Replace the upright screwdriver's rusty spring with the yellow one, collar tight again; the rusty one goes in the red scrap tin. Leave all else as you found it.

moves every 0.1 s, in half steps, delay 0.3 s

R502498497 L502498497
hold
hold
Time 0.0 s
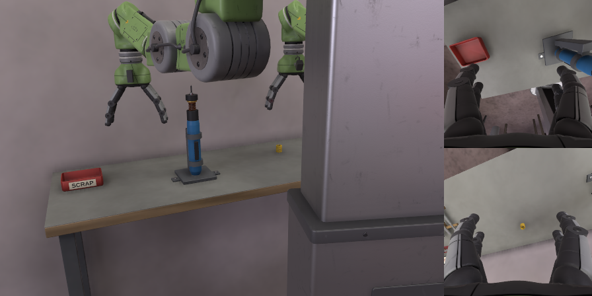C517 R553556541500600500400500493126t518426647i518574647m482574647r482426647e579508470 L440556504500600500600500507126t518574647i518426647m482426647r482574647e480507439

hold
hold
L503498499
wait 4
B500504503
B500515511
B500529521
B500539528
B500544531
B500542530
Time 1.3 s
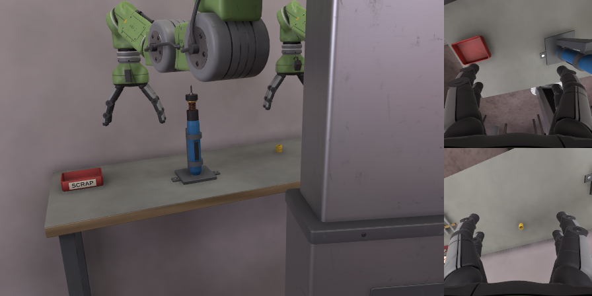C517 R544556541499600500401499489126t518426647i518574647m482574647r482426647e570508470 L433555500499600500599501510126t518574647i518426647m482426647r482574647e472507436

B500533524
B500518514
hold
hold
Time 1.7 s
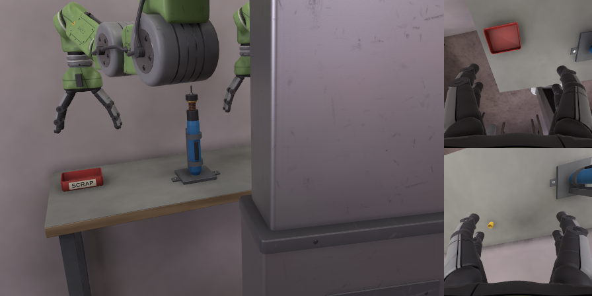C517 R511556538501600500402501482126t518426647i518574647m482574647r482426647e545508470 L404557488501600500598499518126t518574647i518426647m482426647r482574647e451507427

hold
hold
hold
hold
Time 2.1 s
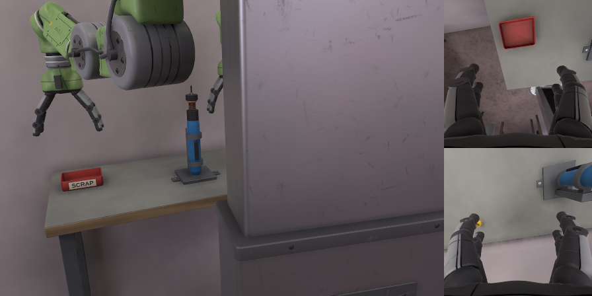C517 R510556537499600500402499480126t518426647i518574647m482574647r482426647e544509470 L404555486500600500598500520126t518574647i518426647m482426647r482574647e450507426

hold
hold
hold
hold
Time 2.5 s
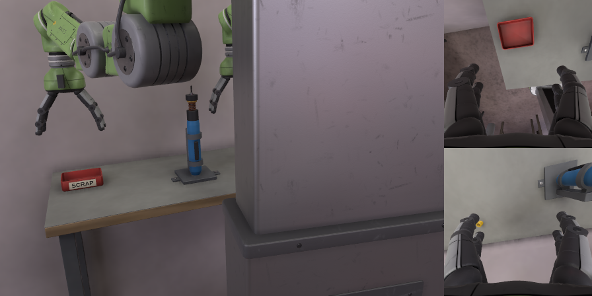C517 R508556537500600500402500480126t518426647i518574647m482574647r482426647e544508470 L401556486500600500598500520126t518574647i518426647m482426647r482574647e449507426

R497494493500508500500t500505500i500495500m500495500r500505500 L504494501500516500500t500495500i500505500m500505500r500495500
R487490487500516500500t500511500i500490500m500490500r500510500 L504490501500536500500t500489500i500511500m500511500r500489500
R482484484500524500500t500511500i500489500m500489500r500511500 L509484504500554500500t500488500i500512500m500512500r500488500
R481482481500530500500t500509500i500489500m500489500r500511500 L516478505500568500500t500491500i500511500m500511500r500489500
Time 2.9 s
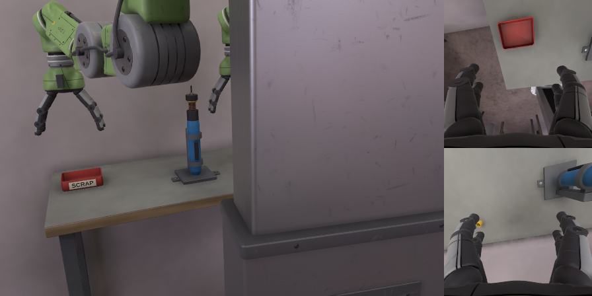C517 R509556537500600500402500482126t518427647i518572647m482572647r482428647e544508470 L403556486500600500599500515126t518573647i518427647m482427647r482573647e450507427

R481478478500538500500t500507500i500489500m500489500r500511500 L517474506500574500500t500494500i500511500m500511500r500489500
R480476475500542500500t500505500i500489500m500489500r500511500 L519474508500576500500t500495500i500511500m500511500r500489500
R477474473500544500500t500505500i500489500m500489500r500511500 L519476508500576500500t500495500i500511500m500511500r500489500
R474474474500544500500t500506500i500489500m500489500r500511500 L516476508500576500500t500493500i500511498m500511498r500489498
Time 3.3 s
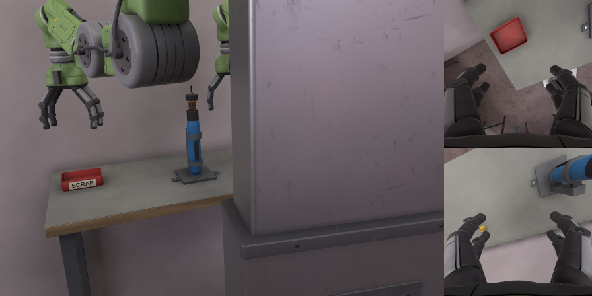C517 R504553534500600500400500500104t518440647i518560647m482560647r482440647e541508468 L404552488500600500597500475103t518560647i518441647m482441647r482559647e450507427

R474476474500544500500t500507500i500489500m500489500r500511500e489498498 L516476508500576500500t500492500i500511494m500511494r500489494e503484509
R474474474500544500500t500508500i500489500m500489500r500511500e491502499 L516476508500576500500t500492500i500512488m500512488r500488488e506474506
R475474472499544502500t500509500i500489500m500489500r500511500e490502501 L517476506500576500500t500491498i500512486m500512486r500488486e506472506
R477474473500544500500t500509500i500488500m500488500r500512500e493502500 L519476508500576500500t500491494i500511490m500511490r500489490e505478508
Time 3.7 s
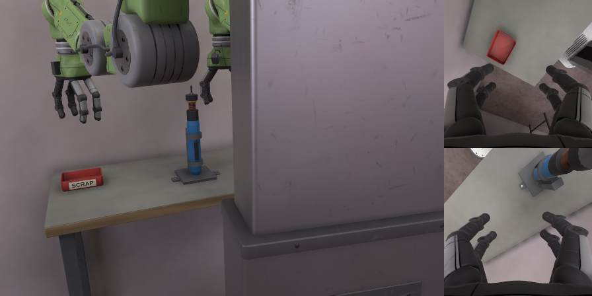C517 R498547528500600500407500537080t518448647i518544647m482544647r482456647e538508466 L408547490500600500562500422078t518551647i518457645m482457645r482543645e451505429

R477476473500542500500t500509500i500489500m500489500r500511500 L519474508500576500500t500491491i500505495m500505495r500495495
R476474475500544500500t500510500i500494500m500494500r500506500 L519474508500576500500t500491488i500503499m500503499r500497499
R475476472500544500500t500512499i500496499m500496499r500504499 L517476506500576500500t500489489i500503499m500503499r500497499
R475476472500544500500t500502499i500497499m500497499r500503499 L517478506500576500500t500491493i500503500m500503500
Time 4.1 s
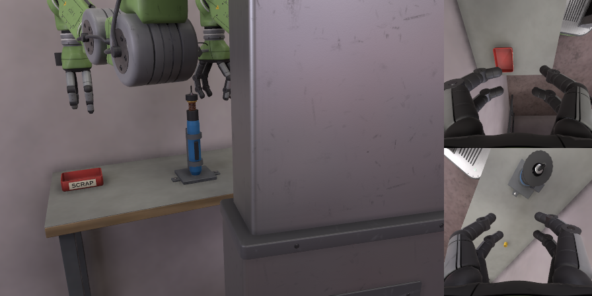C517 R493542523500600500422500562058t518458647i518533647m482533647r482467647e535507464 L411543492500600500517500401054t518541643i518470631m482470631r482530631e452501430

R475474472499544502500t500507498i500486496m500486496r500514496 L516476508500576500500t500495499i500503499m500503499r500497499
R476474475499544502500t500502500i500499500m500499500r500501500 L516474508499576502500t500498503i500512496m500512496r500488496
R478476476500542500500t500504501 L519476508499576502500t500504500i500501500m500501500r500499500
R479476477500540500500t500500501i500503501m500503501r500497501 L519476508500576500500t500498498i500498501m500498501r500502501
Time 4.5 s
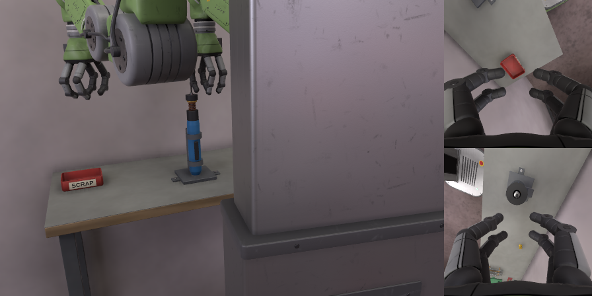C517 R487537518500600500447500585043t518467646i518527646m482527646r482473646e532502462 L414538494500600500461500408039t518528631i518473631m482473631r482527630e453500431

R483480479500534500500t500508498i500488497m500488497r500512497 L517476506498572499500
R486484481500528500500t500502500i500502501m500502501r500498501 L516478505498566499500
R490488486500520500500 L512484503500552500500
R495490490501512503500i500508502m500508502r500492502 L511488502500536500500
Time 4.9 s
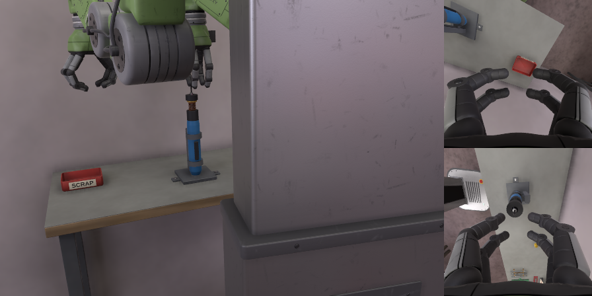C517 R481532513500600500475500597037t518471647i518524646m482524646r482476646e530497459 L417533496499600500417500444036t518528631i518476630m482476630r482524630e454497433

R500494493501506503500 L507492500500518500500
R502498497500502500500
hold
hold
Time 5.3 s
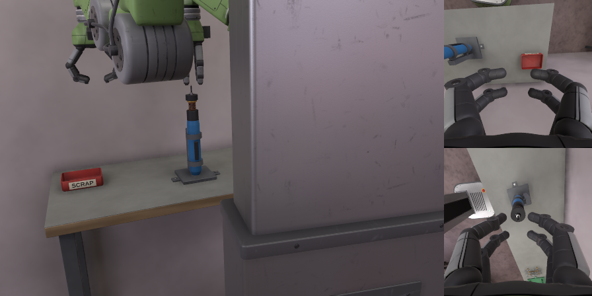C517 R479530511499600500488500599036t518474647i518526647m482526647r482474647e529496458 L419530497500600500403500476035t518526631i518475630m482475630r482526630e454495434

hold
hold
R505496496
R506496494 L503496495
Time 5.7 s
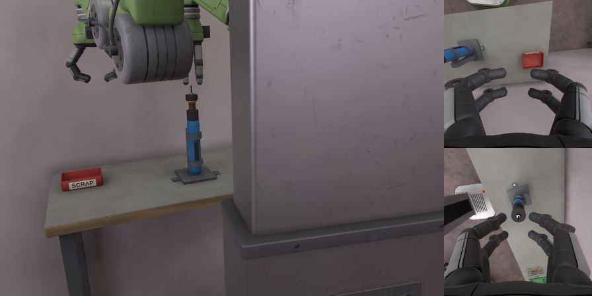C517 R479531511500600500489500599037t518474647i518526647m482526647r482474647e529496459 L419530497500600500403500476035t518526631i518475630m482475630r482526630e454495434

hold
hold
hold
R498512499500504500500 Le501488498
R496530499500508500500
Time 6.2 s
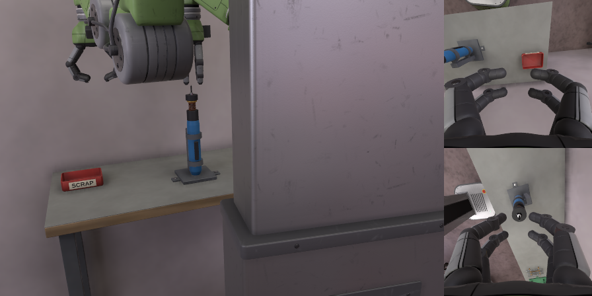C517 R479530510500600500488500599037t518474647i518526647m482526647r482474647e529496458 L419530497500600500403500476035t518526631i518475630m482475630r482526630e454495433

R496540499500508500500
R500542500
R501536498
R503528499
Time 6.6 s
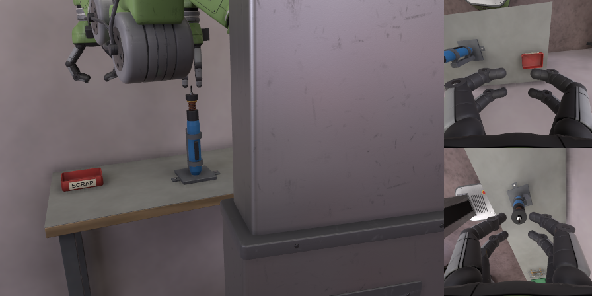C517 R478535511500600500492500600037t518474647i518526647m482526647r482474647e528500459 L419530497500600500403500476035t518526631i518475630m482475630r482526630e455493433

R504514498
hold
hold
hold
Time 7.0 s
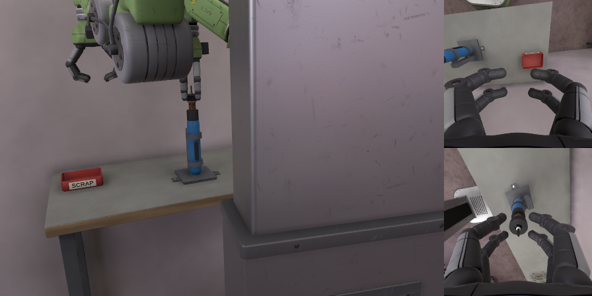C517 R478542511500600500493500600037t518474647i518526647m482526647r482474647e528506458 L419530497500600500403500476035t518526631i518475630m482475630r482526630e455493433

Rt500503500i500497500m500497500r500503500
R503498499t500505500i500494500m500494500r500506500
R503500499t500505500 L504498498
Rt500505500i500494500m500494500r500506500
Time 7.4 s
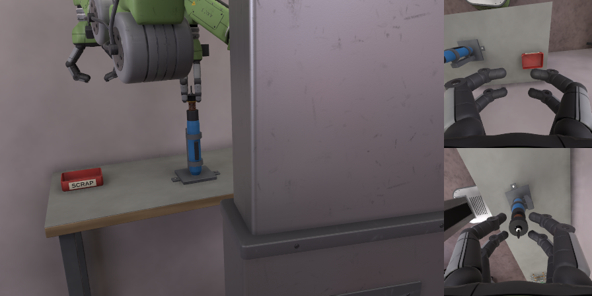C517 R478542511500600500493500600036t518474647i518526647m482526647r482474647e529506458 L419530497500600500403500476035t518526631i518475630m482475630r482526630e455493433

Rt500505500i500494500m500494500r500506500
Rt500505500i500494500m500494500r500506500
Rt500505500i500494500m500494500r500506500
Rt500505500i500494500m500494500r500506500
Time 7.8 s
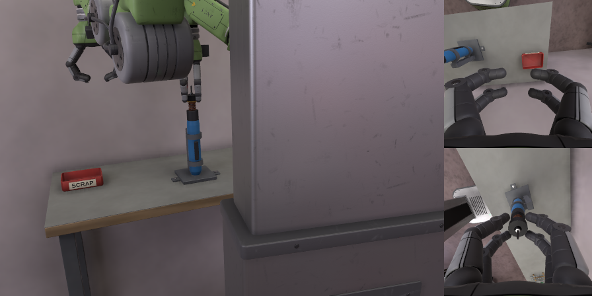C517 R478543511500600500493500600020t518482647i518518647m482518647r482482647e528506459 L419530497500600500403500476035t518526631i518475630m482475630r482526630e455493433

Rt500505500i500494500m500494500r500506500
Rt500505500i500499499m500497499r500501499
Rt500503498i500494497m500494497r500507497
Rt500507496i500486494m500487494r500514494
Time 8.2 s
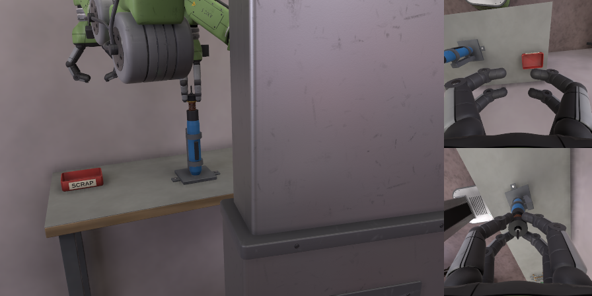C517 R478542511500600500493500600011t518486647i518514648m482513647r482486648e528506459 L419530497500600500403500476035t518526631i518475630m482475630r482526630e455493433

Rt500512494i500479490m500480490r500521490
Rt500512494i500478490m500480490r500521490
Rm500481491
Ri500480491m500482492
hold
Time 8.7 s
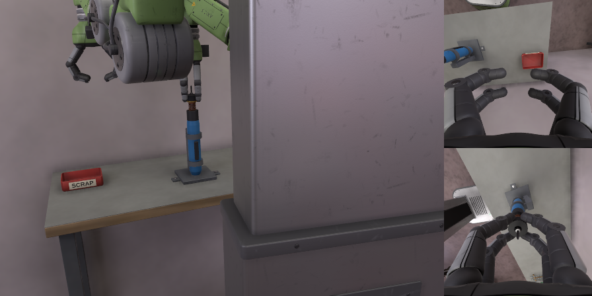C517 R478543511500600500493500600007t519489645i518512646m482510646r482488646e529506459 L419530497500600500403500476035t518526631i518475630m482475630r482526630e455493433

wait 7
R502496497500494500500
R502496497500454500500
R502496497500410500500
R502496497500390500500
R502496497500386500500
R504496498500384500500
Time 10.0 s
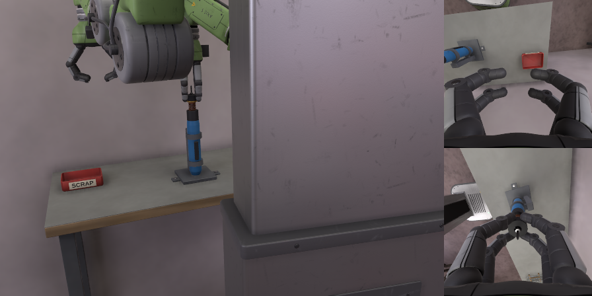C517 R478543511500600500471500596007t519489645i518512646m482510646r482488646e529505458 L419530497500600500403500476035t518526631i518475630m482475630r482526630e455493433

R504496498500386500500
R504496498500386500500
R504494498500386500500
R504494498500386500500
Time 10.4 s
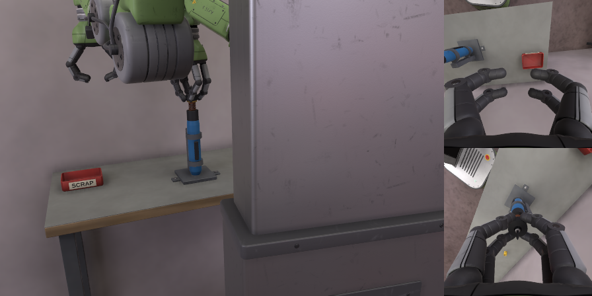C517 R478543511500600500409500541006t519489645i518512646m482510646r482488646e530501457 L419530497500600500403500476035t518526631i518475630m482475630r482526630e455493433

R504496498500386500500
R504496498500386500500
R504494498500386500500
R504494498500386500500
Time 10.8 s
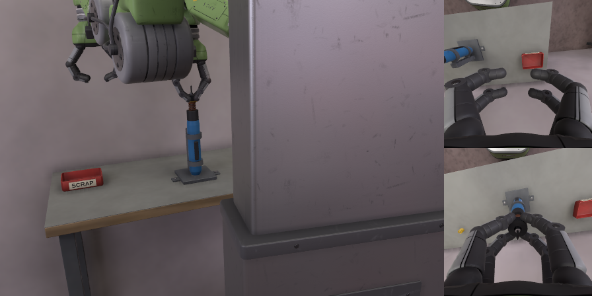C517 R478543511500600500409500458007t519489645i518512646m482510646r482488646e530498456 L419530497500600500403500476035t518526631i518475630m482475630r482526630e455493433

R504496498500386500500
R504496498500386500500
R504494498500386500500e500488500
R504494498502386501500e499498502
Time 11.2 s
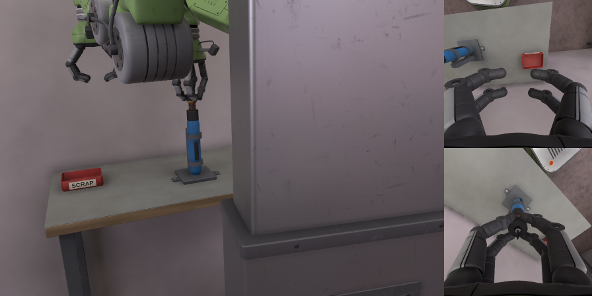C517 R478543511500600500472500404006t519489645i518512646m482510646r482488646e531493456 L419530497500600500403500476035t518526631i518475630m482475630r482526630e455493433

R503496499502386501500e499498502
R503496499500386500500e497496501
R504494498501386498500e496498502
R503494499500386500500e498498503
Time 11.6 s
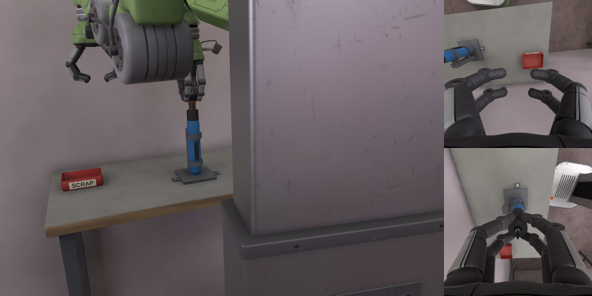C517 R478543511500600500554500416006t519489645i518512646m482510646r482488646e531492456 L419530497500600500403500476035t518526631i518475630m482475630r482526630e455493433

R503496499500386500500e499498502
R504494498502386501500e499500502
R502494497502384501500e499498502
R501496498500384500500e498498503
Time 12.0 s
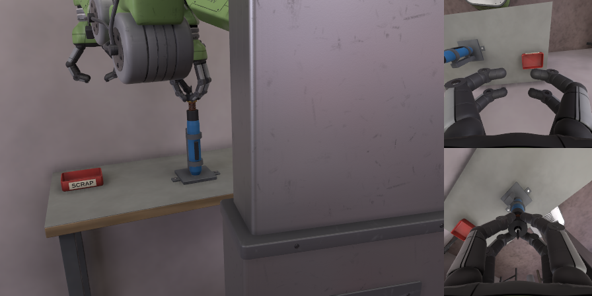C517 R478543511500600500600500495006t519489645i518512646m482510646r482488646e531492456 L419530497500600500403500476035t518526631i518475630m482475630r482526630e455493433

R501494498500394500500
R502494497500434500500
R502496497500476500500t499510496i501480491m501482492r501521490
hold
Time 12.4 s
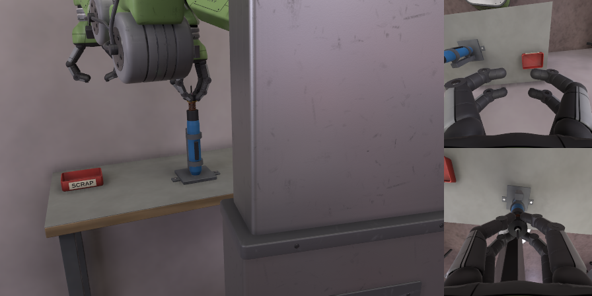C517 R478543511500600500576500565006t519489645i518512646m482510646r482488646e531491456 L419530497500600500403500476035t518526631i518475630m482475630r482526630e455493433

Ri501480490m501482491r501520490
Rt499508497i501485493m501486494r501516493
Rt500503499i500495498m500495498r500505498
Rt500499500i500501500m500501500r500499500
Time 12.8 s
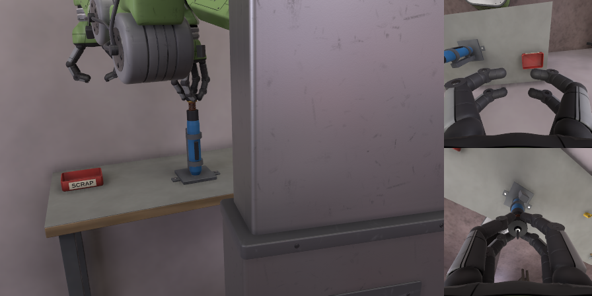C517 R478542511500600500562500578007t519489646i518512646m482510646r482488646e531491456 L419530497500600500403500476035t518526631i518475630m482475630r482526630e455493433

Ri500501500m500501500r500499500
Rt500498500i500501500m500501500r500498500
Rt500498500i500502500m500501500r500498500
Rt500495500i500505500m500506500r500495500
R503498499t500495500i500505499m500507499
hold
Rm500502500
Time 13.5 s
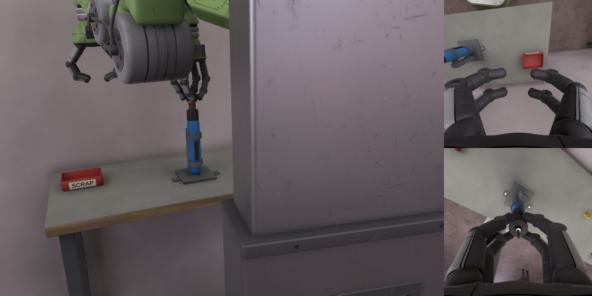C517 R478542511500600500563500578015t519485646i518516647m482515647r482484647e531491456 L419530497500600500403500476035t518526631i518475630m482475630r482526630e455493433

R504498498500506500500
R504498498500548500500
R504498498502594501500i500500501
R504500498502614501500
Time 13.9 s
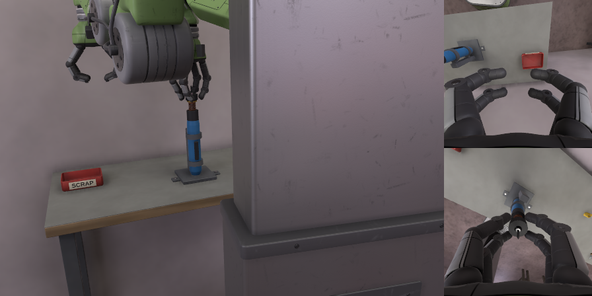C517 R478542511500600500564500577022t519481646i518520646m482520647r482481647e531491456 L419530497500600500403500476035t518526631i518475630m482475630r482526630e455493433

R504498498500618500500
R502498497499618502500i500499500
R501498498500620500500
R504500498500620500500
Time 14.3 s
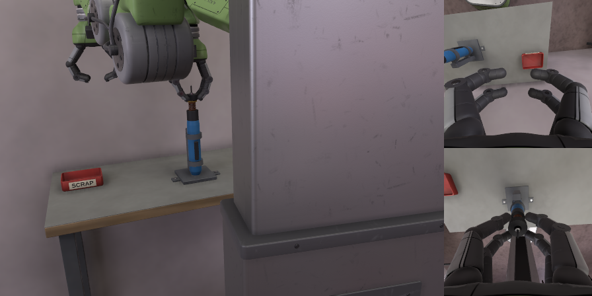C517 R478542511500600500600500499022t519481646i518520647m482519647r482481647e531495456 L419530497500600500403500476035t518526631i518475630m482475630r482526630e455493433

R504498498502618501500
R504498498500618500500
R502498497500618500500
R501498498500618500500e497506505
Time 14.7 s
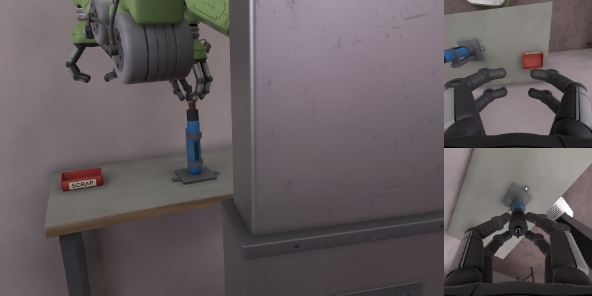C517 R478542511500600500570500429022t519481646i518519647m482519647r482481647e530500457 L419530497500600500403500476035t518526631i518475630m482475630r482526630e455493433

R501498498500618500500e498498503
R504498498500618500500e499498502
R504498498500620500500e501498503
R504498498500620500500e501498503
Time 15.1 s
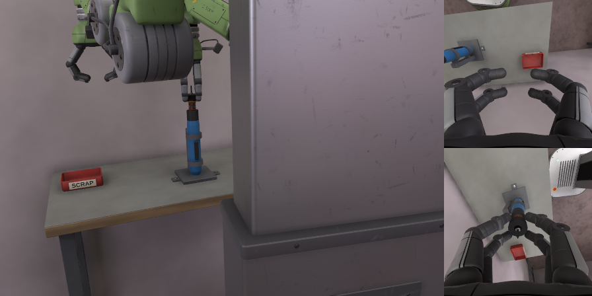C517 R478542511500600500478500402022t519481646i518519647m482519647r482481647e529502458 L419530497500600500403500476035t518526631i518475630m482475630r482526630e455493433

R504498498502618501500e498500503
R504498498502618501500e499502502
R501498498499618502500e498500503
R501498498499620502500e499498504
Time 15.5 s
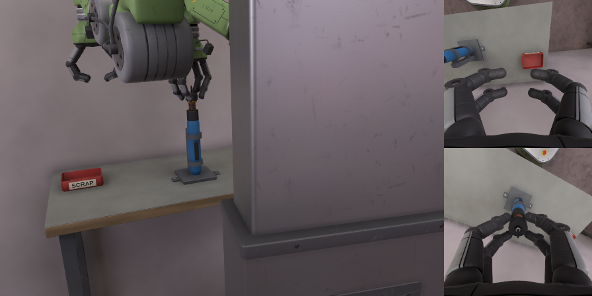C517 R478542511500600500416500446022t519481646i518519647m482519647r482481647e529502458 L419530497500600500403500476035t518526631i518475630m482475630r482526630e455493433

R504498498500620500500e499498502
R504498498500618500500e499498502
R504498498500618500500e499500502
R504498498502620501500e499502502
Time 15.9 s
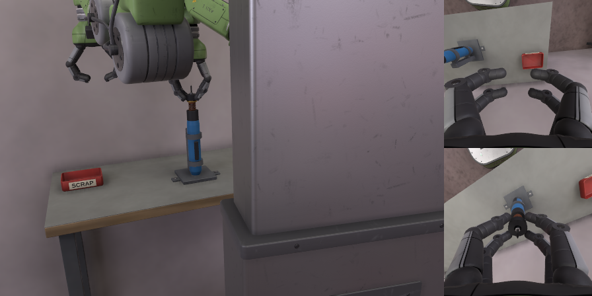C517 R478542511500600500409500541022t519481646i518519647m482519647r482481647e529502458 L419530497500600500403500476035t518526631i518475630m482475630r482526630e455493433

R504498498502612501500
R502498497500570500500
hold
R503498499500504500500
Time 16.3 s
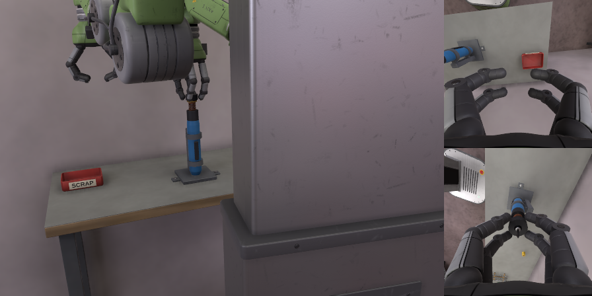C517 R478542511500600500468500595022t519481646i518519647m482519647r482481647e529503458 L419530497500600500403500476035t518526631i518475630m482475630r482526630e455493433

hold
hold
Rt500501501i500496500m500497500r500503500
Rt500504501i500494500m500495500r500506500
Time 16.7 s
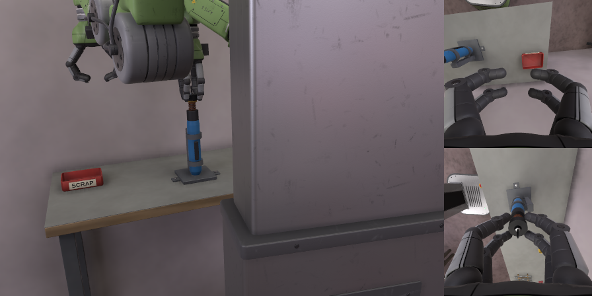C517 R478542511500600500473500596022t519481646i518519647m482519647r482481647e529503458 L419530497500600500403500476035t518526631i518475630m482475630r482526630e455493433

R502498497i500494500m500495500
Rt500506500i500494500m500495500r500506500
Rt500506500i500499500m500495500r500501500
Rt500506500i500499499m500494500
Rt499502499i500494498m500497499r500506498
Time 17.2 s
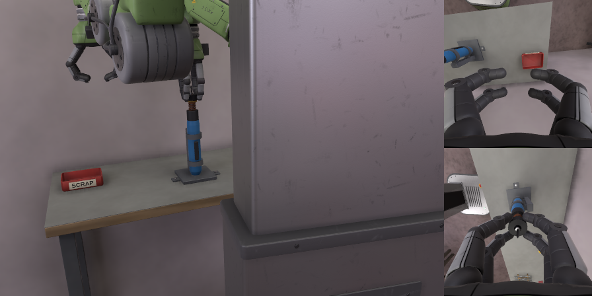C517 R478542511500600500473500596013t519486647i518515648m482514647r482485647e529503458 L419530497500600500403500476035t518526631i518475630m482475630r482526630e455493433

Rt499505497i500488495m500492496r500512495
Rt500508496i500483494m500488494r500516494
Rt500509496i500483494m500487494r500516494
R504496498502492501500
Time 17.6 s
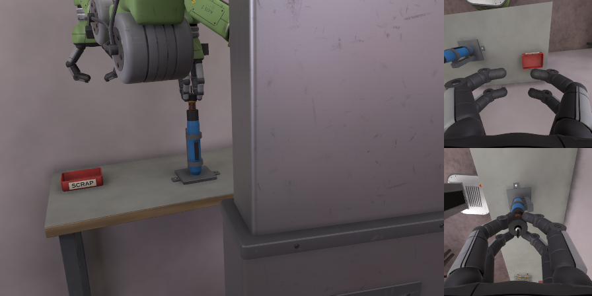C517 R478542511500600500473500596009t519488647i518514647m482512647r482486647e529503458 L419530497500600500403500476035t518526631i518475630m482475630r482526630e455493433

R504496498500452500500
R504496498500410500500m500488495r500516493
R504496498500390500500t499508496
R504496498500386500500
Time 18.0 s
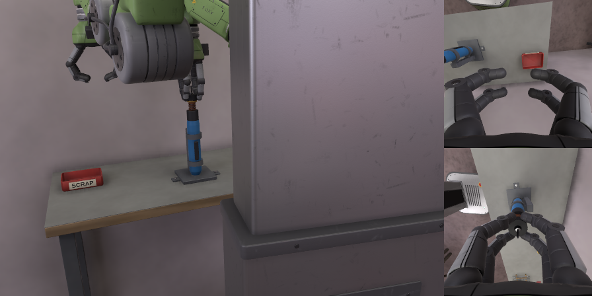C517 R478542511500600500459500591007t519490646i518513647m482511646r482487647e529503458 L419530497500600500403500476035t518526631i518475630m482475630r482526630e455493433

R504496498500386500500
R504496498500386500500
R504496498500384500500
R504496498500386500500
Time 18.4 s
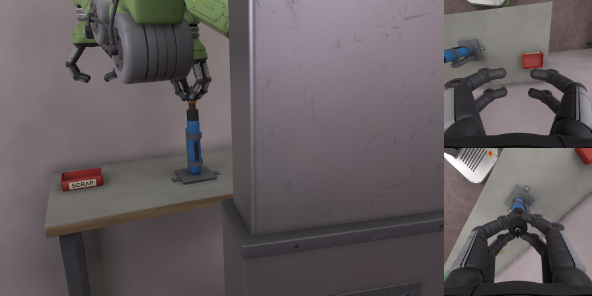C517 R478542511500600500402500521005t519490646i518512647m482510646r482489646e530499457 L419530497500600500403500476035t518526631i518475630m482475630r482526630e455493433

R504496498500386500500
R504496498500386500500
R504496498500386500500
R504496498500386500500
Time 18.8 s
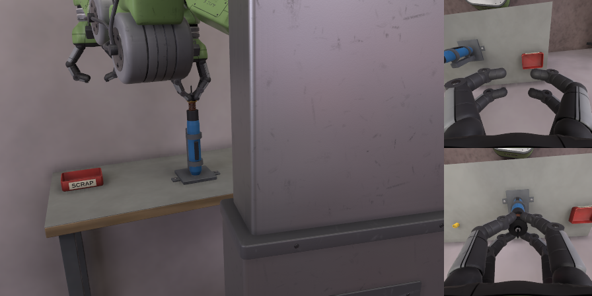C517 R478542511500600500414500448005t519491646i518512647m482510646r482489646e531496456 L419530497500600500403500476035t518526631i518475630m482475630r482526630e455493433

R504496498502386501500e499486502
R504496498502386501500e499496502
R504496498501386498500e496498502
R504496498501386498500e495500504
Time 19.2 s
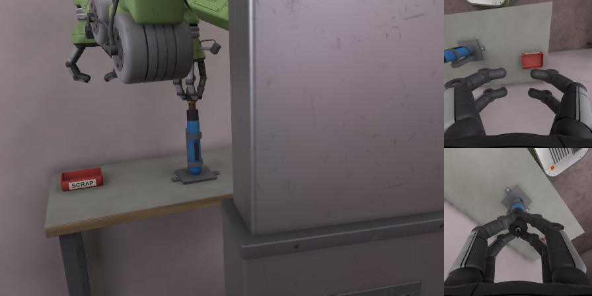C517 R478542511499600500482500402005t519491646i518512647m482510646r482489646e531492456 L419530497500600500403500476035t518526631i518475630m482475630r482526630e455493433

R504496498500386500500
R504496498500384500500e500494500
R504496498500384500500e498504503 Le498498503
R504496498500386500500e499504502
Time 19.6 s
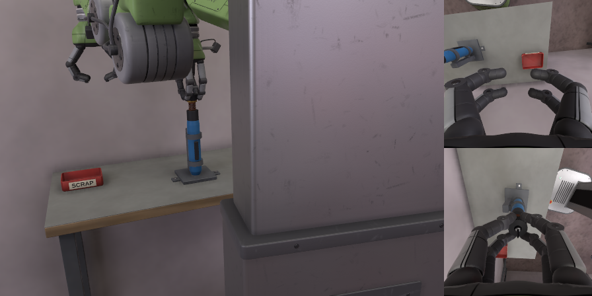C517 R478542511500600500571500429005t519490646i518512647m482510646r482489646e531491456 L419530497500600500403500476035t518526631i518475630m482475630r482526630e455493433

R503496499500386500500
R501496498502386501500
R504494498502386501500
R504496498500386500500
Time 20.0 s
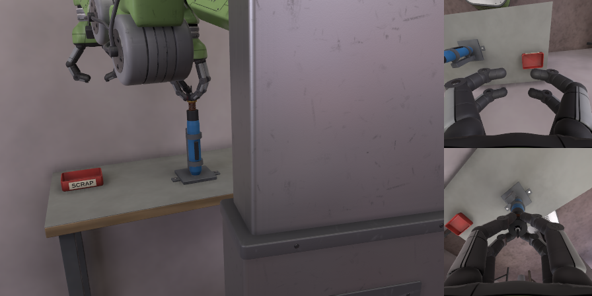C517 R478542511500600500600500496005t519490646i518512647m482510646r482489646e531491456 L419530497500600500403500476035t518526631i518475630m482475630r482526630e455493433

R501496498500386500500
R502494497500394500500
R502494497500432500500
hold
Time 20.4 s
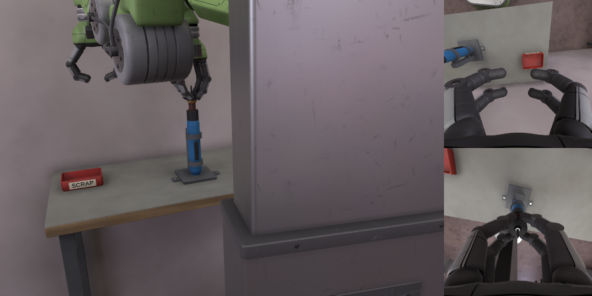C517 R478542511500600500569500572005t519490646i518511647m482510646r482489646e532486455 L419530497500600500403500476035t518526631i518475630m482475630r482526630e455493433

R502496497499496502500
hold
hold
Rr500514494
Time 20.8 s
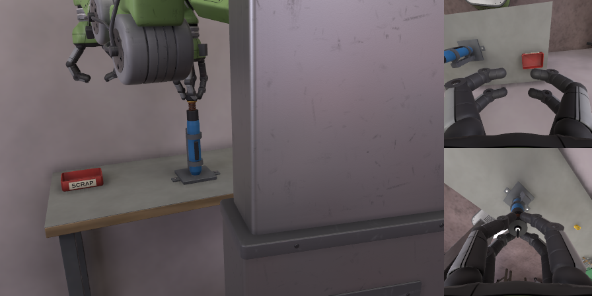C517 R478542511500600500544500590005t519490646i518512647m482510646r482489646e532485455 L419530497500600500403500476035t518526631i518475630m482475630r482526630e455493433

Rt499504498i500491495m500494497r500509496
Rt499496500i500501498m500503499r500499499
Rt499491501i500507500m500509501r500493501
Rt499490501i500508500m500510501r500492500
Rt500491501i500507500m500509501r500491501
Rt500497500i500504500m500506501r500495500
Ri500501500m500501500r500499500
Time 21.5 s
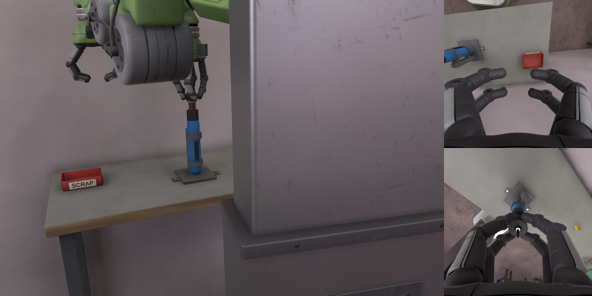C517 R478541511499600500544500590018t518483646i518517647m482516646r482484647e532485455 L419530497500600500403500476035t518526631i518475630m482475630r482526630e455493433

R504500501500508500500t500501500i500499500m500499500e498510503
R504498501500546500500t500501500
R504498498500588500500
R502498497500608500500
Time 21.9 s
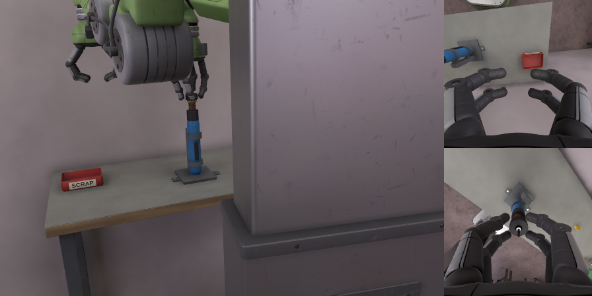C517 R478541511500600500546500589025t518479647i518520647m482521647r482479647e532485455 L419530497500600500403500476035t518526631i518475630m482475630r482526630e455493433

R503500495500612500500
R504498498500614500500
R503498499500612500500
R503498499500612500500
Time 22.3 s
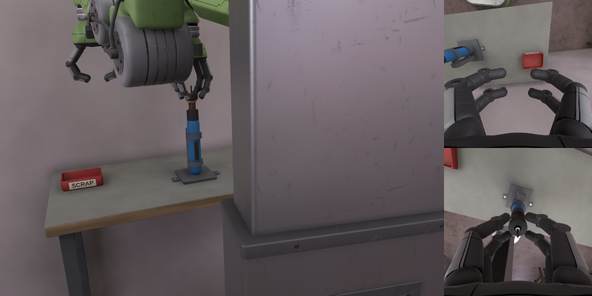C517 R478541511500600500594500535023t518480647i518520646m482520647r482480647e531491456 L419530497500600500403500476035t518526631i518475630m482475630r482526630e455493433

R502498497500612500500
R502500497500614500500
R504500498500614500500
R504498498500612500500
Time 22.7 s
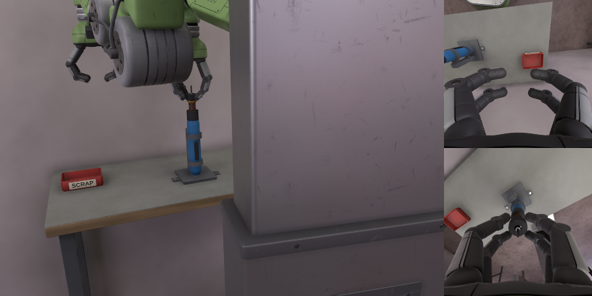C517 R478541511500600500593500463023t518480647i518520646m482520647r482480647e531495457 L419530497500600500403500476035t518526631i518475630m482475630r482526630e455493433

R504498498500612500500
R501498498500612500500
R501498498500612500500e495506504
R503498499500612500500
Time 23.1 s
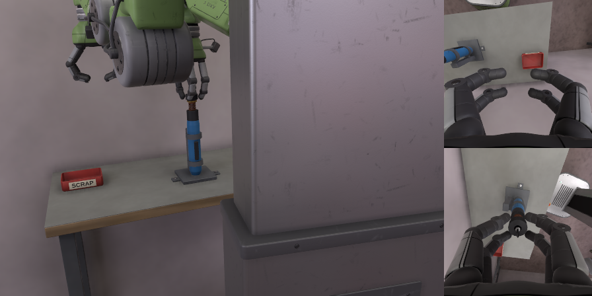C517 R478541511500600500534500406023t518480647i518520646m482520647r482480647e530500457 L419530497500600500403500476035t518526631i518475630m482475630r482526630e455493433

R504500498500612500500e498502503
R504498498500612500500e499498502
R504498498500612500500e498496503
R504498498500612500500e498498503
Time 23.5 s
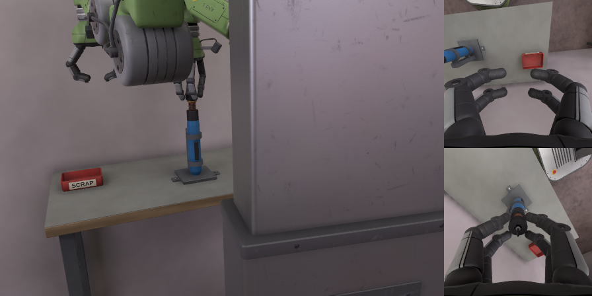C517 R478542511500600500453500412023t518480647i518520646m482520647r482480647e529502458 L419530497500600500403500476035t518526631i518475630m482475630r482526630e455493433

R504498498500612500500e499498502
R504498498500614500500e499498502
R504500498502612501500e499500504
R501498498502612501500e499500502
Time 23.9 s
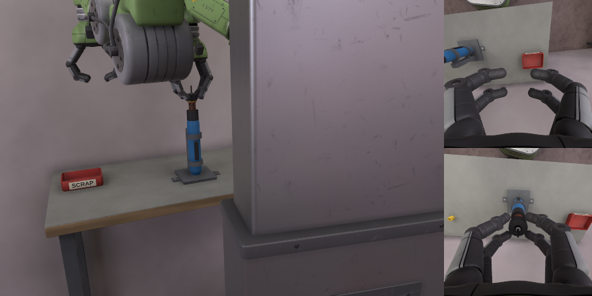C517 R478541511500600500403500476023t518480647i518520646m482520647r482480647e529502458 L419530497500600500403500476035t518526631i518475630m482475630r482526630e455493433

R502498497499612502500
R504498498499614502500e497504505
R503498499502606501500
R503498499502566501500
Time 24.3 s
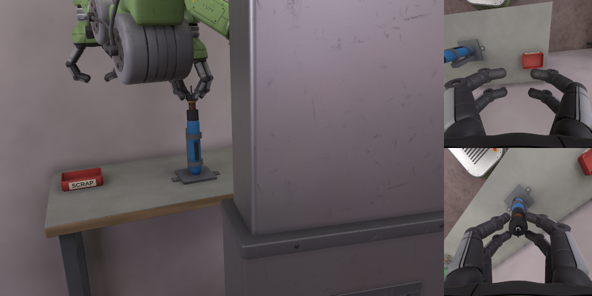C517 R478541511500600500418500557023t518480647i518520646m482520647r482480647e529502458 L419530497500600500403500476035t518526631i518475630m482475630r482526630e455493433

R502498497
R502496497500504500500
hold
R504498498t500503500i500497500m500497500r500503500
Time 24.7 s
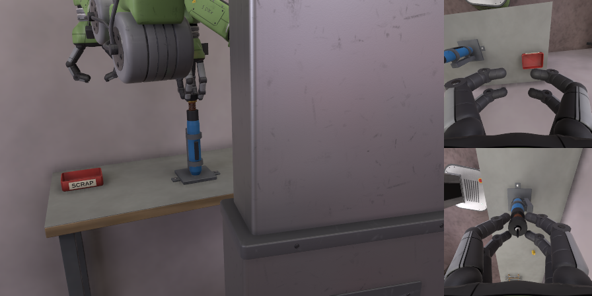C517 R478542511500600500465500594023t518480647i518520646m482520647r482480647e529504458 L419530497500600500403500476035t518526631i518475630m482475630r482526630e455493433

Rt500505500i500495500m500495500r500505500
Rt500505500m500495500r500505500
Rt500505500i500495500m500495500r500505500
Rt500505500i500495500m500495500r500505500
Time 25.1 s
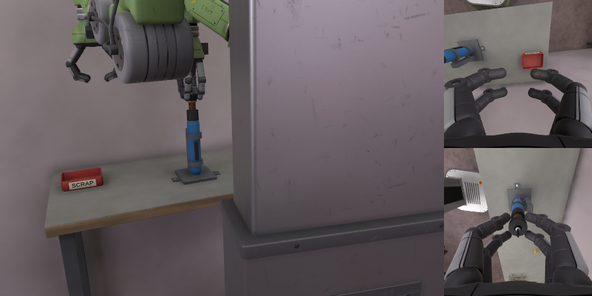C517 R478542511500600500466500594020t518482647i518518647m482519647r482481647e529503458 L419530497500600500403500476035t518526631i518475630m482475630r482526630e455493433

Rt500505500i500500499m500494500r500501500
Rt500506500i500501500m500494500
Rt500507499m500493499
Rt500507499m500492499
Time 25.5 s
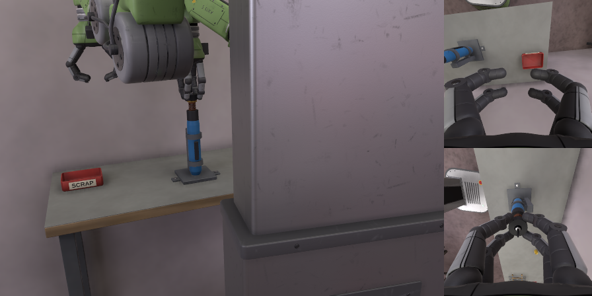C517 R478541511500600500466500594012t518487647i518515647m482514647r482485647e529503458 L419530497500600500403500476035t518526631i518475630m482475630r482526630e455493433

Rt500507499m500491499
Rt499505498i500495499m500493497r500505499
Rt499509495i500489496m500487494r500511496
Rt499513494i500484494m500482491r500515494
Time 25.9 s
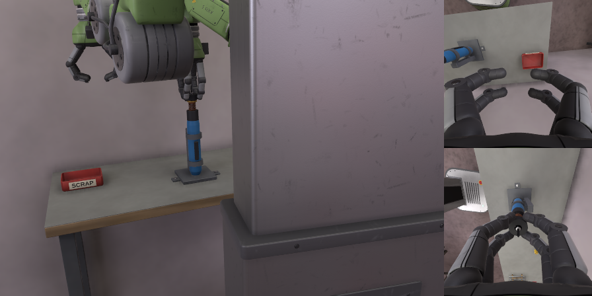C517 R478541511500600500465500594011t519490648i518516647m482513649r482485647e529503458 L419530497500600500403500476035t518526631i518475630m482475630r482526630e455493433

Rt499513494m500482492r500514494
R504498498500492500500
R504498498500452500500
R501498498500410500500
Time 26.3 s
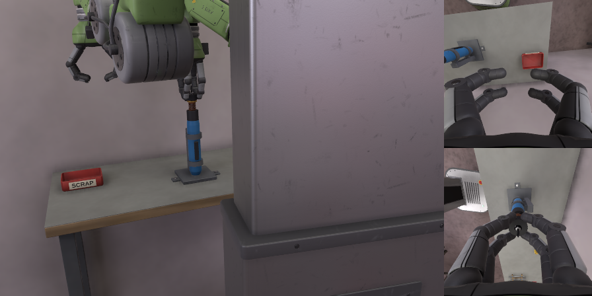C517 R478542511500600500465500594004t519491647i518512646m482511647r482489646e529503458 L419530497500600500403500476035t518526631i518475630m482475630r482526630e455493433

R502498497500390500500
R502498497500386500500
R502498497500386500500
R502496497500386500500
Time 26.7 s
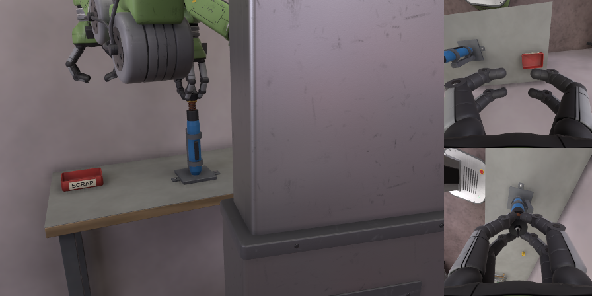C517 R478542511500600500421500561004t520492647i518512646m482510647r482490646e529501457 L419530497500600500403500476035t518526631i518475630m482475630r482526630e455493433

R502496497500386500500
R504498498500386500500
R504498498500386500500
R502498497500386500500
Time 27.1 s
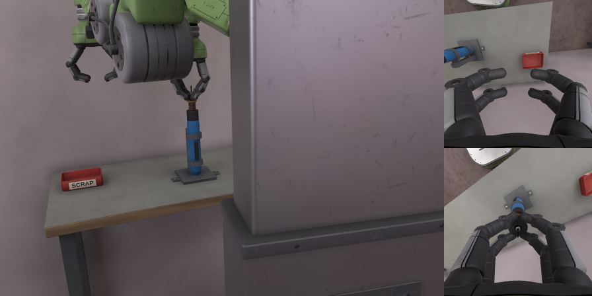C517 R478541511500600500400500491004t520492647i518511646m482510647r482490646e530498457 L419530497500600500403500476035t518526631i518475630m482475630r482526630e455493433

R504498498500386500500
R504496498500386500500
R504496498500386500500e498488503
R504496498501386498500
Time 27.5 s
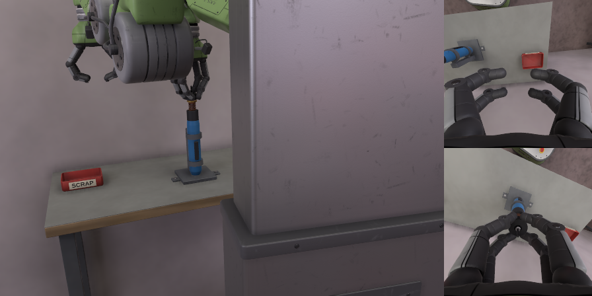C517 R478541511500600500441500419004t520492647i518511646m482510647r482490646e531493456 L419530497500600500403500476035t518526631i518475630m482475630r482526630e455493433

R504496498502386501500e500498500
R504496498502386501500e499504502
R504496498500386500500
R504496498500384500500
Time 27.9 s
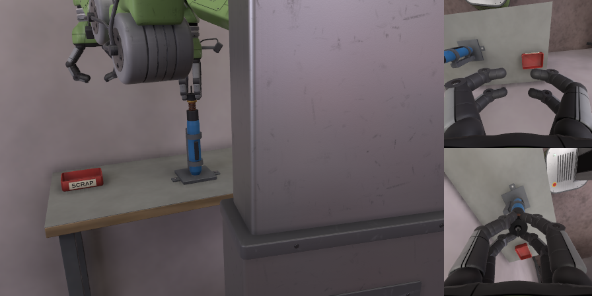C517 R478541511500600500532500405004t520492647i518512646m482510647r482490646e531491456 L419530497500600500403500476035t518526631i518475630m482475630r482526630e455493433

R504496498500384500500
R504496498502386501500
R503496499502386501500
R503496499500386500500
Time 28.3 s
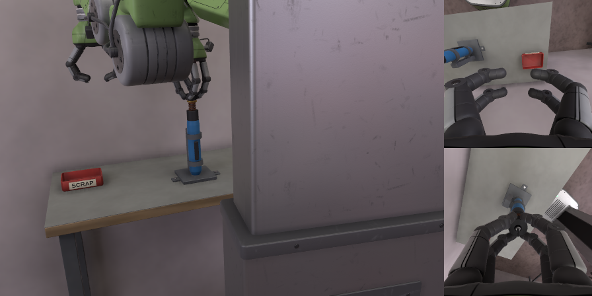C517 R478541511500600500588500453004t520492647i518511646m482510647r482490646e531489456 L419530497500600500403500476035t518526631i518475630m482475630r482526630e455493433

R503496499500386500500
R503496499500386500500
R503496499500386500500
R503496499500394500500
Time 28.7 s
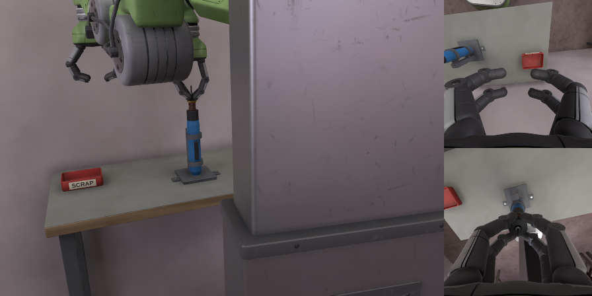C517 R478541511500600500594500535004t520492647i518511646m482510647r482490646e532485455 L419530497500600500403500476035t518526631i518475630m482475630r482526630e455493433

R502496497502432501500
hold
R501496498500496500500
hold
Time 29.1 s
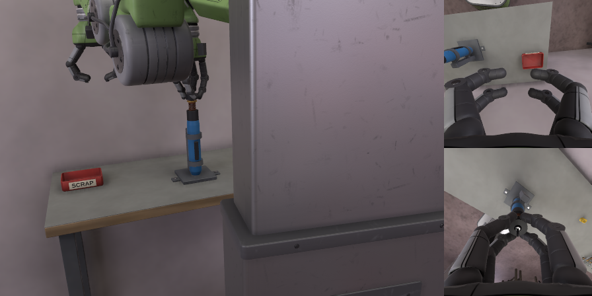C517 R478541511500600500541500591004t520492647i518511646m482510647r482490646e532485455 L419530497500600500403500476035t518526631i518475630m482475630r482526630e455493433

hold
Rr500511495
Rt499506497i500493497m500490495r500506497
Rt499495499i500502499m500502498r500497500
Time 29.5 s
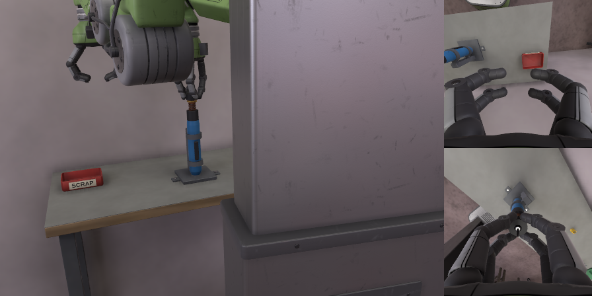C517 R478541511500600500537500593004t520492647i518511646m482510647r482490646e531485455 L419530497500600500403500476035t518526631i518475630m482475630r482526630e455493433

Rt499488500i500509501m500510499r500490501
Rt499488500i500510501m500511500r500490501
R502496497t499489500i500510501m500511500r500490501
Rt499496499i500504500
Rt499500500m500501500r500499500
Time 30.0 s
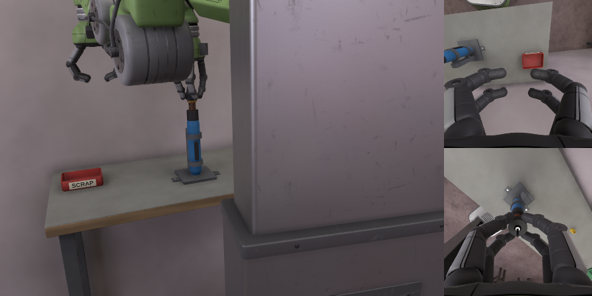C517 R478541511500600500537500593020t519482647i518518646m482517646r482483646e531485455 L419530497500600500403500476035t518526631i518475630m482475630r482526630e455493433

R506500499500508500500t500502500i500499500e499512504 Le498498503
R506500499500548500500
R504500498499590502500
R501498498499610502500
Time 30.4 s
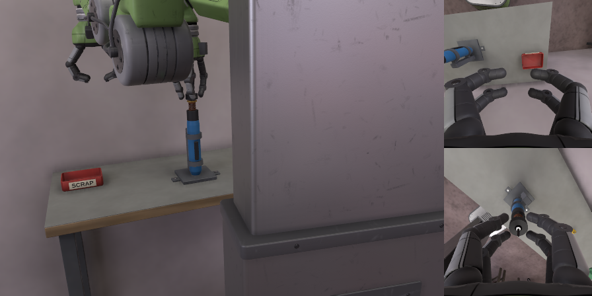C517 R478541511500600500539500592027t518478646i518522646m482522646r482478647e531486455 L419530497500600500403500476035t518526631i518475630m482475630r482526630e455493433

R502500497500614500500
R502498497500614500500
R502498497500614500500
R503498499500614500500
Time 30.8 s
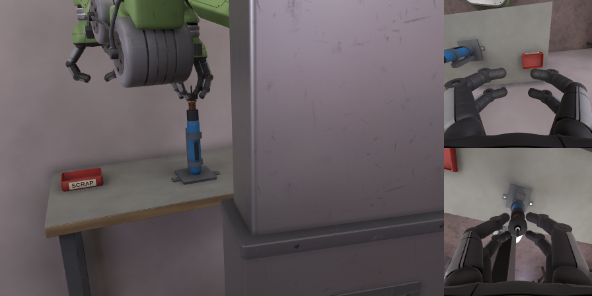C517 R478541511500600500591500541026t518479646i518521647m482521647r482479647e531491456 L419530497500600500403500476035t518526631i518475630m482475630r482526630e455493433

R504498498500614500500
R504498498500614500500
R502500497500614500500
R502500497500614500500
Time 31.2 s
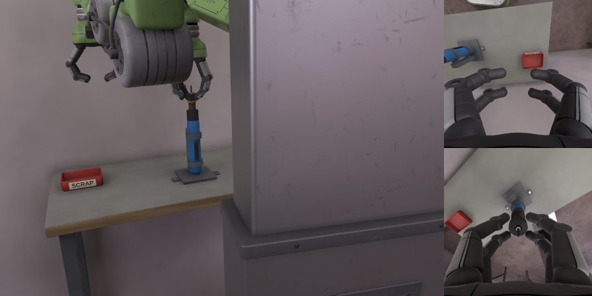C517 R478541511500600500591500458026t518479646i518521647m482521647r482479647e530496457 L419530497500600500403500476035t518526631i518475630m482475630r482526630e455493433

R504498498500616500500
R503498499500614500500e497508505
R503498499500614500500
R502498497500614500500e498502503
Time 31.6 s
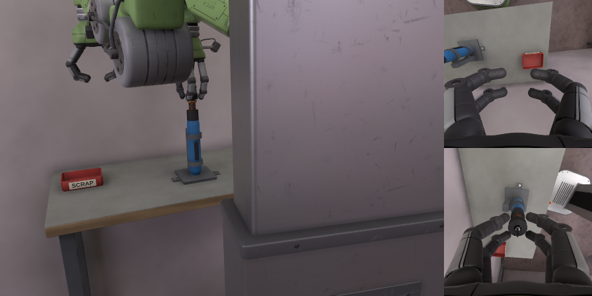C517 R478541511500600500517500401026t518479646i518521647m482521647r482479647e530501457 L419530497500600500403500476035t518526631i518475630m482475630r482526630e455493433

R502500497500614500500e498498503
R504498498500614500500e499496502
R504498498500616500500e499498502
R503498499500614500500e498500503
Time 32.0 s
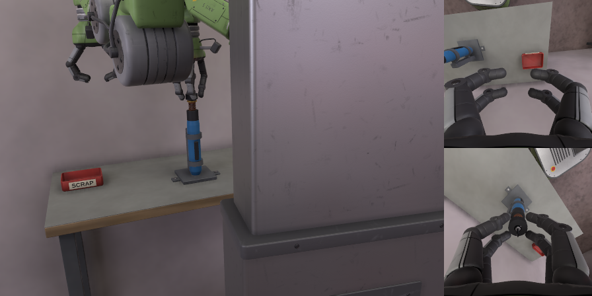C517 R478541511500600500446500416026t518479646i518521647m482521647r482479647e529501458 L419530497500600500403500476035t518526631i518475630m482475630r482526630e455493433

R501500498500614500500e498500503
R504498498500614500500e499500502
R504498498502614501500e501500503
R504498498502614501500
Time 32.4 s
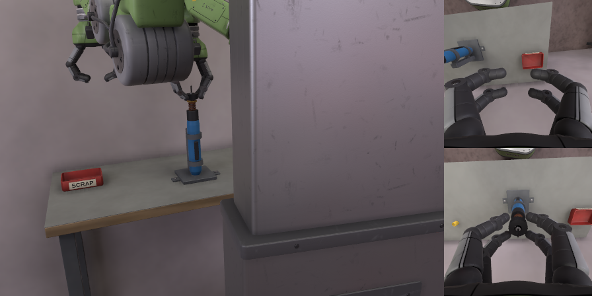C517 R478542511500600500401500486026t518479646i518521647m482521647r482479647e529501458 L419530497500600500403500476035t518526631i518475630m482475630r482526630e455493433

R502498497500614500500e497502505
R504498498499616502500e498496503
R503498499502608501500
R504500498502568501500
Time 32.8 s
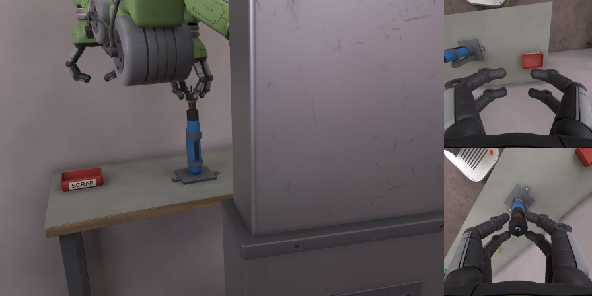C517 R478541511500600500424500565026t518479646i518521647m482521647r482479647e529502458 L419530497500600500403500476035t518526631i518475630m482475630r482526630e455493433

hold
Re499490502
hold
R504498498500500500500
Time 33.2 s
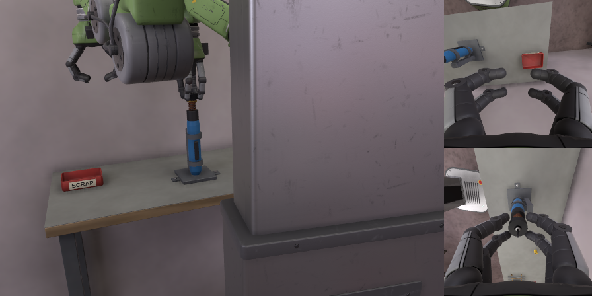C517 R478542511500600500466500594026t518479646i518521647m482521647r482479647e529503458 L419530497500600500403500476035t518526631i518475630m482475630r482526630e455493433

Rt500502500i500497500m500497500r500503500
R501498498t500504500i500495500m500495500r500505500
Rt500504500m500495500r500505500
Rt500504500i500495500m500495500r500505500
Rt500504500i500495500m500495500r500505500
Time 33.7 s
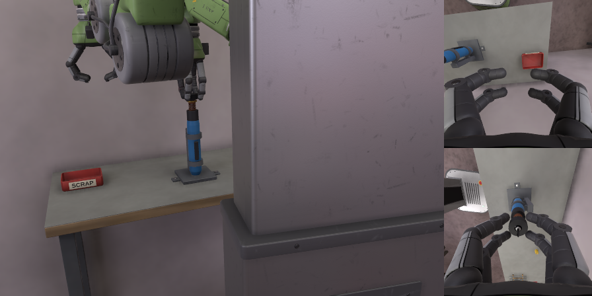C517 R478542511500600500466500594024t518480646i518520647m482520647r482480647e529503458 L419530497500600500403500476035t518526631i518475630m482475630r482526630e455493433

Rt500504500i500495500m500495500r500501500
Rt500505500i500495500m500500499
R504498498t500505500i500494500
Rt500505500i500494500m500501500
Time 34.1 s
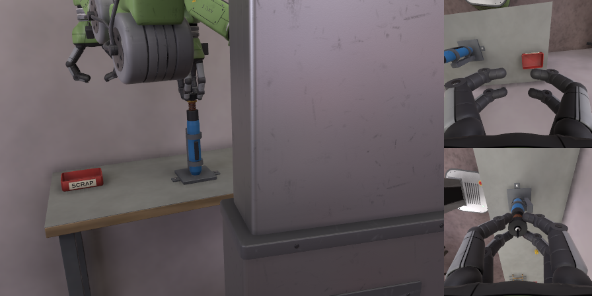C517 R478542511500600500466500594013t518485646i518515647m482515647r482484647e529502458 L419530497500600500403500476035t518526631i518475630m482475630r482526630e455493433

Rt500506500i500493499
Rt500507499i500492498
Rt500505499i500494499m500499500r500502500
Rt500505497i500491496m500493498r500507498
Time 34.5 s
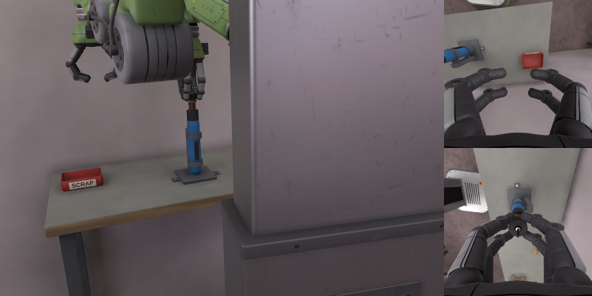C517 R478541511500600500466500594008t519488647i518512648m482516647r482484647e529502458 L419530497500600500403500476035t518526631i518475630m482475630r482526630e455493433

Rt499508496i500486494m500488496r500512496
R504498498500492500500t499510495i500483492m500486494r500514494
R504498498500452500500t499511495i500483492m500486494r500514494
R504498498500410500500
R504496498500390500500t499509496i500485494m500489496r500512496
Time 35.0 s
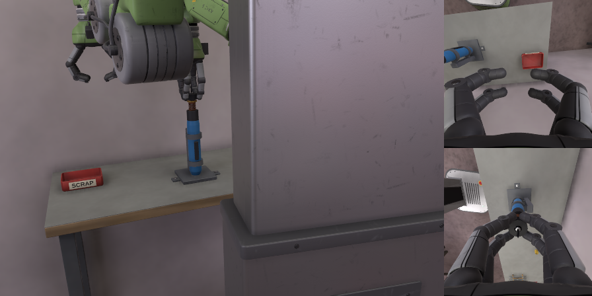C517 R478542511500600500466500594003t519491647i518510648m482513647r482486647e529502458 L419530497500600500403500476035t518526631i518475630m482475630r482526630e455493433

R504496498500386500500t499510496i500484493m500488495r500513495
R504496498500386500500
R504496498500386500500
R503496499500386500500
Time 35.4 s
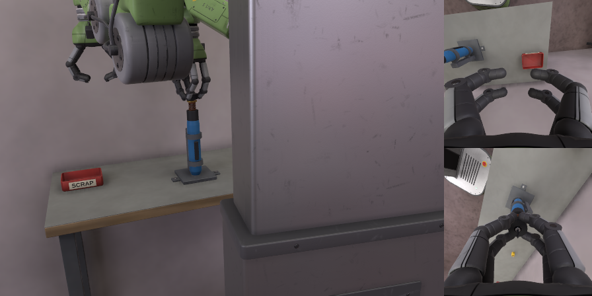C517 R478542511500600500410500544001t519492647i518509647m482513646r482487646e530499457 L419530497500600500403500476035t518526631i518475630m482475630r482526630e455493433

R503496499500386500500
R503496499500386500500
R503496499502384501500
R503496499502386501500
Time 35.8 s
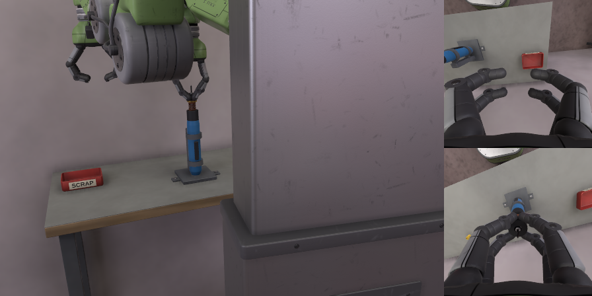C517 R478542511500600500404500472001t519492647i518509647m482512646r482487646e530495457 L419530497500600500403500476035t518526631i518475630m482475630r482526630e455493433

R503496499500386500500e498492503
R503496499500386500500
R501496498500386500500e500496500
R501496498502386501500e499500502
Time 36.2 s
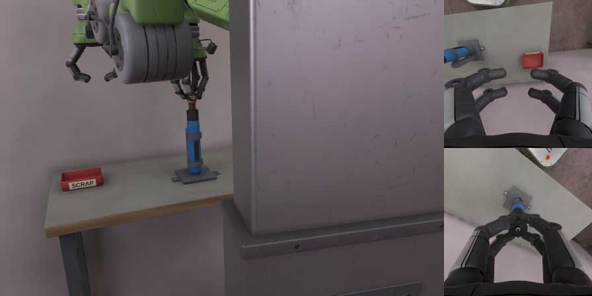C517 R478541511500600500458500409001t519492647i518509647m482513646r482488646e531492456 L419530497500600500403500476035t518526631i518475630m482475630r482526630e455493433

R502496497502384501500e499502502
R502496497500384500500e499500502
R501496498500386500500e499498502
R502496497500386500500e499498502
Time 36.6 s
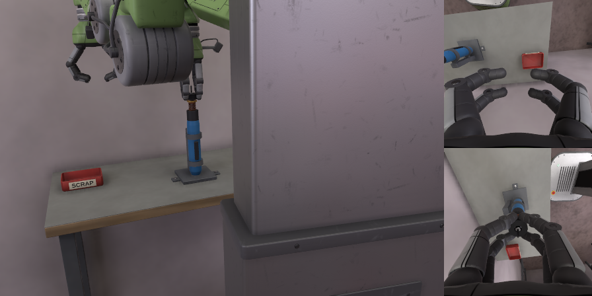C517 R478541511500600500551500414001t519492647i518509647m482512646r482488646e531492456 L419530497500600500403500476035t518526631i518475630m482475630r482526630e455493433

R502496497500384500500e499500502
R502496497500386500500
R502496497500386500500e498498503 Le498498503
R502496497500386500500e499504502
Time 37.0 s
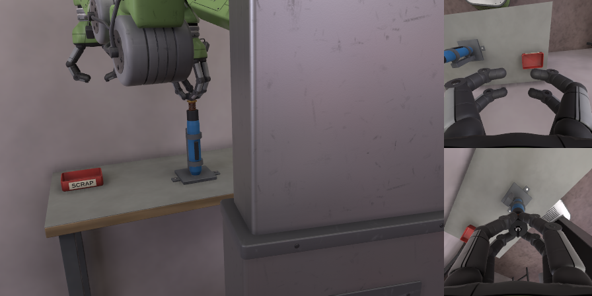C517 R478541511500600500596500471001t519492647i518509647m482512646r482488646e531492456 L419530497500600500403500476035t518526631i518475630m482475630r482526630e455493433

R502496497499386502500
R504496498499386502500
R504496498500392500500
R504496498500432500500
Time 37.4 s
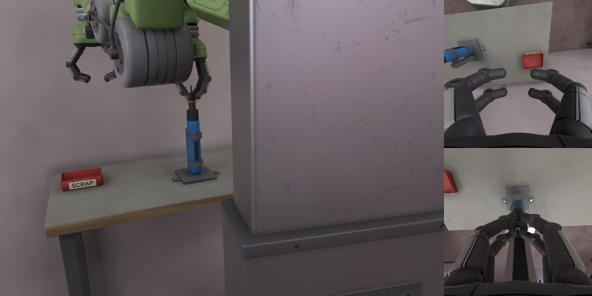C517 R478541511500600500585500553001t519492647i518509647m482513646r482488646e531491456 L419530497500600500403500476035t518526631i518475630m482475630r482526630e455492432

R504496498500476500500
Rt499508496i500485494m500490496r500510496
Rt499507497i500488495m500492497r500508497
hold
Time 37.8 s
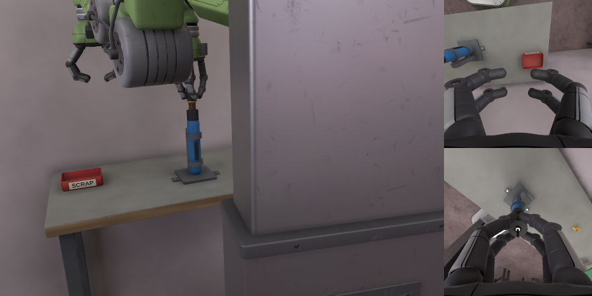C517 R478541511500600500538500593001t519492647i518509647m482512646r482488646e531488456 L419530497500600500403500476035t518526631i518475630m482475630r482526630e455493432

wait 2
R505496496
hold
Ri500487494m500491496r500510496
Rt499509496i500485494m500489496r500511496
Rt499510495i500484493m500488495r500512495
Rt499508496i500486494m500490496r500510496
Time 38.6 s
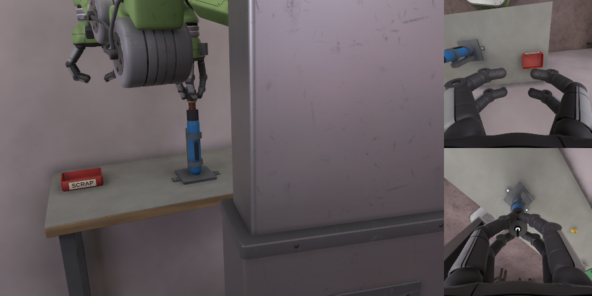C517 R478541511500600500538500592001t519492647i518509648m482512646r482487646e531488455 L419530497500600500403500476035t518526631i518475630m482475630r482526630e455493432

Rt499500498i500497497m500497498r500503498
Rt499490500i500508499m500505500r500495500
Rt499488500i500512499m500508500r500492500
Rt499488501i500512500m500509501r500492501
Rt500492500i500510500r500493501
Rt500498500i500503500m500502500r500498500
Rt500501500
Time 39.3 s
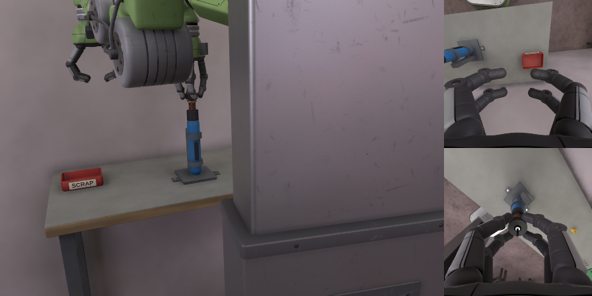C517 R478541511500600500538500592022t518480647i518519647m482519646r482481646e532488455 L419530497500600500403500476035t518526631i518475630m482475630r482526630e455493432

R501498498500524500500i500498500
R501498498500570500500r500501500
R504498498500604500500
R504500498500614500500
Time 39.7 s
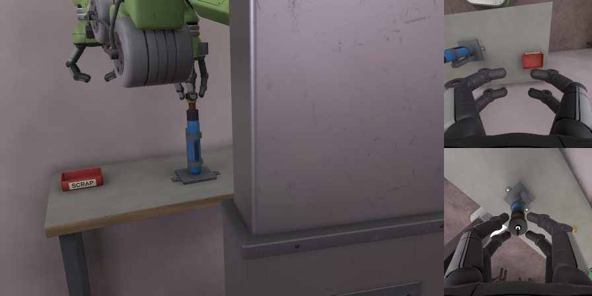C517 R478541511500600500544500590027t518479647i518522647m482521646r482479647e531488456 L419530497500600500403500476035t518526631i518475630m482475630r482526630e455493433

R504498498502616501500
R504498498502614501500
R502500497500614500500
R502500497500614500500
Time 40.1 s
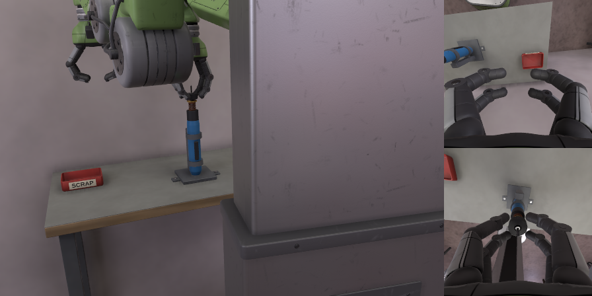C517 R478541511500600500596500529026t518479647i518521647m482521646r482479647e531493456 L419530497500600500403500476035t518526631i518475630m482475630r482526630e455493433

R501498498500616500500
R503498499500616500500
R504498498500614500500
R504498498500614500500e498508503
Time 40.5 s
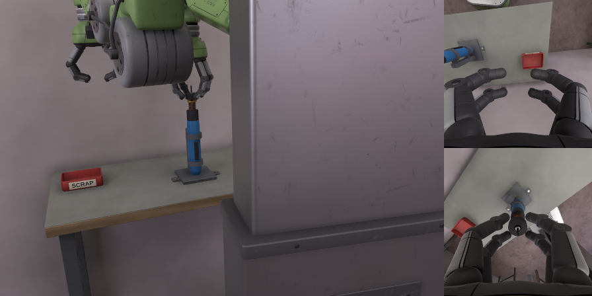C517 R478541511500600500578500438026t518479647i518521647m482521646r482479647e530498457 L419530497500600500403500476035t518526631i518475630m482475630r482526630e455493433

R504498498500614500500
R504500498500616500500e498502503
R501500498500616500500e499498502
R501498498500614500500e499498502
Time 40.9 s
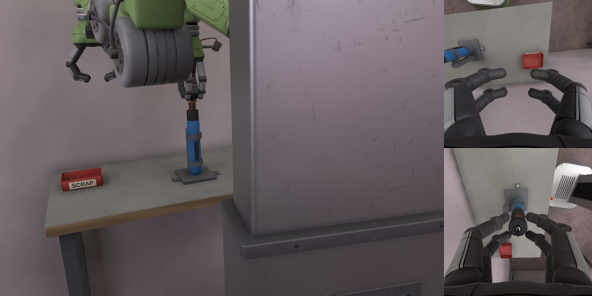C517 R478541511500600500504500400026t518479647i518521647m482521646r482479647e529501458 L419530497500600500403500476035t518526631i518475630m482475630r482526630e455492433

R502498497500614500500e499500502
R504498498500614500500e499500502
R504500498500616500500e501500503
R504500498502616501500e501498503
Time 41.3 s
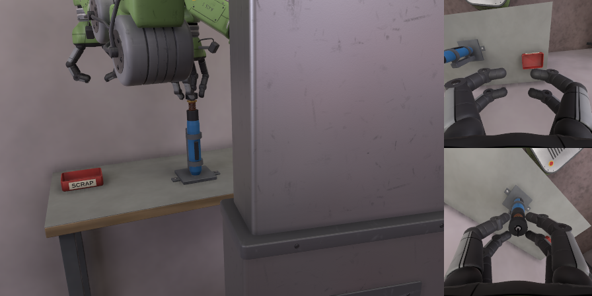C517 R478541511500600500427500431026t518479647i518521647m482521646r482479647e529501458 L419530497500600500403500476035t518526631i518475630m482475630r482526630e455492433

R504498498502616501500
R502498497500616500500e497504505
R503498499500614500500e497498505
R503498499499614502500e499498504
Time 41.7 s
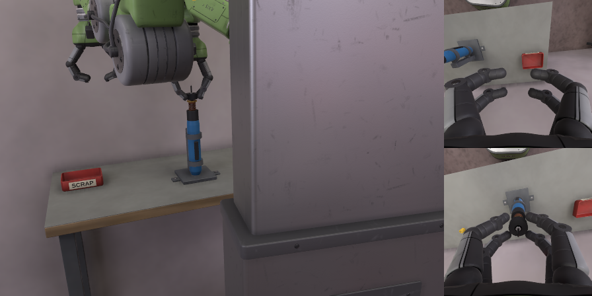C517 R478541511500600500400500500026t518479647i518521647m482521646r482479647e529502458 L419530497500600500403500476035t518526631i518475630m482475630r482526630e455492432

R504498498502616501500e501498503
R504498498502616501500
R502498497500588500500
R502498497500544500500
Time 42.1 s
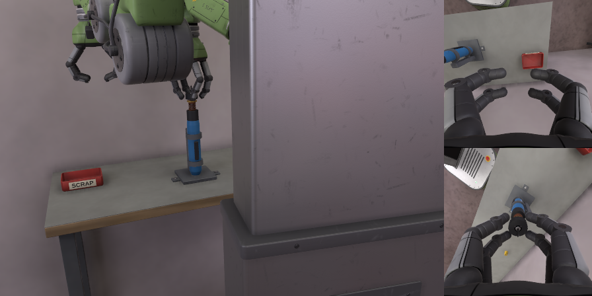C517 R478541511500600500435500576026t518479647i518521647m482521646r482479647e529501458 L419530497500600500403500476035t518526631i518475630m482475630r482526630e455492432

hold
hold
hold
Rt500506500i500495500m500496500r500505500
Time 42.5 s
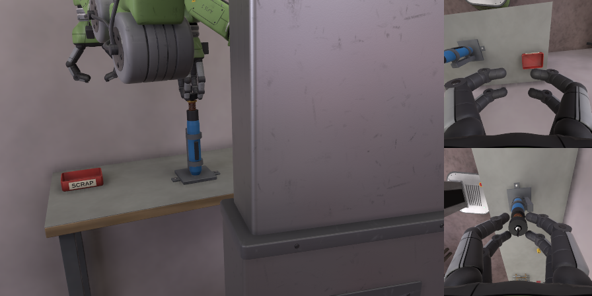C517 R478541511500600500471500596026t518479647i518521647m482521646r482479647e529503458 L419530497500600500403500476035t518526631i518475630m482475630r482526630e455492432

hold
Rt500506500i500495500m500496500r500505500
Rt500506500i500495500m500496500r500505500
Rt500506500i500495500m500496500r500505500
Rt500506500i500499500m500496501r500501500
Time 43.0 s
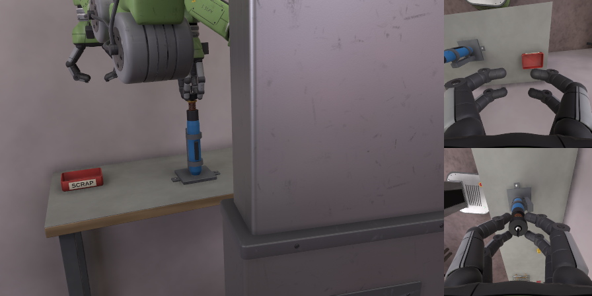C517 R478541511500600500470500596017t518484647i518517647m482518646r482483647e529503458 L419530497500600500403500476035t518526631i518475630m482475630r482526630e455492432

Rt500507499i500500499m500495500
Rt500507499m500494500
Rt500507499m500493499
Rm500493499
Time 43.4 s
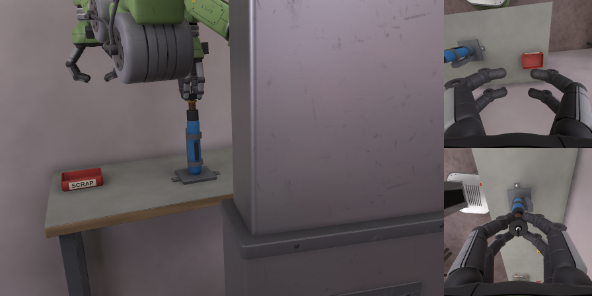C517 R478541511500600500470500595011t518489648i518516647m482515647r482485647e529503458 L419530497500600500403500476035t518526631i518475630m482475630r482526630e455492432

Rm500492499
Rm500492498
Rm500495498r500502499
Rt499509496i500494498m500490495r500508497
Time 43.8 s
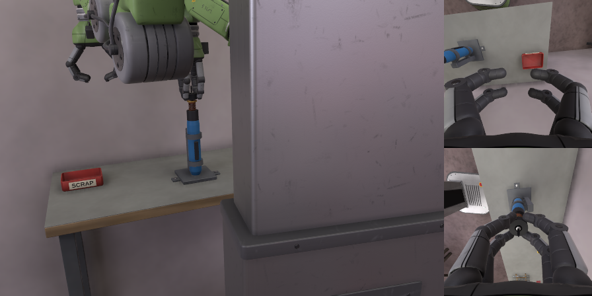C517 R478541511500600500470500595009t519491649i518516646m482513648r482485647e529503458 L419530497500600500403500476035t518526631i518475630m482475630r482526630e455492432

Rt499513494i500489496m500485493r500512495
Rt499514493i500487495m500482492r500514494
R503498499500474500500t499513494m500483493
R503498499500430500500r500510496
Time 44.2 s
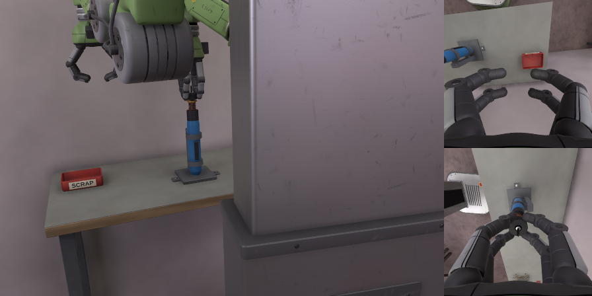C517 R478541511500600500470500595005t520492648i518513646m482511647r482488646e529503458 L419530497500600500403500476035t518526631i518475630m482475630r482526630e455492433

R504498498500398500500
R502498497500388500500
R502498497500386500500
R502498497499384502500
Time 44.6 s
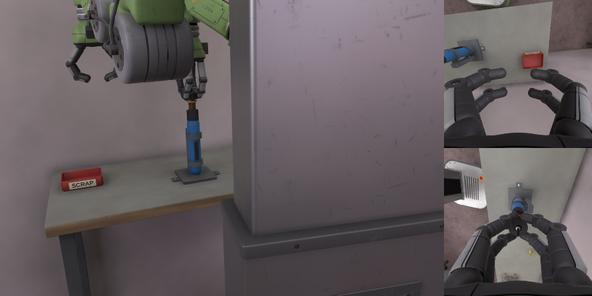C517 R478541511500600500440500580002t521494647i518512645m482509647r482490645e529501458 L419530497500600500403500476035t518526631i518475630m482475630r482526630e455492432

R502498497499384502500
R502498497500386500500
R502498497501386498500
R502498497500386500500
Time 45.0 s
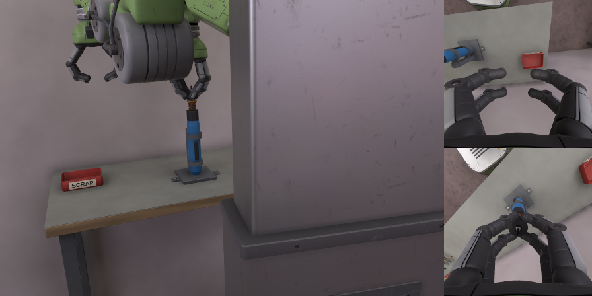C517 R478541511499600500400499507002t521494647i518512645m482509647r482490645e530498457 L419530497500600500403500476035t518526631i518475630m482475630r482526630e455492432

R504498498500386500500
R505498496500386500500
R505498496500386500500
R504498498500386500500e499494502
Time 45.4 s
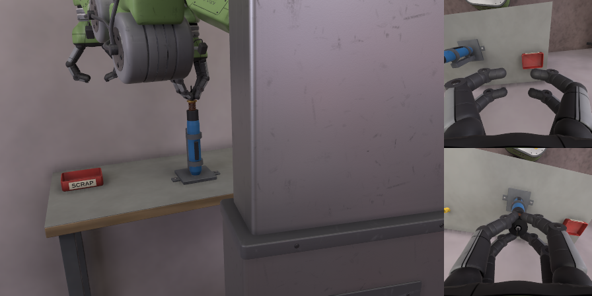C517 R478541511500600500429500430002t521494647i518512645m482509647r482490645e531493456 L419530497500600500403500476035t518526631i518475630m482475630r482526630e455492432

R504498498500386500500e498504503
R505498496500386500500e498504503
R504498498500386500500e498500503
R504498498500386500500e499500502
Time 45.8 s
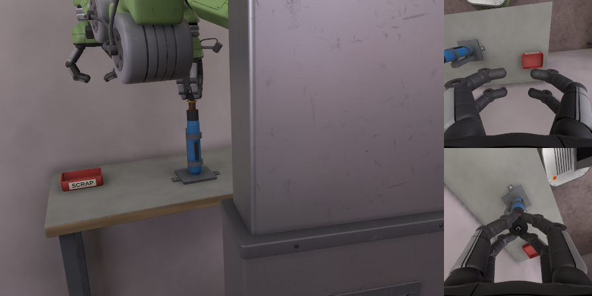C517 R478541511500600500517500401002t521494647i518512645m482509647r482490645e531492456 L419530497500600500403500476035t518526631i518475630m482475630r482526630e455492432

R504498498502386501500
R504498498502384501500e500494500
R504498498500384500500e499500502
R504498498500386500500e498504503
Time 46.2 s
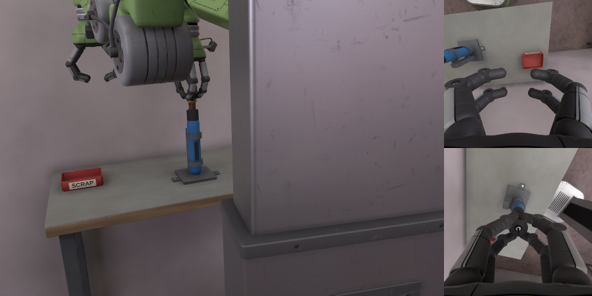C517 R478541511500600500585500448002t521494647i518512645m482509647r482490645e531491456 L419530497500600500403500476035t518526631i518475630m482475630r482526630e455492432

R503498499500386500500e499500502
R503496499500386500500e499500502
R504496498500386500500e499500502
R504498498502386501500
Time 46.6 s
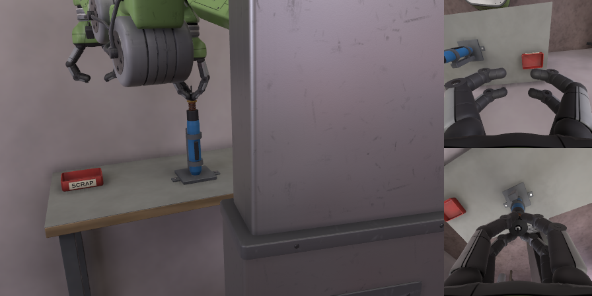C517 R478541511500600500598500520002t521494647i518512645m482509647r482490645e531491456 L419530497500600500403500476035t518526631i518475630m482475630r482526630e455492433

R503496499500410500500
R503490499500456500500
R503488499e498498503 Le498498503
R504492498e499502502
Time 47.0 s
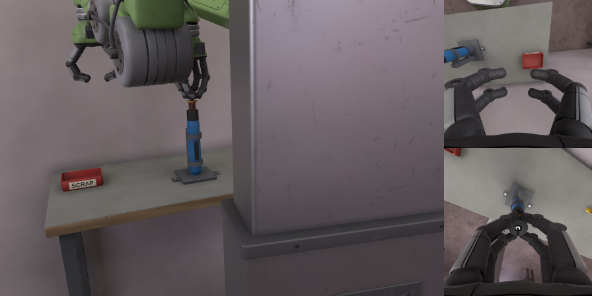C517 R478541511500600500546500589002t521494647i518512645m482509647r482490645e531490456 L419530497500600500403500476035t518526631i518475630m482475630r482526630e455492433

R502496497500500500500e499500502
Re499498502
hold
hold
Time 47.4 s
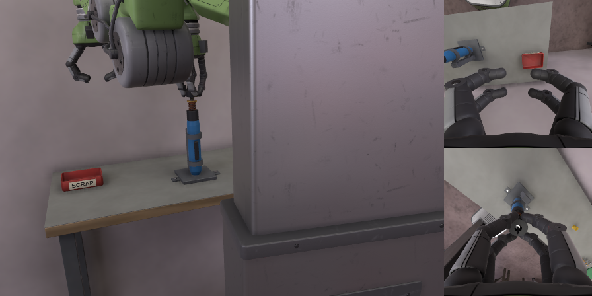C517 R478539511500600500542500591002t521494647i518512645m482509647r482490645e531489456 L419530497500600500403500476035t518526631i518475630m482475630r482526630e455492432

hold
R503500499
hold
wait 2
R502478497
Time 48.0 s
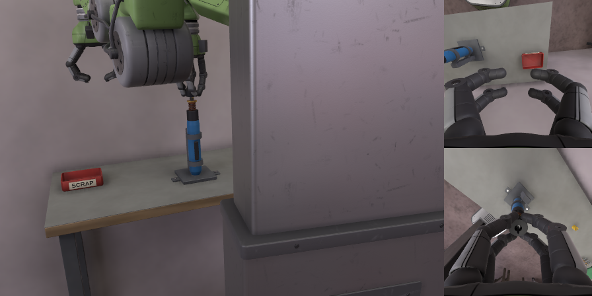C517 R478540511500600500542500591002t521494647i518512645m482509647r482490645e531489456 L419530497500600500403500476035t518526631i518475630m482475630r482526630e455492432

R502456497e496482507
R506452499e497482508
R511460502500504500500e500482507
R523472508500512500500e507490507
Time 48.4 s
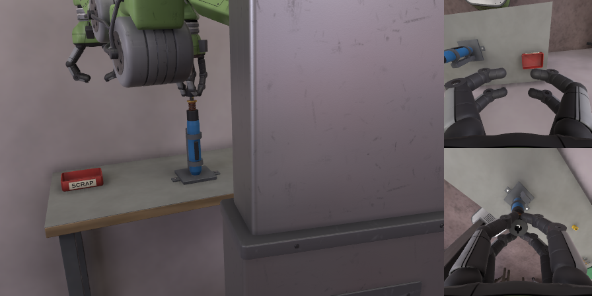C517 R478535511500600500542500591002t521494647i518512645m482509647r482490645e531487456 L419530497500600500403500476035t518526631i518475630m482475630r482526630e455492432

R540486512500522500500
R555492519500530500500 L511496502
R564494523500534500500 L517492506500502500500
R568496523498536499500 L523490508500504500500
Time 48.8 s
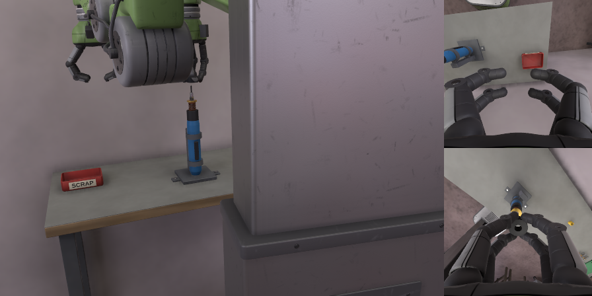C517 R481529513500600500547500588002t521494647i518512645m482509647r482490645e533486457 L419530497500600500403500476035t518526631i518475630m482475630r482526630e455492432

R568496520498536499500 L528490511
R567494518500536500500 L535488513500504500500
R567496518500536500500 L538486515500504500500
R568498516500536500500 L541486517502504501500
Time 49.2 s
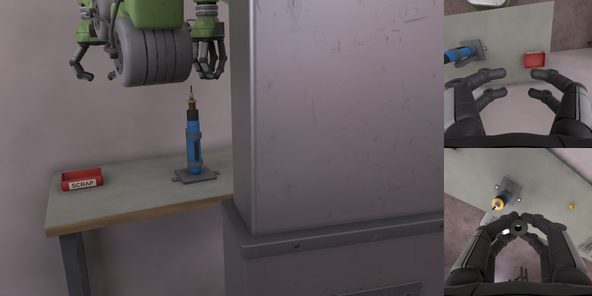C517 R494528518500600500568500573002t521494647i518512645m482509647r482490645e540487458 L423529498500600500402500478035t518526631i518475630m482475630r482526630e457491433

R571498515501536498500 L545486519502506501500
R569498514501536498500e517500504 L547488519500506500500e513498516
R571500513498536499500e531498501 L547488519501506498500
R570502510500536500500e533502500 L546490518501506498500
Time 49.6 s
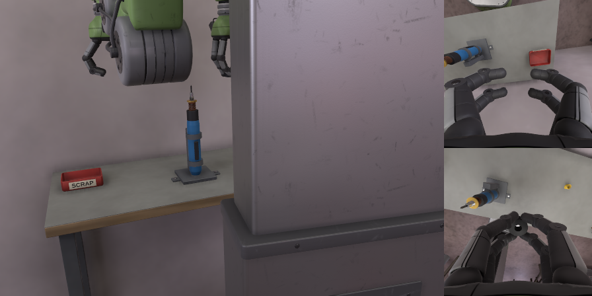C517 R508528522499600500585501552002t521494647i518512645m482509647r482490645e547489458 L431526502499600500402499481035t518526631i518475630m482475630r482526630e460489435

R570502510500536500500e531508501 L547490516500506500500
R569502507500536500500e529510502 L548492514500504500500
R569502507500536500500e528508501 L547492516500504500500
R568504506498536499500e528508501 L545494515500506500500
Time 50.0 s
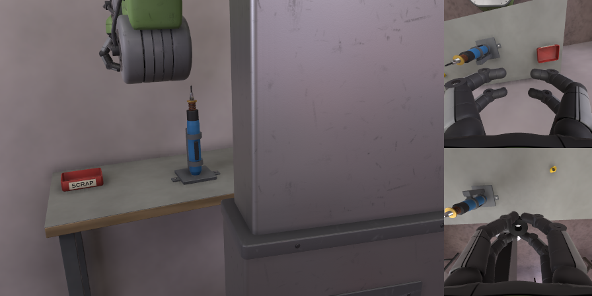C517 R523528525499600500596501527002t521494647i518512645m482509647r482490645e554490457 L440524507500600500401500485035t518526631i518475630m482475630r482526630e463487438

R569506504499536497500e526510500 L546496513500506500500
R570506503501536498500e527514499 L548498514501506498500e509498508
R569506500500536500500e514506500 L549500513501506498500e517502514
R569506497500536500500 L548504510500504500500
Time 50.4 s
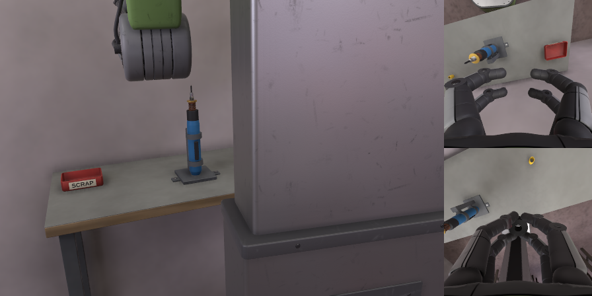C517 R538529527499600500600501500002t521494647i518512645m482509647r482490645e561492457 L450523511499600500401499489035t518526631i518475630m482475630r482526630e467486440

R569506497500536500500 L547506509500504500500
R569510497498536499500 L547508509501506498500
R567510496499534497500 L546510506501506498500
R566510493501534498500 L546514503500506500500
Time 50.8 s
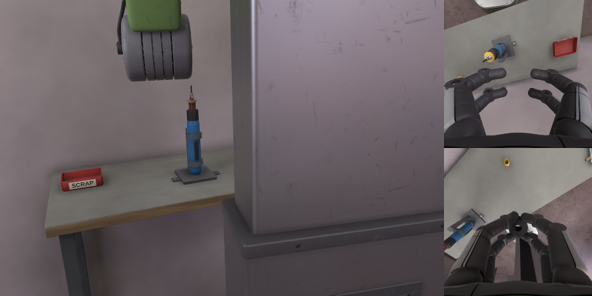C517 R553531528499600500596501473002t521494647i518512645m482509647r482490645e567494455 L461524514499600500400499493035t518526631i518475630m482475630r482526630e471487442

R566510490500536500500 L542518501
R567512489500536500500 L537520498500504500500
R567514489501536498500 L531520496500504500500
R564512489501534498500 L524518496501504498500
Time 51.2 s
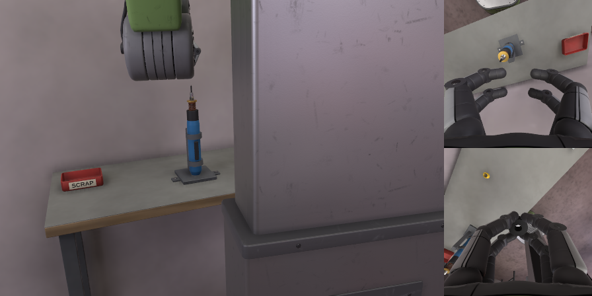C517 R570534527499600500584501445002t521494647i518512645m482509647r482490645e573497454 L472527516500600500400500497035t518526631i518475630m482475630r482526630e475489443

R557512489498532499500 L519514496501504498500
R544508491498526499500 L513512494
R529506492500516500500 L508508495
R513502494501508498500
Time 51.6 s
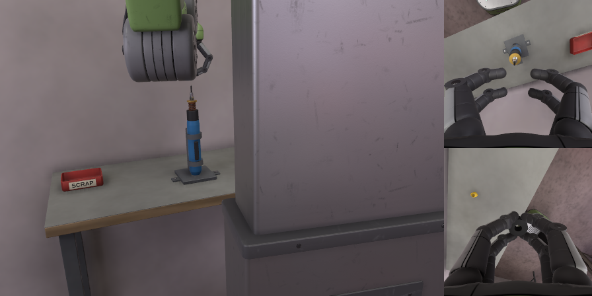C517 R582536525499600500569501428002t521494647i518512645m482509647r482490645e578500452 L477531516500600500400500500035t518526631i518475630m482475630r482526630e477492442

L499500497
hold
hold
hold
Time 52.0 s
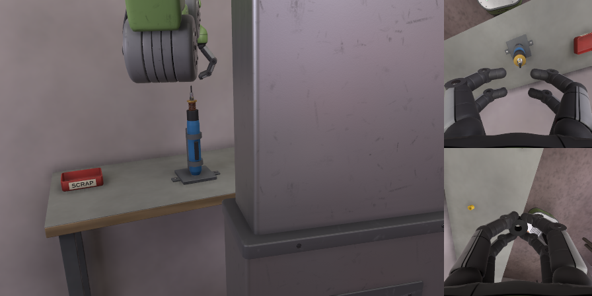C517 R588538525500600500560500420002t521494647i518512645m482509647r482490645e579501452 L479532516500600500400500501035t518526631i518475630m482475630r482526630e478493442

hold
R498498496
R495498497 L497500498
hold
L498498496
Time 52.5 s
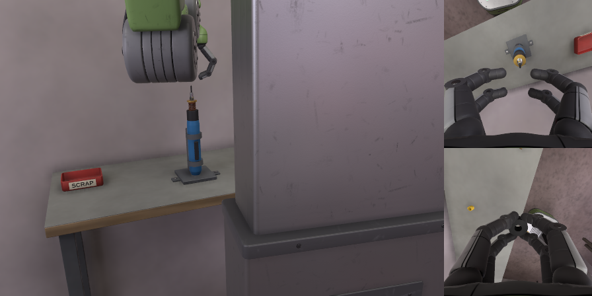C517 R587538524500600500561500420002t521494647i518512645m482509647r482490645e579501452 L479533516500600500400500501035t518526631i518475630m482475630r482526630e478493442

hold
hold
L499518497
L499538497
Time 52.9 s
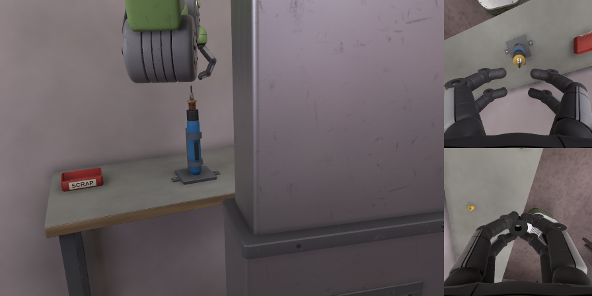C517 R587538524500600500561500420002t521494647i518512645m482509647r482490645e579501452 L478533516500600500400500500035t518526631i518475630m482475630r482526630e478493442

L498552496
L497552498502500501500
L497544498
L499530497
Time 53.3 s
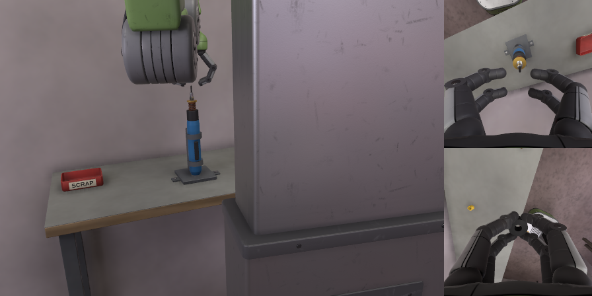C517 R587538524500600500561500420002t521494647i518512645m482509647r482490645e579501452 L478540516500600500400500501035t518526631i518475630m482475630r482526630e478498441

L499516497
L499504497
hold
hold
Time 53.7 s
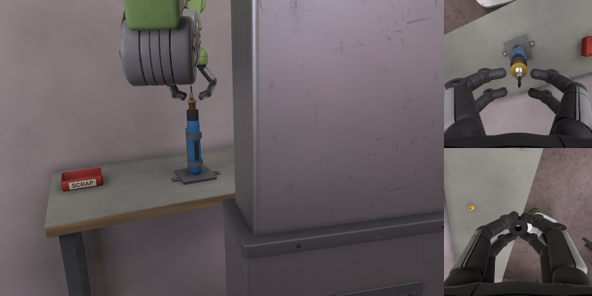C517 R587538524500600500561500420002t521494647i518512645m482509647r482490645e579501452 L478547516500600500400500501035t518526631i518475630m482475630r482526630e478503440

Lt500494500i500505500m500505500r500495500
hold
Li500505500m500505500r500495500
Lt500498500i500505500m500505500r500495500
Li500505500m500505500r500495500
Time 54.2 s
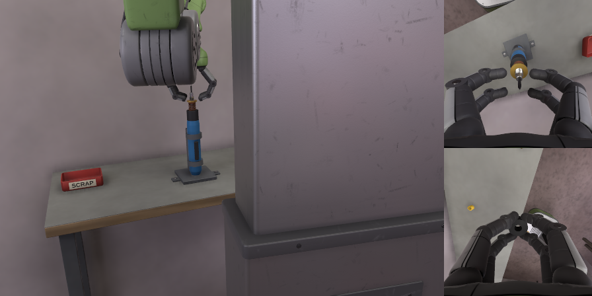C517 R587538524500600500561500420002t521494647i518512645m482509647r482490645e579501452 L478547516500600500400500501026t518521631i518478630m482478630r482522630e478503440

Lt500498500i500505500m500505500r500495500
Lt500497500i500505500m500505500r500495500
Lt500501500i500501500m500505500r500495500
L499500497i500500499m500505500r500495500
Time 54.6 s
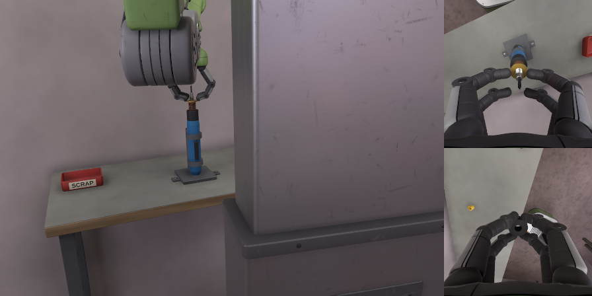C517 R587538524500600500561500420002t521494647i518512645m482509647r482490645e579501452 L478547516500600500400500501020t518519631i518483631m482484630r482516630e478503440

Li500500499m500505500r500495500
Lm500505500r500495500
Lm500505500r500495500
Lm500505500r500495500
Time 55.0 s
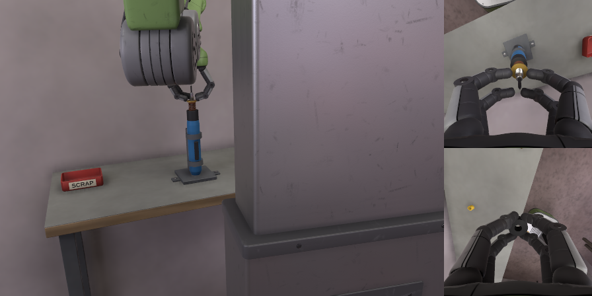C517 R587538524500600500561500420002t521494647i518512645m482509647r482490645e579501452 L478547516500600500400500501021t518520631i518484630m482489631r482511630e478503440

Lt500497500i500501500m500501500r500499500
Lt500494498i500505498m500504497r500497497
Lt500496500i500505501m500503500r500497500
Lt500496499i500503499m500503499r500497499
Lt500494497i500507496m500506497r500494497
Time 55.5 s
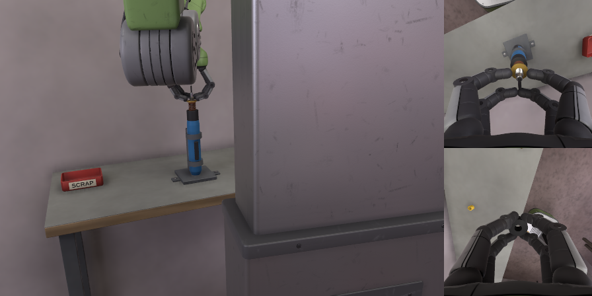C517 R587538524500600500561500420002t521494647i518512645m482509647r482490645e579501452 L478547516500600500400500501019t518519631i518483632m482494631r482507631e478503440

Lt500492496i500510494m500509494r500491494
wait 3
L499490497
L499478497
L499466497
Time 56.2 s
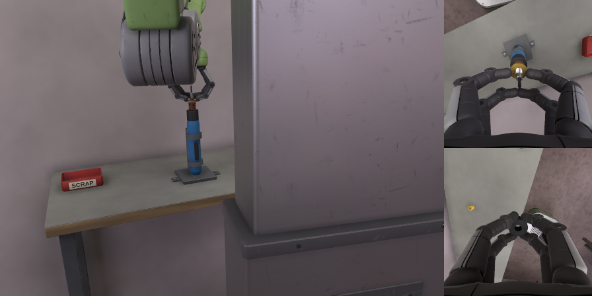C517 R587538524500600500561500420002t521494647i518512645m482509647r482490645e579501452 L478547516500600500400500501019t518518631i518483631m482494630r482506630e478503440

L499458497
L499450497
L502448501
L506464520
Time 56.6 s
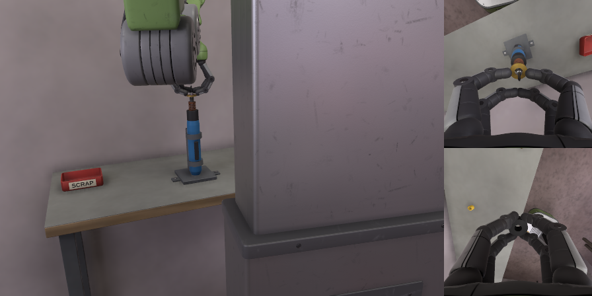C517 R587538524500600500561500420002t521494647i518512645m482509647r482490645e579501452 L478539516500600500400500500019t518518631i518483631m482494630r482506630e478499441

L512488541
L526516560
L540538567
L552562553
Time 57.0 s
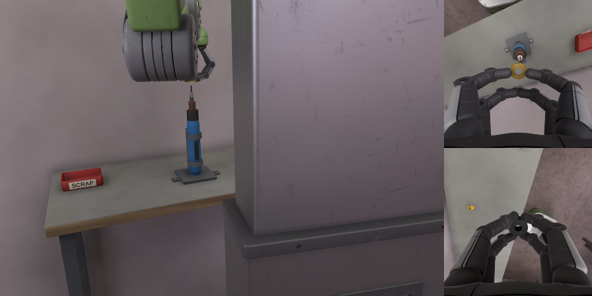C517 R587538524500600500561500420002t521494647i518512645m482509647r482490645e579501452 L480534520500600500400500501019t518518631i518483631m482494630r482506630e478492446

L560580529
L558592507
L555594493
L554594483
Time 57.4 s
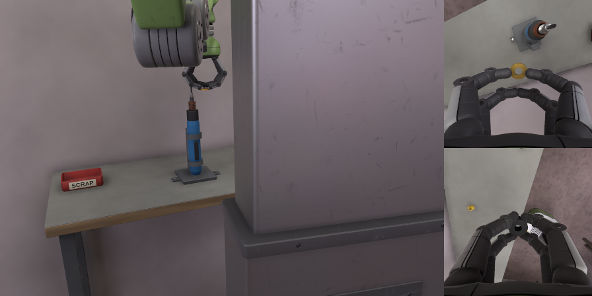C517 R587538525500600500561500420002t521494647i518512645m482509647r482490645e579501452 L492549532500600499400500501019t518518631i518483631m482494630r482506630e483495456

L551596476
L549598472
L548596470
L548592467
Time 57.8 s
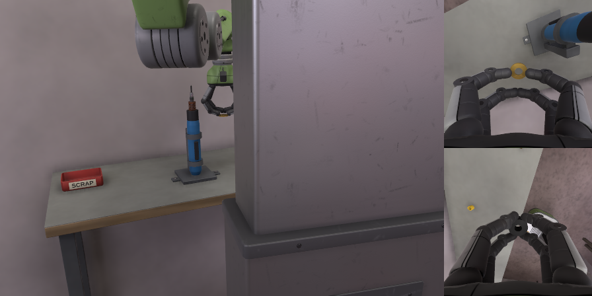C517 R587538524500600500561500420002t521494647i518512645m482509647r482490645e579501452 L502567530499600500400499500019t518518631i518483631m482494630r482506630e489506454

L545590465
L535580468
L524568475
L510554488
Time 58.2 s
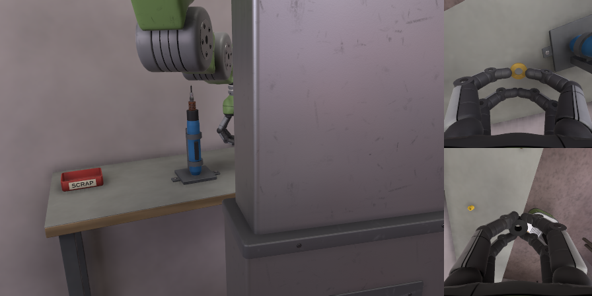C517 R587538525500600500561500420002t521494647i518512645m482509647r482490645e579501452 L513587523499600500400499500019t518518631i518483631m482494630r482506630e493515449

L503544495
L499532497
L499522497t500492496m500509495r500491495
Lt500497499i500503499m500510495r500490495
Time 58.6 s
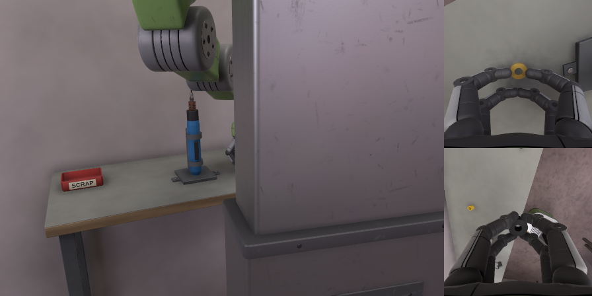C517 R587538524500600500561500420002t521494647i518512645m482509647r482490645e579501452 L516601520499600500400499500009t518513629i518488628m482494630r482506630e495519448

L498500499t500500503i500497504m500502500r500498500
Lt500498503i500500504
Lt500497503r500498500
Lt500496501i500503501
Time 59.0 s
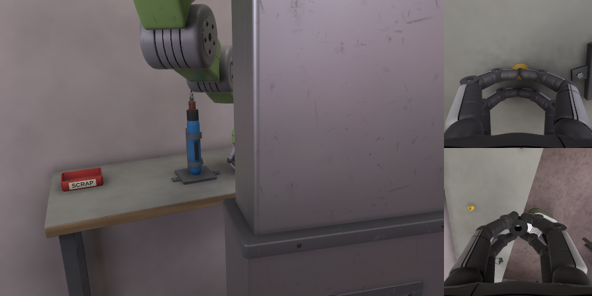C517 R587538524500600500561500420002t521494647i518512645m482509647r482490645e579501452 L516603521500600500400500501001t518509628i518492627m482494631r482506631e495519449

L498498499t500501501i500499501m500497499r500502499
L497484498t500509501i500492501m500492499r500508499
L497462498t500514502i500486501m500487499r500513499
L487440506t500515501i500485500m500485500r500515500
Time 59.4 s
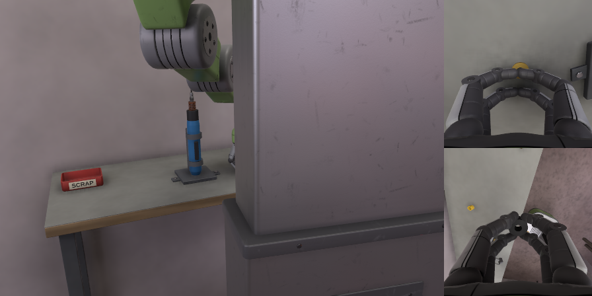C517 R587538524500600500561500420002t521494647i518512645m482509647r482490645e579501452 L516603521500600500400500501000t518507630i518492630m482493632r482507632e495519449

L476428515i500490500
L464418522
L456412527498500499500t500501499
L453408529
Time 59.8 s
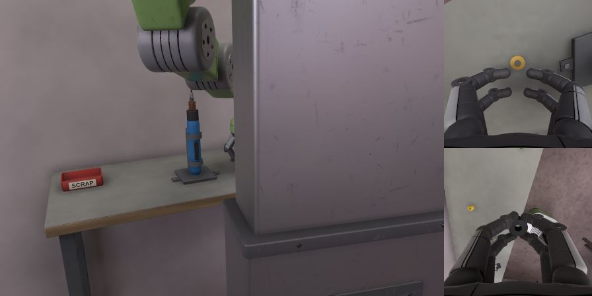C517 R587538524500600500561500420002t521494647i518512645m482509647r482490645e579501452 L514592523500600501400500500029t518523632i518478631m482479631r482521631e493517449

L449406527
L450404522
L449406517
L446404513
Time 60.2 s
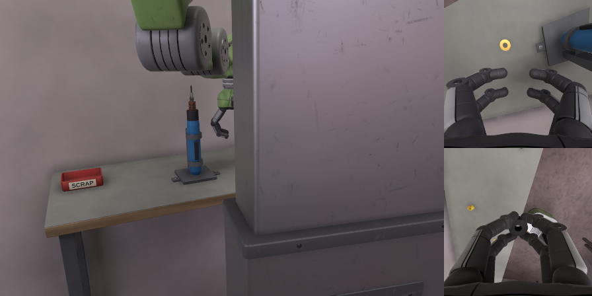C517 R587538525500600500561500420002t521494647i518512645m482509647r482490645e579501452 L504572529500600500400500500032t518524631i518476631m482476631r482524631e489508453

L446406506
L446408496
L443410485
L444422461
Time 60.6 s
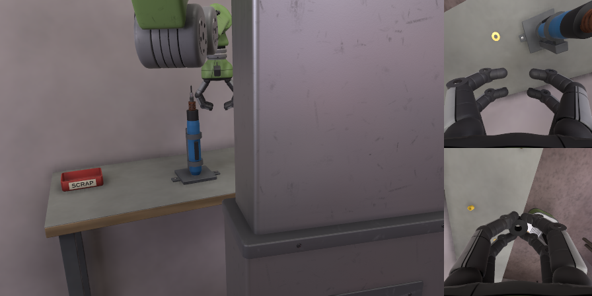C517 R587538524500600500561500420002t521494647i518512645m482509647r482490645e579501452 L493552532500600500400500500032t518524631i518476631m482476631r482524631e484498455

L448438437
L459464431
L475488436
L487518454
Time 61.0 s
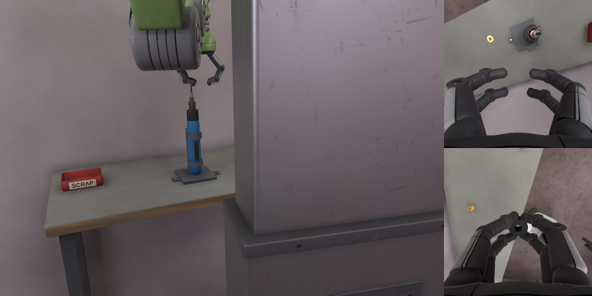C517 R587538525500600500561500420002t521494647i518512645m482509647r482490645e579501452 L481535525500600501400500501032t518524631i518476631m482476631r482524631e479491449

L495544478
L499556494
L499554497
L499544497
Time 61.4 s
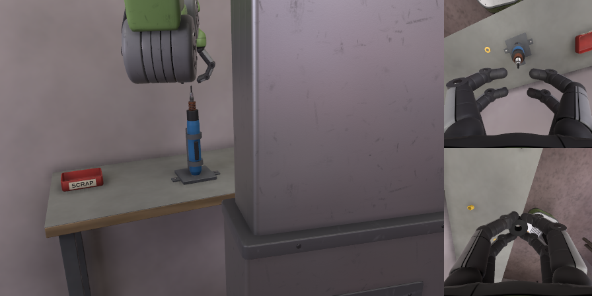C517 R587538524500600500561500420002t521494647i518512645m482509647r482490645e579501452 L478539516500600500400500501032t518524631i518476631m482476631r482524631e477495441

L501534496
Re501498503 L499520494e501524503
hold
hold
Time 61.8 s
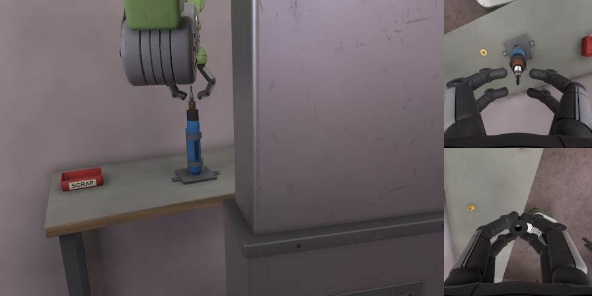C517 R587538525500600500561500420002t521494647i518512645m482509647r482490645e579501452 L478548516500600500400500500032t518524631i518476631m482476631r482524631e477501440

hold
hold
hold
L499498497
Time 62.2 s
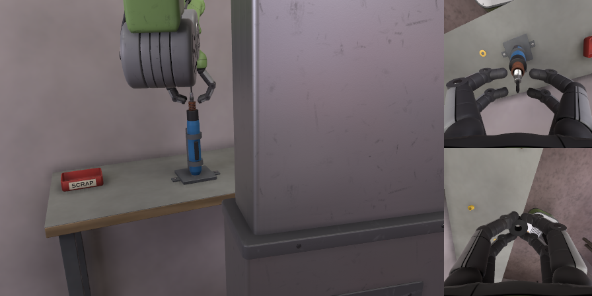C517 R587538524500600500561500420002t521494647i518512645m482509647r482490645e579501452 L478549516500600500400500501032t518524631i518476631m482476631r482524631e477503440

L501498498
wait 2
Lt500497500i500501500m500501500r500499500
Lt500493500i500505500m500505500r500495500
hold
Li500505500m500505500r500495500
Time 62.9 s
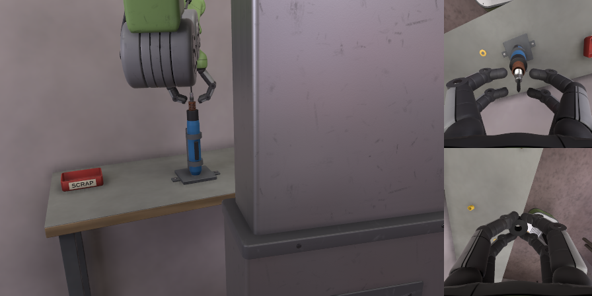C517 R587538524500600500561500420002t521494647i518512645m482509647r482490645e579501452 L478549516500600500400500501032t518524631i518476631m482476631r482524631e477502440

Li500505500m500505500r500495500
Lt500499500i500505500m500505500r500495500
Lt500498500i500505500m500505500r500495500
Lt500502500i500500499m500505500r500495500
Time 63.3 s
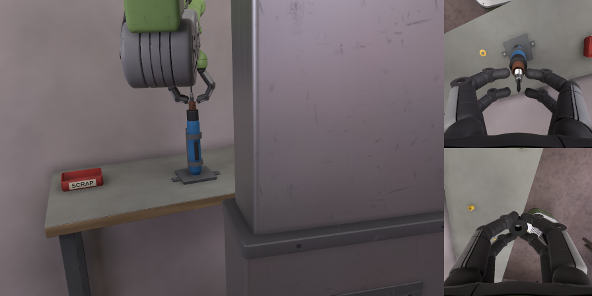C517 R587538524500600500561500420002t521494647i518512645m482509647r482490645e579501452 L478549516500600500400500501020t518517631i518481631m482481631r482518631e477502440

Lm500505500r500495500
Li500499500m500505500r500495500
Lm500505500r500495500
Lm500505500r500495500
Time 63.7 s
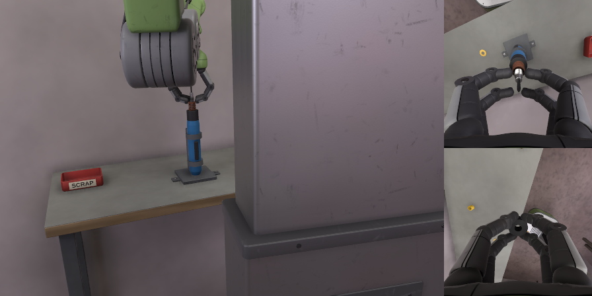C517 R587538524500600500561500420002t521494647i518512645m482509647r482490645e579501452 L478549516500600500400500501019t518518631i518484630m482488631r482512631e477502440

Lt500497499i500501499m500501499r500499499
Lt500494498i500505497m500504497r500496497
Lt500495500i500504500m500503500r500497500
Lt500498500i500501500m500501500r500499500
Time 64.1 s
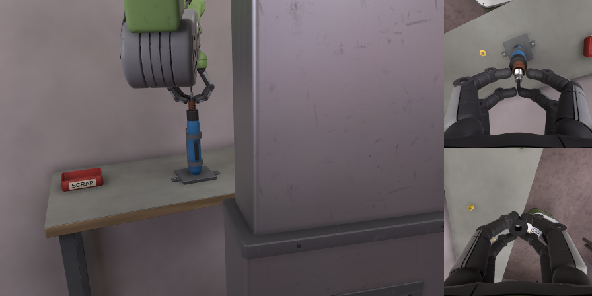C517 R587538524500600500561500420002t521494647i518512645m482509647r482490645e579501452 L478549516500600500400500501020t518519631i518483631m482493631r482507631e477502440

Lt500497499i500504499m500504498r500496498
Lt500496497i500505497m500505496r500495496
Lt500495498i500507497m500506497r500494497
hold
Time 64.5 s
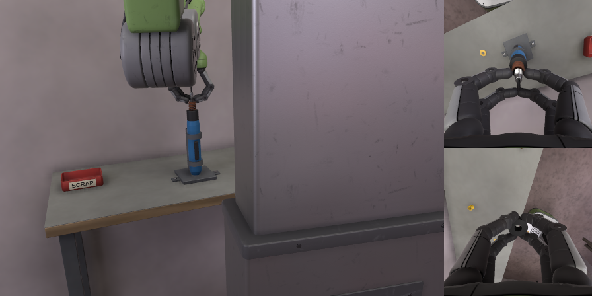C517 R587538524500600500561500420002t521494647i518512645m482509647r482490645e579501452 L478548516500600500400500501016t518516631i518484631m482493631r482507631e477502440

hold
L499492497
L499480497
L499464497
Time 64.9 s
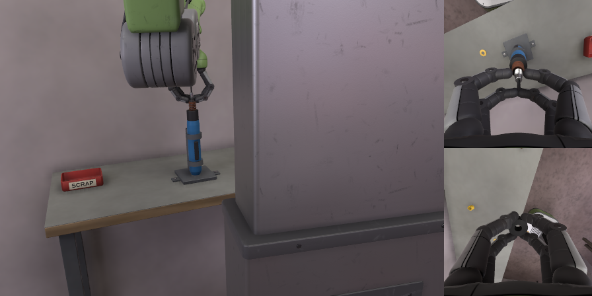C517 R587538524500600500561500420002t521494647i518512645m482509647r482490645e579501452 L478548516500600500400500501015t518515631i518484630m482494630r482506630e477502440

L499450497t500495497i500508496m500507496r500493496
L499442497
L499440497t500493496i500510495m500509495r500491495
L498448496
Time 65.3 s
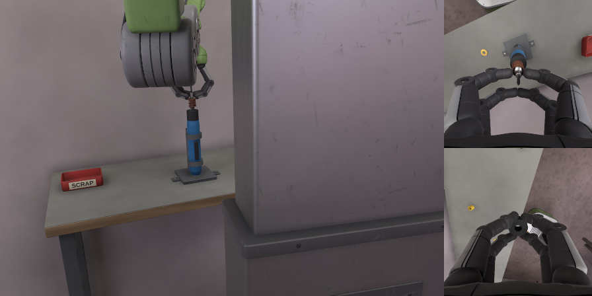C517 R587538525500600500561500420002t521494647i518512645m482509647r482490645e579501452 L478542516500600500400500501014t518515631i518484630m482494630r482506630e478498441

L492458495
L476482489500498500500
L457506482500494500500
L433526475500490500500
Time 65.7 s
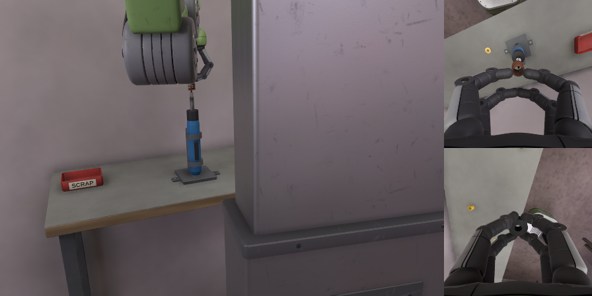C517 R587538524500600500561500420002t521494647i518512645m482509647r482490645e579501452 L478532516500600500400500501014t518515631i518484630m482494630r482506630e477490441

L416534472500486500500
L411542471500486500500
L409546474500486500500
L410550477499486502500
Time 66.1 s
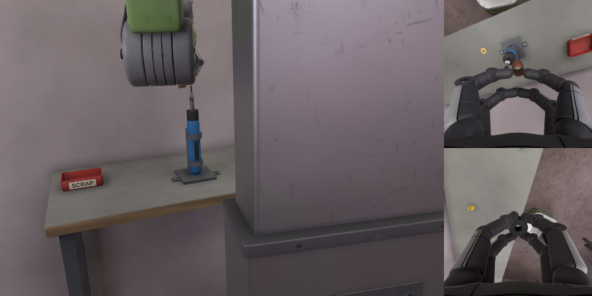C517 R587538524500600500561500420002t521494647i518512645m482509647r482490645e579501452 L464535511500600500400500494014t518515631i518485630m482494630r482506630e472494437

L413552479499486502500
L414556482502486501500
L414558485502484501500
L416558486499484502500
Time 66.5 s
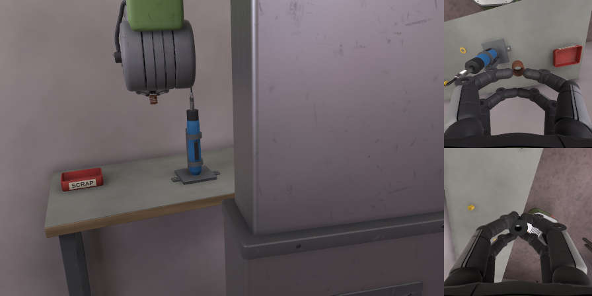C517 R587538524500600500561500420002t521494647i518512645m482509647r482490645e579501452 L447544507500600500401500484014t518515631i518485630m482494630r482506630e465501435

L417560489501486503500
L419562493502486501500
L422564495502486501500
L422566495502486501500
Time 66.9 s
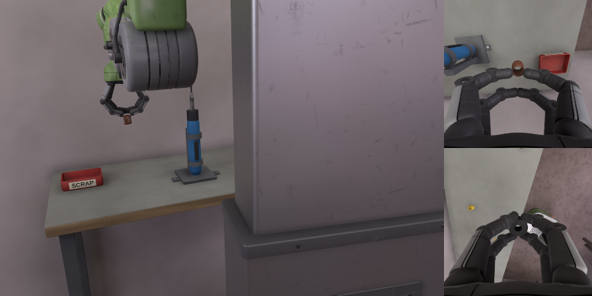C517 R587538524500600500561500420002t521494647i518512645m482509647r482490645e579501452 L429557504501600499404500473014t518515631i518485630m482494630r482506630e458508435

L423566498502486501500
L428564501501486503500
L435560501501488503500
L451546502503490502500
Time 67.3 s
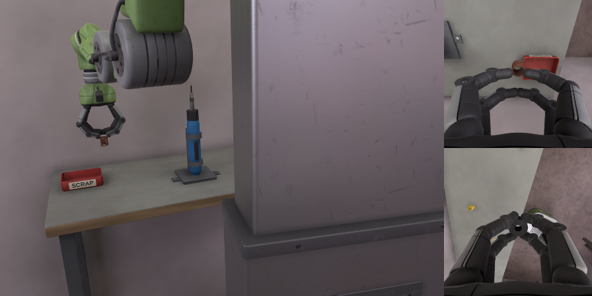C517 R587538524500600500561500420002t521494647i518512645m482509647r482490645e579501452 L410574503501600499407501462014t518515631i518485630m482494630r482506630e449512438

L468530501503492502500
L486514500
L498502499
Li500509496
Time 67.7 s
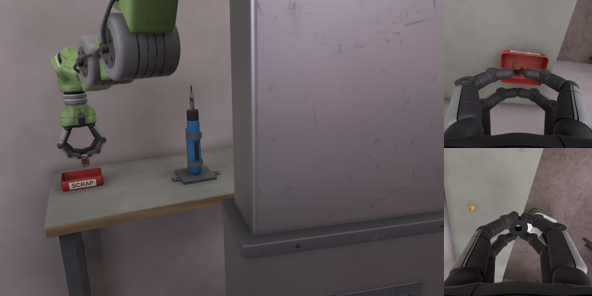C517 R587538525500600500561500420002t521494647i518512645m482509647r482490645e579501452 L399584504501600500410501456014t518515631i518485630m482494630r482506630e442513441

hold
hold
hold
hold
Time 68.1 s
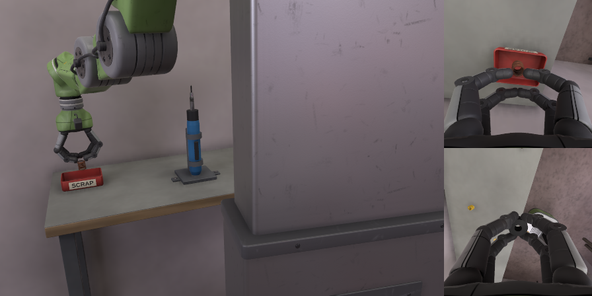C517 R587538524500600500561500420002t521494647i518512645m482509647r482490645e579501452 L398585504500600500411500455014t518515631i518484631m482494630r482506630e442513441

L503498499
hold
hold
hold
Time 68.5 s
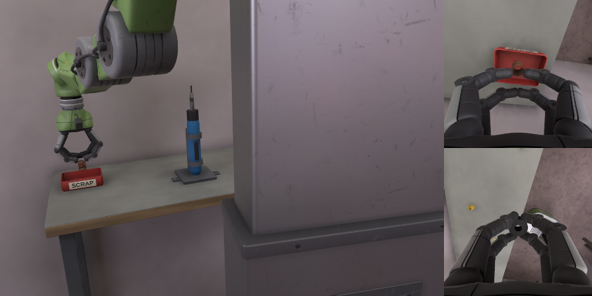C517 R587538524500600500561500420002t521494647i518512645m482509647r482490645e579501452 L398585504500600500411500455014t518515631i518484631m482494630r482506630e442513441

L501514496e497490505
L499532494500502500500
L501542496
L499544497
L501536498
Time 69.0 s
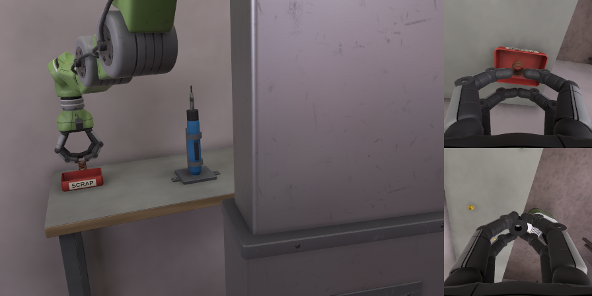C517 R587538524500600500561500420002t521494647i518512645m482509647r482490645e579501452 L398587504500600500411500455014t518515631i518484631m482494630r482506630e442512441

L501524498
L502512497
hold
hold
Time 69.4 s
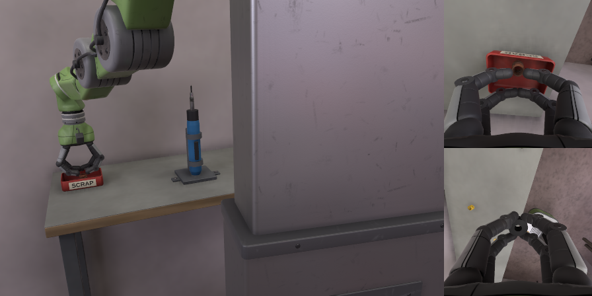C517 R587538524500600500561500420002t521494647i518512645m482509647r482490645e579501452 L398597504500600500410500456014t518514631i518484631m482494630r482506630e441514442

hold
Lt500495497i500507497m500507496r500493496
Lt500498499i500503499m500503499r500498499
Lt500501500i500499500m500499500r500501500
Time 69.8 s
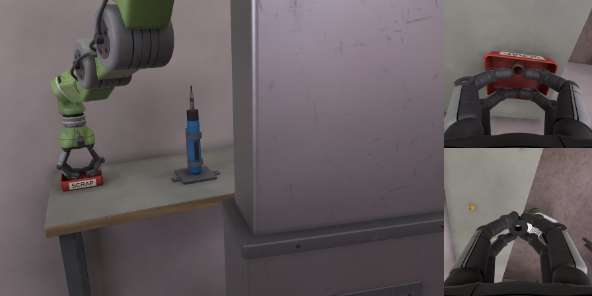C517 R587538524500600500561500420002t521494647i518512645m482509647r482490645e579501452 L398597504500600500410500455015t518515631i518484631m482494631r482507631e441514443

Lt500502500
Lt500503500i500498500m500498500r500502500
Lt500503500i500497500m500498499r500502499
Lt500505500i500493500m500493500r500507500
Lt500510501i500489500m500484500r500516500
Lt500506501i500492500
L501498498t500502500i500497500
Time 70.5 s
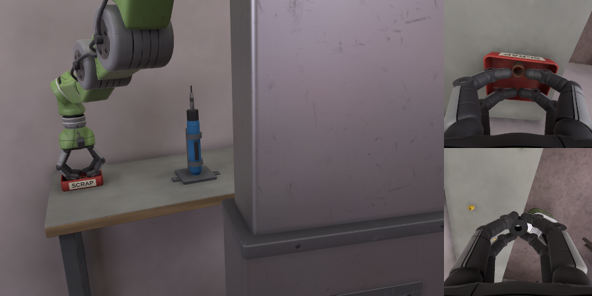C517 R587538524500600500561500420002t521494647i518512645m482509647r482490645e579501452 L398597504500600500410500455020t518518631i518482631m482492630r482508630e441515442

Li500502500
Li500503500
L501494498
L501478498
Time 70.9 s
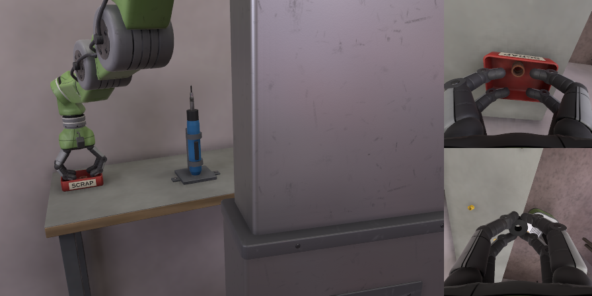C517 R587538524500600500561500420002t521494647i518512645m482509647r482490645e579501452 L398597504500600500410500455035t518524631i518473631m482477631r482523631e441514442

L501458498
L502440497
L502428497
L502416497
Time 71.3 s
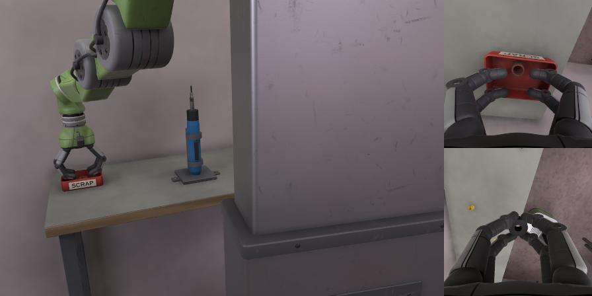C517 R587538524500600500561500420002t521494647i518512645m482509647r482490645e579501452 L397593504500600500410500455032t518524631i518476631m482476631r482524631e441514442

L501406498
L501400498
L501400498
L501400498
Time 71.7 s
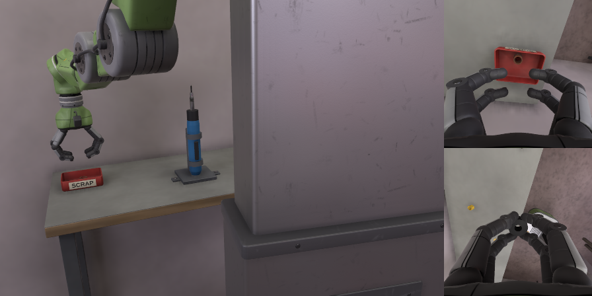C517 R587538524500600500561500420002t521494647i518512645m482509647r482490645e579501452 L397578504500600501410500455032t518524631i518476631m482476631r482524631e443508440

L501400498
L501398498e492452512
L501400498e490456515
Re501502503 L501404498e491452513
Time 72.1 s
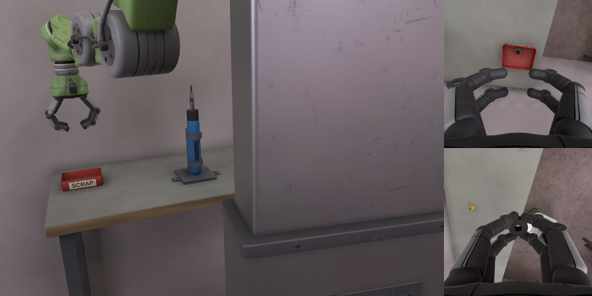C517 R587538524500600500561500420002t521494647i518512645m482509647r482490645e579501452 L397554504500600501410500455032t518524631i518476631m482476631r482524631e443498440

L501412498e491454513
L502436497
L501456498
L501476498
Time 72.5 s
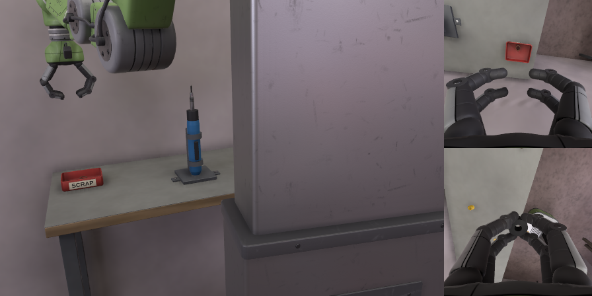C517 R587538524500600500561500420002t521494647i518512645m482509647r482490645e579501452 L397534504500600501410500456032t518524631i518476631m482476631r482524631e441489442

hold
hold
hold
B501498501
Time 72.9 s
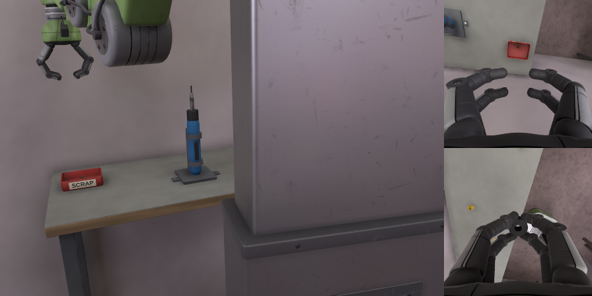C517 R587538524500600500561500420002t521494647i518512645m482509647r482490645e579501452 L398528504500600500410500455032t518524631i518476631m482476631r482524631e441485442

B502491505
B505482512
B508472518
B511463523
B513455528
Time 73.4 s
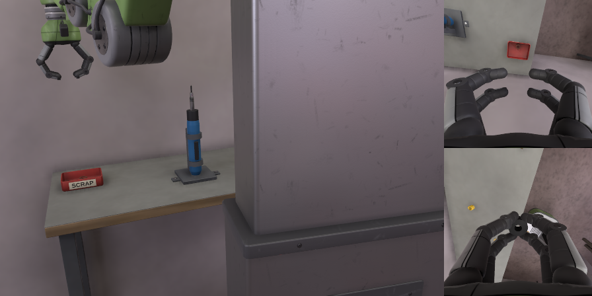C517 R587537526501600500561500421002t521494647i518512645m482509647r482490645e581501454 L397528503500600500411501455032t518524631i518476631m482476631r482524631e443485443

B515449533
B516444536
B518441538
B519438540
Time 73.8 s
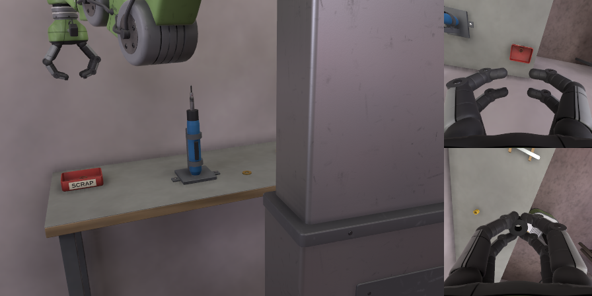C517 R592538538500600500567500426002t521494647i518512645m482509647r482490645e592501468 L405528502500600500415500448032t518524631i518476631m482476631r482524631e456485445

B519437541
B518438540
B518439539
B517443536
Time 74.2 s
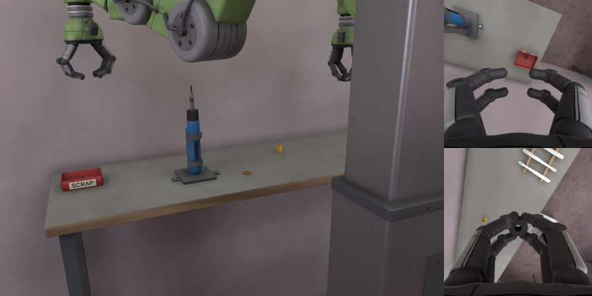C517 R597537558500600500575500434002t521494647i518512645m482509647r482490645e605501488 L415528499500600500421500438032t518524631i518476631m482476631r482524631e473485449

B516448533
B514454529
B511461525
B508470520
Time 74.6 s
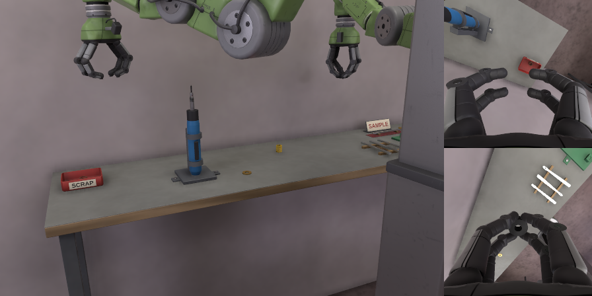C517 R600538578500600500582500443002t521494647i518512645m482509647r482490645e616501508 L427528499500600500429500430032t518524631i518476631m482476631r482524631e488485455

B506479514
B503488508
hold
hold
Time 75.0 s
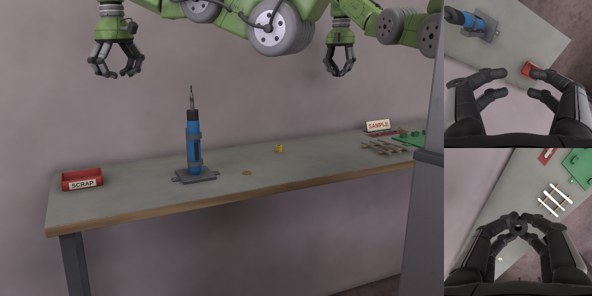C517 R601538590500600500586500449002t521494647i518512645m482509647r482490645e620501520 L433528500500600500434500425032t518524631i518476631m482476631r482524631e497485459

hold
hold
hold
hold
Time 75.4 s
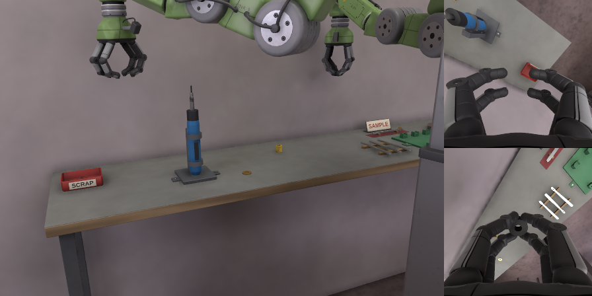C517 R600537591500600500587500450002t521494647i518512645m482509647r482490645e621501521 L433528499500600500435500424032t518524631i518476631m482476631r482524631e497485459

hold
hold
hold
hold
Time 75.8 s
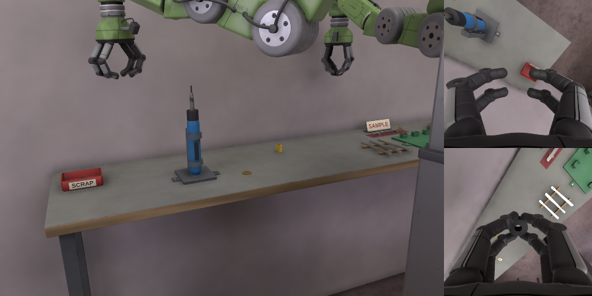C517 R600538591500600500587500450002t521494647i518512645m482509647r482490645e621501521 L433528499500600500435500424032t518524631i518476631m482476631r482524631e497485459

hold
L503502499
L503520499
L503542499
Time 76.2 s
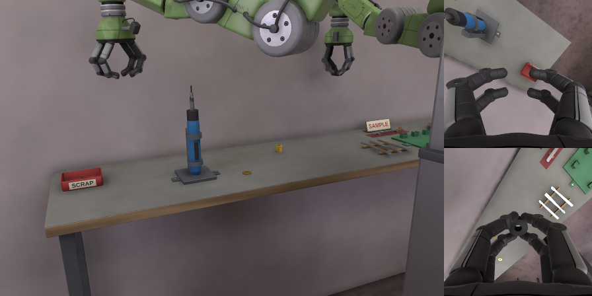C517 R600538591500600500587500450002t521494647i518512645m482509647r482490645e621501521 L433528499500600500435500424032t518524631i518476631m482476631r482524631e497485459

L502556497
L502560497
L501562498
L503564499
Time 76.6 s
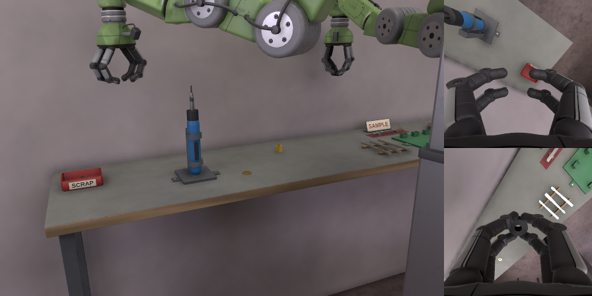C517 R600538591500600500587500450002t521494647i518512645m482509647r482490645e621501521 L434534499500600500435500424032t518524631i518476631m482476631r482524631e498490459

L503564499
L503562499
L503560499
L504562498
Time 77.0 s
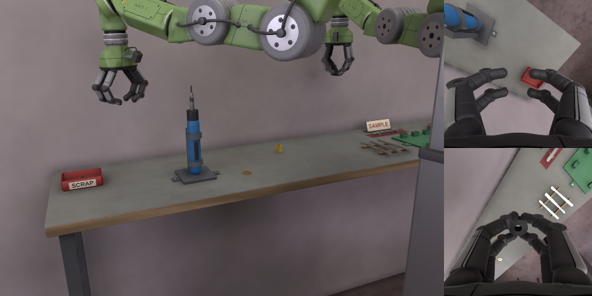C517 R600538591500600500587500450002t521494647i518512645m482509647r482490645e621501521 L433550499500600500435500424032t518524631i518476631m482476631r482524631e498499459

L501562498
L501562498
L501560498
L503562499
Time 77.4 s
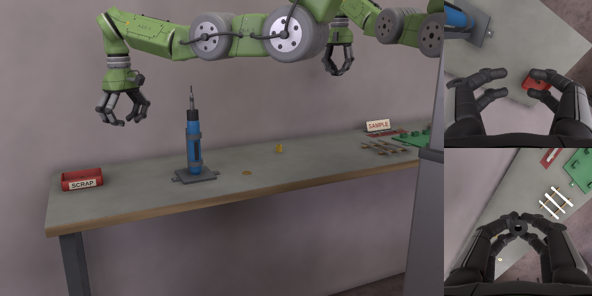C517 R600538591500600500587500450002t521494647i518512645m482509647r482490645e621501521 L434562499500600500435500424032t518524631i518476631m482476631r482524631e499506458

L503562499
L503562499
L503558499
L502550504
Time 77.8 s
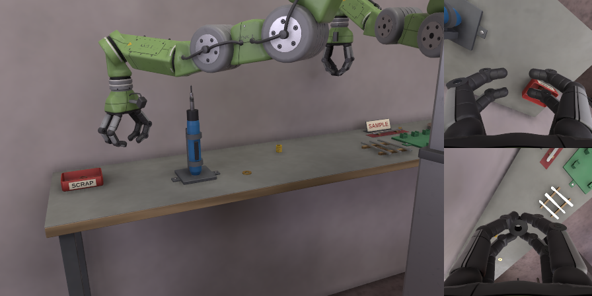C517 R600538591500600500587500450002t521494647i518512645m482509647r482490645e621501521 L434578499500600500435500424032t518524631i518476631m482476631r482524631e499511458

L504528517500506500500
L507502533500512500500
L513476556502518501500
L522460576502522501500
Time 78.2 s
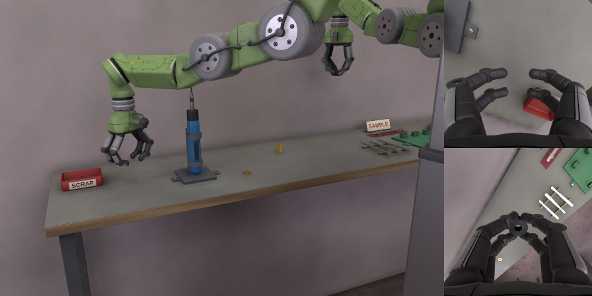C517 R600538591500600500587500450002t521494647i518512645m482509647r482490645e621501521 L434589501501600500433500426032t518524631i518476631m482476631r482524631e498513460

L534454587500526500500
L544456590500528500500
L555462588500528500500
L562466584502528501500
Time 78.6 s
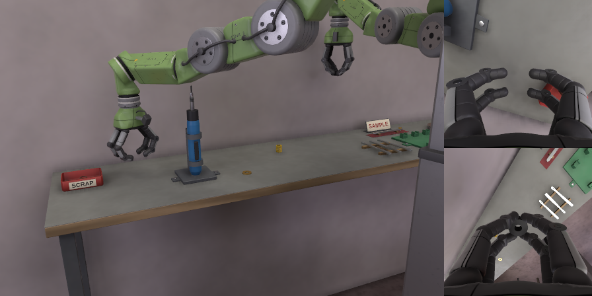C517 R600538591500600500587500450002t521494647i518512645m482509647r482490645e621501521 L437583514500600500424500435032t518524631i518476631m482476631r482524631e498507469

L572474576502528501500
L580480571500528500500e536496536
L587488564500528500500e540500533
L592492560501528498500e544502528
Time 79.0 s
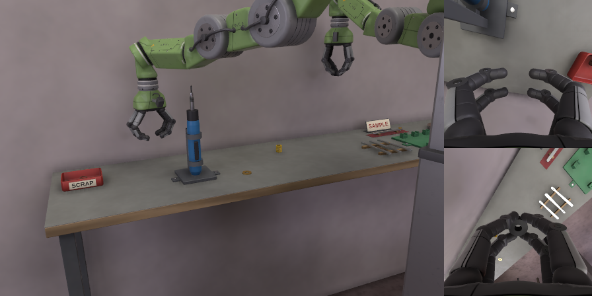C517 R600538591500600500587500450002t521494647i518512645m482509647r482490645e621501521 L448576533500600500412500453032t518524631i518476631m482476631r482524631e503503478

L597498553501528498500e543506526
L600504548500530500500e546510525
L599506543500528500500e546510521
L600508537501528498500
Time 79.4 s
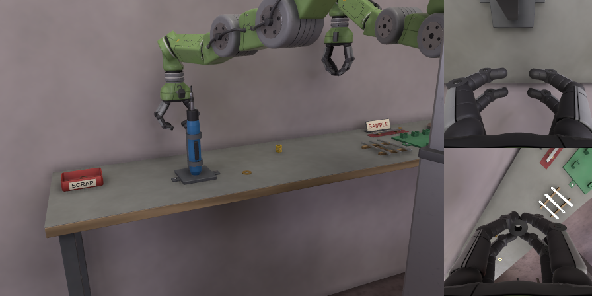C517 R600538591500600500587500450002t521494647i518512645m482509647r482490645e621501521 L470574549500600500403500475032t518524631i518476631m482476631r482524631e513504484

L602514533501528498500
L604516532500528500500
L604518527500528500500
L603518524501528498500
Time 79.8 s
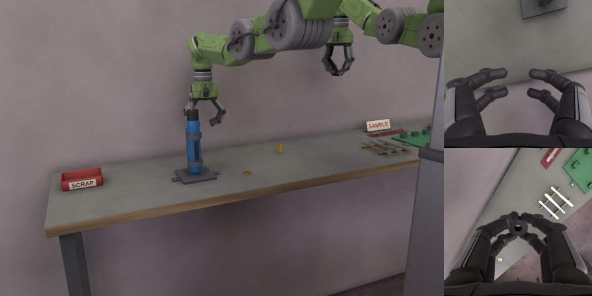C517 R601538591500600500587500450002t521494647i518512645m482509647r482490645e621501521 L492576558500600500400500496032t518524631i518476631m482476631r482524631e523507487

L606520521501528498500
L605522518501528498500
L604524515501528498500
L603524514500528500500
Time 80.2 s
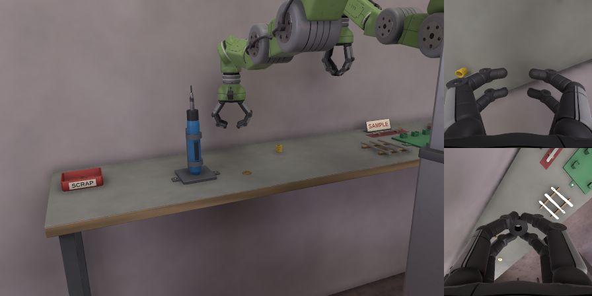C517 R601538591500600500587500450002t521494647i518512645m482509647r482490645e621501521 L512580564500600500401500515032t518524631i518476631m482476631r482524631e534510490

L599524512500528500500
L593524511501526498500
L572520506501520498500
L548512503501512498500
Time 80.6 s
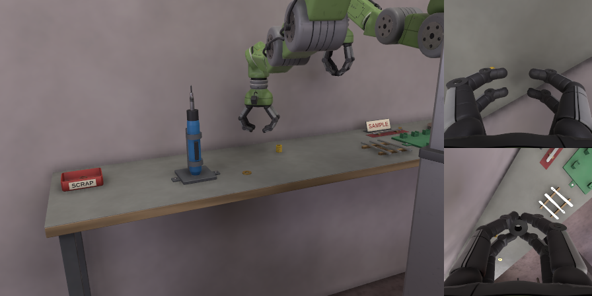C517 R601538591500600500587500450002t521494647i518512645m482509647r482490645e621501521 L535586568499600500407499536032t518524631i518476631m482476631r482524631e545511493

L524504499501506498500
hold
hold
hold
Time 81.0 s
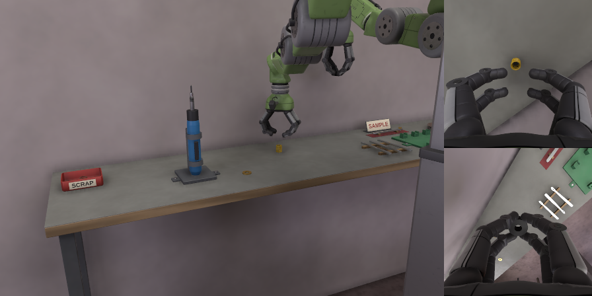C517 R601538591500600500587500450002t521494647i518512645m482509647r482490645e621501521 L549590570500600500412500548032t518524631i518476631m482476631r482524631e550510494

hold
hold
L498498496
L497498493
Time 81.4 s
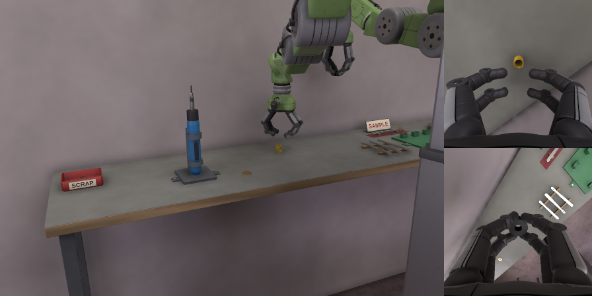C517 R601538591500600500587500450002t521494647i518512645m482509647r482490645e621501521 L549590570500600500412500548032t518524631i518476631m482476631r482524631e550510494

hold
hold
hold
L499512497
L498530499
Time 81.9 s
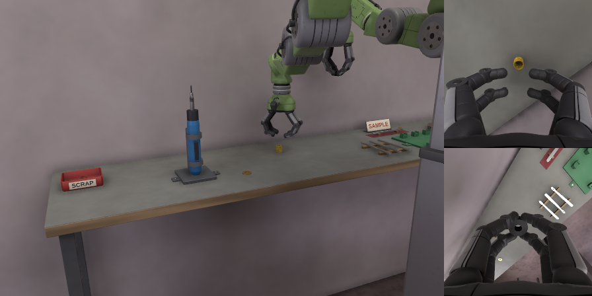C517 R601538591500600500587500450002t521494647i518512645m482509647r482490645e621501521 L549590570500600500412500548032t518524631i518476631m482476631r482524631e550511494

L499540497
L499542497
L499534497
L499522497
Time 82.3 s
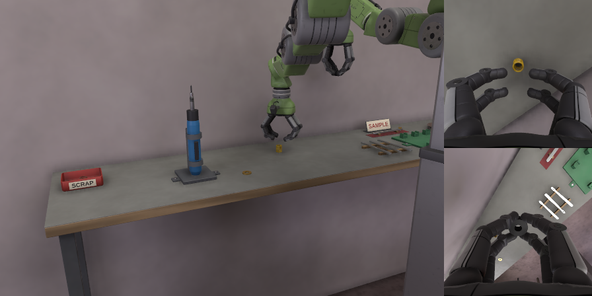C517 R601538591500600500587500450002t521494647i518512645m482509647r482490645e621501521 L548595570500600500412500548032t518524631i518476631m482476631r482524631e549510496

L499510494
L499502494
hold
hold
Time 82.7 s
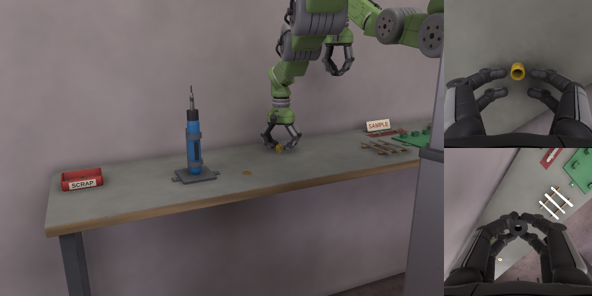C517 R601538591500600500587500450002t521494647i518512645m482509647r482490645e621501521 L548601570500600500412500548032t518524631i518476631m482476631r482524631e549509498

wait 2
Lt500495500i500505500m500505500r500495500
hold
Li500505500m500505500r500495500
Lt500498500i500505500m500505500r500495500
Lt500498500i500505500m500505500r500495500
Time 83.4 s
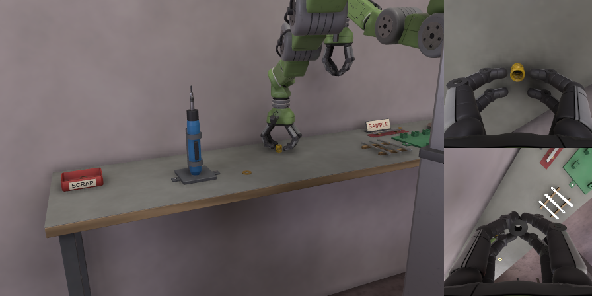C517 R601538591500600500587500450002t521494647i518512645m482509647r482490645e621501521 L548601570500600500412500548027t518521631i518478631m482478631r482522631e549509498

Lt500497500i500505500m500505500r500495500
Lt500501500i500501500m500505500r500495500
Lm500505500r500495500
Lm500505500r500495500
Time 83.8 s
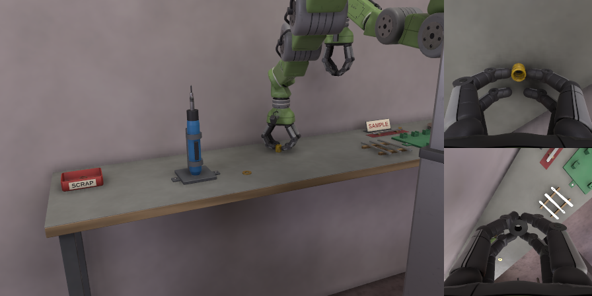C517 R601538591500600500587500450002t521494647i518512645m482509647r482490645e621501521 L548601570500600500412500548019t518518631i518483631m482484631r482516631e549509498

Li500500499m500505500r500495500
Lm500505500r500495500
Lm500505500r500495500
Lt500496499i500504499m500502499r500498499
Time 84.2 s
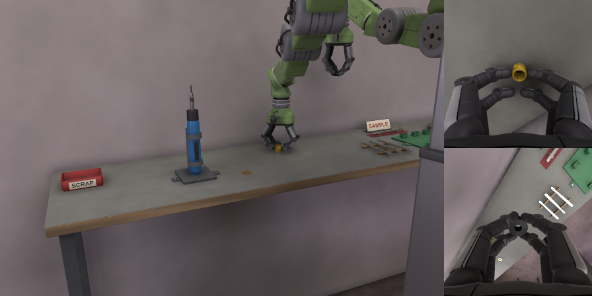C517 R601538591500600500587500450002t521494647i518512645m482509647r482490645e621501521 L548601570500600500412500548020t518519631i518484631m482490631r482510631e549509498

Lt500493497i500507497m500505496r500495496
Lt500491496i500510495m500508494r500492494
Lt500493497i500510496
Lm500507496r500493496
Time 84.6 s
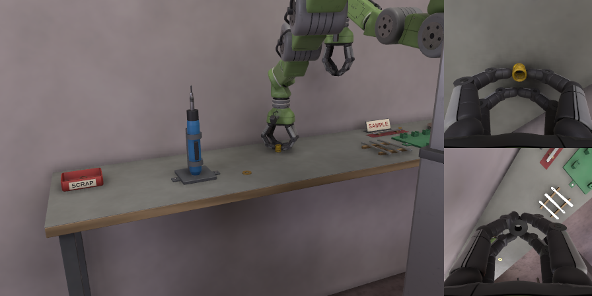C517 R601538591500600500587500450002t521494647i518512645m482509647r482490645e621501521 L548601570500600500412500548017t518517631i518485630m482494630r482506630e549509498

hold
hold
hold
hold
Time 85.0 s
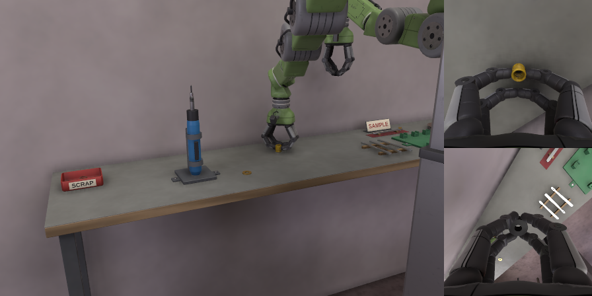C517 R601538591500600500587500450002t521494647i518512645m482509647r482490645e621501521 L548601570500600500412500548016t518516631i518485631m482494629r482506629e549509498

L500496493
hold
hold
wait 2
L497478493
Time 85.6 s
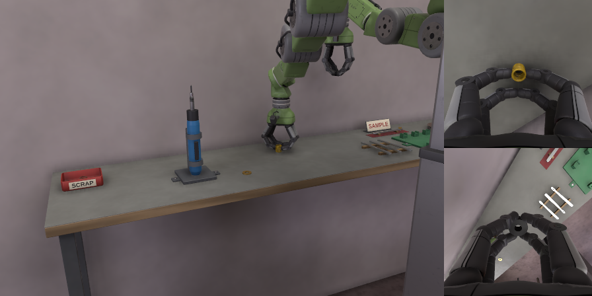C517 R601538591500600500587500450002t521494647i518512645m482509647r482490645e621501521 L548601570500600500412500548016t518516631i518485631m482494629r482506629e549509498

L492454490500496500500
L478436479500486500500
L463426469500476500500
L452420459500472500500e480516458
L449416457500470500500
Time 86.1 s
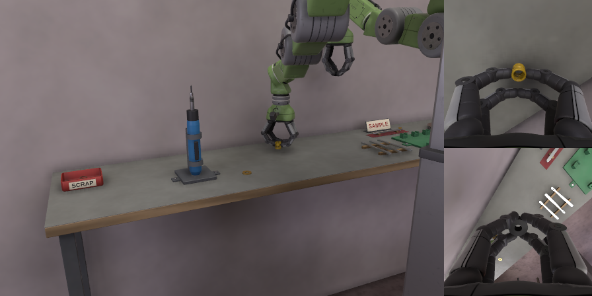C517 R601538592500600500587500450002t521494647i518512645m482509647r482490645e621501521 L546593568500600500410500544016t518516631i518485631m482494629r482506629e549512492

L445418457497468501500
L445420457497468501500
L443422456498468499500
L440424454498468499500
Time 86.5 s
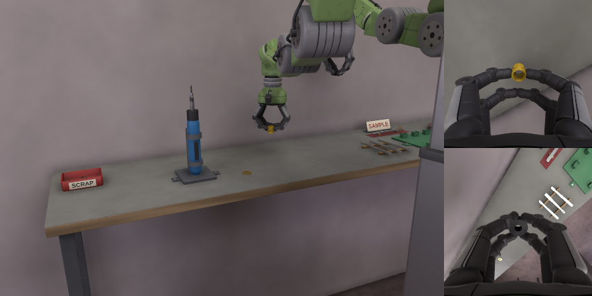C517 R600538591500600500587500450002t521494647i518512645m482509647r482490645e621501521 L536576560500600501403500523016t518516631i518485631m482494629r482506629e544514482

L436426451497468501500
L435428450497468501500
L434432447498468499500
L432434446498468499500
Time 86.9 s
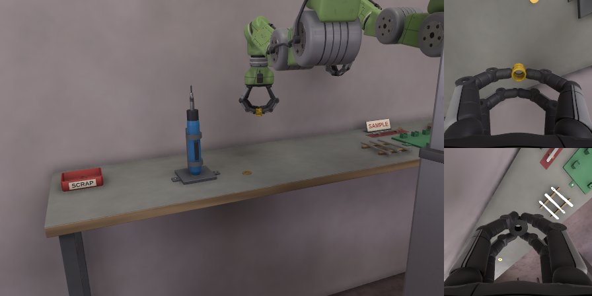C517 R601538591500600500587500450002t521494647i518512645m482509647r482490645e621501521 L523559551500600501400500500016t518516631i518485631m482494629r482506629e540510475

L431440445498468499500
L428444446498468499500
L426448442497468501500
L424454441497468501500
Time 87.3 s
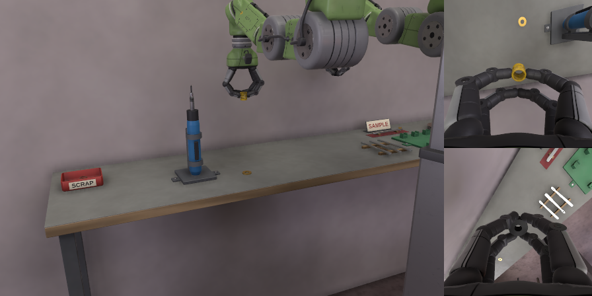C517 R601538591500600500587500450002t521494647i518512645m482509647r482490645e621501521 L511547541500600501402500479016t518516631i518485631m482494629r482506629e535503469

L422462437500468500500e470480480
L421466439500468500500i500510494e469490482
L422474440499470502500
L427484443497474501500
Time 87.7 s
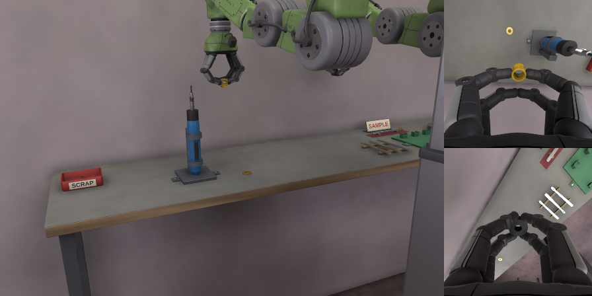C517 R600538591500600500587500450002t521494647i518512645m482509647r482490645e621501521 L495537529500600500410500457016t518516631i518485631m482494629r482506629e529496463

L446490455498480499500
L463494469500486500500
L482498484501492503500
hold
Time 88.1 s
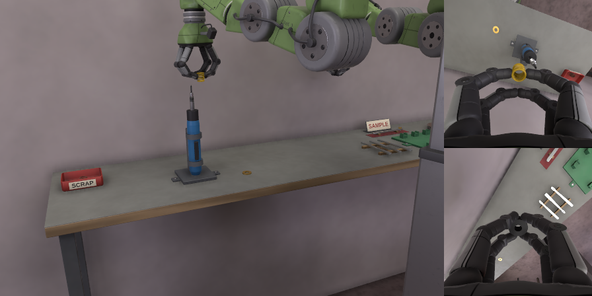C517 R600538591500600500587500450002t521494647i518512645m482509647r482490645e621501521 L478532517501600500421501439015t518516631i518485630m482494629r482506629e524494459

hold
hold
hold
hold
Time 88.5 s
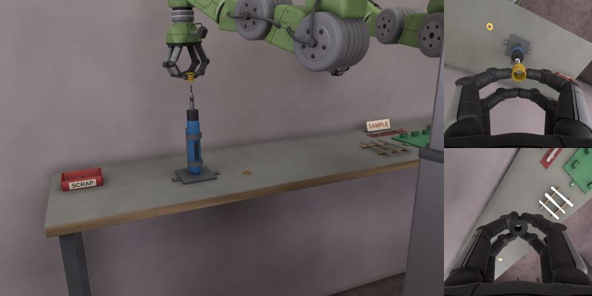C517 R600538591500600500587500450002t521494647i518512645m482509647r482490645e621501521 L475532514500600501424500435015t518516631i518485630m482494629r482506629e523494458

hold
L503500499
hold
hold
hold
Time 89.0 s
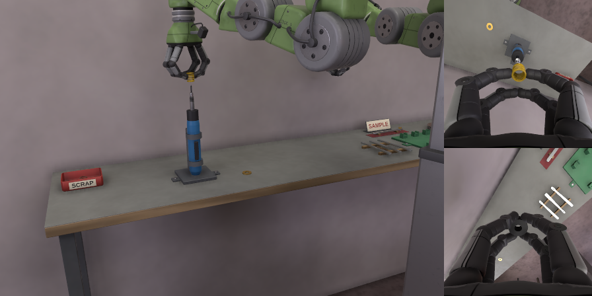C517 R600538591500600500587500450002t521494647i518512645m482509647r482490645e621501521 L475532514500600500424500435015t518516631i518485630m482494629r482506629e523494458

L500518500
L500538500
L500550500
L501554498500500500500
L502556497
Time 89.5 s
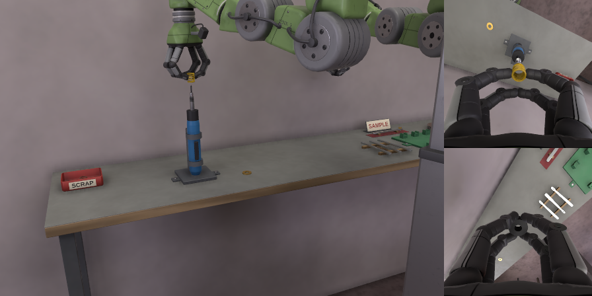C517 R600538591500600500587500450002t521494647i518512645m482509647r482490645e621501521 L475535515500600500424500435015t518516631i518485630m482494629r482506629e523497459

L501550498
L501540498
L501526498
L502512497
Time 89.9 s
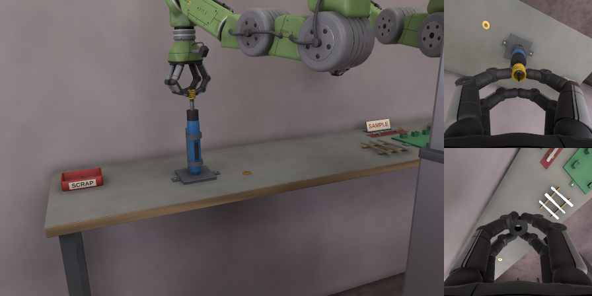C517 R600538591500600500587500450002t521494647i518512645m482509647r482490645e621501521 L475548515500600500424500435015t518516631i518485630m482494629r482506629e524505458

hold
hold
Lt500495498i500508496m500505497r500495497
Lt500498499i500503499m500502499r500498499
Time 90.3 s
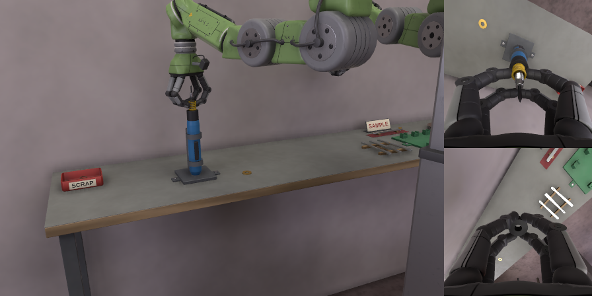C517 R600538591500600500587500450002t521494647i518512645m482509647r482490645e621501521 L475552515500600500424500435015t518516631i518485630m482494629r482506629e524507457

Lt500501500i500499500m500499500r500501500
Lt500501500i500499500
Lt500502500i500499500m500498500r500502500
Lt500503500i500498500m500498500r500502500
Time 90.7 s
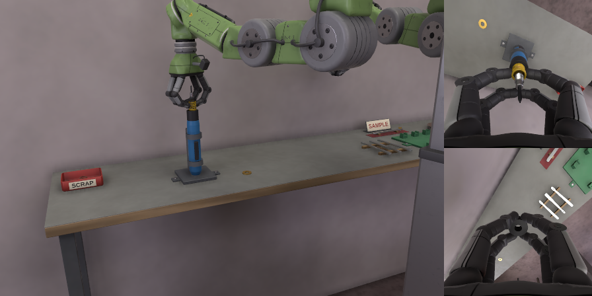C517 R600538591500600500587500450002t521494647i518512645m482509647r482490645e621501521 L475551515500600500424500435017t518517631i518484631m482494630r482506630e524507457

Lt500506499i500494499m500493500r500507500
Lt500509500i500489499m500484500r500516500
Lt500507501i500491500m500484501r500516501
Lt500502501i500496501
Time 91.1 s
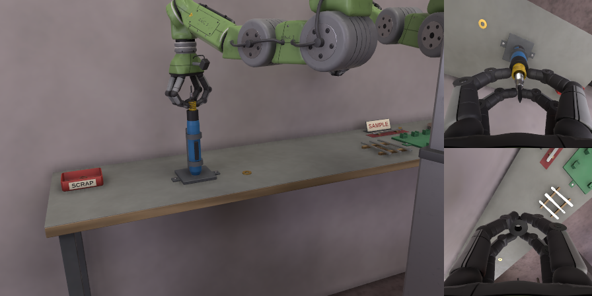C517 R600538591500600500587500450002t521494647i518512645m482509647r482490645e621501521 L475552515500600500424500435024t518521631i518481631m482490630r482510630e524507457

Lt500499500
Li500501500
Lt500499499
hold
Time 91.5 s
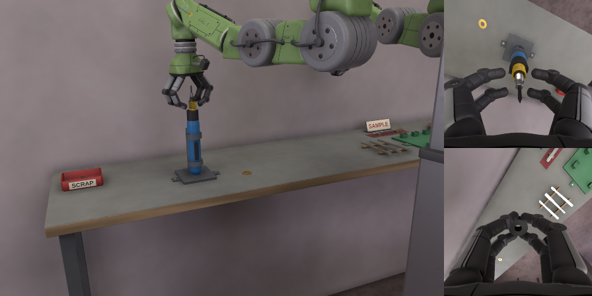C517 R600538591500600500587500450002t521494647i518512645m482509647r482490645e621501521 L475552515500600500424500435036t518526631i518474631m482475631r482525631e524507457

L499496497
L499476497
L501454498
L501442498
L501438498
L503438502
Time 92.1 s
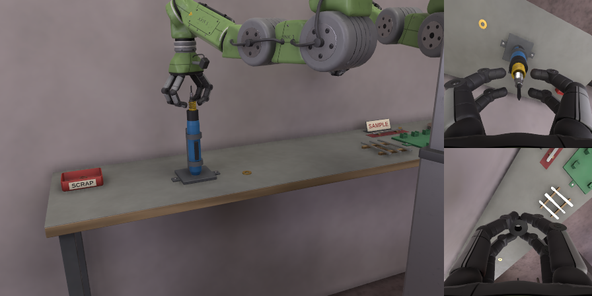C517 R600538591500600500587500450002t521494647i518512645m482509647r482490645e621501521 L475548515500600500424500435036t518526630i518474631m482475631r482525631e524504458

L508442510
L520446532
L534450553e497462541
L549464560e505478544
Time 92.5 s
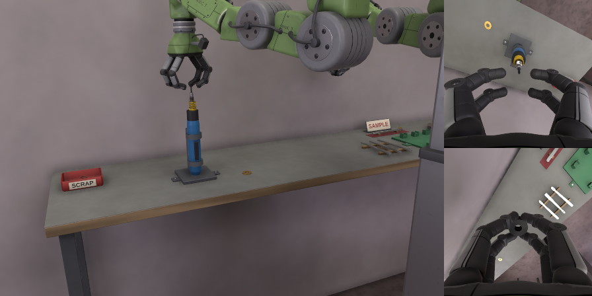C517 R600538591500600500587500450002t521494647i518512645m482509647r482490645e621501521 L476534516500600500424500435036t518526630i518474631m482475631r482525631e523495459

L558488557
L564524541
L563558524
L556582505
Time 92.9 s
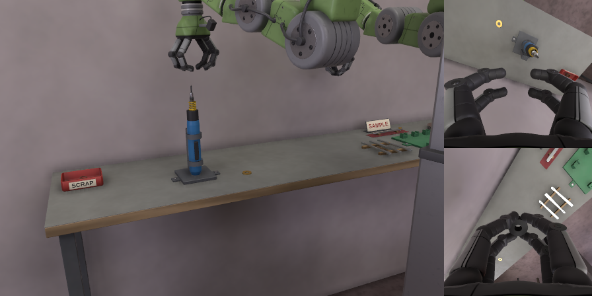C517 R600538591500600500587500450002t521494647i518512645m482509647r482490645e621501521 L483527527500600500424500435036t518526630i518474631m482475631r482525631e525490467

L549594491
L541598484
L537600479
L536602478
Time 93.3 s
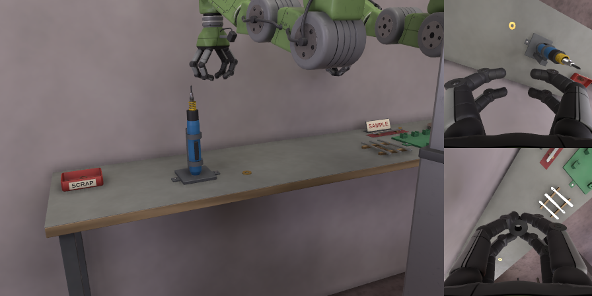C517 R601538591500600500587500450002t521494647i518512645m482509647r482490645e621501521 L496540532499600500424499435036t518526630i518474631m482475631r482525631e531501465

L534602474
L530600472
Re499498502 L529600471e519558467
L527596470
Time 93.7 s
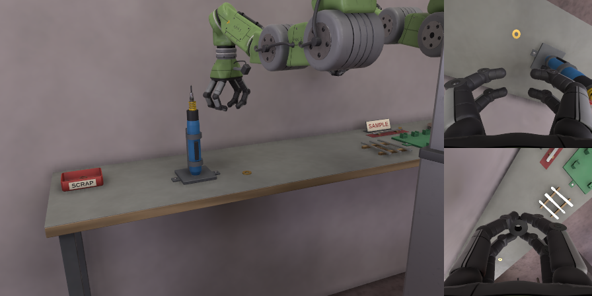C517 R600538591500600500587500450002t521494647i518512645m482509647r482490645e621501521 L504563528500600500424500435036t518526630i518474631m482475631r482525631e537515457

L524590470
L519568479
L513546484
L505522492
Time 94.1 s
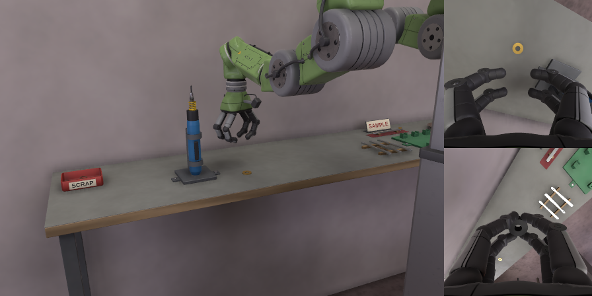C517 R600538591500600500587500450002t521494647i518512645m482509647r482490645e621501521 L511586521500600500424500435036t518526630i518474631m482475631r482525631e541526450

hold
L501498498
hold
L501502498
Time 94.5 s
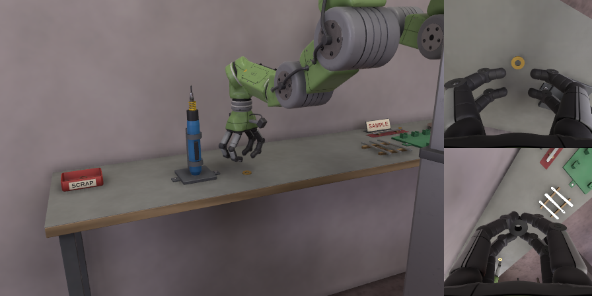C517 R600538591500600500587500450002t521494647i518512645m482509647r482490645e621501521 L513593519500600500424500435036t518526630i518474631m482475631r482525631e542528448

L499514497
L499530497
L501538498
L500538500
L501530498
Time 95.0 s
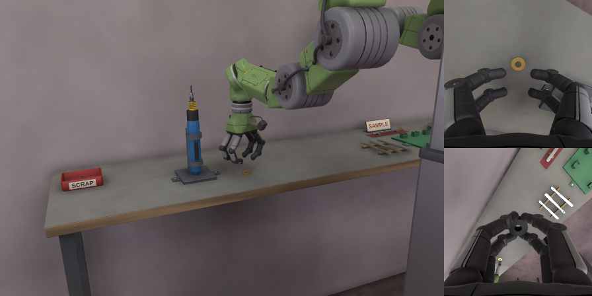C517 R601538591500600500587500450002t521494647i518512645m482509647r482490645e621501521 L513596519500600500424500435036t518526630i518474631m482475631r482525631e542529448

L501520498
hold
L499502497
hold
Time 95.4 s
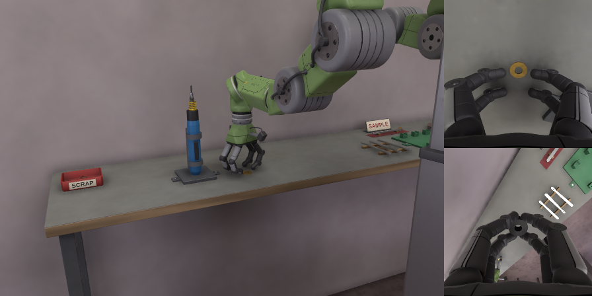C517 R600538591500600500587500450002t521494647i518512645m482509647r482490645e621501521 L513603520500600500424500435036t518526630i518474631m482475631r482525631e542531448

hold
Lt500495500i500505500m500505500r500495500
hold
Li500505500m500505500r500495500
Lt500498500i500505500m500505500r500495500
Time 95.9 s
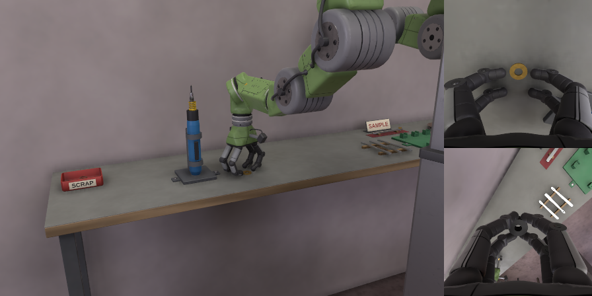C517 R601538591500600500587500450002t521494647i518512645m482509647r482490645e621501521 L513603520500600500424500435031t518523630i518476630m482477631r482523631e542531448

Lt500498500i500505500m500505500r500495500
Lt500498500i500505500m500505500r500495500
Lt500497500i500505500m500505500r500495500
Lt500501500i500499500m500505500r500495500
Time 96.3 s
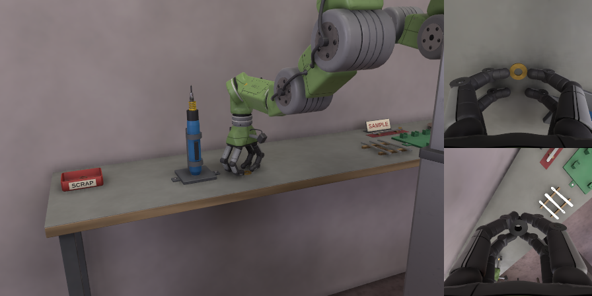C517 R600538591500600500587500450002t521494647i518512645m482509647r482490645e621501521 L513603519500600500424500435022t518520630i518482630m482483630r482517631e542531448

Li500499500m500505500r500495500
Lm500505500r500495500
Lm500505500r500495500
Lm500505500r500495500
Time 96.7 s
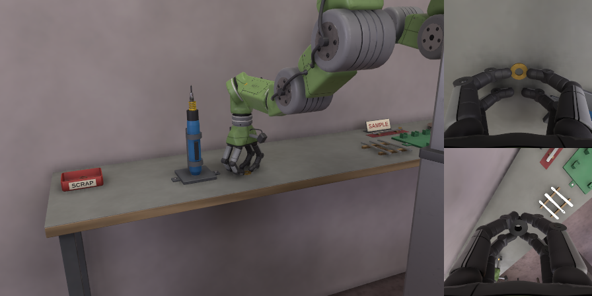C517 R601538591500600500587500450002t521494647i518512645m482509647r482490645e621501521 L513603519500600500424500435022t518520631i518482631m482488631r482512631e542531448

Lm500505500r500495500
Lt500496499i500502499m500501499r500499499
Lt500493498i500506498m500504497r500496497
Lt500493498i500508497m500506496r500494496
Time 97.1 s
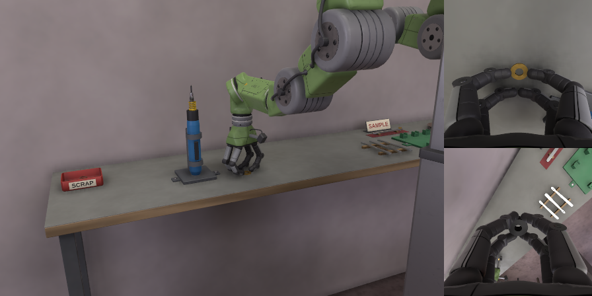C517 R600538591500600500587500450002t521494647i518512645m482509647r482490645e621501521 L513603520500600500424500435022t518521631i518482631m482493631r482507631e542531448

Lt500495499i500507498m500504498r500495498
Lr500496498
Lt500495498i500508497m500504498
hold
hold
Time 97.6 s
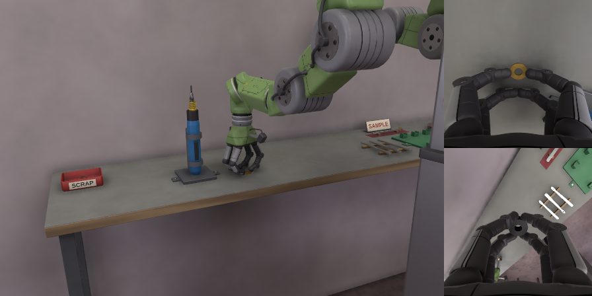C517 R601538591500600500587500450002t521494647i518512645m482509647r482490645e621501521 L513603520500600500424500435020t518518631i518482631m482494630r482506630e542531448

L501480498
L500458500
L495438508t500494497i500508496m500505497r500495497
L489428517
L485416526498500499500t500493497i500510495m500507496r500493496
L480408530
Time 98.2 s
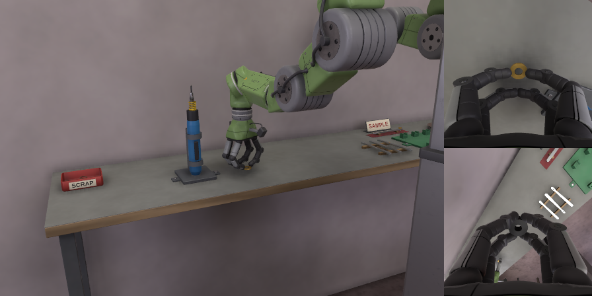C517 R600538591500600500587500450002t521494647i518512645m482509647r482490645e621501521 L512593521500600501424500435019t518518631i518483631m482494630r482506630e541529448

L477404532
L473402530
L472402525
L468402520
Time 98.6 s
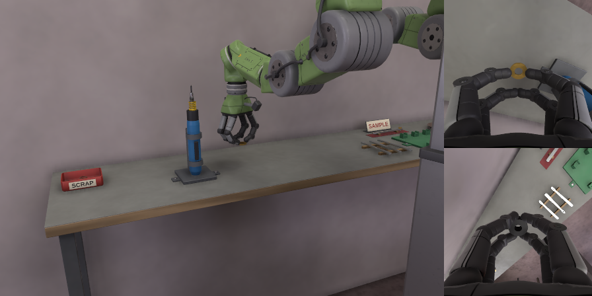C517 R600538591500600500587500450002t521494647i518512645m482509647r482490645e621501521 L508576527500600500424500435019t518518631i518483631m482494630r482506630e538521456

L464404515
L460406507
L452410497
L445414486
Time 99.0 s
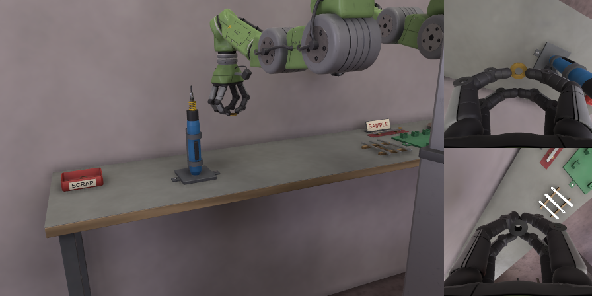C517 R601538591500600500587500450002t521494647i518512645m482509647r482490645e621501521 L500553532500600500424500435019t518518631i518483631m482494630r482506630e533509463

L438428467
L432444451e472470489
L432464439e474486478
L440482435e479496474
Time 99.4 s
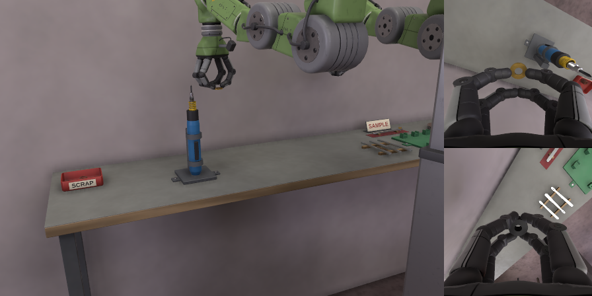C517 R600538591500600500587500450002t521494647i518512645m482509647r482490645e621501521 L489538529500600500424500435019t518518631i518483631m482494630r482506630e527497465

L455496444e486502477
L472500463e491504485
L487502480e494504494
Le498502499
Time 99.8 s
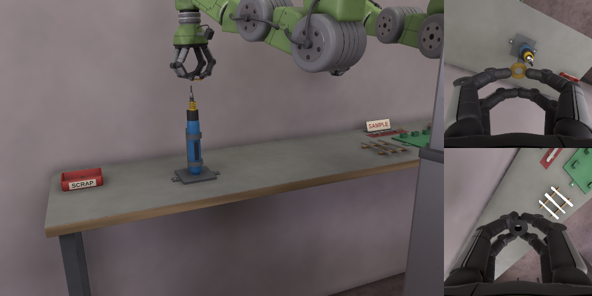C517 R600538591500600500587500450002t521494647i518512645m482509647r482490645e621501521 L477533517500600500424500435019t518518631i518483631m482494629r482506630e523495460

hold
hold
L501522498
L501544498
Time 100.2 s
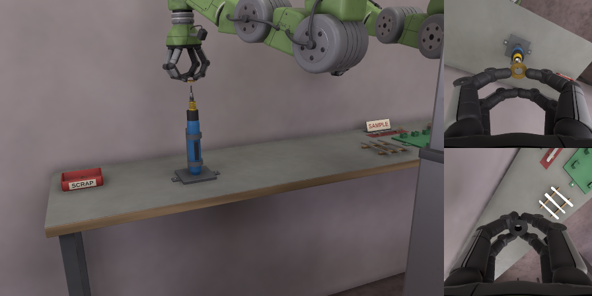C517 R600538591500600500587500450002t521494647i518512645m482509647r482490645e621501521 L475533515500600500424500435019t518518631i518483631m482494630r482506630e522495459

L502546497
L503536499
L503526499
L501514498
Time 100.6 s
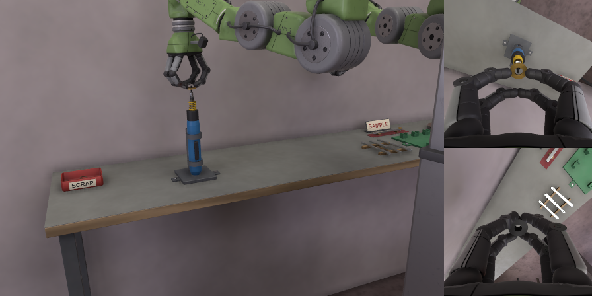C517 R600538591500600500587500450002t521494647i518512645m482509647r482490645e621501521 L475540515500600500424500435019t518518631i518483631m482494629r482506630e523500459

L501506496
hold
L501498498
hold
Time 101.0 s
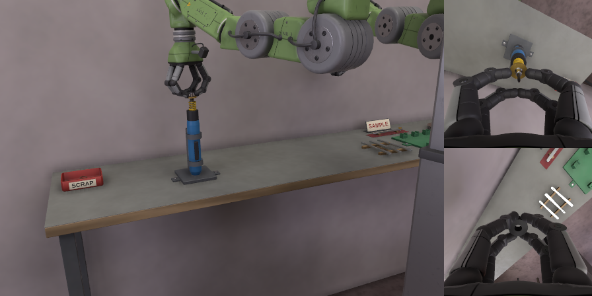C517 R600538591500600500587500450002t521494647i518512645m482509647r482490645e621501521 L475544515500600500424500435019t518518631i518483631m482494630r482506630e523503458

L501500498
L501504498
L501508498
L501510498
L502510497
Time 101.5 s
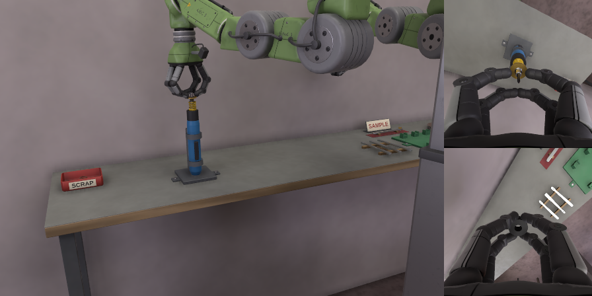C517 R600538591500600500587500450002t521494647i518512645m482509647r482490645e621501521 L475545515500600500424500435019t518518631i518483631m482494629r482506630e523504458

L502506497
hold
hold
Lt500496498i500505498m500503498r500497498
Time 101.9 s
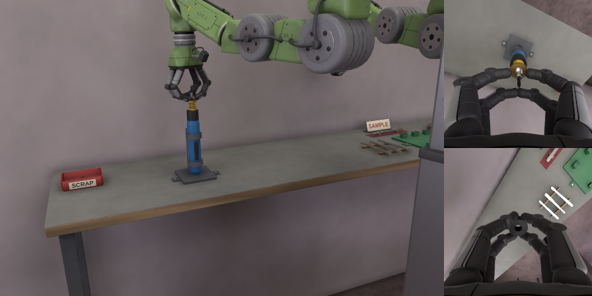C517 R600538591500600500587500450002t521494647i518512645m482509647r482490645e621501521 L475547515500600500424500435019t518518631i518483631m482494629r482506630e523505458

Lt500499500i500501500m500501500r500499500
Lt500501500i500499500m500499500r500501500
Lt500502500i500498500m500498500r500502500
Lt500503500i500497500m500498500r500502500
L501500498t500503500i500496500m500497500r500503500
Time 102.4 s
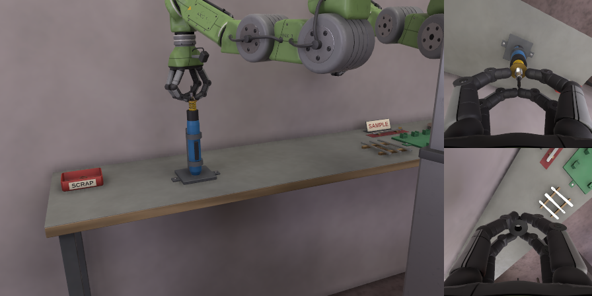C517 R600538591500600500587500450002t521494647i518512645m482509647r482490645e621501521 L475547515500600500424500435022t518519631i518481631m482492630r482508630e523505458

Lt500507500i500492499m500486500r500514500
Lt500508499i500490499m500483500r500517500
Lt500504499i500494499
Li500499500
Lt500499500i500502500
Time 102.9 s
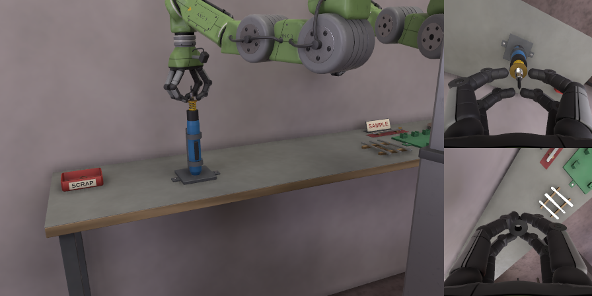C517 R600538591500600500587500450002t521494647i518512645m482509647r482490645e621501521 L475547515500600500424500435035t518526631i518474631m482482630r482518630e523505458

hold
L499488497
L499468497
L501450498
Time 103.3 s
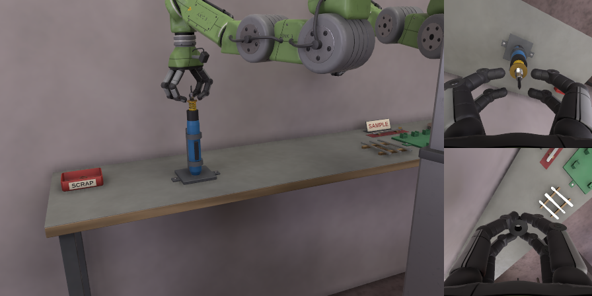C517 R600538591500600500587500450002t521494647i518512645m482509647r482490645e621501521 L475547515500600500424500435037t518526631i518473630m482474630r482525630e523505458

L501442498
R492498495500496500500 L495444497500498500500
R475498486500488500500 L484454492500496500500
R455498478500480500500 L459460485500492500500
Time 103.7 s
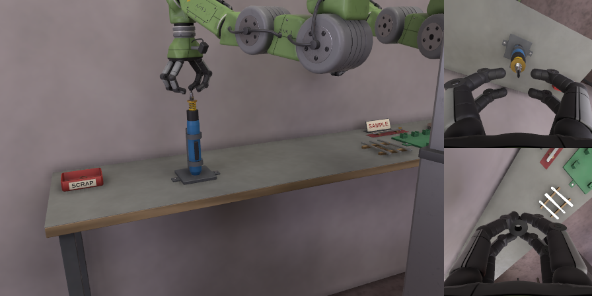C517 R600538591500600500587500450002t521494647i518512645m482509647r482490645e621501521 L475537515500600500424500435037t518526631i518474630m482474630r482525630e523499459

R436498470500472500500 L434460476500484500500
R426496464500468500500 L416462467500480500500
R424496460500464500500 L408468462502480501500
R423496457499464502500 L406476453502480501500
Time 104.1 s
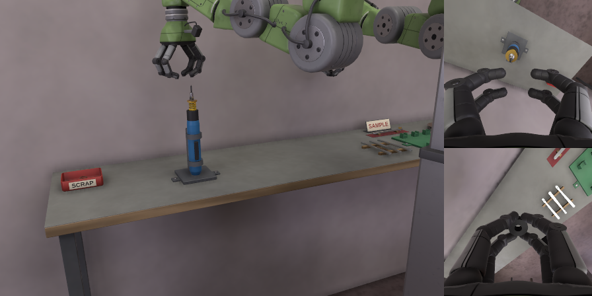C517 R589538587500600500594500465002t521494647i518512645m482509647r482490645e618500519 L464528511500600499430500428037t518526631i518474630m482474630r482525630e518491460

R426494456499466502500 L410484448500480500500
R429494456499466502500 L413494443499478502500
R430494454499464502500 L415506440501478503500
R430494454500464500500 L419516438501480503500
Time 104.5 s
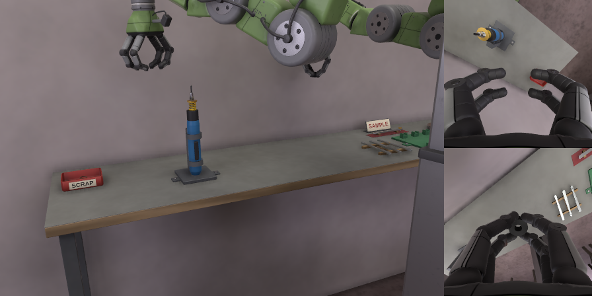C517 R572537578500600500600500491002t521494647i518512645m482509647r482490645e612499516 L444524502501600500442500419037t518526631i518474630m482474630r482525630e505484459

R430494454502466501500 L427524436501480503500
R430494454499466502500 L442526446501484503500
R431494453499466502500 L461522460501488503500
R433494452499466502500 L480512475501492503500
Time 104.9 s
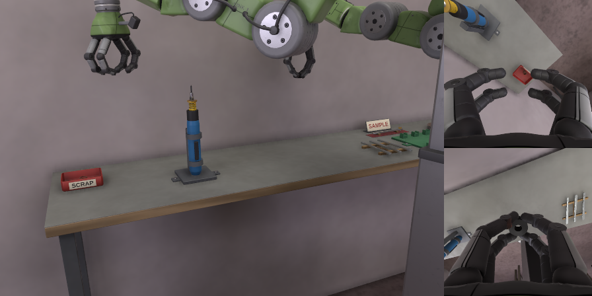C517 R558536569501600501599499515002t521494647i518512645m482509647r482490645e606498513 L428527490501600500454500411037t518526631i518474630m482474630r482525630e494484455

R435494453499464502500 L495504490
R433492452499464502500
R433492452501466503500
R433492452501466503500 Le492508505
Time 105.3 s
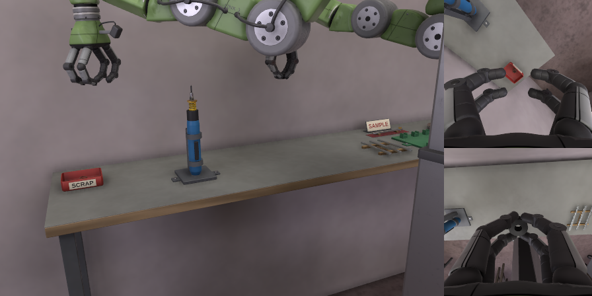C517 R541535557501600500590500543002t521494647i518512645m482509647r482490645e599495510 L422530484500600500459500409037t518526631i518474630m482474630r482525630e491486453

R433492449500464500500
R433492449500464500500
R435492450499466502500
R435492450501466503500
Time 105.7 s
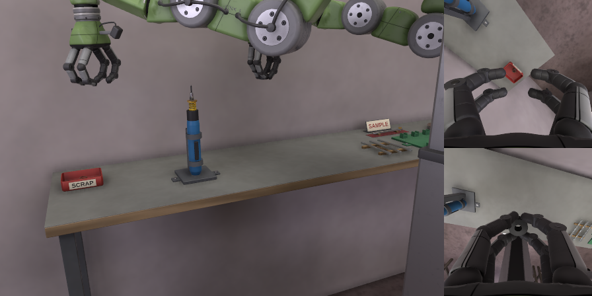C517 R526533547501600500576499566002t521494647i518512645m482509647r482490645e590493508 L422530484500600500459500409037t518526631i518474630m482474630r482525630e491487453

R436492449501466503500
R436492449499464502500
R436492449499464502500
R433492449501466503500
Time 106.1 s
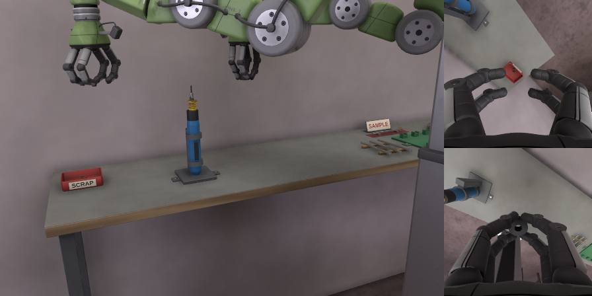C517 R511532536501600500556500583002t521494647i518512645m482509647r482490645e580489506 L422530484500600500459500409037t518526631i518474630m482474630r482525630e491487453

R434492447501466503500
R436490449499466502500
R437490450499464502500
R437492450501466503500
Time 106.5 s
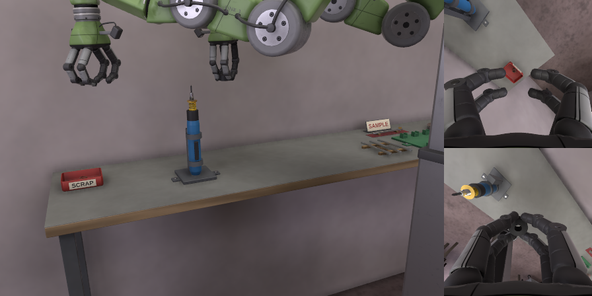C517 R497531526501600500536500593002t521494647i518512645m482509647r482490645e569484502 L422530484500600500459500409037t518526631i518474630m482474630r482525630e491487453

R441492452501468503500
R450492460501472503500
R466494471501480503500
R482496484501488503500
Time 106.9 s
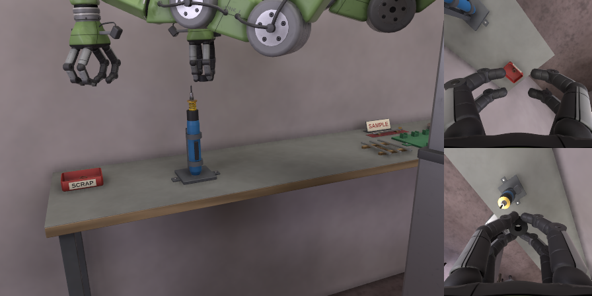C517 R483530515501600500511500599002t521494647i518512645m482509647r482490645e558477498 L422530484500600500459500409037t518526631i518474630m482474630r482525630e491487453

hold
hold
R506498502
hold
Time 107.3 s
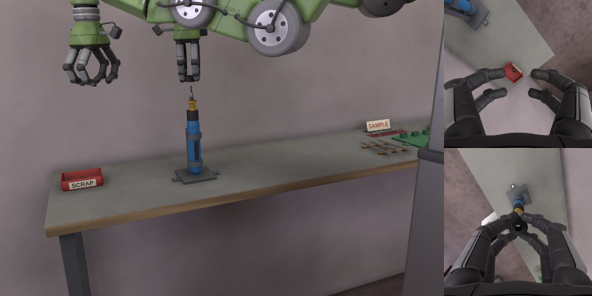C517 R477529511500600501500499600002t521494647i518512645m482509647r482490645e554473496 L422530484500600500459500409037t518526631i518474630m482474630r482525630e491487453

hold
hold
hold
R510498499 L506496499
R513498502 L507494500
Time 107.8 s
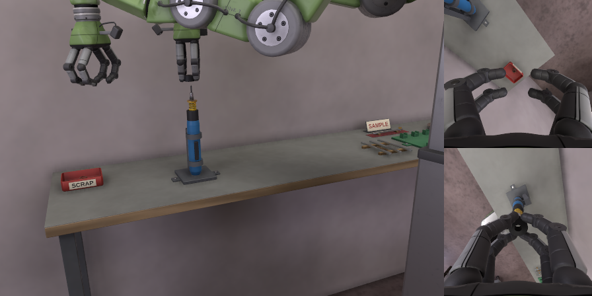C517 R477529511500600500500500600002t521494647i518512645m482509647r482490645e554473496 L422530484500600500459500409037t518526631i518474630m482474630r482525630e491487453

L507496500
hold
hold
R504510498500492500500
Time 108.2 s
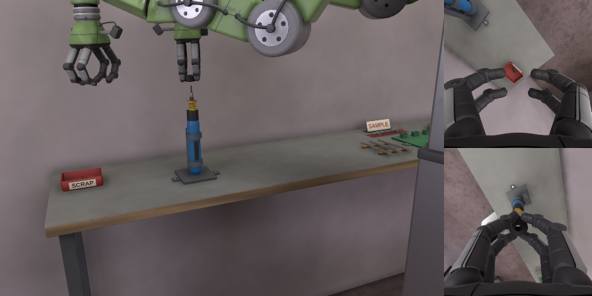C517 R478529511500600500500500600002t521494647i518512645m482509647r482490645e555474496 L422530484500600500459500409037t518526631i518474630m482474630r482525630e491487453

R504524498500484500500
R506534499500476500500
R506538499499472502500
R506534499499476502500
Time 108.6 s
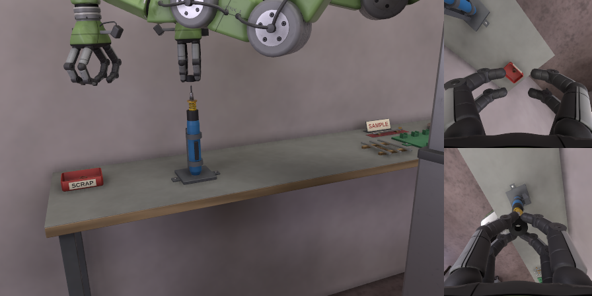C517 R478531511500600500496500600002t521494647i518512645m482509647r482490645e554475496 L422530484500600500459500409037t518526631i518474630m482474630r482525630e491487453

R506526499500482500500
R506518499
R506514499
R506508499
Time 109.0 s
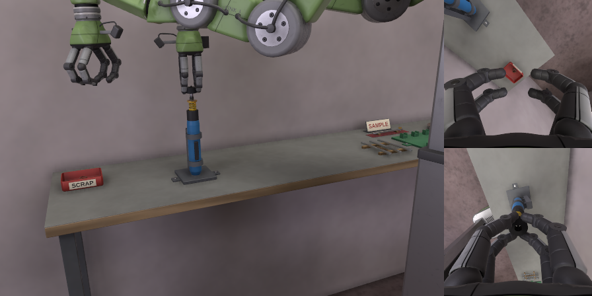C517 R478539511500600500479500598002t521494647i518512645m482509647r482490645e555479496 L422530484500600500459500409037t518526631i518474630m482474630r482525630e491487453

hold
hold
R506500499500548500500
R506500499500594500500
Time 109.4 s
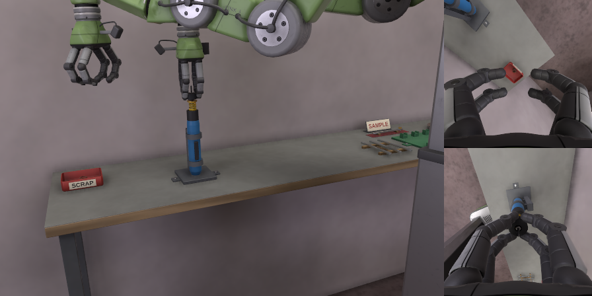C517 R478541511500600500476500597002t521494647i518512645m482509647r482491645e555480496 L423530484500600500459500409037t518526631i518474630m482474630r482525630e491487453

R506500499500612500500
R506500499499614502500
R506500499499616502500
R506500499500616500500
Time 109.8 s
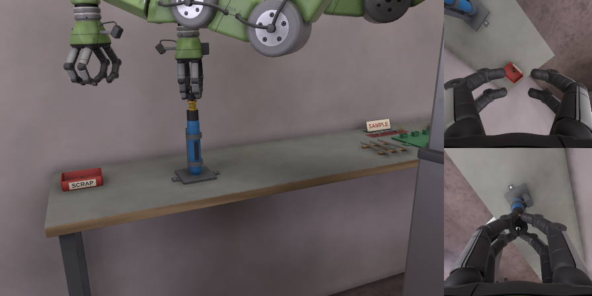C517 R478541511500600500530500595002t521494647i518512645m482509647r482491645e554483496 L422530484500600500459500409037t518526631i518474630m482474630r482525630e491487453

R506500499500614500500
R506500499500614500500
R506500499500614500500
R506500499500614500500
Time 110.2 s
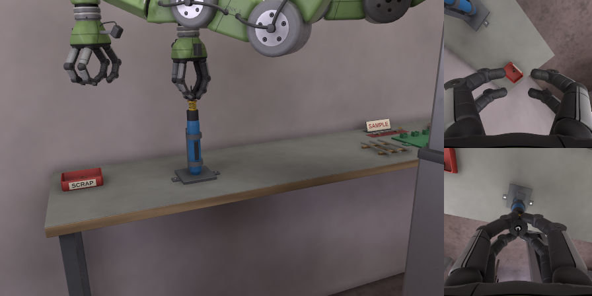C517 R478541511500600500592500539002t521494647i518512645m482509647r482491645e554487497 L422530484500600500459500409037t518526631i518474630m482474630r482525630e491487453

R506500499500614500500
R506500499500614500500
R506500499500614500500
R507500497500616500500
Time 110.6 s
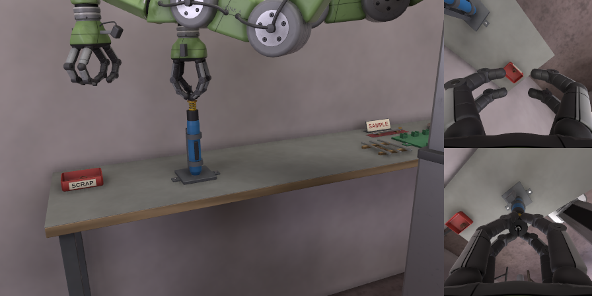C517 R478541511500600500590500457002t521494647i518512645m482509647r482490645e554490497 L422530484500600500459500409037t518526631i518474630m482474630r482525630e491487453

R507500497500616500500
R507500497500614500500
R507498497500614500500
R507498497500614500500
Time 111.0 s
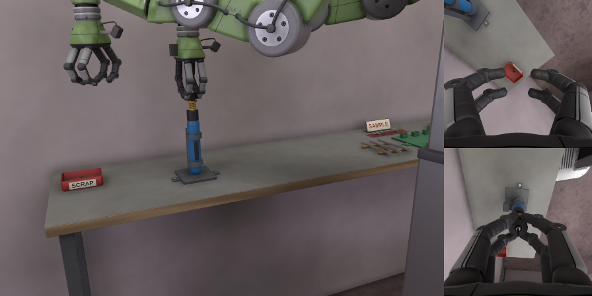C517 R478541511500600500526500403002t521494647i518512645m482509647r482490645e553492497 L422530484500600500459500409037t518526631i518474630m482474630r482525630e491487453

R507498497500614500500
R507498497500614500500
R507498497499614502500
R507498497499614502500
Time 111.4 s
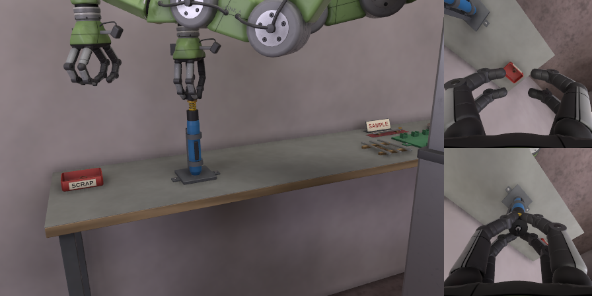C517 R478541511500600500445500417002t521494647i518512645m482509647r482490645e553492497 L422530484500600500459500409037t518526631i518474630m482474630r482525630e491487453

R507498497500614500500
R507498497500614500500
R507498497499614502500
R507498497499608502500
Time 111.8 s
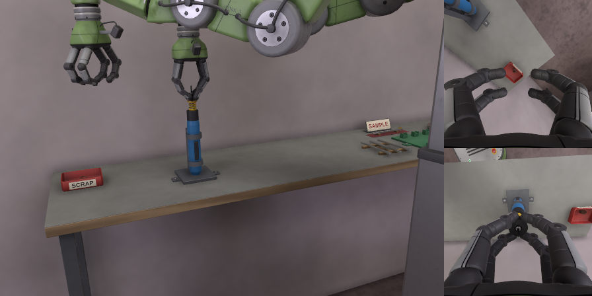C517 R478541511500600500400500498002t521494647i518512645m482509647r482491645e553493497 L422530484500600500459500409037t518526631i518474630m482474630r482525630e491487453

R504498498500568500500
R504498498500524500500
hold
hold
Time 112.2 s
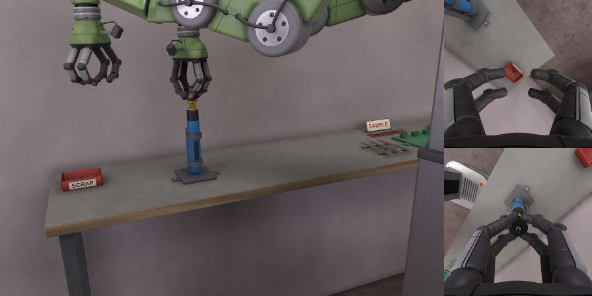C517 R478541511500600500416500555002t521494647i518512645m482509647r482491645e553493497 L423530484500600500459500409037t518526631i518474630m482474630r482525630e491487453

Rt498509496i500492497m500488494r500507497
Rt498498498i500499499m500498497r500499499
Rt498487499i500508501m500510499r500489501
Rt498483500i500511501m500514500r500487502
Rt498484501i500512502m500514501r500486503
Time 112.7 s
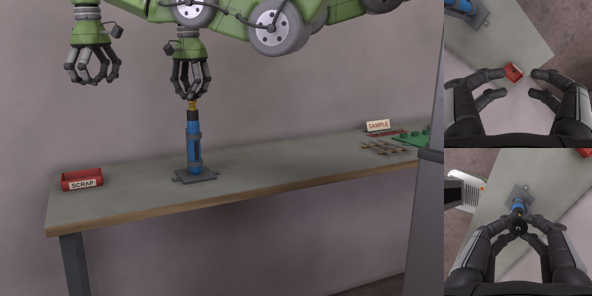C517 R478541511500600500418500557003t521493647i518513645m482510646r482490645e553493497 L423530484500600500459500409037t518526631i518474630m482474630r482525630e491487453

Rm500511501
Rt500498500i500502500m500503500r500497500
Rt500501500
R507498500500474500500i500499500m500498500r500501500
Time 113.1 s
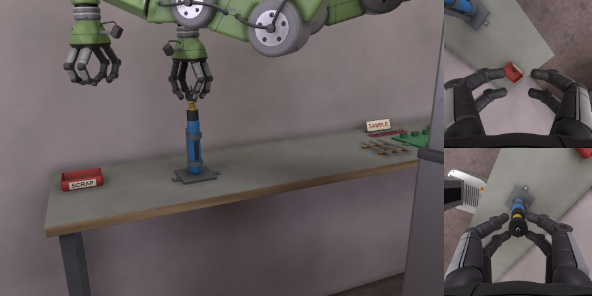C517 R478542511500600500417500556032t518475647i518524647m482524647r482476647e553493497 L422530484500600500459500409037t518526631i518474630m482474630r482525630e491487453

R507498500500430500500
R506498499500398500500
R506498499500388500500
R506498499500386500500
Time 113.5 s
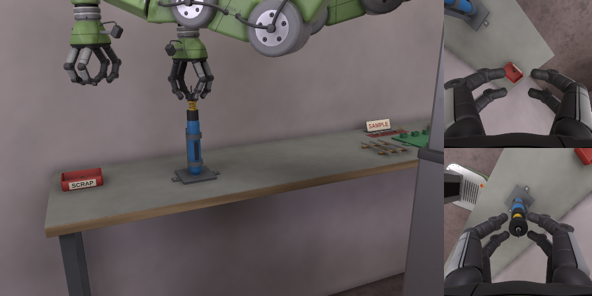C517 R478541511500600500406500535031t518476647i518524646m482524647r482476647e553493497 L422530484500600500459500409037t518526631i518474630m482474630r482525630e491487453

R506498499500386500500
R506498499500386500500
R506498499500384500500
R506498499500386500500
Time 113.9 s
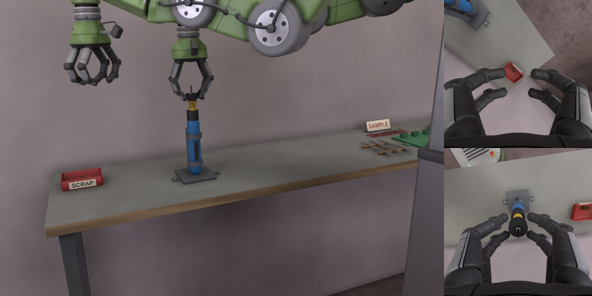C517 R478541511500600500412500453031t518476647i518523647m482523647r482476647e553493497 L422530484500600500459500409037t518526631i518474630m482474630r482525630e491487453

R507498500500386500500
R506498499500386500500
R506496499500386500500
R506498499500386500500
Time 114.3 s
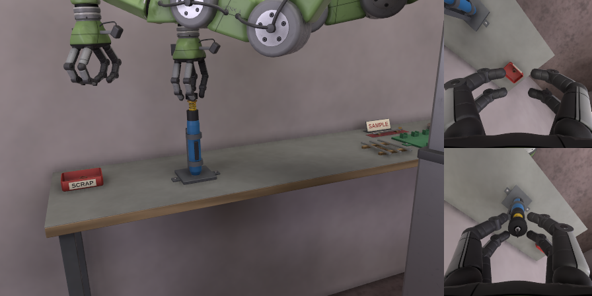C517 R478542511500600500478500403031t518476647i518523647m482523647r482476647e553491497 L422530484500600500459500409037t518526631i518474630m482474630r482525630e491487453

R506498499502386501500
R506498499502386501500
R506498499500386500500
R506498499500386500500
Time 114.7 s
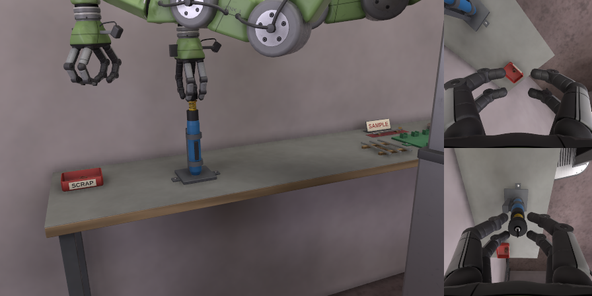C517 R478541511500600500559500419031t518476647i518523647m482523647r482476647e554490497 L422530484500600500459500409037t518526631i518474630m482474630r482525630e491487453

R506496499500386500500
R506498499500386500500
R506498499500386500500
R506498499500386500500
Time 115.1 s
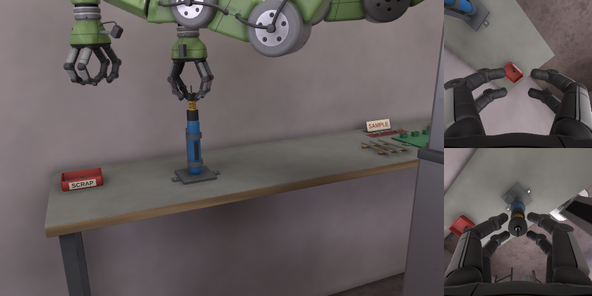C517 R478541511500600500600500502031t518476647i518523647m482523647r482476647e554487496 L422530484500600500459500409037t518526631i518474630m482474630r482525630e491487453

R506498499500386500500
R506498499500386500500
R506498499500386500500
R506496499499386502500
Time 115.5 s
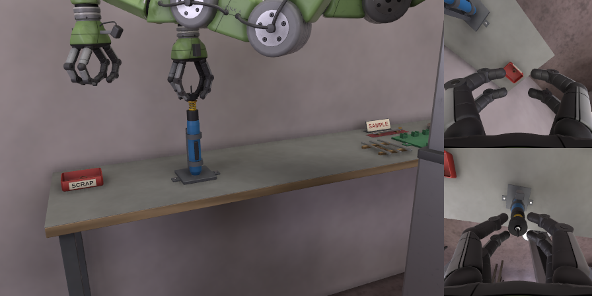C517 R478541511500600500572500569031t518476647i518523647m482523647r482476647e554483496 L422530484500600500459500409037t518526631i518474630m482474630r482525630e491487453

R504498501499386502500
R504498501500410500500
R506498499500456500500
hold
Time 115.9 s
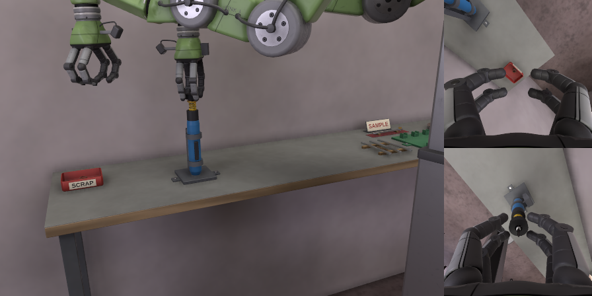C517 R478542511500600500487500599031t518476647i518523647m482523647r482476647e555479496 L422530484500600500459500409037t518526631i518474630m482474630r482525630e491487453

hold
hold
Rt500505500i500495500m500495500r500506500
hold
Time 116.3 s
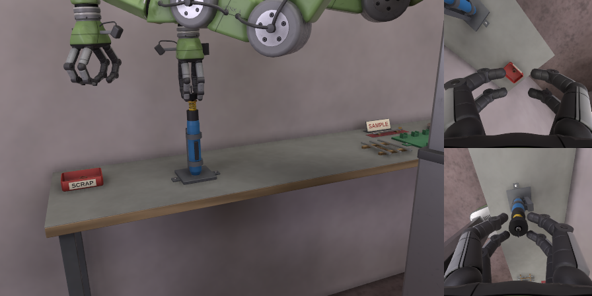C517 R478541511500600500476500597031t518476647i518523647m482523647r482476647e555477496 L422530484500600500459500409037t518526631i518474630m482474630r482525630e491487453

Rt500505500i500495500m500495500r500506500
Rt500505500i500495500m500495500r500506500
Rt500505500i500495500m500495500r500506500
Rt500505500i500495500m500495500r500506500
Ri500495500m500495500r500506500
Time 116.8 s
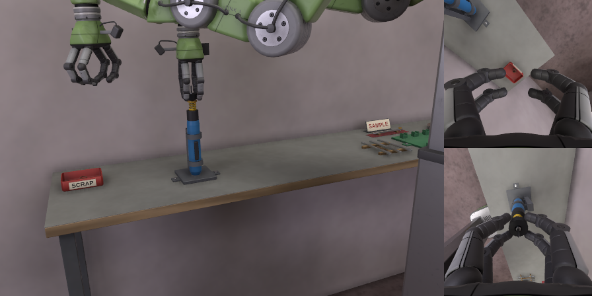C517 R478542511500600500476500597019t518483647i518518647m482518647r482483647e555477496 L422530484500600500459500409037t518526631i518474630m482474630r482525630e491487453

Rt500500499i500494500m500500499r500507500
Rt500500499i500494499m500500499r500507499
Ri500493499r500508498
Ri500492499r500507498
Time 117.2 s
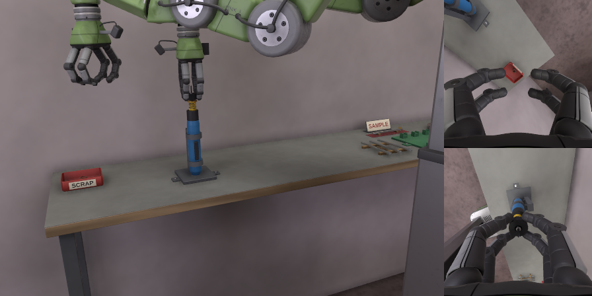C517 R478541511500600500476500597013t518485647i518514648m482515647r482488648e555477496 L422530484500600500459500409037t518526631i518474630m482474630r482525630e491487453

hold
Ri500491498
Rt500503499i500492497m500496499r500508497
Rt500507498i500487494m500491497r500514494
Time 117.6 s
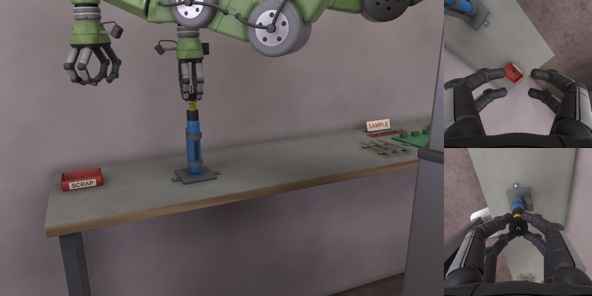C517 R478541511500600500477500597012t518484647i518513649m482516647r482489648e555477496 L423530484500600500459500409037t518526631i518474630m482474630r482525630e491487453

Rt500510496i500482491m500486494r500518491
R506498499500524500500m500487495r500518491
R506498499500570500500t500508497
R506496499500602500500
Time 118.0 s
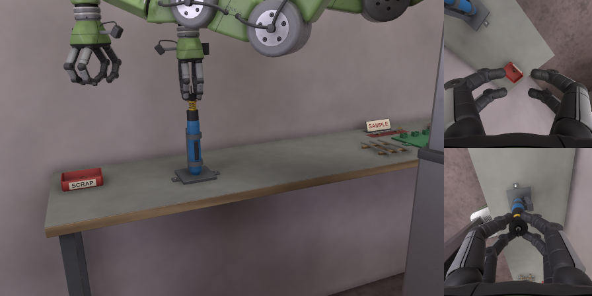C517 R478542511500600500477500597008t518487646i518511648m482512645r482491648e555477496 L422530484500600500459500409037t518526631i518474630m482474630r482525630e491487453

R506496499500614500500
R506498499502614501500
R506498499502614501500
R506496499500614500500
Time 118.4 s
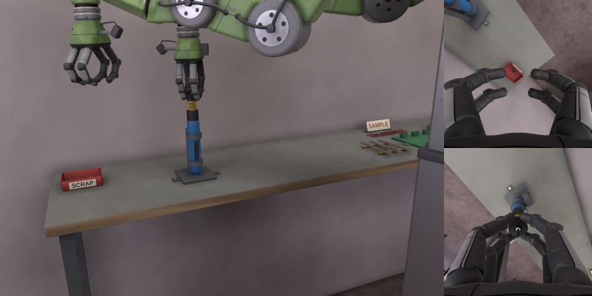C517 R478542511500600499541500591005t519489645i518511647m482511645r482491647e554482497 L422530484500600500459500409037t518526631i518474630m482474630r482525630e491487453

R506498499500614500500
R506498499500614500500
R506498499500614500500
R506498499500616500500
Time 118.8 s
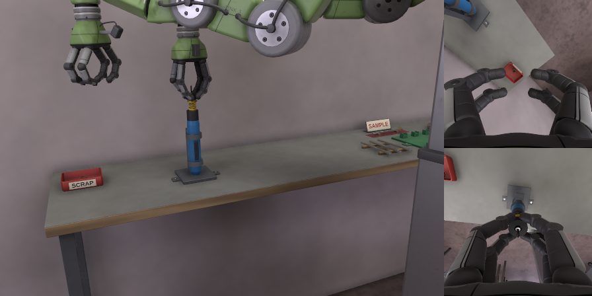C517 R478542511500600500596500529005t519489645i518510647m482511645r482491647e554486497 L422530484500600500459500409037t518526631i518474630m482474630r482525630e491487453

R506498499502614501500
R506498499502614501500
R507498500500614500500
R507498500500614500500
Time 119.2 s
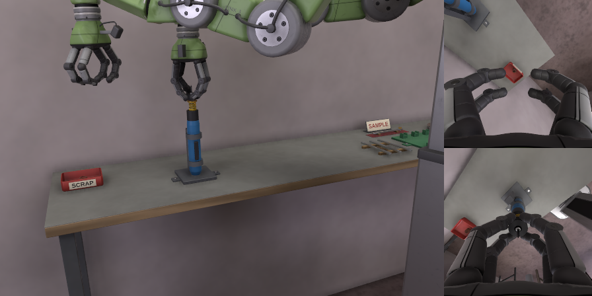C517 R478542511500600500585500447005t519489645i518510647m482511645r482491647e554489497 L422530484500600500459500409037t518526631i518474630m482474630r482525630e491487453

R506498499500616500500
R507498497500616500500
R507498497499614502500
R506498499499614502500
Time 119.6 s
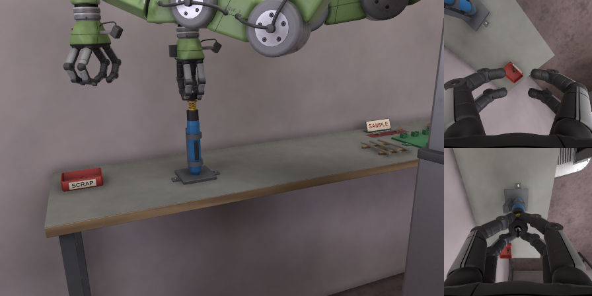C517 R478542511500600500516500401005t519489645i518510647m482511645r482491647e554491497 L422530484500600500459500409037t518526631i518474630m482474630r482525630e491487453

R506498499500614500500
R507498497500614500500
R507498497500614500500
R506498499500614500500
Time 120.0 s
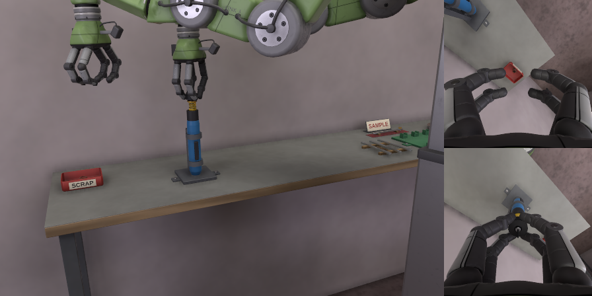C517 R478542511500600500428500430005t519489645i518510647m482511645r482491647e553492497 L423530484500600500459500409037t518526631i518474630m482474630r482525630e491487453

R507498497500614500500
R507498497499614502500
R506498499499616502500
R506498499500590500500
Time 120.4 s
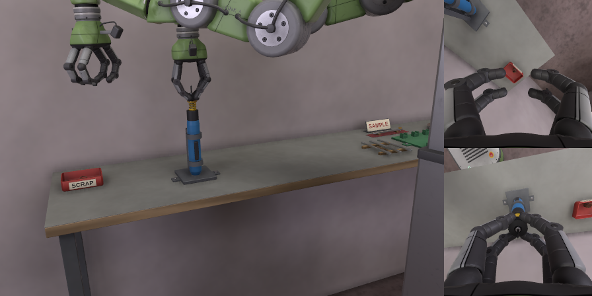C517 R478542511500600500400500497005t519489645i518510647m482511645r482491647e553493497 L422530484500600500459500409037t518526631i518474630m482474630r482525630e491487453

R506498499500544500500
hold
hold
Ri500484493
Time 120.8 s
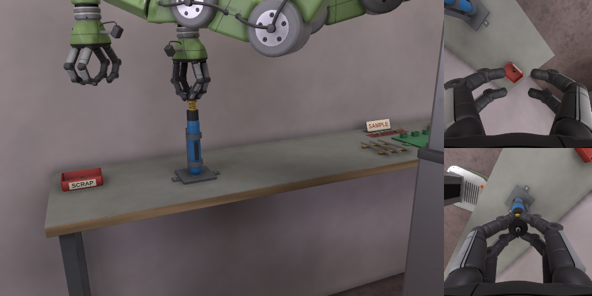C517 R478542511500600500417500556005t519489645i518510647m482511645r482491647e553493497 L423530484500600500459500409037t518526631i518474630m482474630r482525630e491487453

Rt499502499i500490496m500495498r500510495
Rt499495500i500502498m500504500r500498498
Rt499491501i500509499m500509501r500489499
Rt500490502i500511500m500510502r500488500
Rt500491501i500511500m500510502r500488500
Rt500497500i500506500r500494500
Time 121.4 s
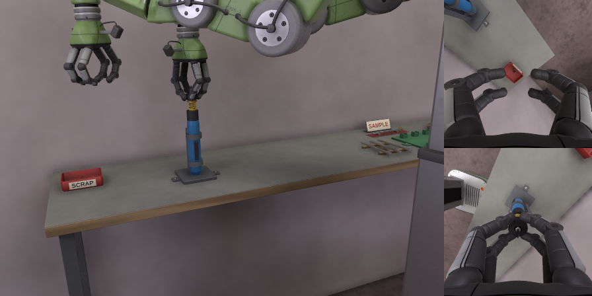C517 R478542511500600500417500556011t518485645i518513646m482513645r482488646e553493497 L422530484500600500459500409037t518526631i518474630m482474630r482525630e491487453

Ri500501500m500501500r500499500
R506496499502492501500t500501500
R506496499502452501500t500501500
R506498499500410500500m500499500r500501500
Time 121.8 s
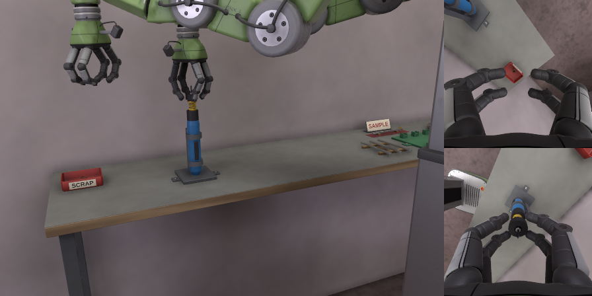C517 R478542511500600500417500556028t518478646i518522646m482522647r482478646e553493497 L422530484500600500459500409037t518526631i518474630m482474630r482525630e491487453

R507500500500390500500
R507498500500386500500
R506498499500386500500
R506496499500386500500
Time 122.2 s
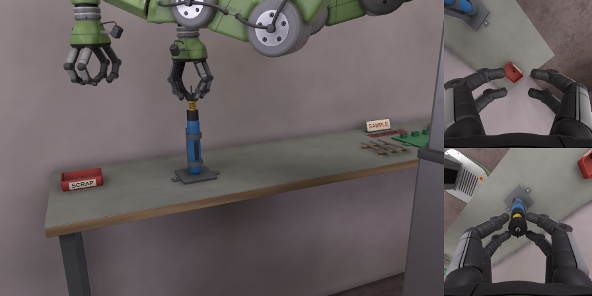C517 R478542511500600500400500504027t518479646i518521646m482521647r482479646e553493497 L422530484500600500459500409037t518526631i518474630m482474630r482525630e491487453

R507498497501386498500
R506498499501386498500
R506496499500386500500e499494502
R506496499500386500500
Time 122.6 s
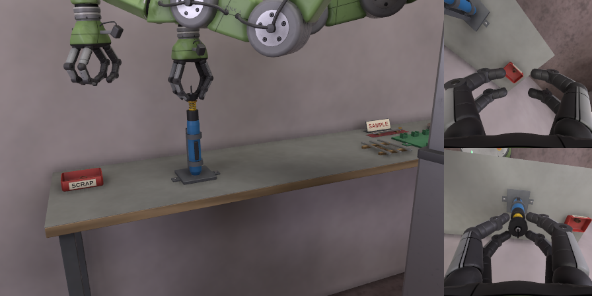C517 R478542511500600500431500428026t518479646i518521646m482521647r482479646e553492497 L422530484500600500459500409037t518526631i518474630m482474630r482525630e491487453

R506498499500386500500
R506498499500386500500
R506498499500384500500e499496502 Le496498502
R506498499500384500500
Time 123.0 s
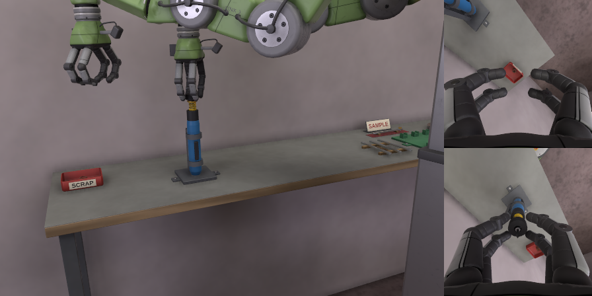C517 R478542511500600500509500400026t518479646i518521646m482521647r482479646e553491497 L422530484500600500459500409037t518526631i518474630m482474630r482525630e491487453

R506498499500386500500
R506496499500386500500 L503496499500500500500
R506498499500386500500
R506498499500386500500
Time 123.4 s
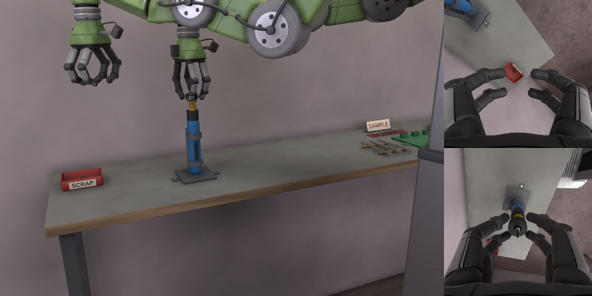C517 R478542511500600500581500442026t518479646i518521646m482521647r482479646e554491497 L422530484500600500459500409037t518526631i518474630m482474630r482525630e491487453

R506498499500386500500
R506498499500386500500
R506498499500386500500
R506496499499386502500e501488503
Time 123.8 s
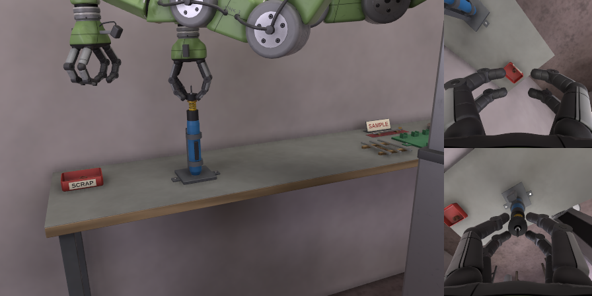C517 R478542511500600500599500512026t518479646i518521646m482521647r482479646e554488497 L422530484500600500459500409037t518526631i518474630m482474630r482525630e491487453

R504496501499386502500
R506498502500386500500
R506498499500386500500
R506498499500394500500
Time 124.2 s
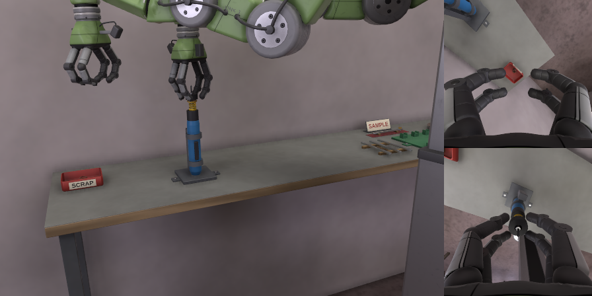C517 R478541511500600500547500588026t518479646i518521646m482521647r482479646e554485497 L422530484500600500459500409037t518526631i518474630m482474630r482525630e491487453

R506498499500434500500
R506498499500476500500
Re499518502
Re500520500
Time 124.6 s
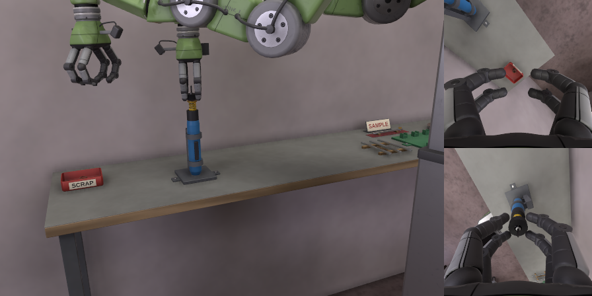C517 R478542511500600500481500598026t518479646i518521646m482521647r482479646e554481497 L422530484500600500459500409037t518526631i518474630m482474630r482525630e491487453

hold
hold
Rt500502500i500498500m500497500r500502500
Rt500505500i500496500m500495500r500505500
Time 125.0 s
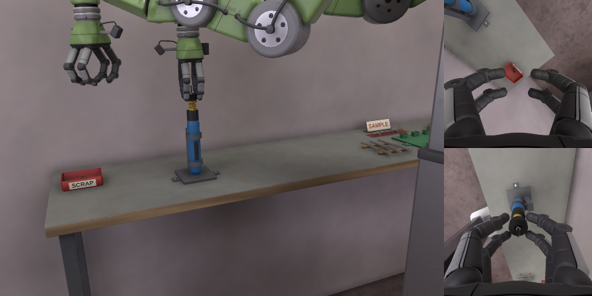C517 R478542511500600500476500597026t518479646i518521646m482521647r482479646e554483497 L422530484500600500459500409037t518526631i518474630m482474630r482525630e491487453

Ri500496500m500495500
Rt500505500i500496500m500495500r500505500
Rt500505500i500496500m500495500r500505500
Rt500505500i500496500m500495500r500505500
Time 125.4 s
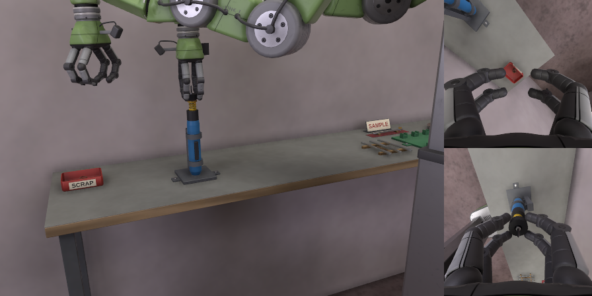C517 R478542511500600500476500597019t518483646i518518646m482517647r482482647e554483497 L422530484500600500459500409037t518526631i518474630m482474630r482525630e491487453

Rt500499500i500496500m500500499r500505500
Ri500495500m500500499r500505500
Ri500495500r500505500
Ri500494500r500506500
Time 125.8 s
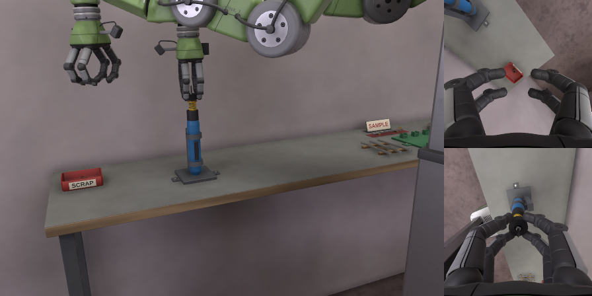C517 R478541511500600500476500597015t518484647i518515647m482515647r482488647e554483497 L422530484500600500459500409037t518526631i518474630m482474630r482525630e491487453

Ri500493499r500507499
Ri500492499r500507499
Ri500491498
Ri500491498
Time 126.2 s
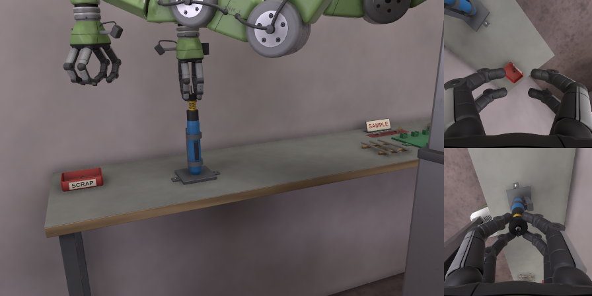C517 R478541511500600500477500597014t518483647i518514648m482515647r482489648e554483497 L422530484500600500459500409037t518526631i518474630m482474630r482525630e491487453

Rt500504498i500491496m500495498r500509496
Rt500508498i500487494m500490497r500514494
R506500499500506500500t500510496i500482492m500487495r500518491
R506498499502546501500
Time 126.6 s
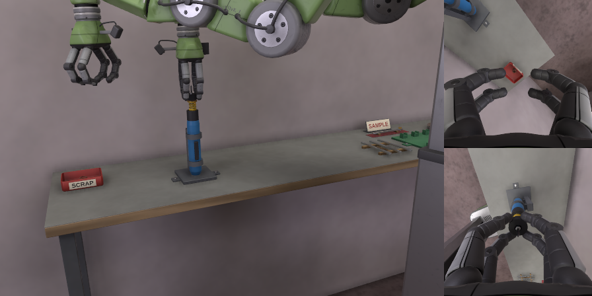C517 R478541511500600500477500597012t518485646i518512648m482514646r482490648e554482497 L422530484500600500459500409037t518526631i518474630m482474630r482525630e491487453

R506498499501590503500t500508497m500489496r500517492
R506498499499610502500m500490496
R506498499500614500500
R506498499500614500500r500517492
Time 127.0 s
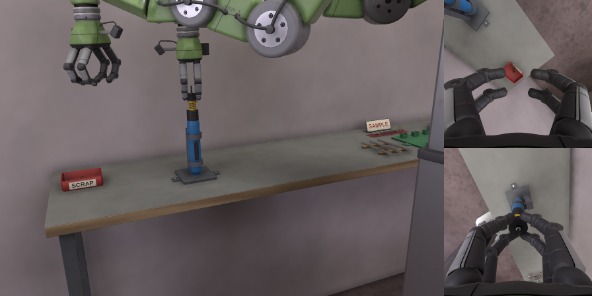C517 R478542511500600500510500599007t519488645i518511648m482511645r482492647e555485496 L422530484500600500459500409037t518526631i518474630m482474630r482525630e491487453

R506498499500616500500
R506498499500616500500
R506498499500614500500
R506498499502614501500
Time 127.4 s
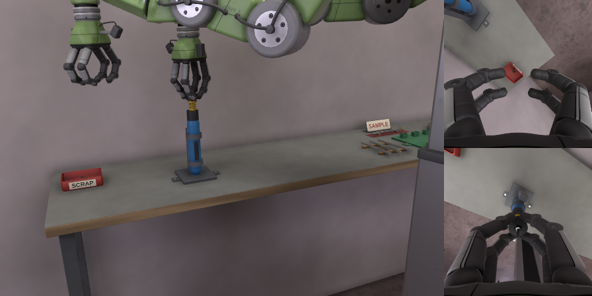C517 R478542511500600500582500558006t519489645i518511647m482510645r482492647e554488497 L422530484500600500459500409037t518526631i518474630m482474630r482525630e491487453

R506498499502614501500
R506498499500614500500
R507498500499614502500
R507498500500614500500
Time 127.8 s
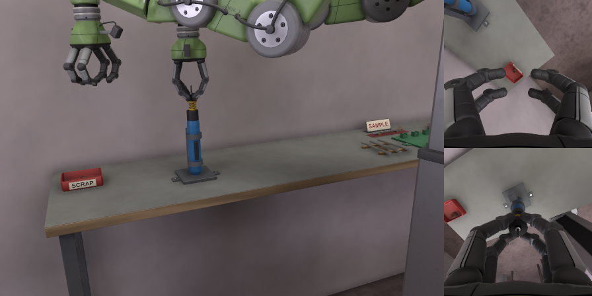C517 R478542511500600500597500476006t519489645i518511647m482510645r482492647e554491496 L422530484500600500459500409037t518526631i518474630m482474630r482525630e491487453

R507498500500614500500
R507498500500616500500
R507498500500616500500
R506498499500614500500
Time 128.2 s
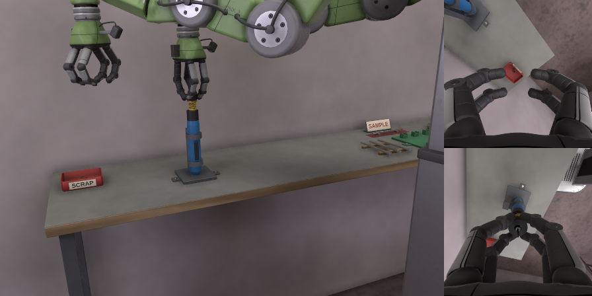C517 R478542511500600500546500411006t519489645i518511647m482510645r482492647e553492497 L422530484500600500459500409037t518526631i518474630m482474630r482525630e491487453

R507498497500614500500
R508498498500614500500
R507498497499614502500
R507498497499614502500
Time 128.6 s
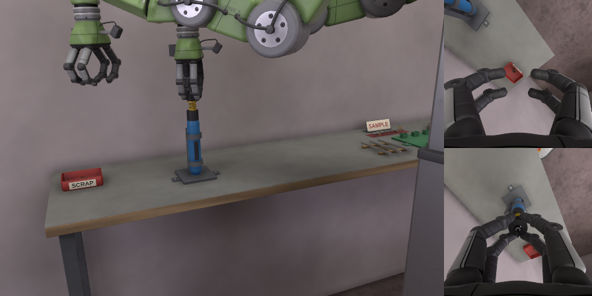C517 R478542511500600500463500407006t519489645i518511647m482510645r482492647e553493497 L422530484500600500459500409037t518526631i518474630m482474630r482525630e491487453

R507498497500614500500
R507498497500616500500
R507498497500616500500
R507498497500614500500
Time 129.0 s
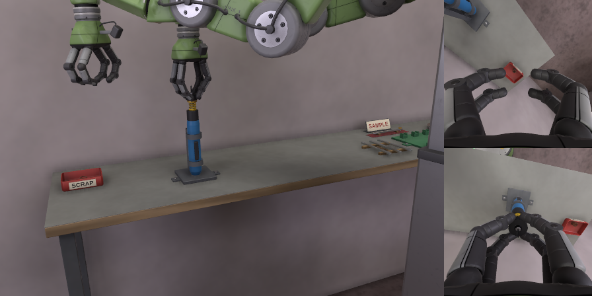C517 R478542511500600500403500477005t519489645i518511647m482510645r482492647e553493497 L422530484500600500459500409037t518526631i518474630m482474630r482525630e491487453

R507498497500606500500
R507498497499566502500
R506498499499524502500
R506498499500504500500
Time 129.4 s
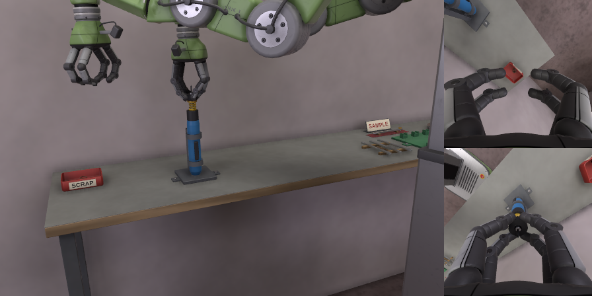C517 R478542511500600500415500552005t519489645i518511647m482510645r482492647e553493497 L422530484500600500459500409037t518526631i518474630m482474630r482525630e491487453

hold
hold
hold
Rt499502499i500490495m500495498r500510495
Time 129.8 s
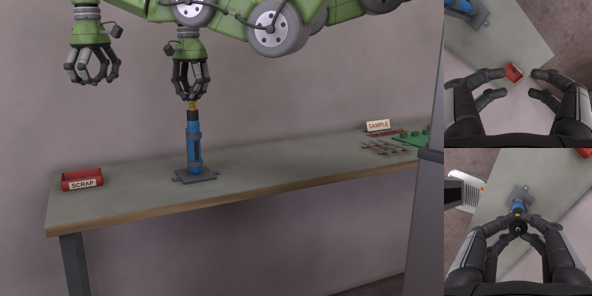C517 R478542511500600500417500556005t519489645i518511647m482510645r482492647e553493497 L422530484500600500459500409037t518526631i518474630m482474630r482525630e491487453

Rt499494500i500502498m500505500r500496498
Rt499489501i500510499m500511501r500487499
Rt500489502i500512500m500512502r500486500
Rt500491501i500512500m500512502r500486500
Rt500497500i500506500m500505501r500494500
Ri500501500m500501500r500499500
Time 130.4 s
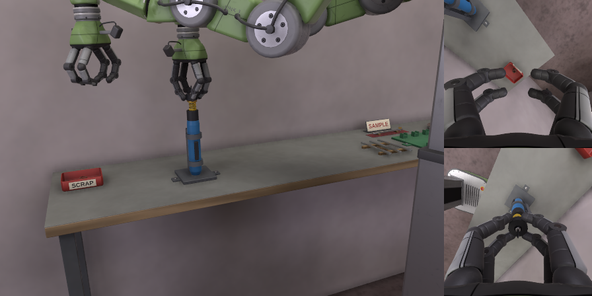C517 R478542511500600500417500556026t519478647i518520647m482520646r482480647e553494497 L422530484500600500459500409037t518526631i518474630m482474630r482525630e491487453

R506498499500492500500t500501500m500499500
R506498499500454500500t500501500
R506498499502410501500i500499500r500501500
R506498499502390501500
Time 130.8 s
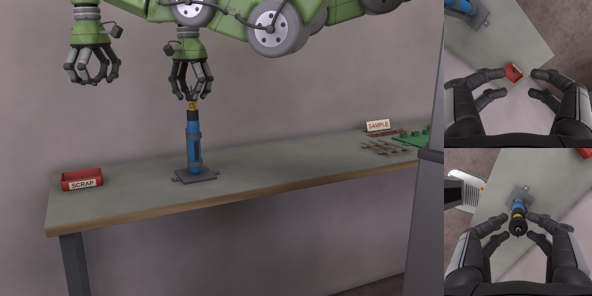C517 R478542511500600500416500554031t518477646i518523647m482523647r482477646e553493497 L422530484500600500459500409037t518526631i518474630m482474630r482525630e491487453

R506496499500386500500
R507498500500386500500
R507498500500386500500
R506498499500384500500
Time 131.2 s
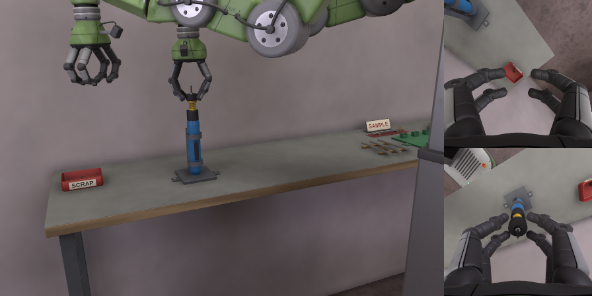C517 R478542511500600500404500473029t518477646i518523647m482523647r482477646e553494497 L422530484500600500459500409037t518526631i518474630m482474630r482525630e491487453

R506498499501386498500
R506498499501386498500
R506496499500386500500
R506498499500386500500
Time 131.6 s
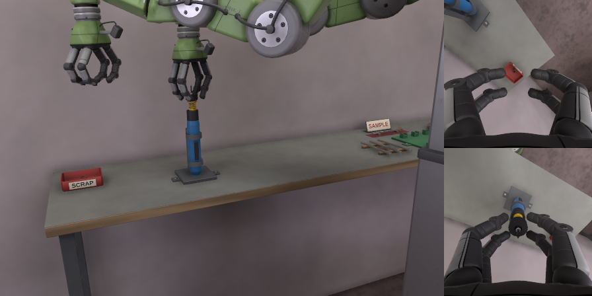C517 R478542511500600500448500415029t518477646i518523647m482523647r482477646e553493497 L422530484500600500459500409037t518526631i518474630m482474630r482525630e491487453

R506498499500386500500
R506498499500386500500
R506498499500386500500
R506498499500386500500
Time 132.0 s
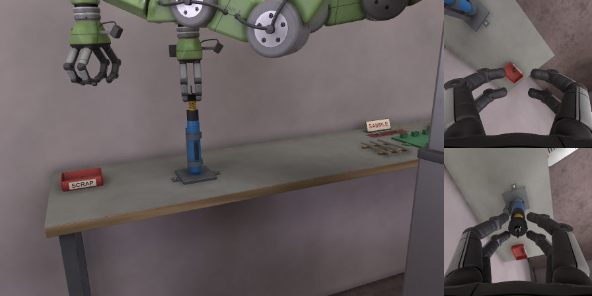C517 R478542511500600500540500408029t518477646i518523647m482523647r482477646e554491497 L422530484500600500459500409037t518526631i518474630m482474630r482525630e491487453

R506498499500386500500
R506498499500386500500
R506498499500386500500
R506496499500386500500
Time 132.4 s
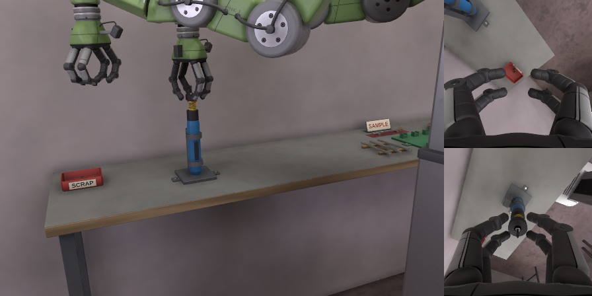C517 R478542511500600500592500460029t518477646i518523647m482523647r482477646e554489497 L422530484500600500459500409037t518526631i518474630m482474630r482525630e491487453

R506496499500384500500
R506498499499386502500
R506498499499386502500
R506498499500386500500
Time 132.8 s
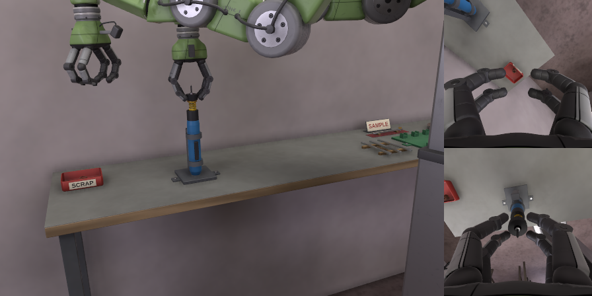C517 R478542511500600500590500543029t518477646i518523647m482523647r482477646e554486496 L422530484500600500459500409037t518526631i518474630m482474630r482525630e491487453

R506498499500386500500
R504498501500386500500
R504498501502394501500
R506496499500434500500
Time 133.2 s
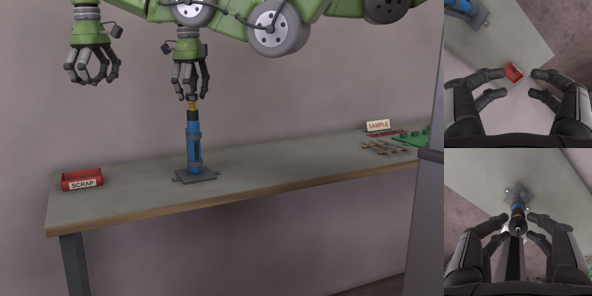C517 R478542511500600500527500596029t518477646i518523647m482523647r482477646e555482496 L422530484500600500459500409037t518526631i518474630m482474630r482525630e491487453

R507498497500476500500
hold
hold
Rt500502500i500497500m500497500r500503500
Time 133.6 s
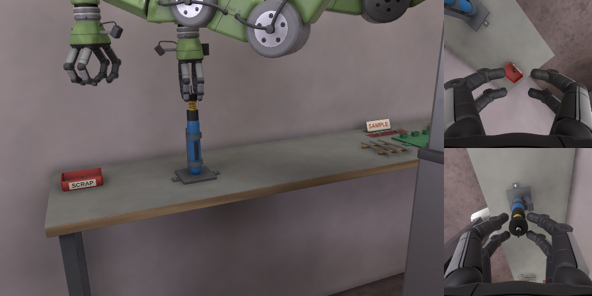C517 R478542511500600500476500597029t518477646i518523647m482523647r482477646e555478496 L422530484500600500459500409037t518526631i518474630m482474630r482525630e491487453

Rt500505500i500495500m500495500r500505500
Ri500495500m500495500
Rt500505500i500495500m500495500r500505500
Rt500505500i500495500m500495500r500505500
Rt500505500i500495500m500495500r500505500
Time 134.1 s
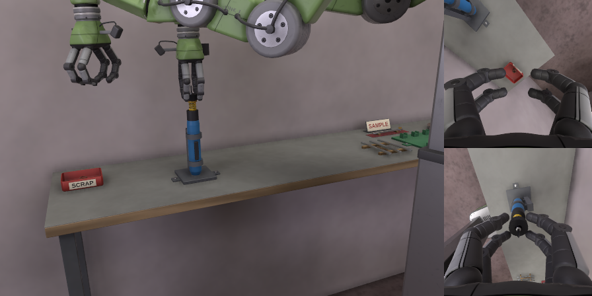C517 R478542511500600500476500597023t518481646i518519647m482520647r482481647e555479496 L422530484500600500459500409037t518526631i518474630m482474630r482525630e491487453

Rt500505500i500495500m500495500r500505500
Rt500499500i500494500m500500499r500505500
Ri500494500r500505500
Ri500493499m500500499r500506499
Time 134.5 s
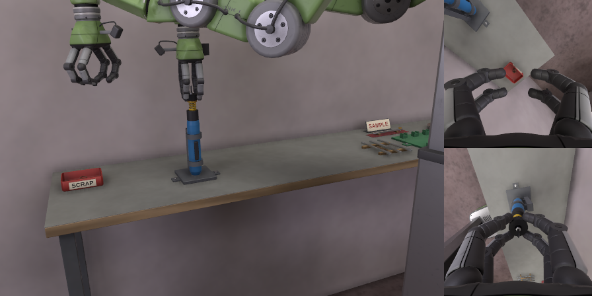C517 R478542511500600500476500597014t518485647i518515647m482515647r482486647e555479496 L422530484500600500459500409037t518526631i518474630m482474630r482525630e491487453

Ri500492499r500507500
Ri500491499r500507499
Rt500501500i500495498r500504499
Rt500505498i500490495m500494498r500508496
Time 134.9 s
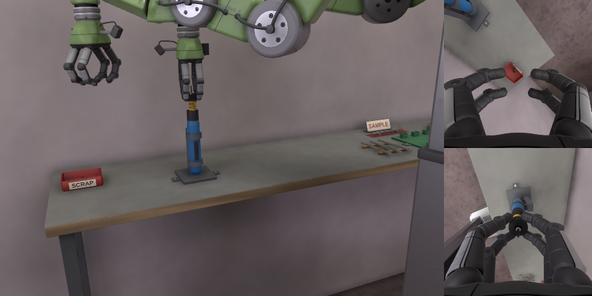C517 R478542511500600500476500597013t519484647i518513648m482516646r482488647e555479496 L422530484500600500459500409037t518526631i518474630m482474630r482525630e491487453

Rt500508497i500485493m500489496r500513493
Rt500509496i500482492m500487495r500516492
R506498499500508500500t500507497i500485493m500490496r500513494
R506498499500546500500r500513494
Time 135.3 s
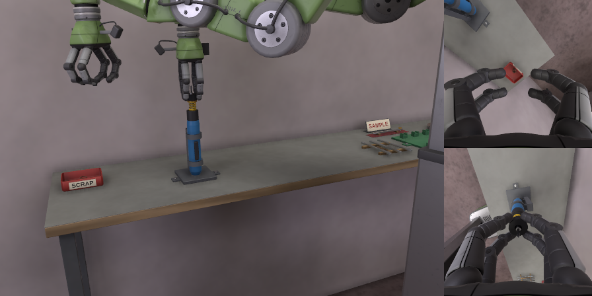C517 R478542511500600500476500597009t519486646i518511648m482514646r482490647e555479496 L422530484500600500459500409037t518526631i518474630m482474630r482525630e491487453

R506498499499590502500i500485494
R506498499499610502500i500485493m500491496r500514493
R506498499500614500500t500506498i500484493m500490496r500515493
R506498499500614500500
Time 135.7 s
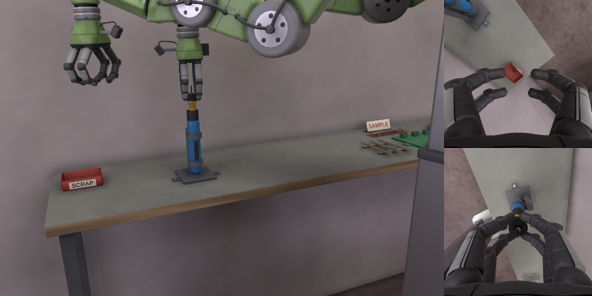C517 R478542511500600500510500599006t519489645i518510647m482512645r482491647e555481496 L422530484500600500459500409037t518526631i518474630m482474630r482525630e491487453

R506498499500614500500
R506498499500614500500
R506498499502616501500
R506498499502614501500
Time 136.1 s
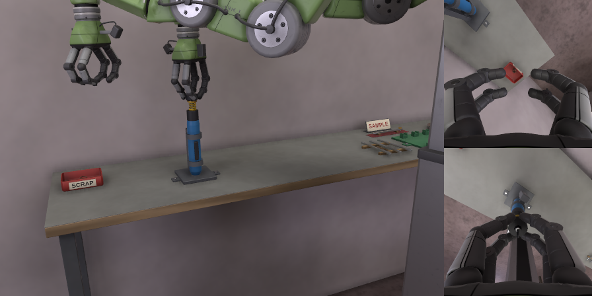C517 R478542511500600500575500566005t519489645i518510647m482511645r482491647e554486497 L422530484500600500459500409037t518526631i518474630m482474630r482525630e491487453

R506498499500614500500
R506498499500614500500
R506498499500616500500
R506498499500616500500
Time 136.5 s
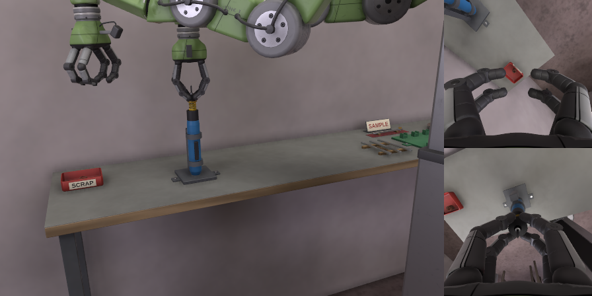C517 R478542511500600500597500477004t519489645i518510647m482511645r482490647e554489497 L422530484500600500459500409037t518526631i518474630m482474630r482525630e491487453

R506498499500614500500
R506498499500614500500
R506498499499614502500
R507498500499614502500
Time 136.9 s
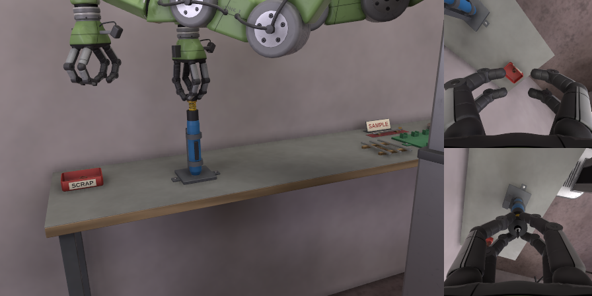C517 R478542511500600500546500411004t519489645i518510647m482511645r482491647e553491497 L422530484500600500459500409037t518526631i518474630m482474630r482525630e491487453

R507498500500614500500
R506498499500614500500
R507498497500614500500
R506498499500614500500
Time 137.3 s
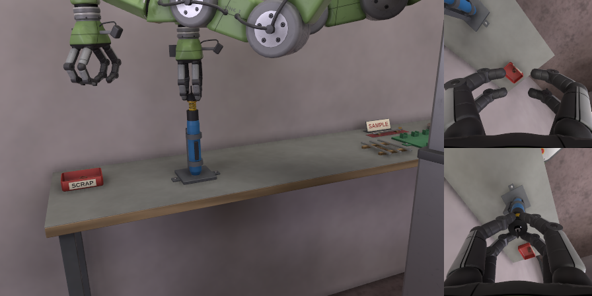C517 R478542511500600500474500404004t519489645i518510647m482511645r482491647e553493497 L422530484500600500459500409037t518526631i518474630m482474630r482525630e491487453

R506498499500616500500
R507498497500614500500
R507498497500614500500
R507498497499614502500
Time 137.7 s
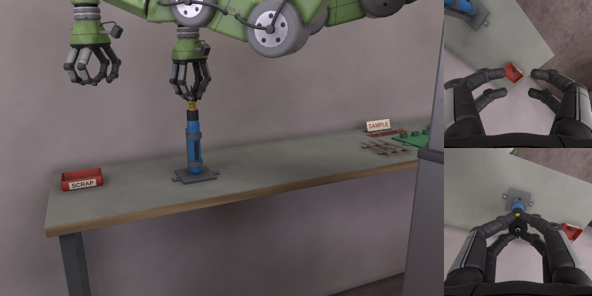C517 R478542511500600500410500457004t519489645i518510647m482511645r482491647e553493497 L422530484500600500459500409037t518526631i518474630m482474630r482525630e491487453

R507498497501608503500
R507498497500568500500
R506498499500524500500
hold
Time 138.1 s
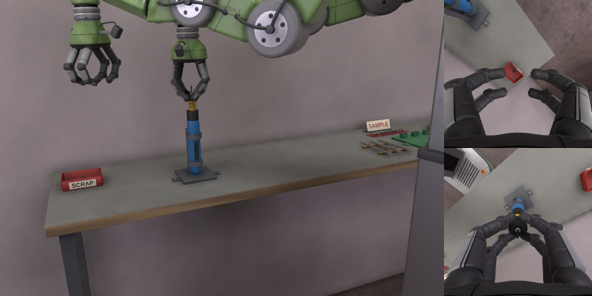C517 R478542511500600500408500539004t519490645i518510647m482511645r482491647e553494497 L422530484500600500459500409037t518526631i518474630m482474630r482525630e491487453

hold
Rt499505498r500515494
Rt499501499i500490495m500495498r500509496
Rt499495501i500502499m500504501r500497499
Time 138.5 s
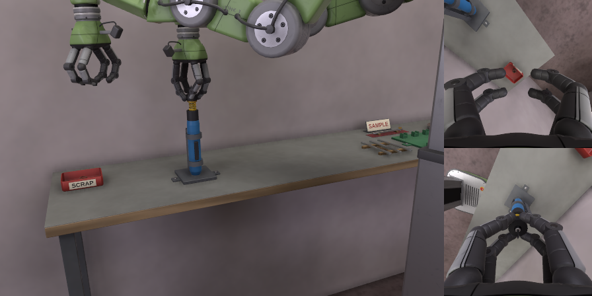C517 R478542511500600500417500556004t519490645i518510647m482511645r482491647e553494497 L422530484500600500459500409037t518526631i518474630m482474630r482525630e491487453

Rt499490502i500510500m500509502r500490500
Rt499490502i500511500m500510502r500489500
Rt500492501i500511500m500510502r500489501
Rt500497500i500506500r500494500
Rt500500499i500501500m500501500r500499500
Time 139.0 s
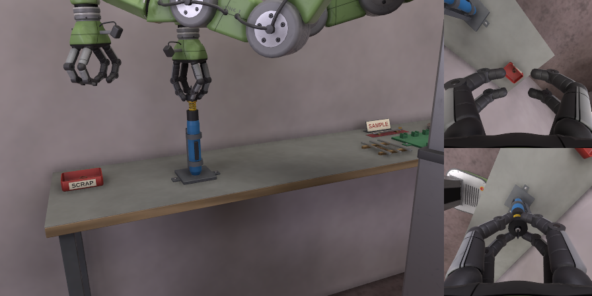C517 R478542511500600500417500556020t518481647i518517647m482517646r482483646e553494497 L422530484500600500459500409037t518526631i518474630m482474630r482525630e491487453

R506498499500492500500t500501500
R506498499500452500500
R506496499500410500500
R507498500500390500500m500499500
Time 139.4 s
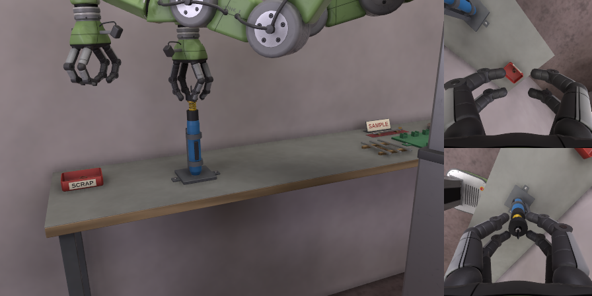C517 R478542511500600500414500550027t518479646i518521647m482522647r482479647e553494497 L422530484500600500459500409037t518526631i518474630m482474630r482525630e491487453

R507498500500386500500
R506498499500386500500
R506498499500386500500
R507500497500386500500
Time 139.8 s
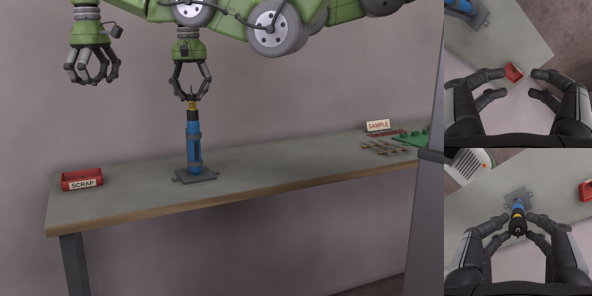C517 R478542511500600500404500472026t518479647i518521647m482521647r482479647e553494497 L422530484500600500459500409037t518526631i518474630m482474630r482525630e491487453

R506498499500384500500
R506496499500384500500
R506496499502386501500e498498499
R506498499502386501500
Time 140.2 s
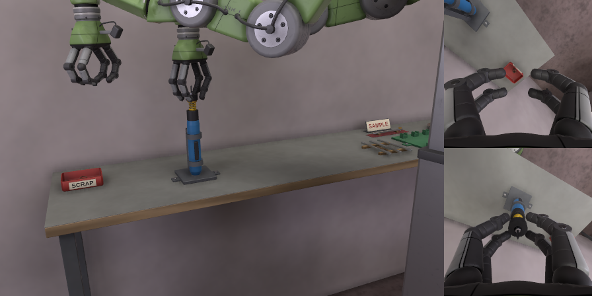C517 R478542511500600500449500414026t518479647i518521647m482521647r482479647e553493497 L422530484500600500459500409037t518526631i518474630m482474630r482525630e491487453

R506498499500386500500
R506498499500384500500
R506498499500384500500
R506498499500386500500
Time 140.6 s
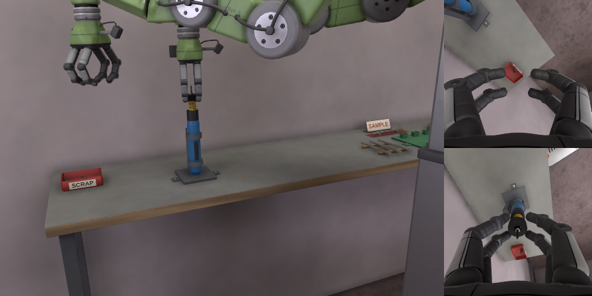C517 R478542511500600500531500405026t518479647i518521647m482521647r482479647e554492497 L422530484500600500459500409037t518526631i518474630m482474630r482525630e491487453

R506498499502386501500
R507498500502386501500
R506498499500386500500
R506498499500386500500
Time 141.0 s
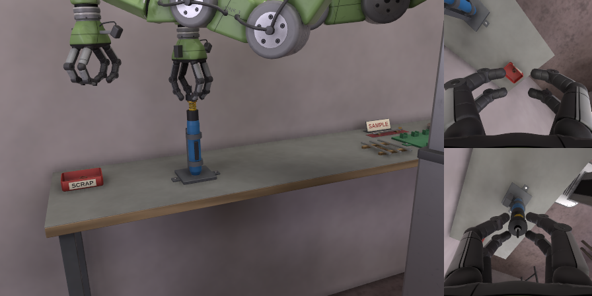C517 R478542511500600500596500472026t518479647i518521647m482521647r482479647e554490497 L422530484500600500459500409037t518526631i518474630m482474630r482525630e491487453

R504498501500386500500
R506498499500386500500
R506496499502386501500
R506498499500384500500
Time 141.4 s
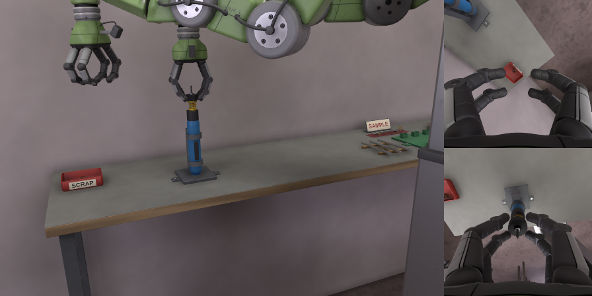C517 R478542511500600500590500544026t518479647i518521647m482521647r482479647e554487497 L422530484500600500459500409037t518526631i518474630m482474630r482525630e491487453

R506498499500392500500
R504498501500434500500
R506498499500476500500
hold
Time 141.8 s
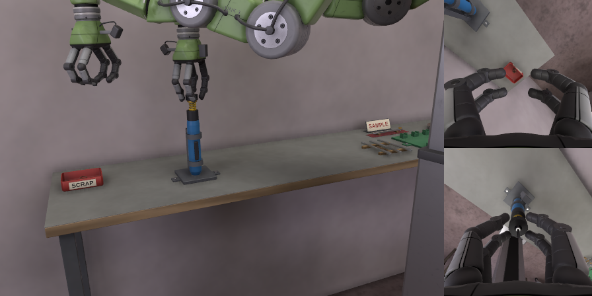C517 R478542511500600500527500596026t518479647i518521647m482521647r482479647e555482496 L422530484500600500459500409037t518526631i518474630m482474630r482525630e491487453

hold
Rt500503500i500497500m500497500r500503500
Rt500505500i500495500m500494500r500505500
Rt500505500i500495500r500505500
Rt500505500i500495500m500494500r500505500
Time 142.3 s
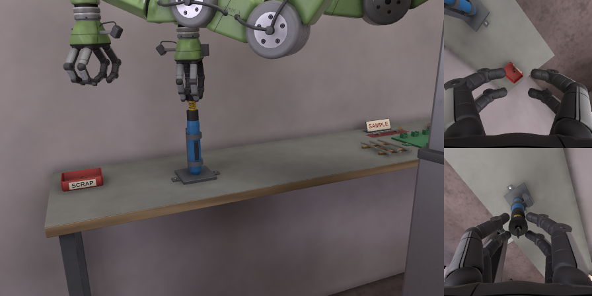C517 R478542511500600500516500599025t518480647i518521647m482520647r482479647e555482496 L422530484500600500459500409037t518526631i518474630m482474630r482525630e491487453

Rt500505500i500495500m500494500r500505500
Rt500505500i500495500m500494500r500505500
Rt500501500i500499500m500497500r500505500
Rt500503498i500496498m500495498r500503498
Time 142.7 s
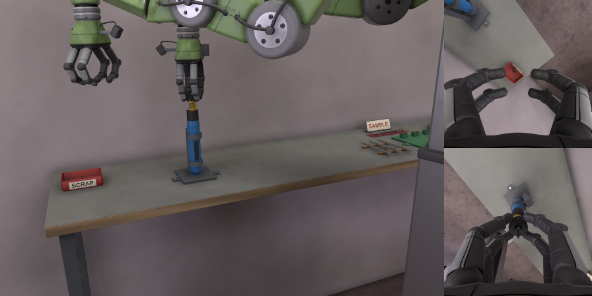C517 R478542511500600500517500599013t518486647i518515647m482513647r482486647e555482496 L422530484500600500459500409037t518526631i518474630m482474630r482525630e491487453

Rt500508496i500488495m500488494r500510495
Rt500511495i500484493m500484492r500514493
R506498499500508500500i500485494m500486494r500513495
R506496499500548500500
R506496499501590503500
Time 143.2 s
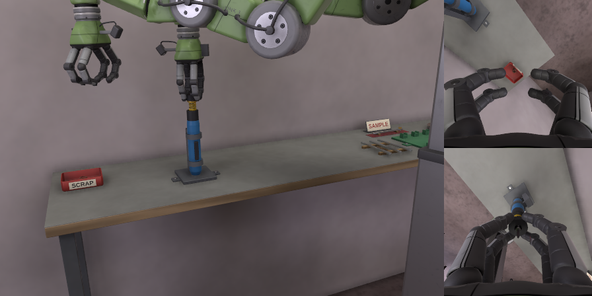C517 R478542511500600500517500599010t519488646i518513646m482511646r482488646e555482496 L422530484500600500459500409037t518526631i518474630m482474630r482525630e491487453

R506496499501610503500t500510496m500486494r500513494
R506496499500614500500t500512495i500484493m500484492r500515493
R506496499500614500500t500513494i500482492m500482491r500517492
R506496499500614500500t499513494i500481491m500481491r500518491
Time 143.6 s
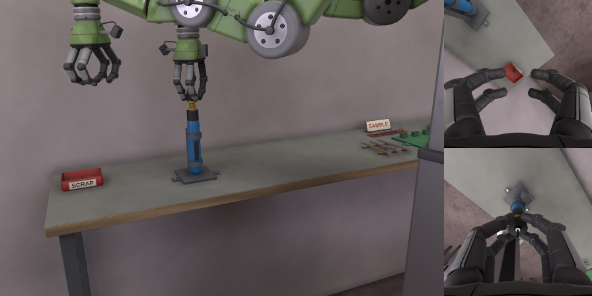C517 R478542511499600500558500582008t519488646i518512646m482511646r482488646e555486496 L422530484500600500459500409037t518526631i518474630m482474630r482525630e491487453

R506496499500614500500
R506496499500614500500r500518492
R506496499502614501500
R506496499502614501500
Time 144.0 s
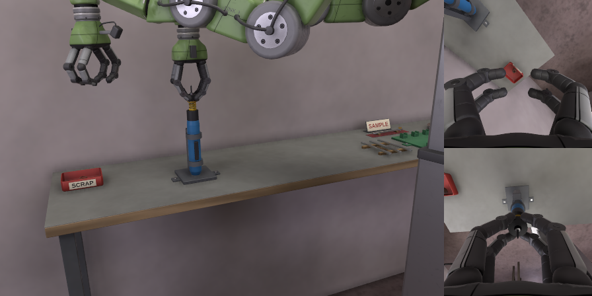C517 R478542511500600500599500510008t519489646i518512646m482510646r482489646e554489497 L422530484500600500459500409037t518526631i518474630m482474630r482525630e491487453

R507496500499614502500
R507496500499614502500
R507496500500614500500
R507496500500614500500
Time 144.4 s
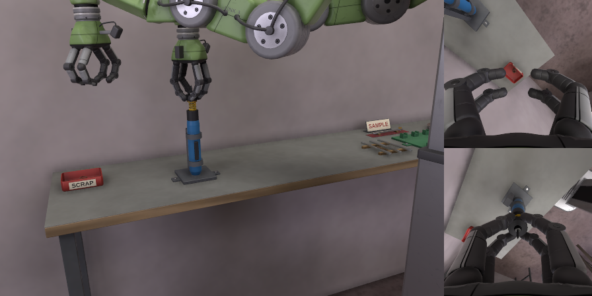C517 R478542511500600500573500432007t519488646i518512646m482510646r482489646e554492497 L422530484500600500459500409037t518526631i518474630m482474630r482525630e491487453

R507496500500614500500
R507496500500616500500
R508496498500614500500
R508496498499614502500
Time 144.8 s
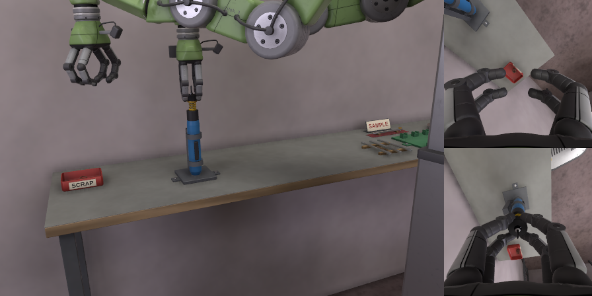C517 R478542511500600500486500401007t519489646i518512646m482510646r482489646e554493497 L422530484500600500459500409037t518526631i518474630m482474630r482525630e491487453

R507496497499614502500
R507496497500614500500
R507496497500614500500t500509496i500488495m500487494r500512495
R507496497499608502500t500511496i500486494m500485493r500513494
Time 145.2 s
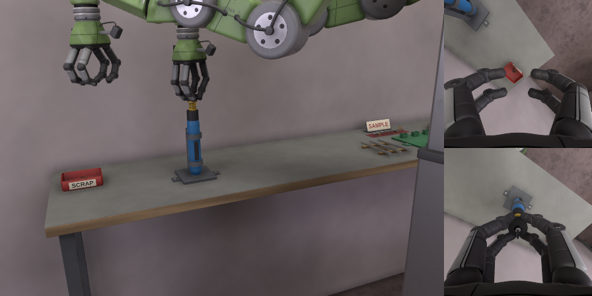C517 R478542511500600500423500437007t519488646i518512646m482510646r482489646e553494497 L422530484500600500459500409037t518526631i518474630m482474630r482525630e491487453

R507496497499568502500t500512495i500484493m500482492r500515493
R507496497500526500500t500514494i500483492m500479490r500516492
hold
Rr500515493
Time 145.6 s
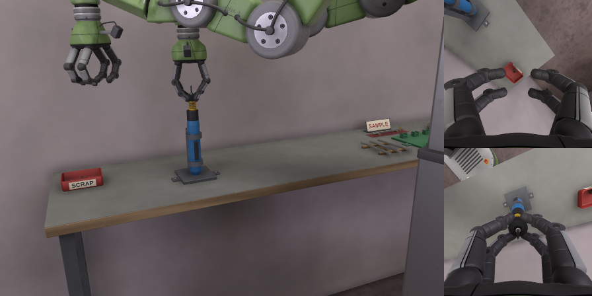C517 R478542511500600500401500512007t519488646i518511646m482512647r482490645e553495497 L422530484500600500459500409037t518526631i518474630m482474630r482525630e491487453

R507496497500506500500
R507496497500534500500
R507496497500558500500
R507496497500546500500
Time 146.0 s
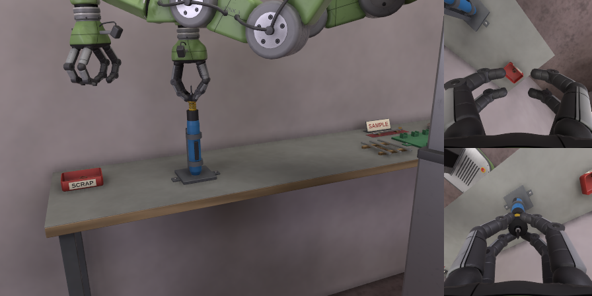C517 R478542511500600500401500515007t519488646i518511646m482511646r482491645e553494497 L422530484500600500459500409037t518526631i518474630m482474630r482525630e491487453

hold
Ri501485493r501514493
hold
Rt499511495i500488495m500484493r500510495
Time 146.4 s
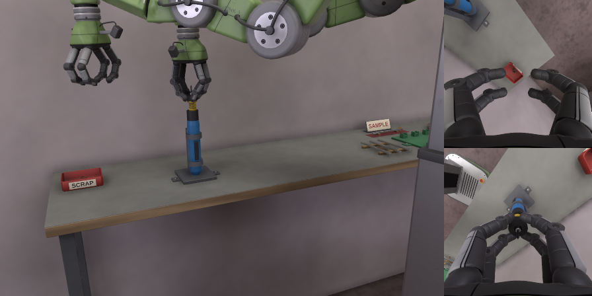C517 R478542511500600500409500542007t519488646i518510646m482512647r482491645e553494497 L422530484500600500459500409037t518526631i518474630m482474630r482525630e491487453

Rt500504499i500496499m500494498r500504499
Rt500499500i500501500m500501500r500499500
Rt500499500i500501500m500501500
Rt500498500i500502500m500501500r500498500
Rt500498500i500503500m500501500r500497500
Rt500495500i500506500m500505500r500492500
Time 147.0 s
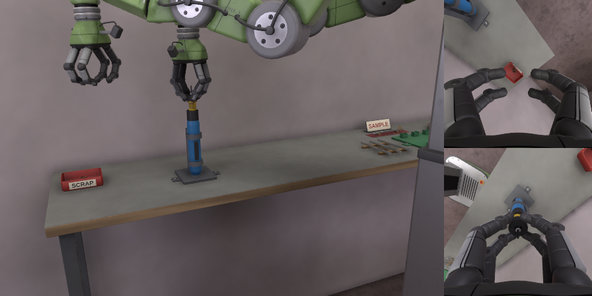C517 R478542511500600500410500543010t519486647i518512646m482514647r482490646e553494497 L422530484500600500459500409037t518526631i518474630m482474630r482525630e491487453

Rt500490500i500514500m500512499r500485500
Rt500488500i500519500m500517499r500479500
Ri500512500m500511499r500487500
Ri500505500m500505500r500495501
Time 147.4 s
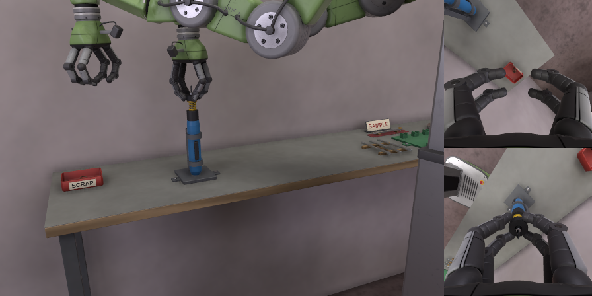C517 R478542511500600500410500543027t519478647i518521646m482522647r482479646e553494497 L422530484500600500459500409037t518526631i518474630m482474630r482525630e491487453

hold
R504494501m500499500
R506476499m500499500
R506454499
R507442500
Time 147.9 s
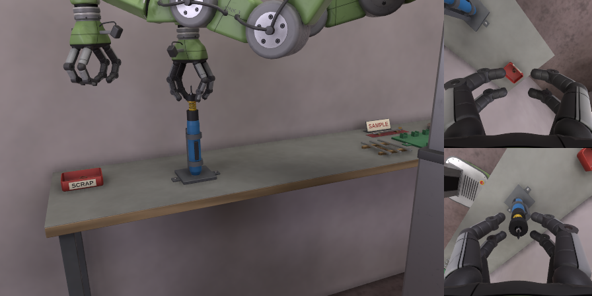C517 R478542511500600500410500543042t519471647i518530646m482530646r482470647e553494497 L422530484500600500459500409037t518526631i518474630m482474630r482525630e491487453

R511440505
R524448522500492500500
R537456543500484500500
R548464565500478500500
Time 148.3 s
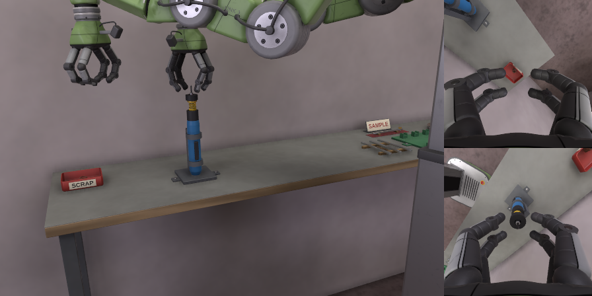C517 R478533511500600500410500543042t519471647i518530646m482529646r482471647e552489497 L422530484500600500459500409037t518526631i518474630m482474630r482525630e491487453

R559470579500476500500
R565484587501474498500
R566500589501474498500
R562518581499474497500
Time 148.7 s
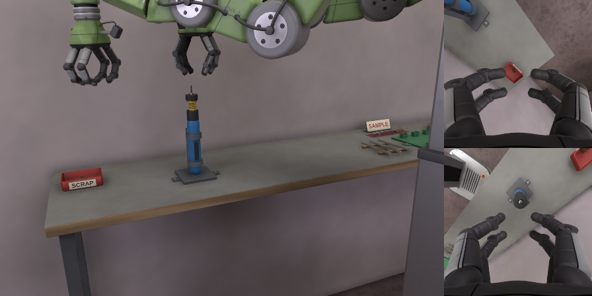C517 R485524522499600500405499532042t519471647i518530646m482529646r482471647e557489504 L422530484500600500459500409037t518526631i518474630m482474630r482525630e491487453

R554530571499476497500
R542530553500482500500
R528522535500488500500
R516510515
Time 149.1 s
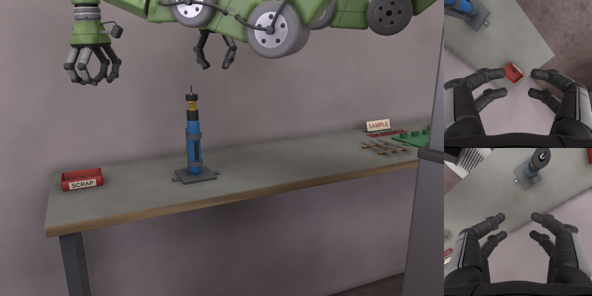C517 R498526541500600500401500513042t519471647i518530646m482529646r482471647e565492512 L423530484500600500459500409037t518526631i518474630m482474630r482525630e491487453

hold
hold
R504498498
hold
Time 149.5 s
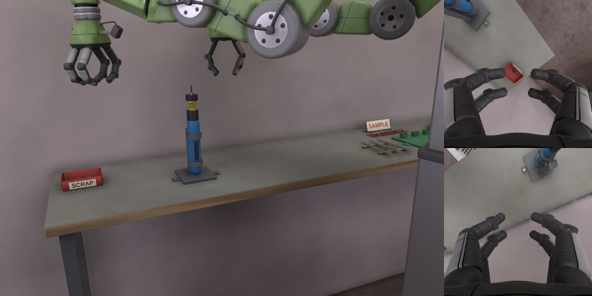C517 R502530547500600499400500505042t519471647i518530646m482529646r482471647e567494515 L422530484500600500459500409037t518526631i518474630m482474630r482525630e491487453

hold
hold
hold
hold
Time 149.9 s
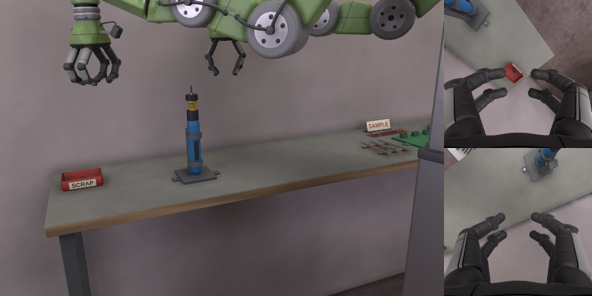C517 R502530547500600500400500505042t519471647i518530646m482529646r482471647e567494515 L422530484500600500459500409037t518526631i518474630m482474630r482525630e491487453

hold
hold
hold
hold
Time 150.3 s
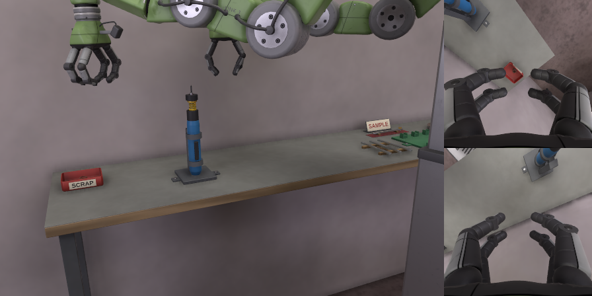C517 R502530547500600500400500505042t519471647i518530646m482529646r482471647e567494515 L422530484500600500459500409037t518526631i518474630m482474630r482525630e491487453

hold
hold
hold
hold
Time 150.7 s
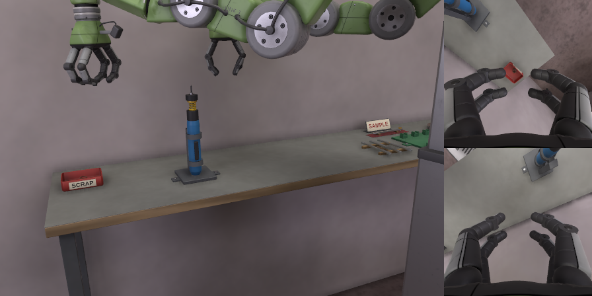C517 R502530547500600500400500505042t519471647i518530646m482529646r482471647e567494515 L422530484500600500459500409037t518526631i518474630m482474630r482525630e491487453

done
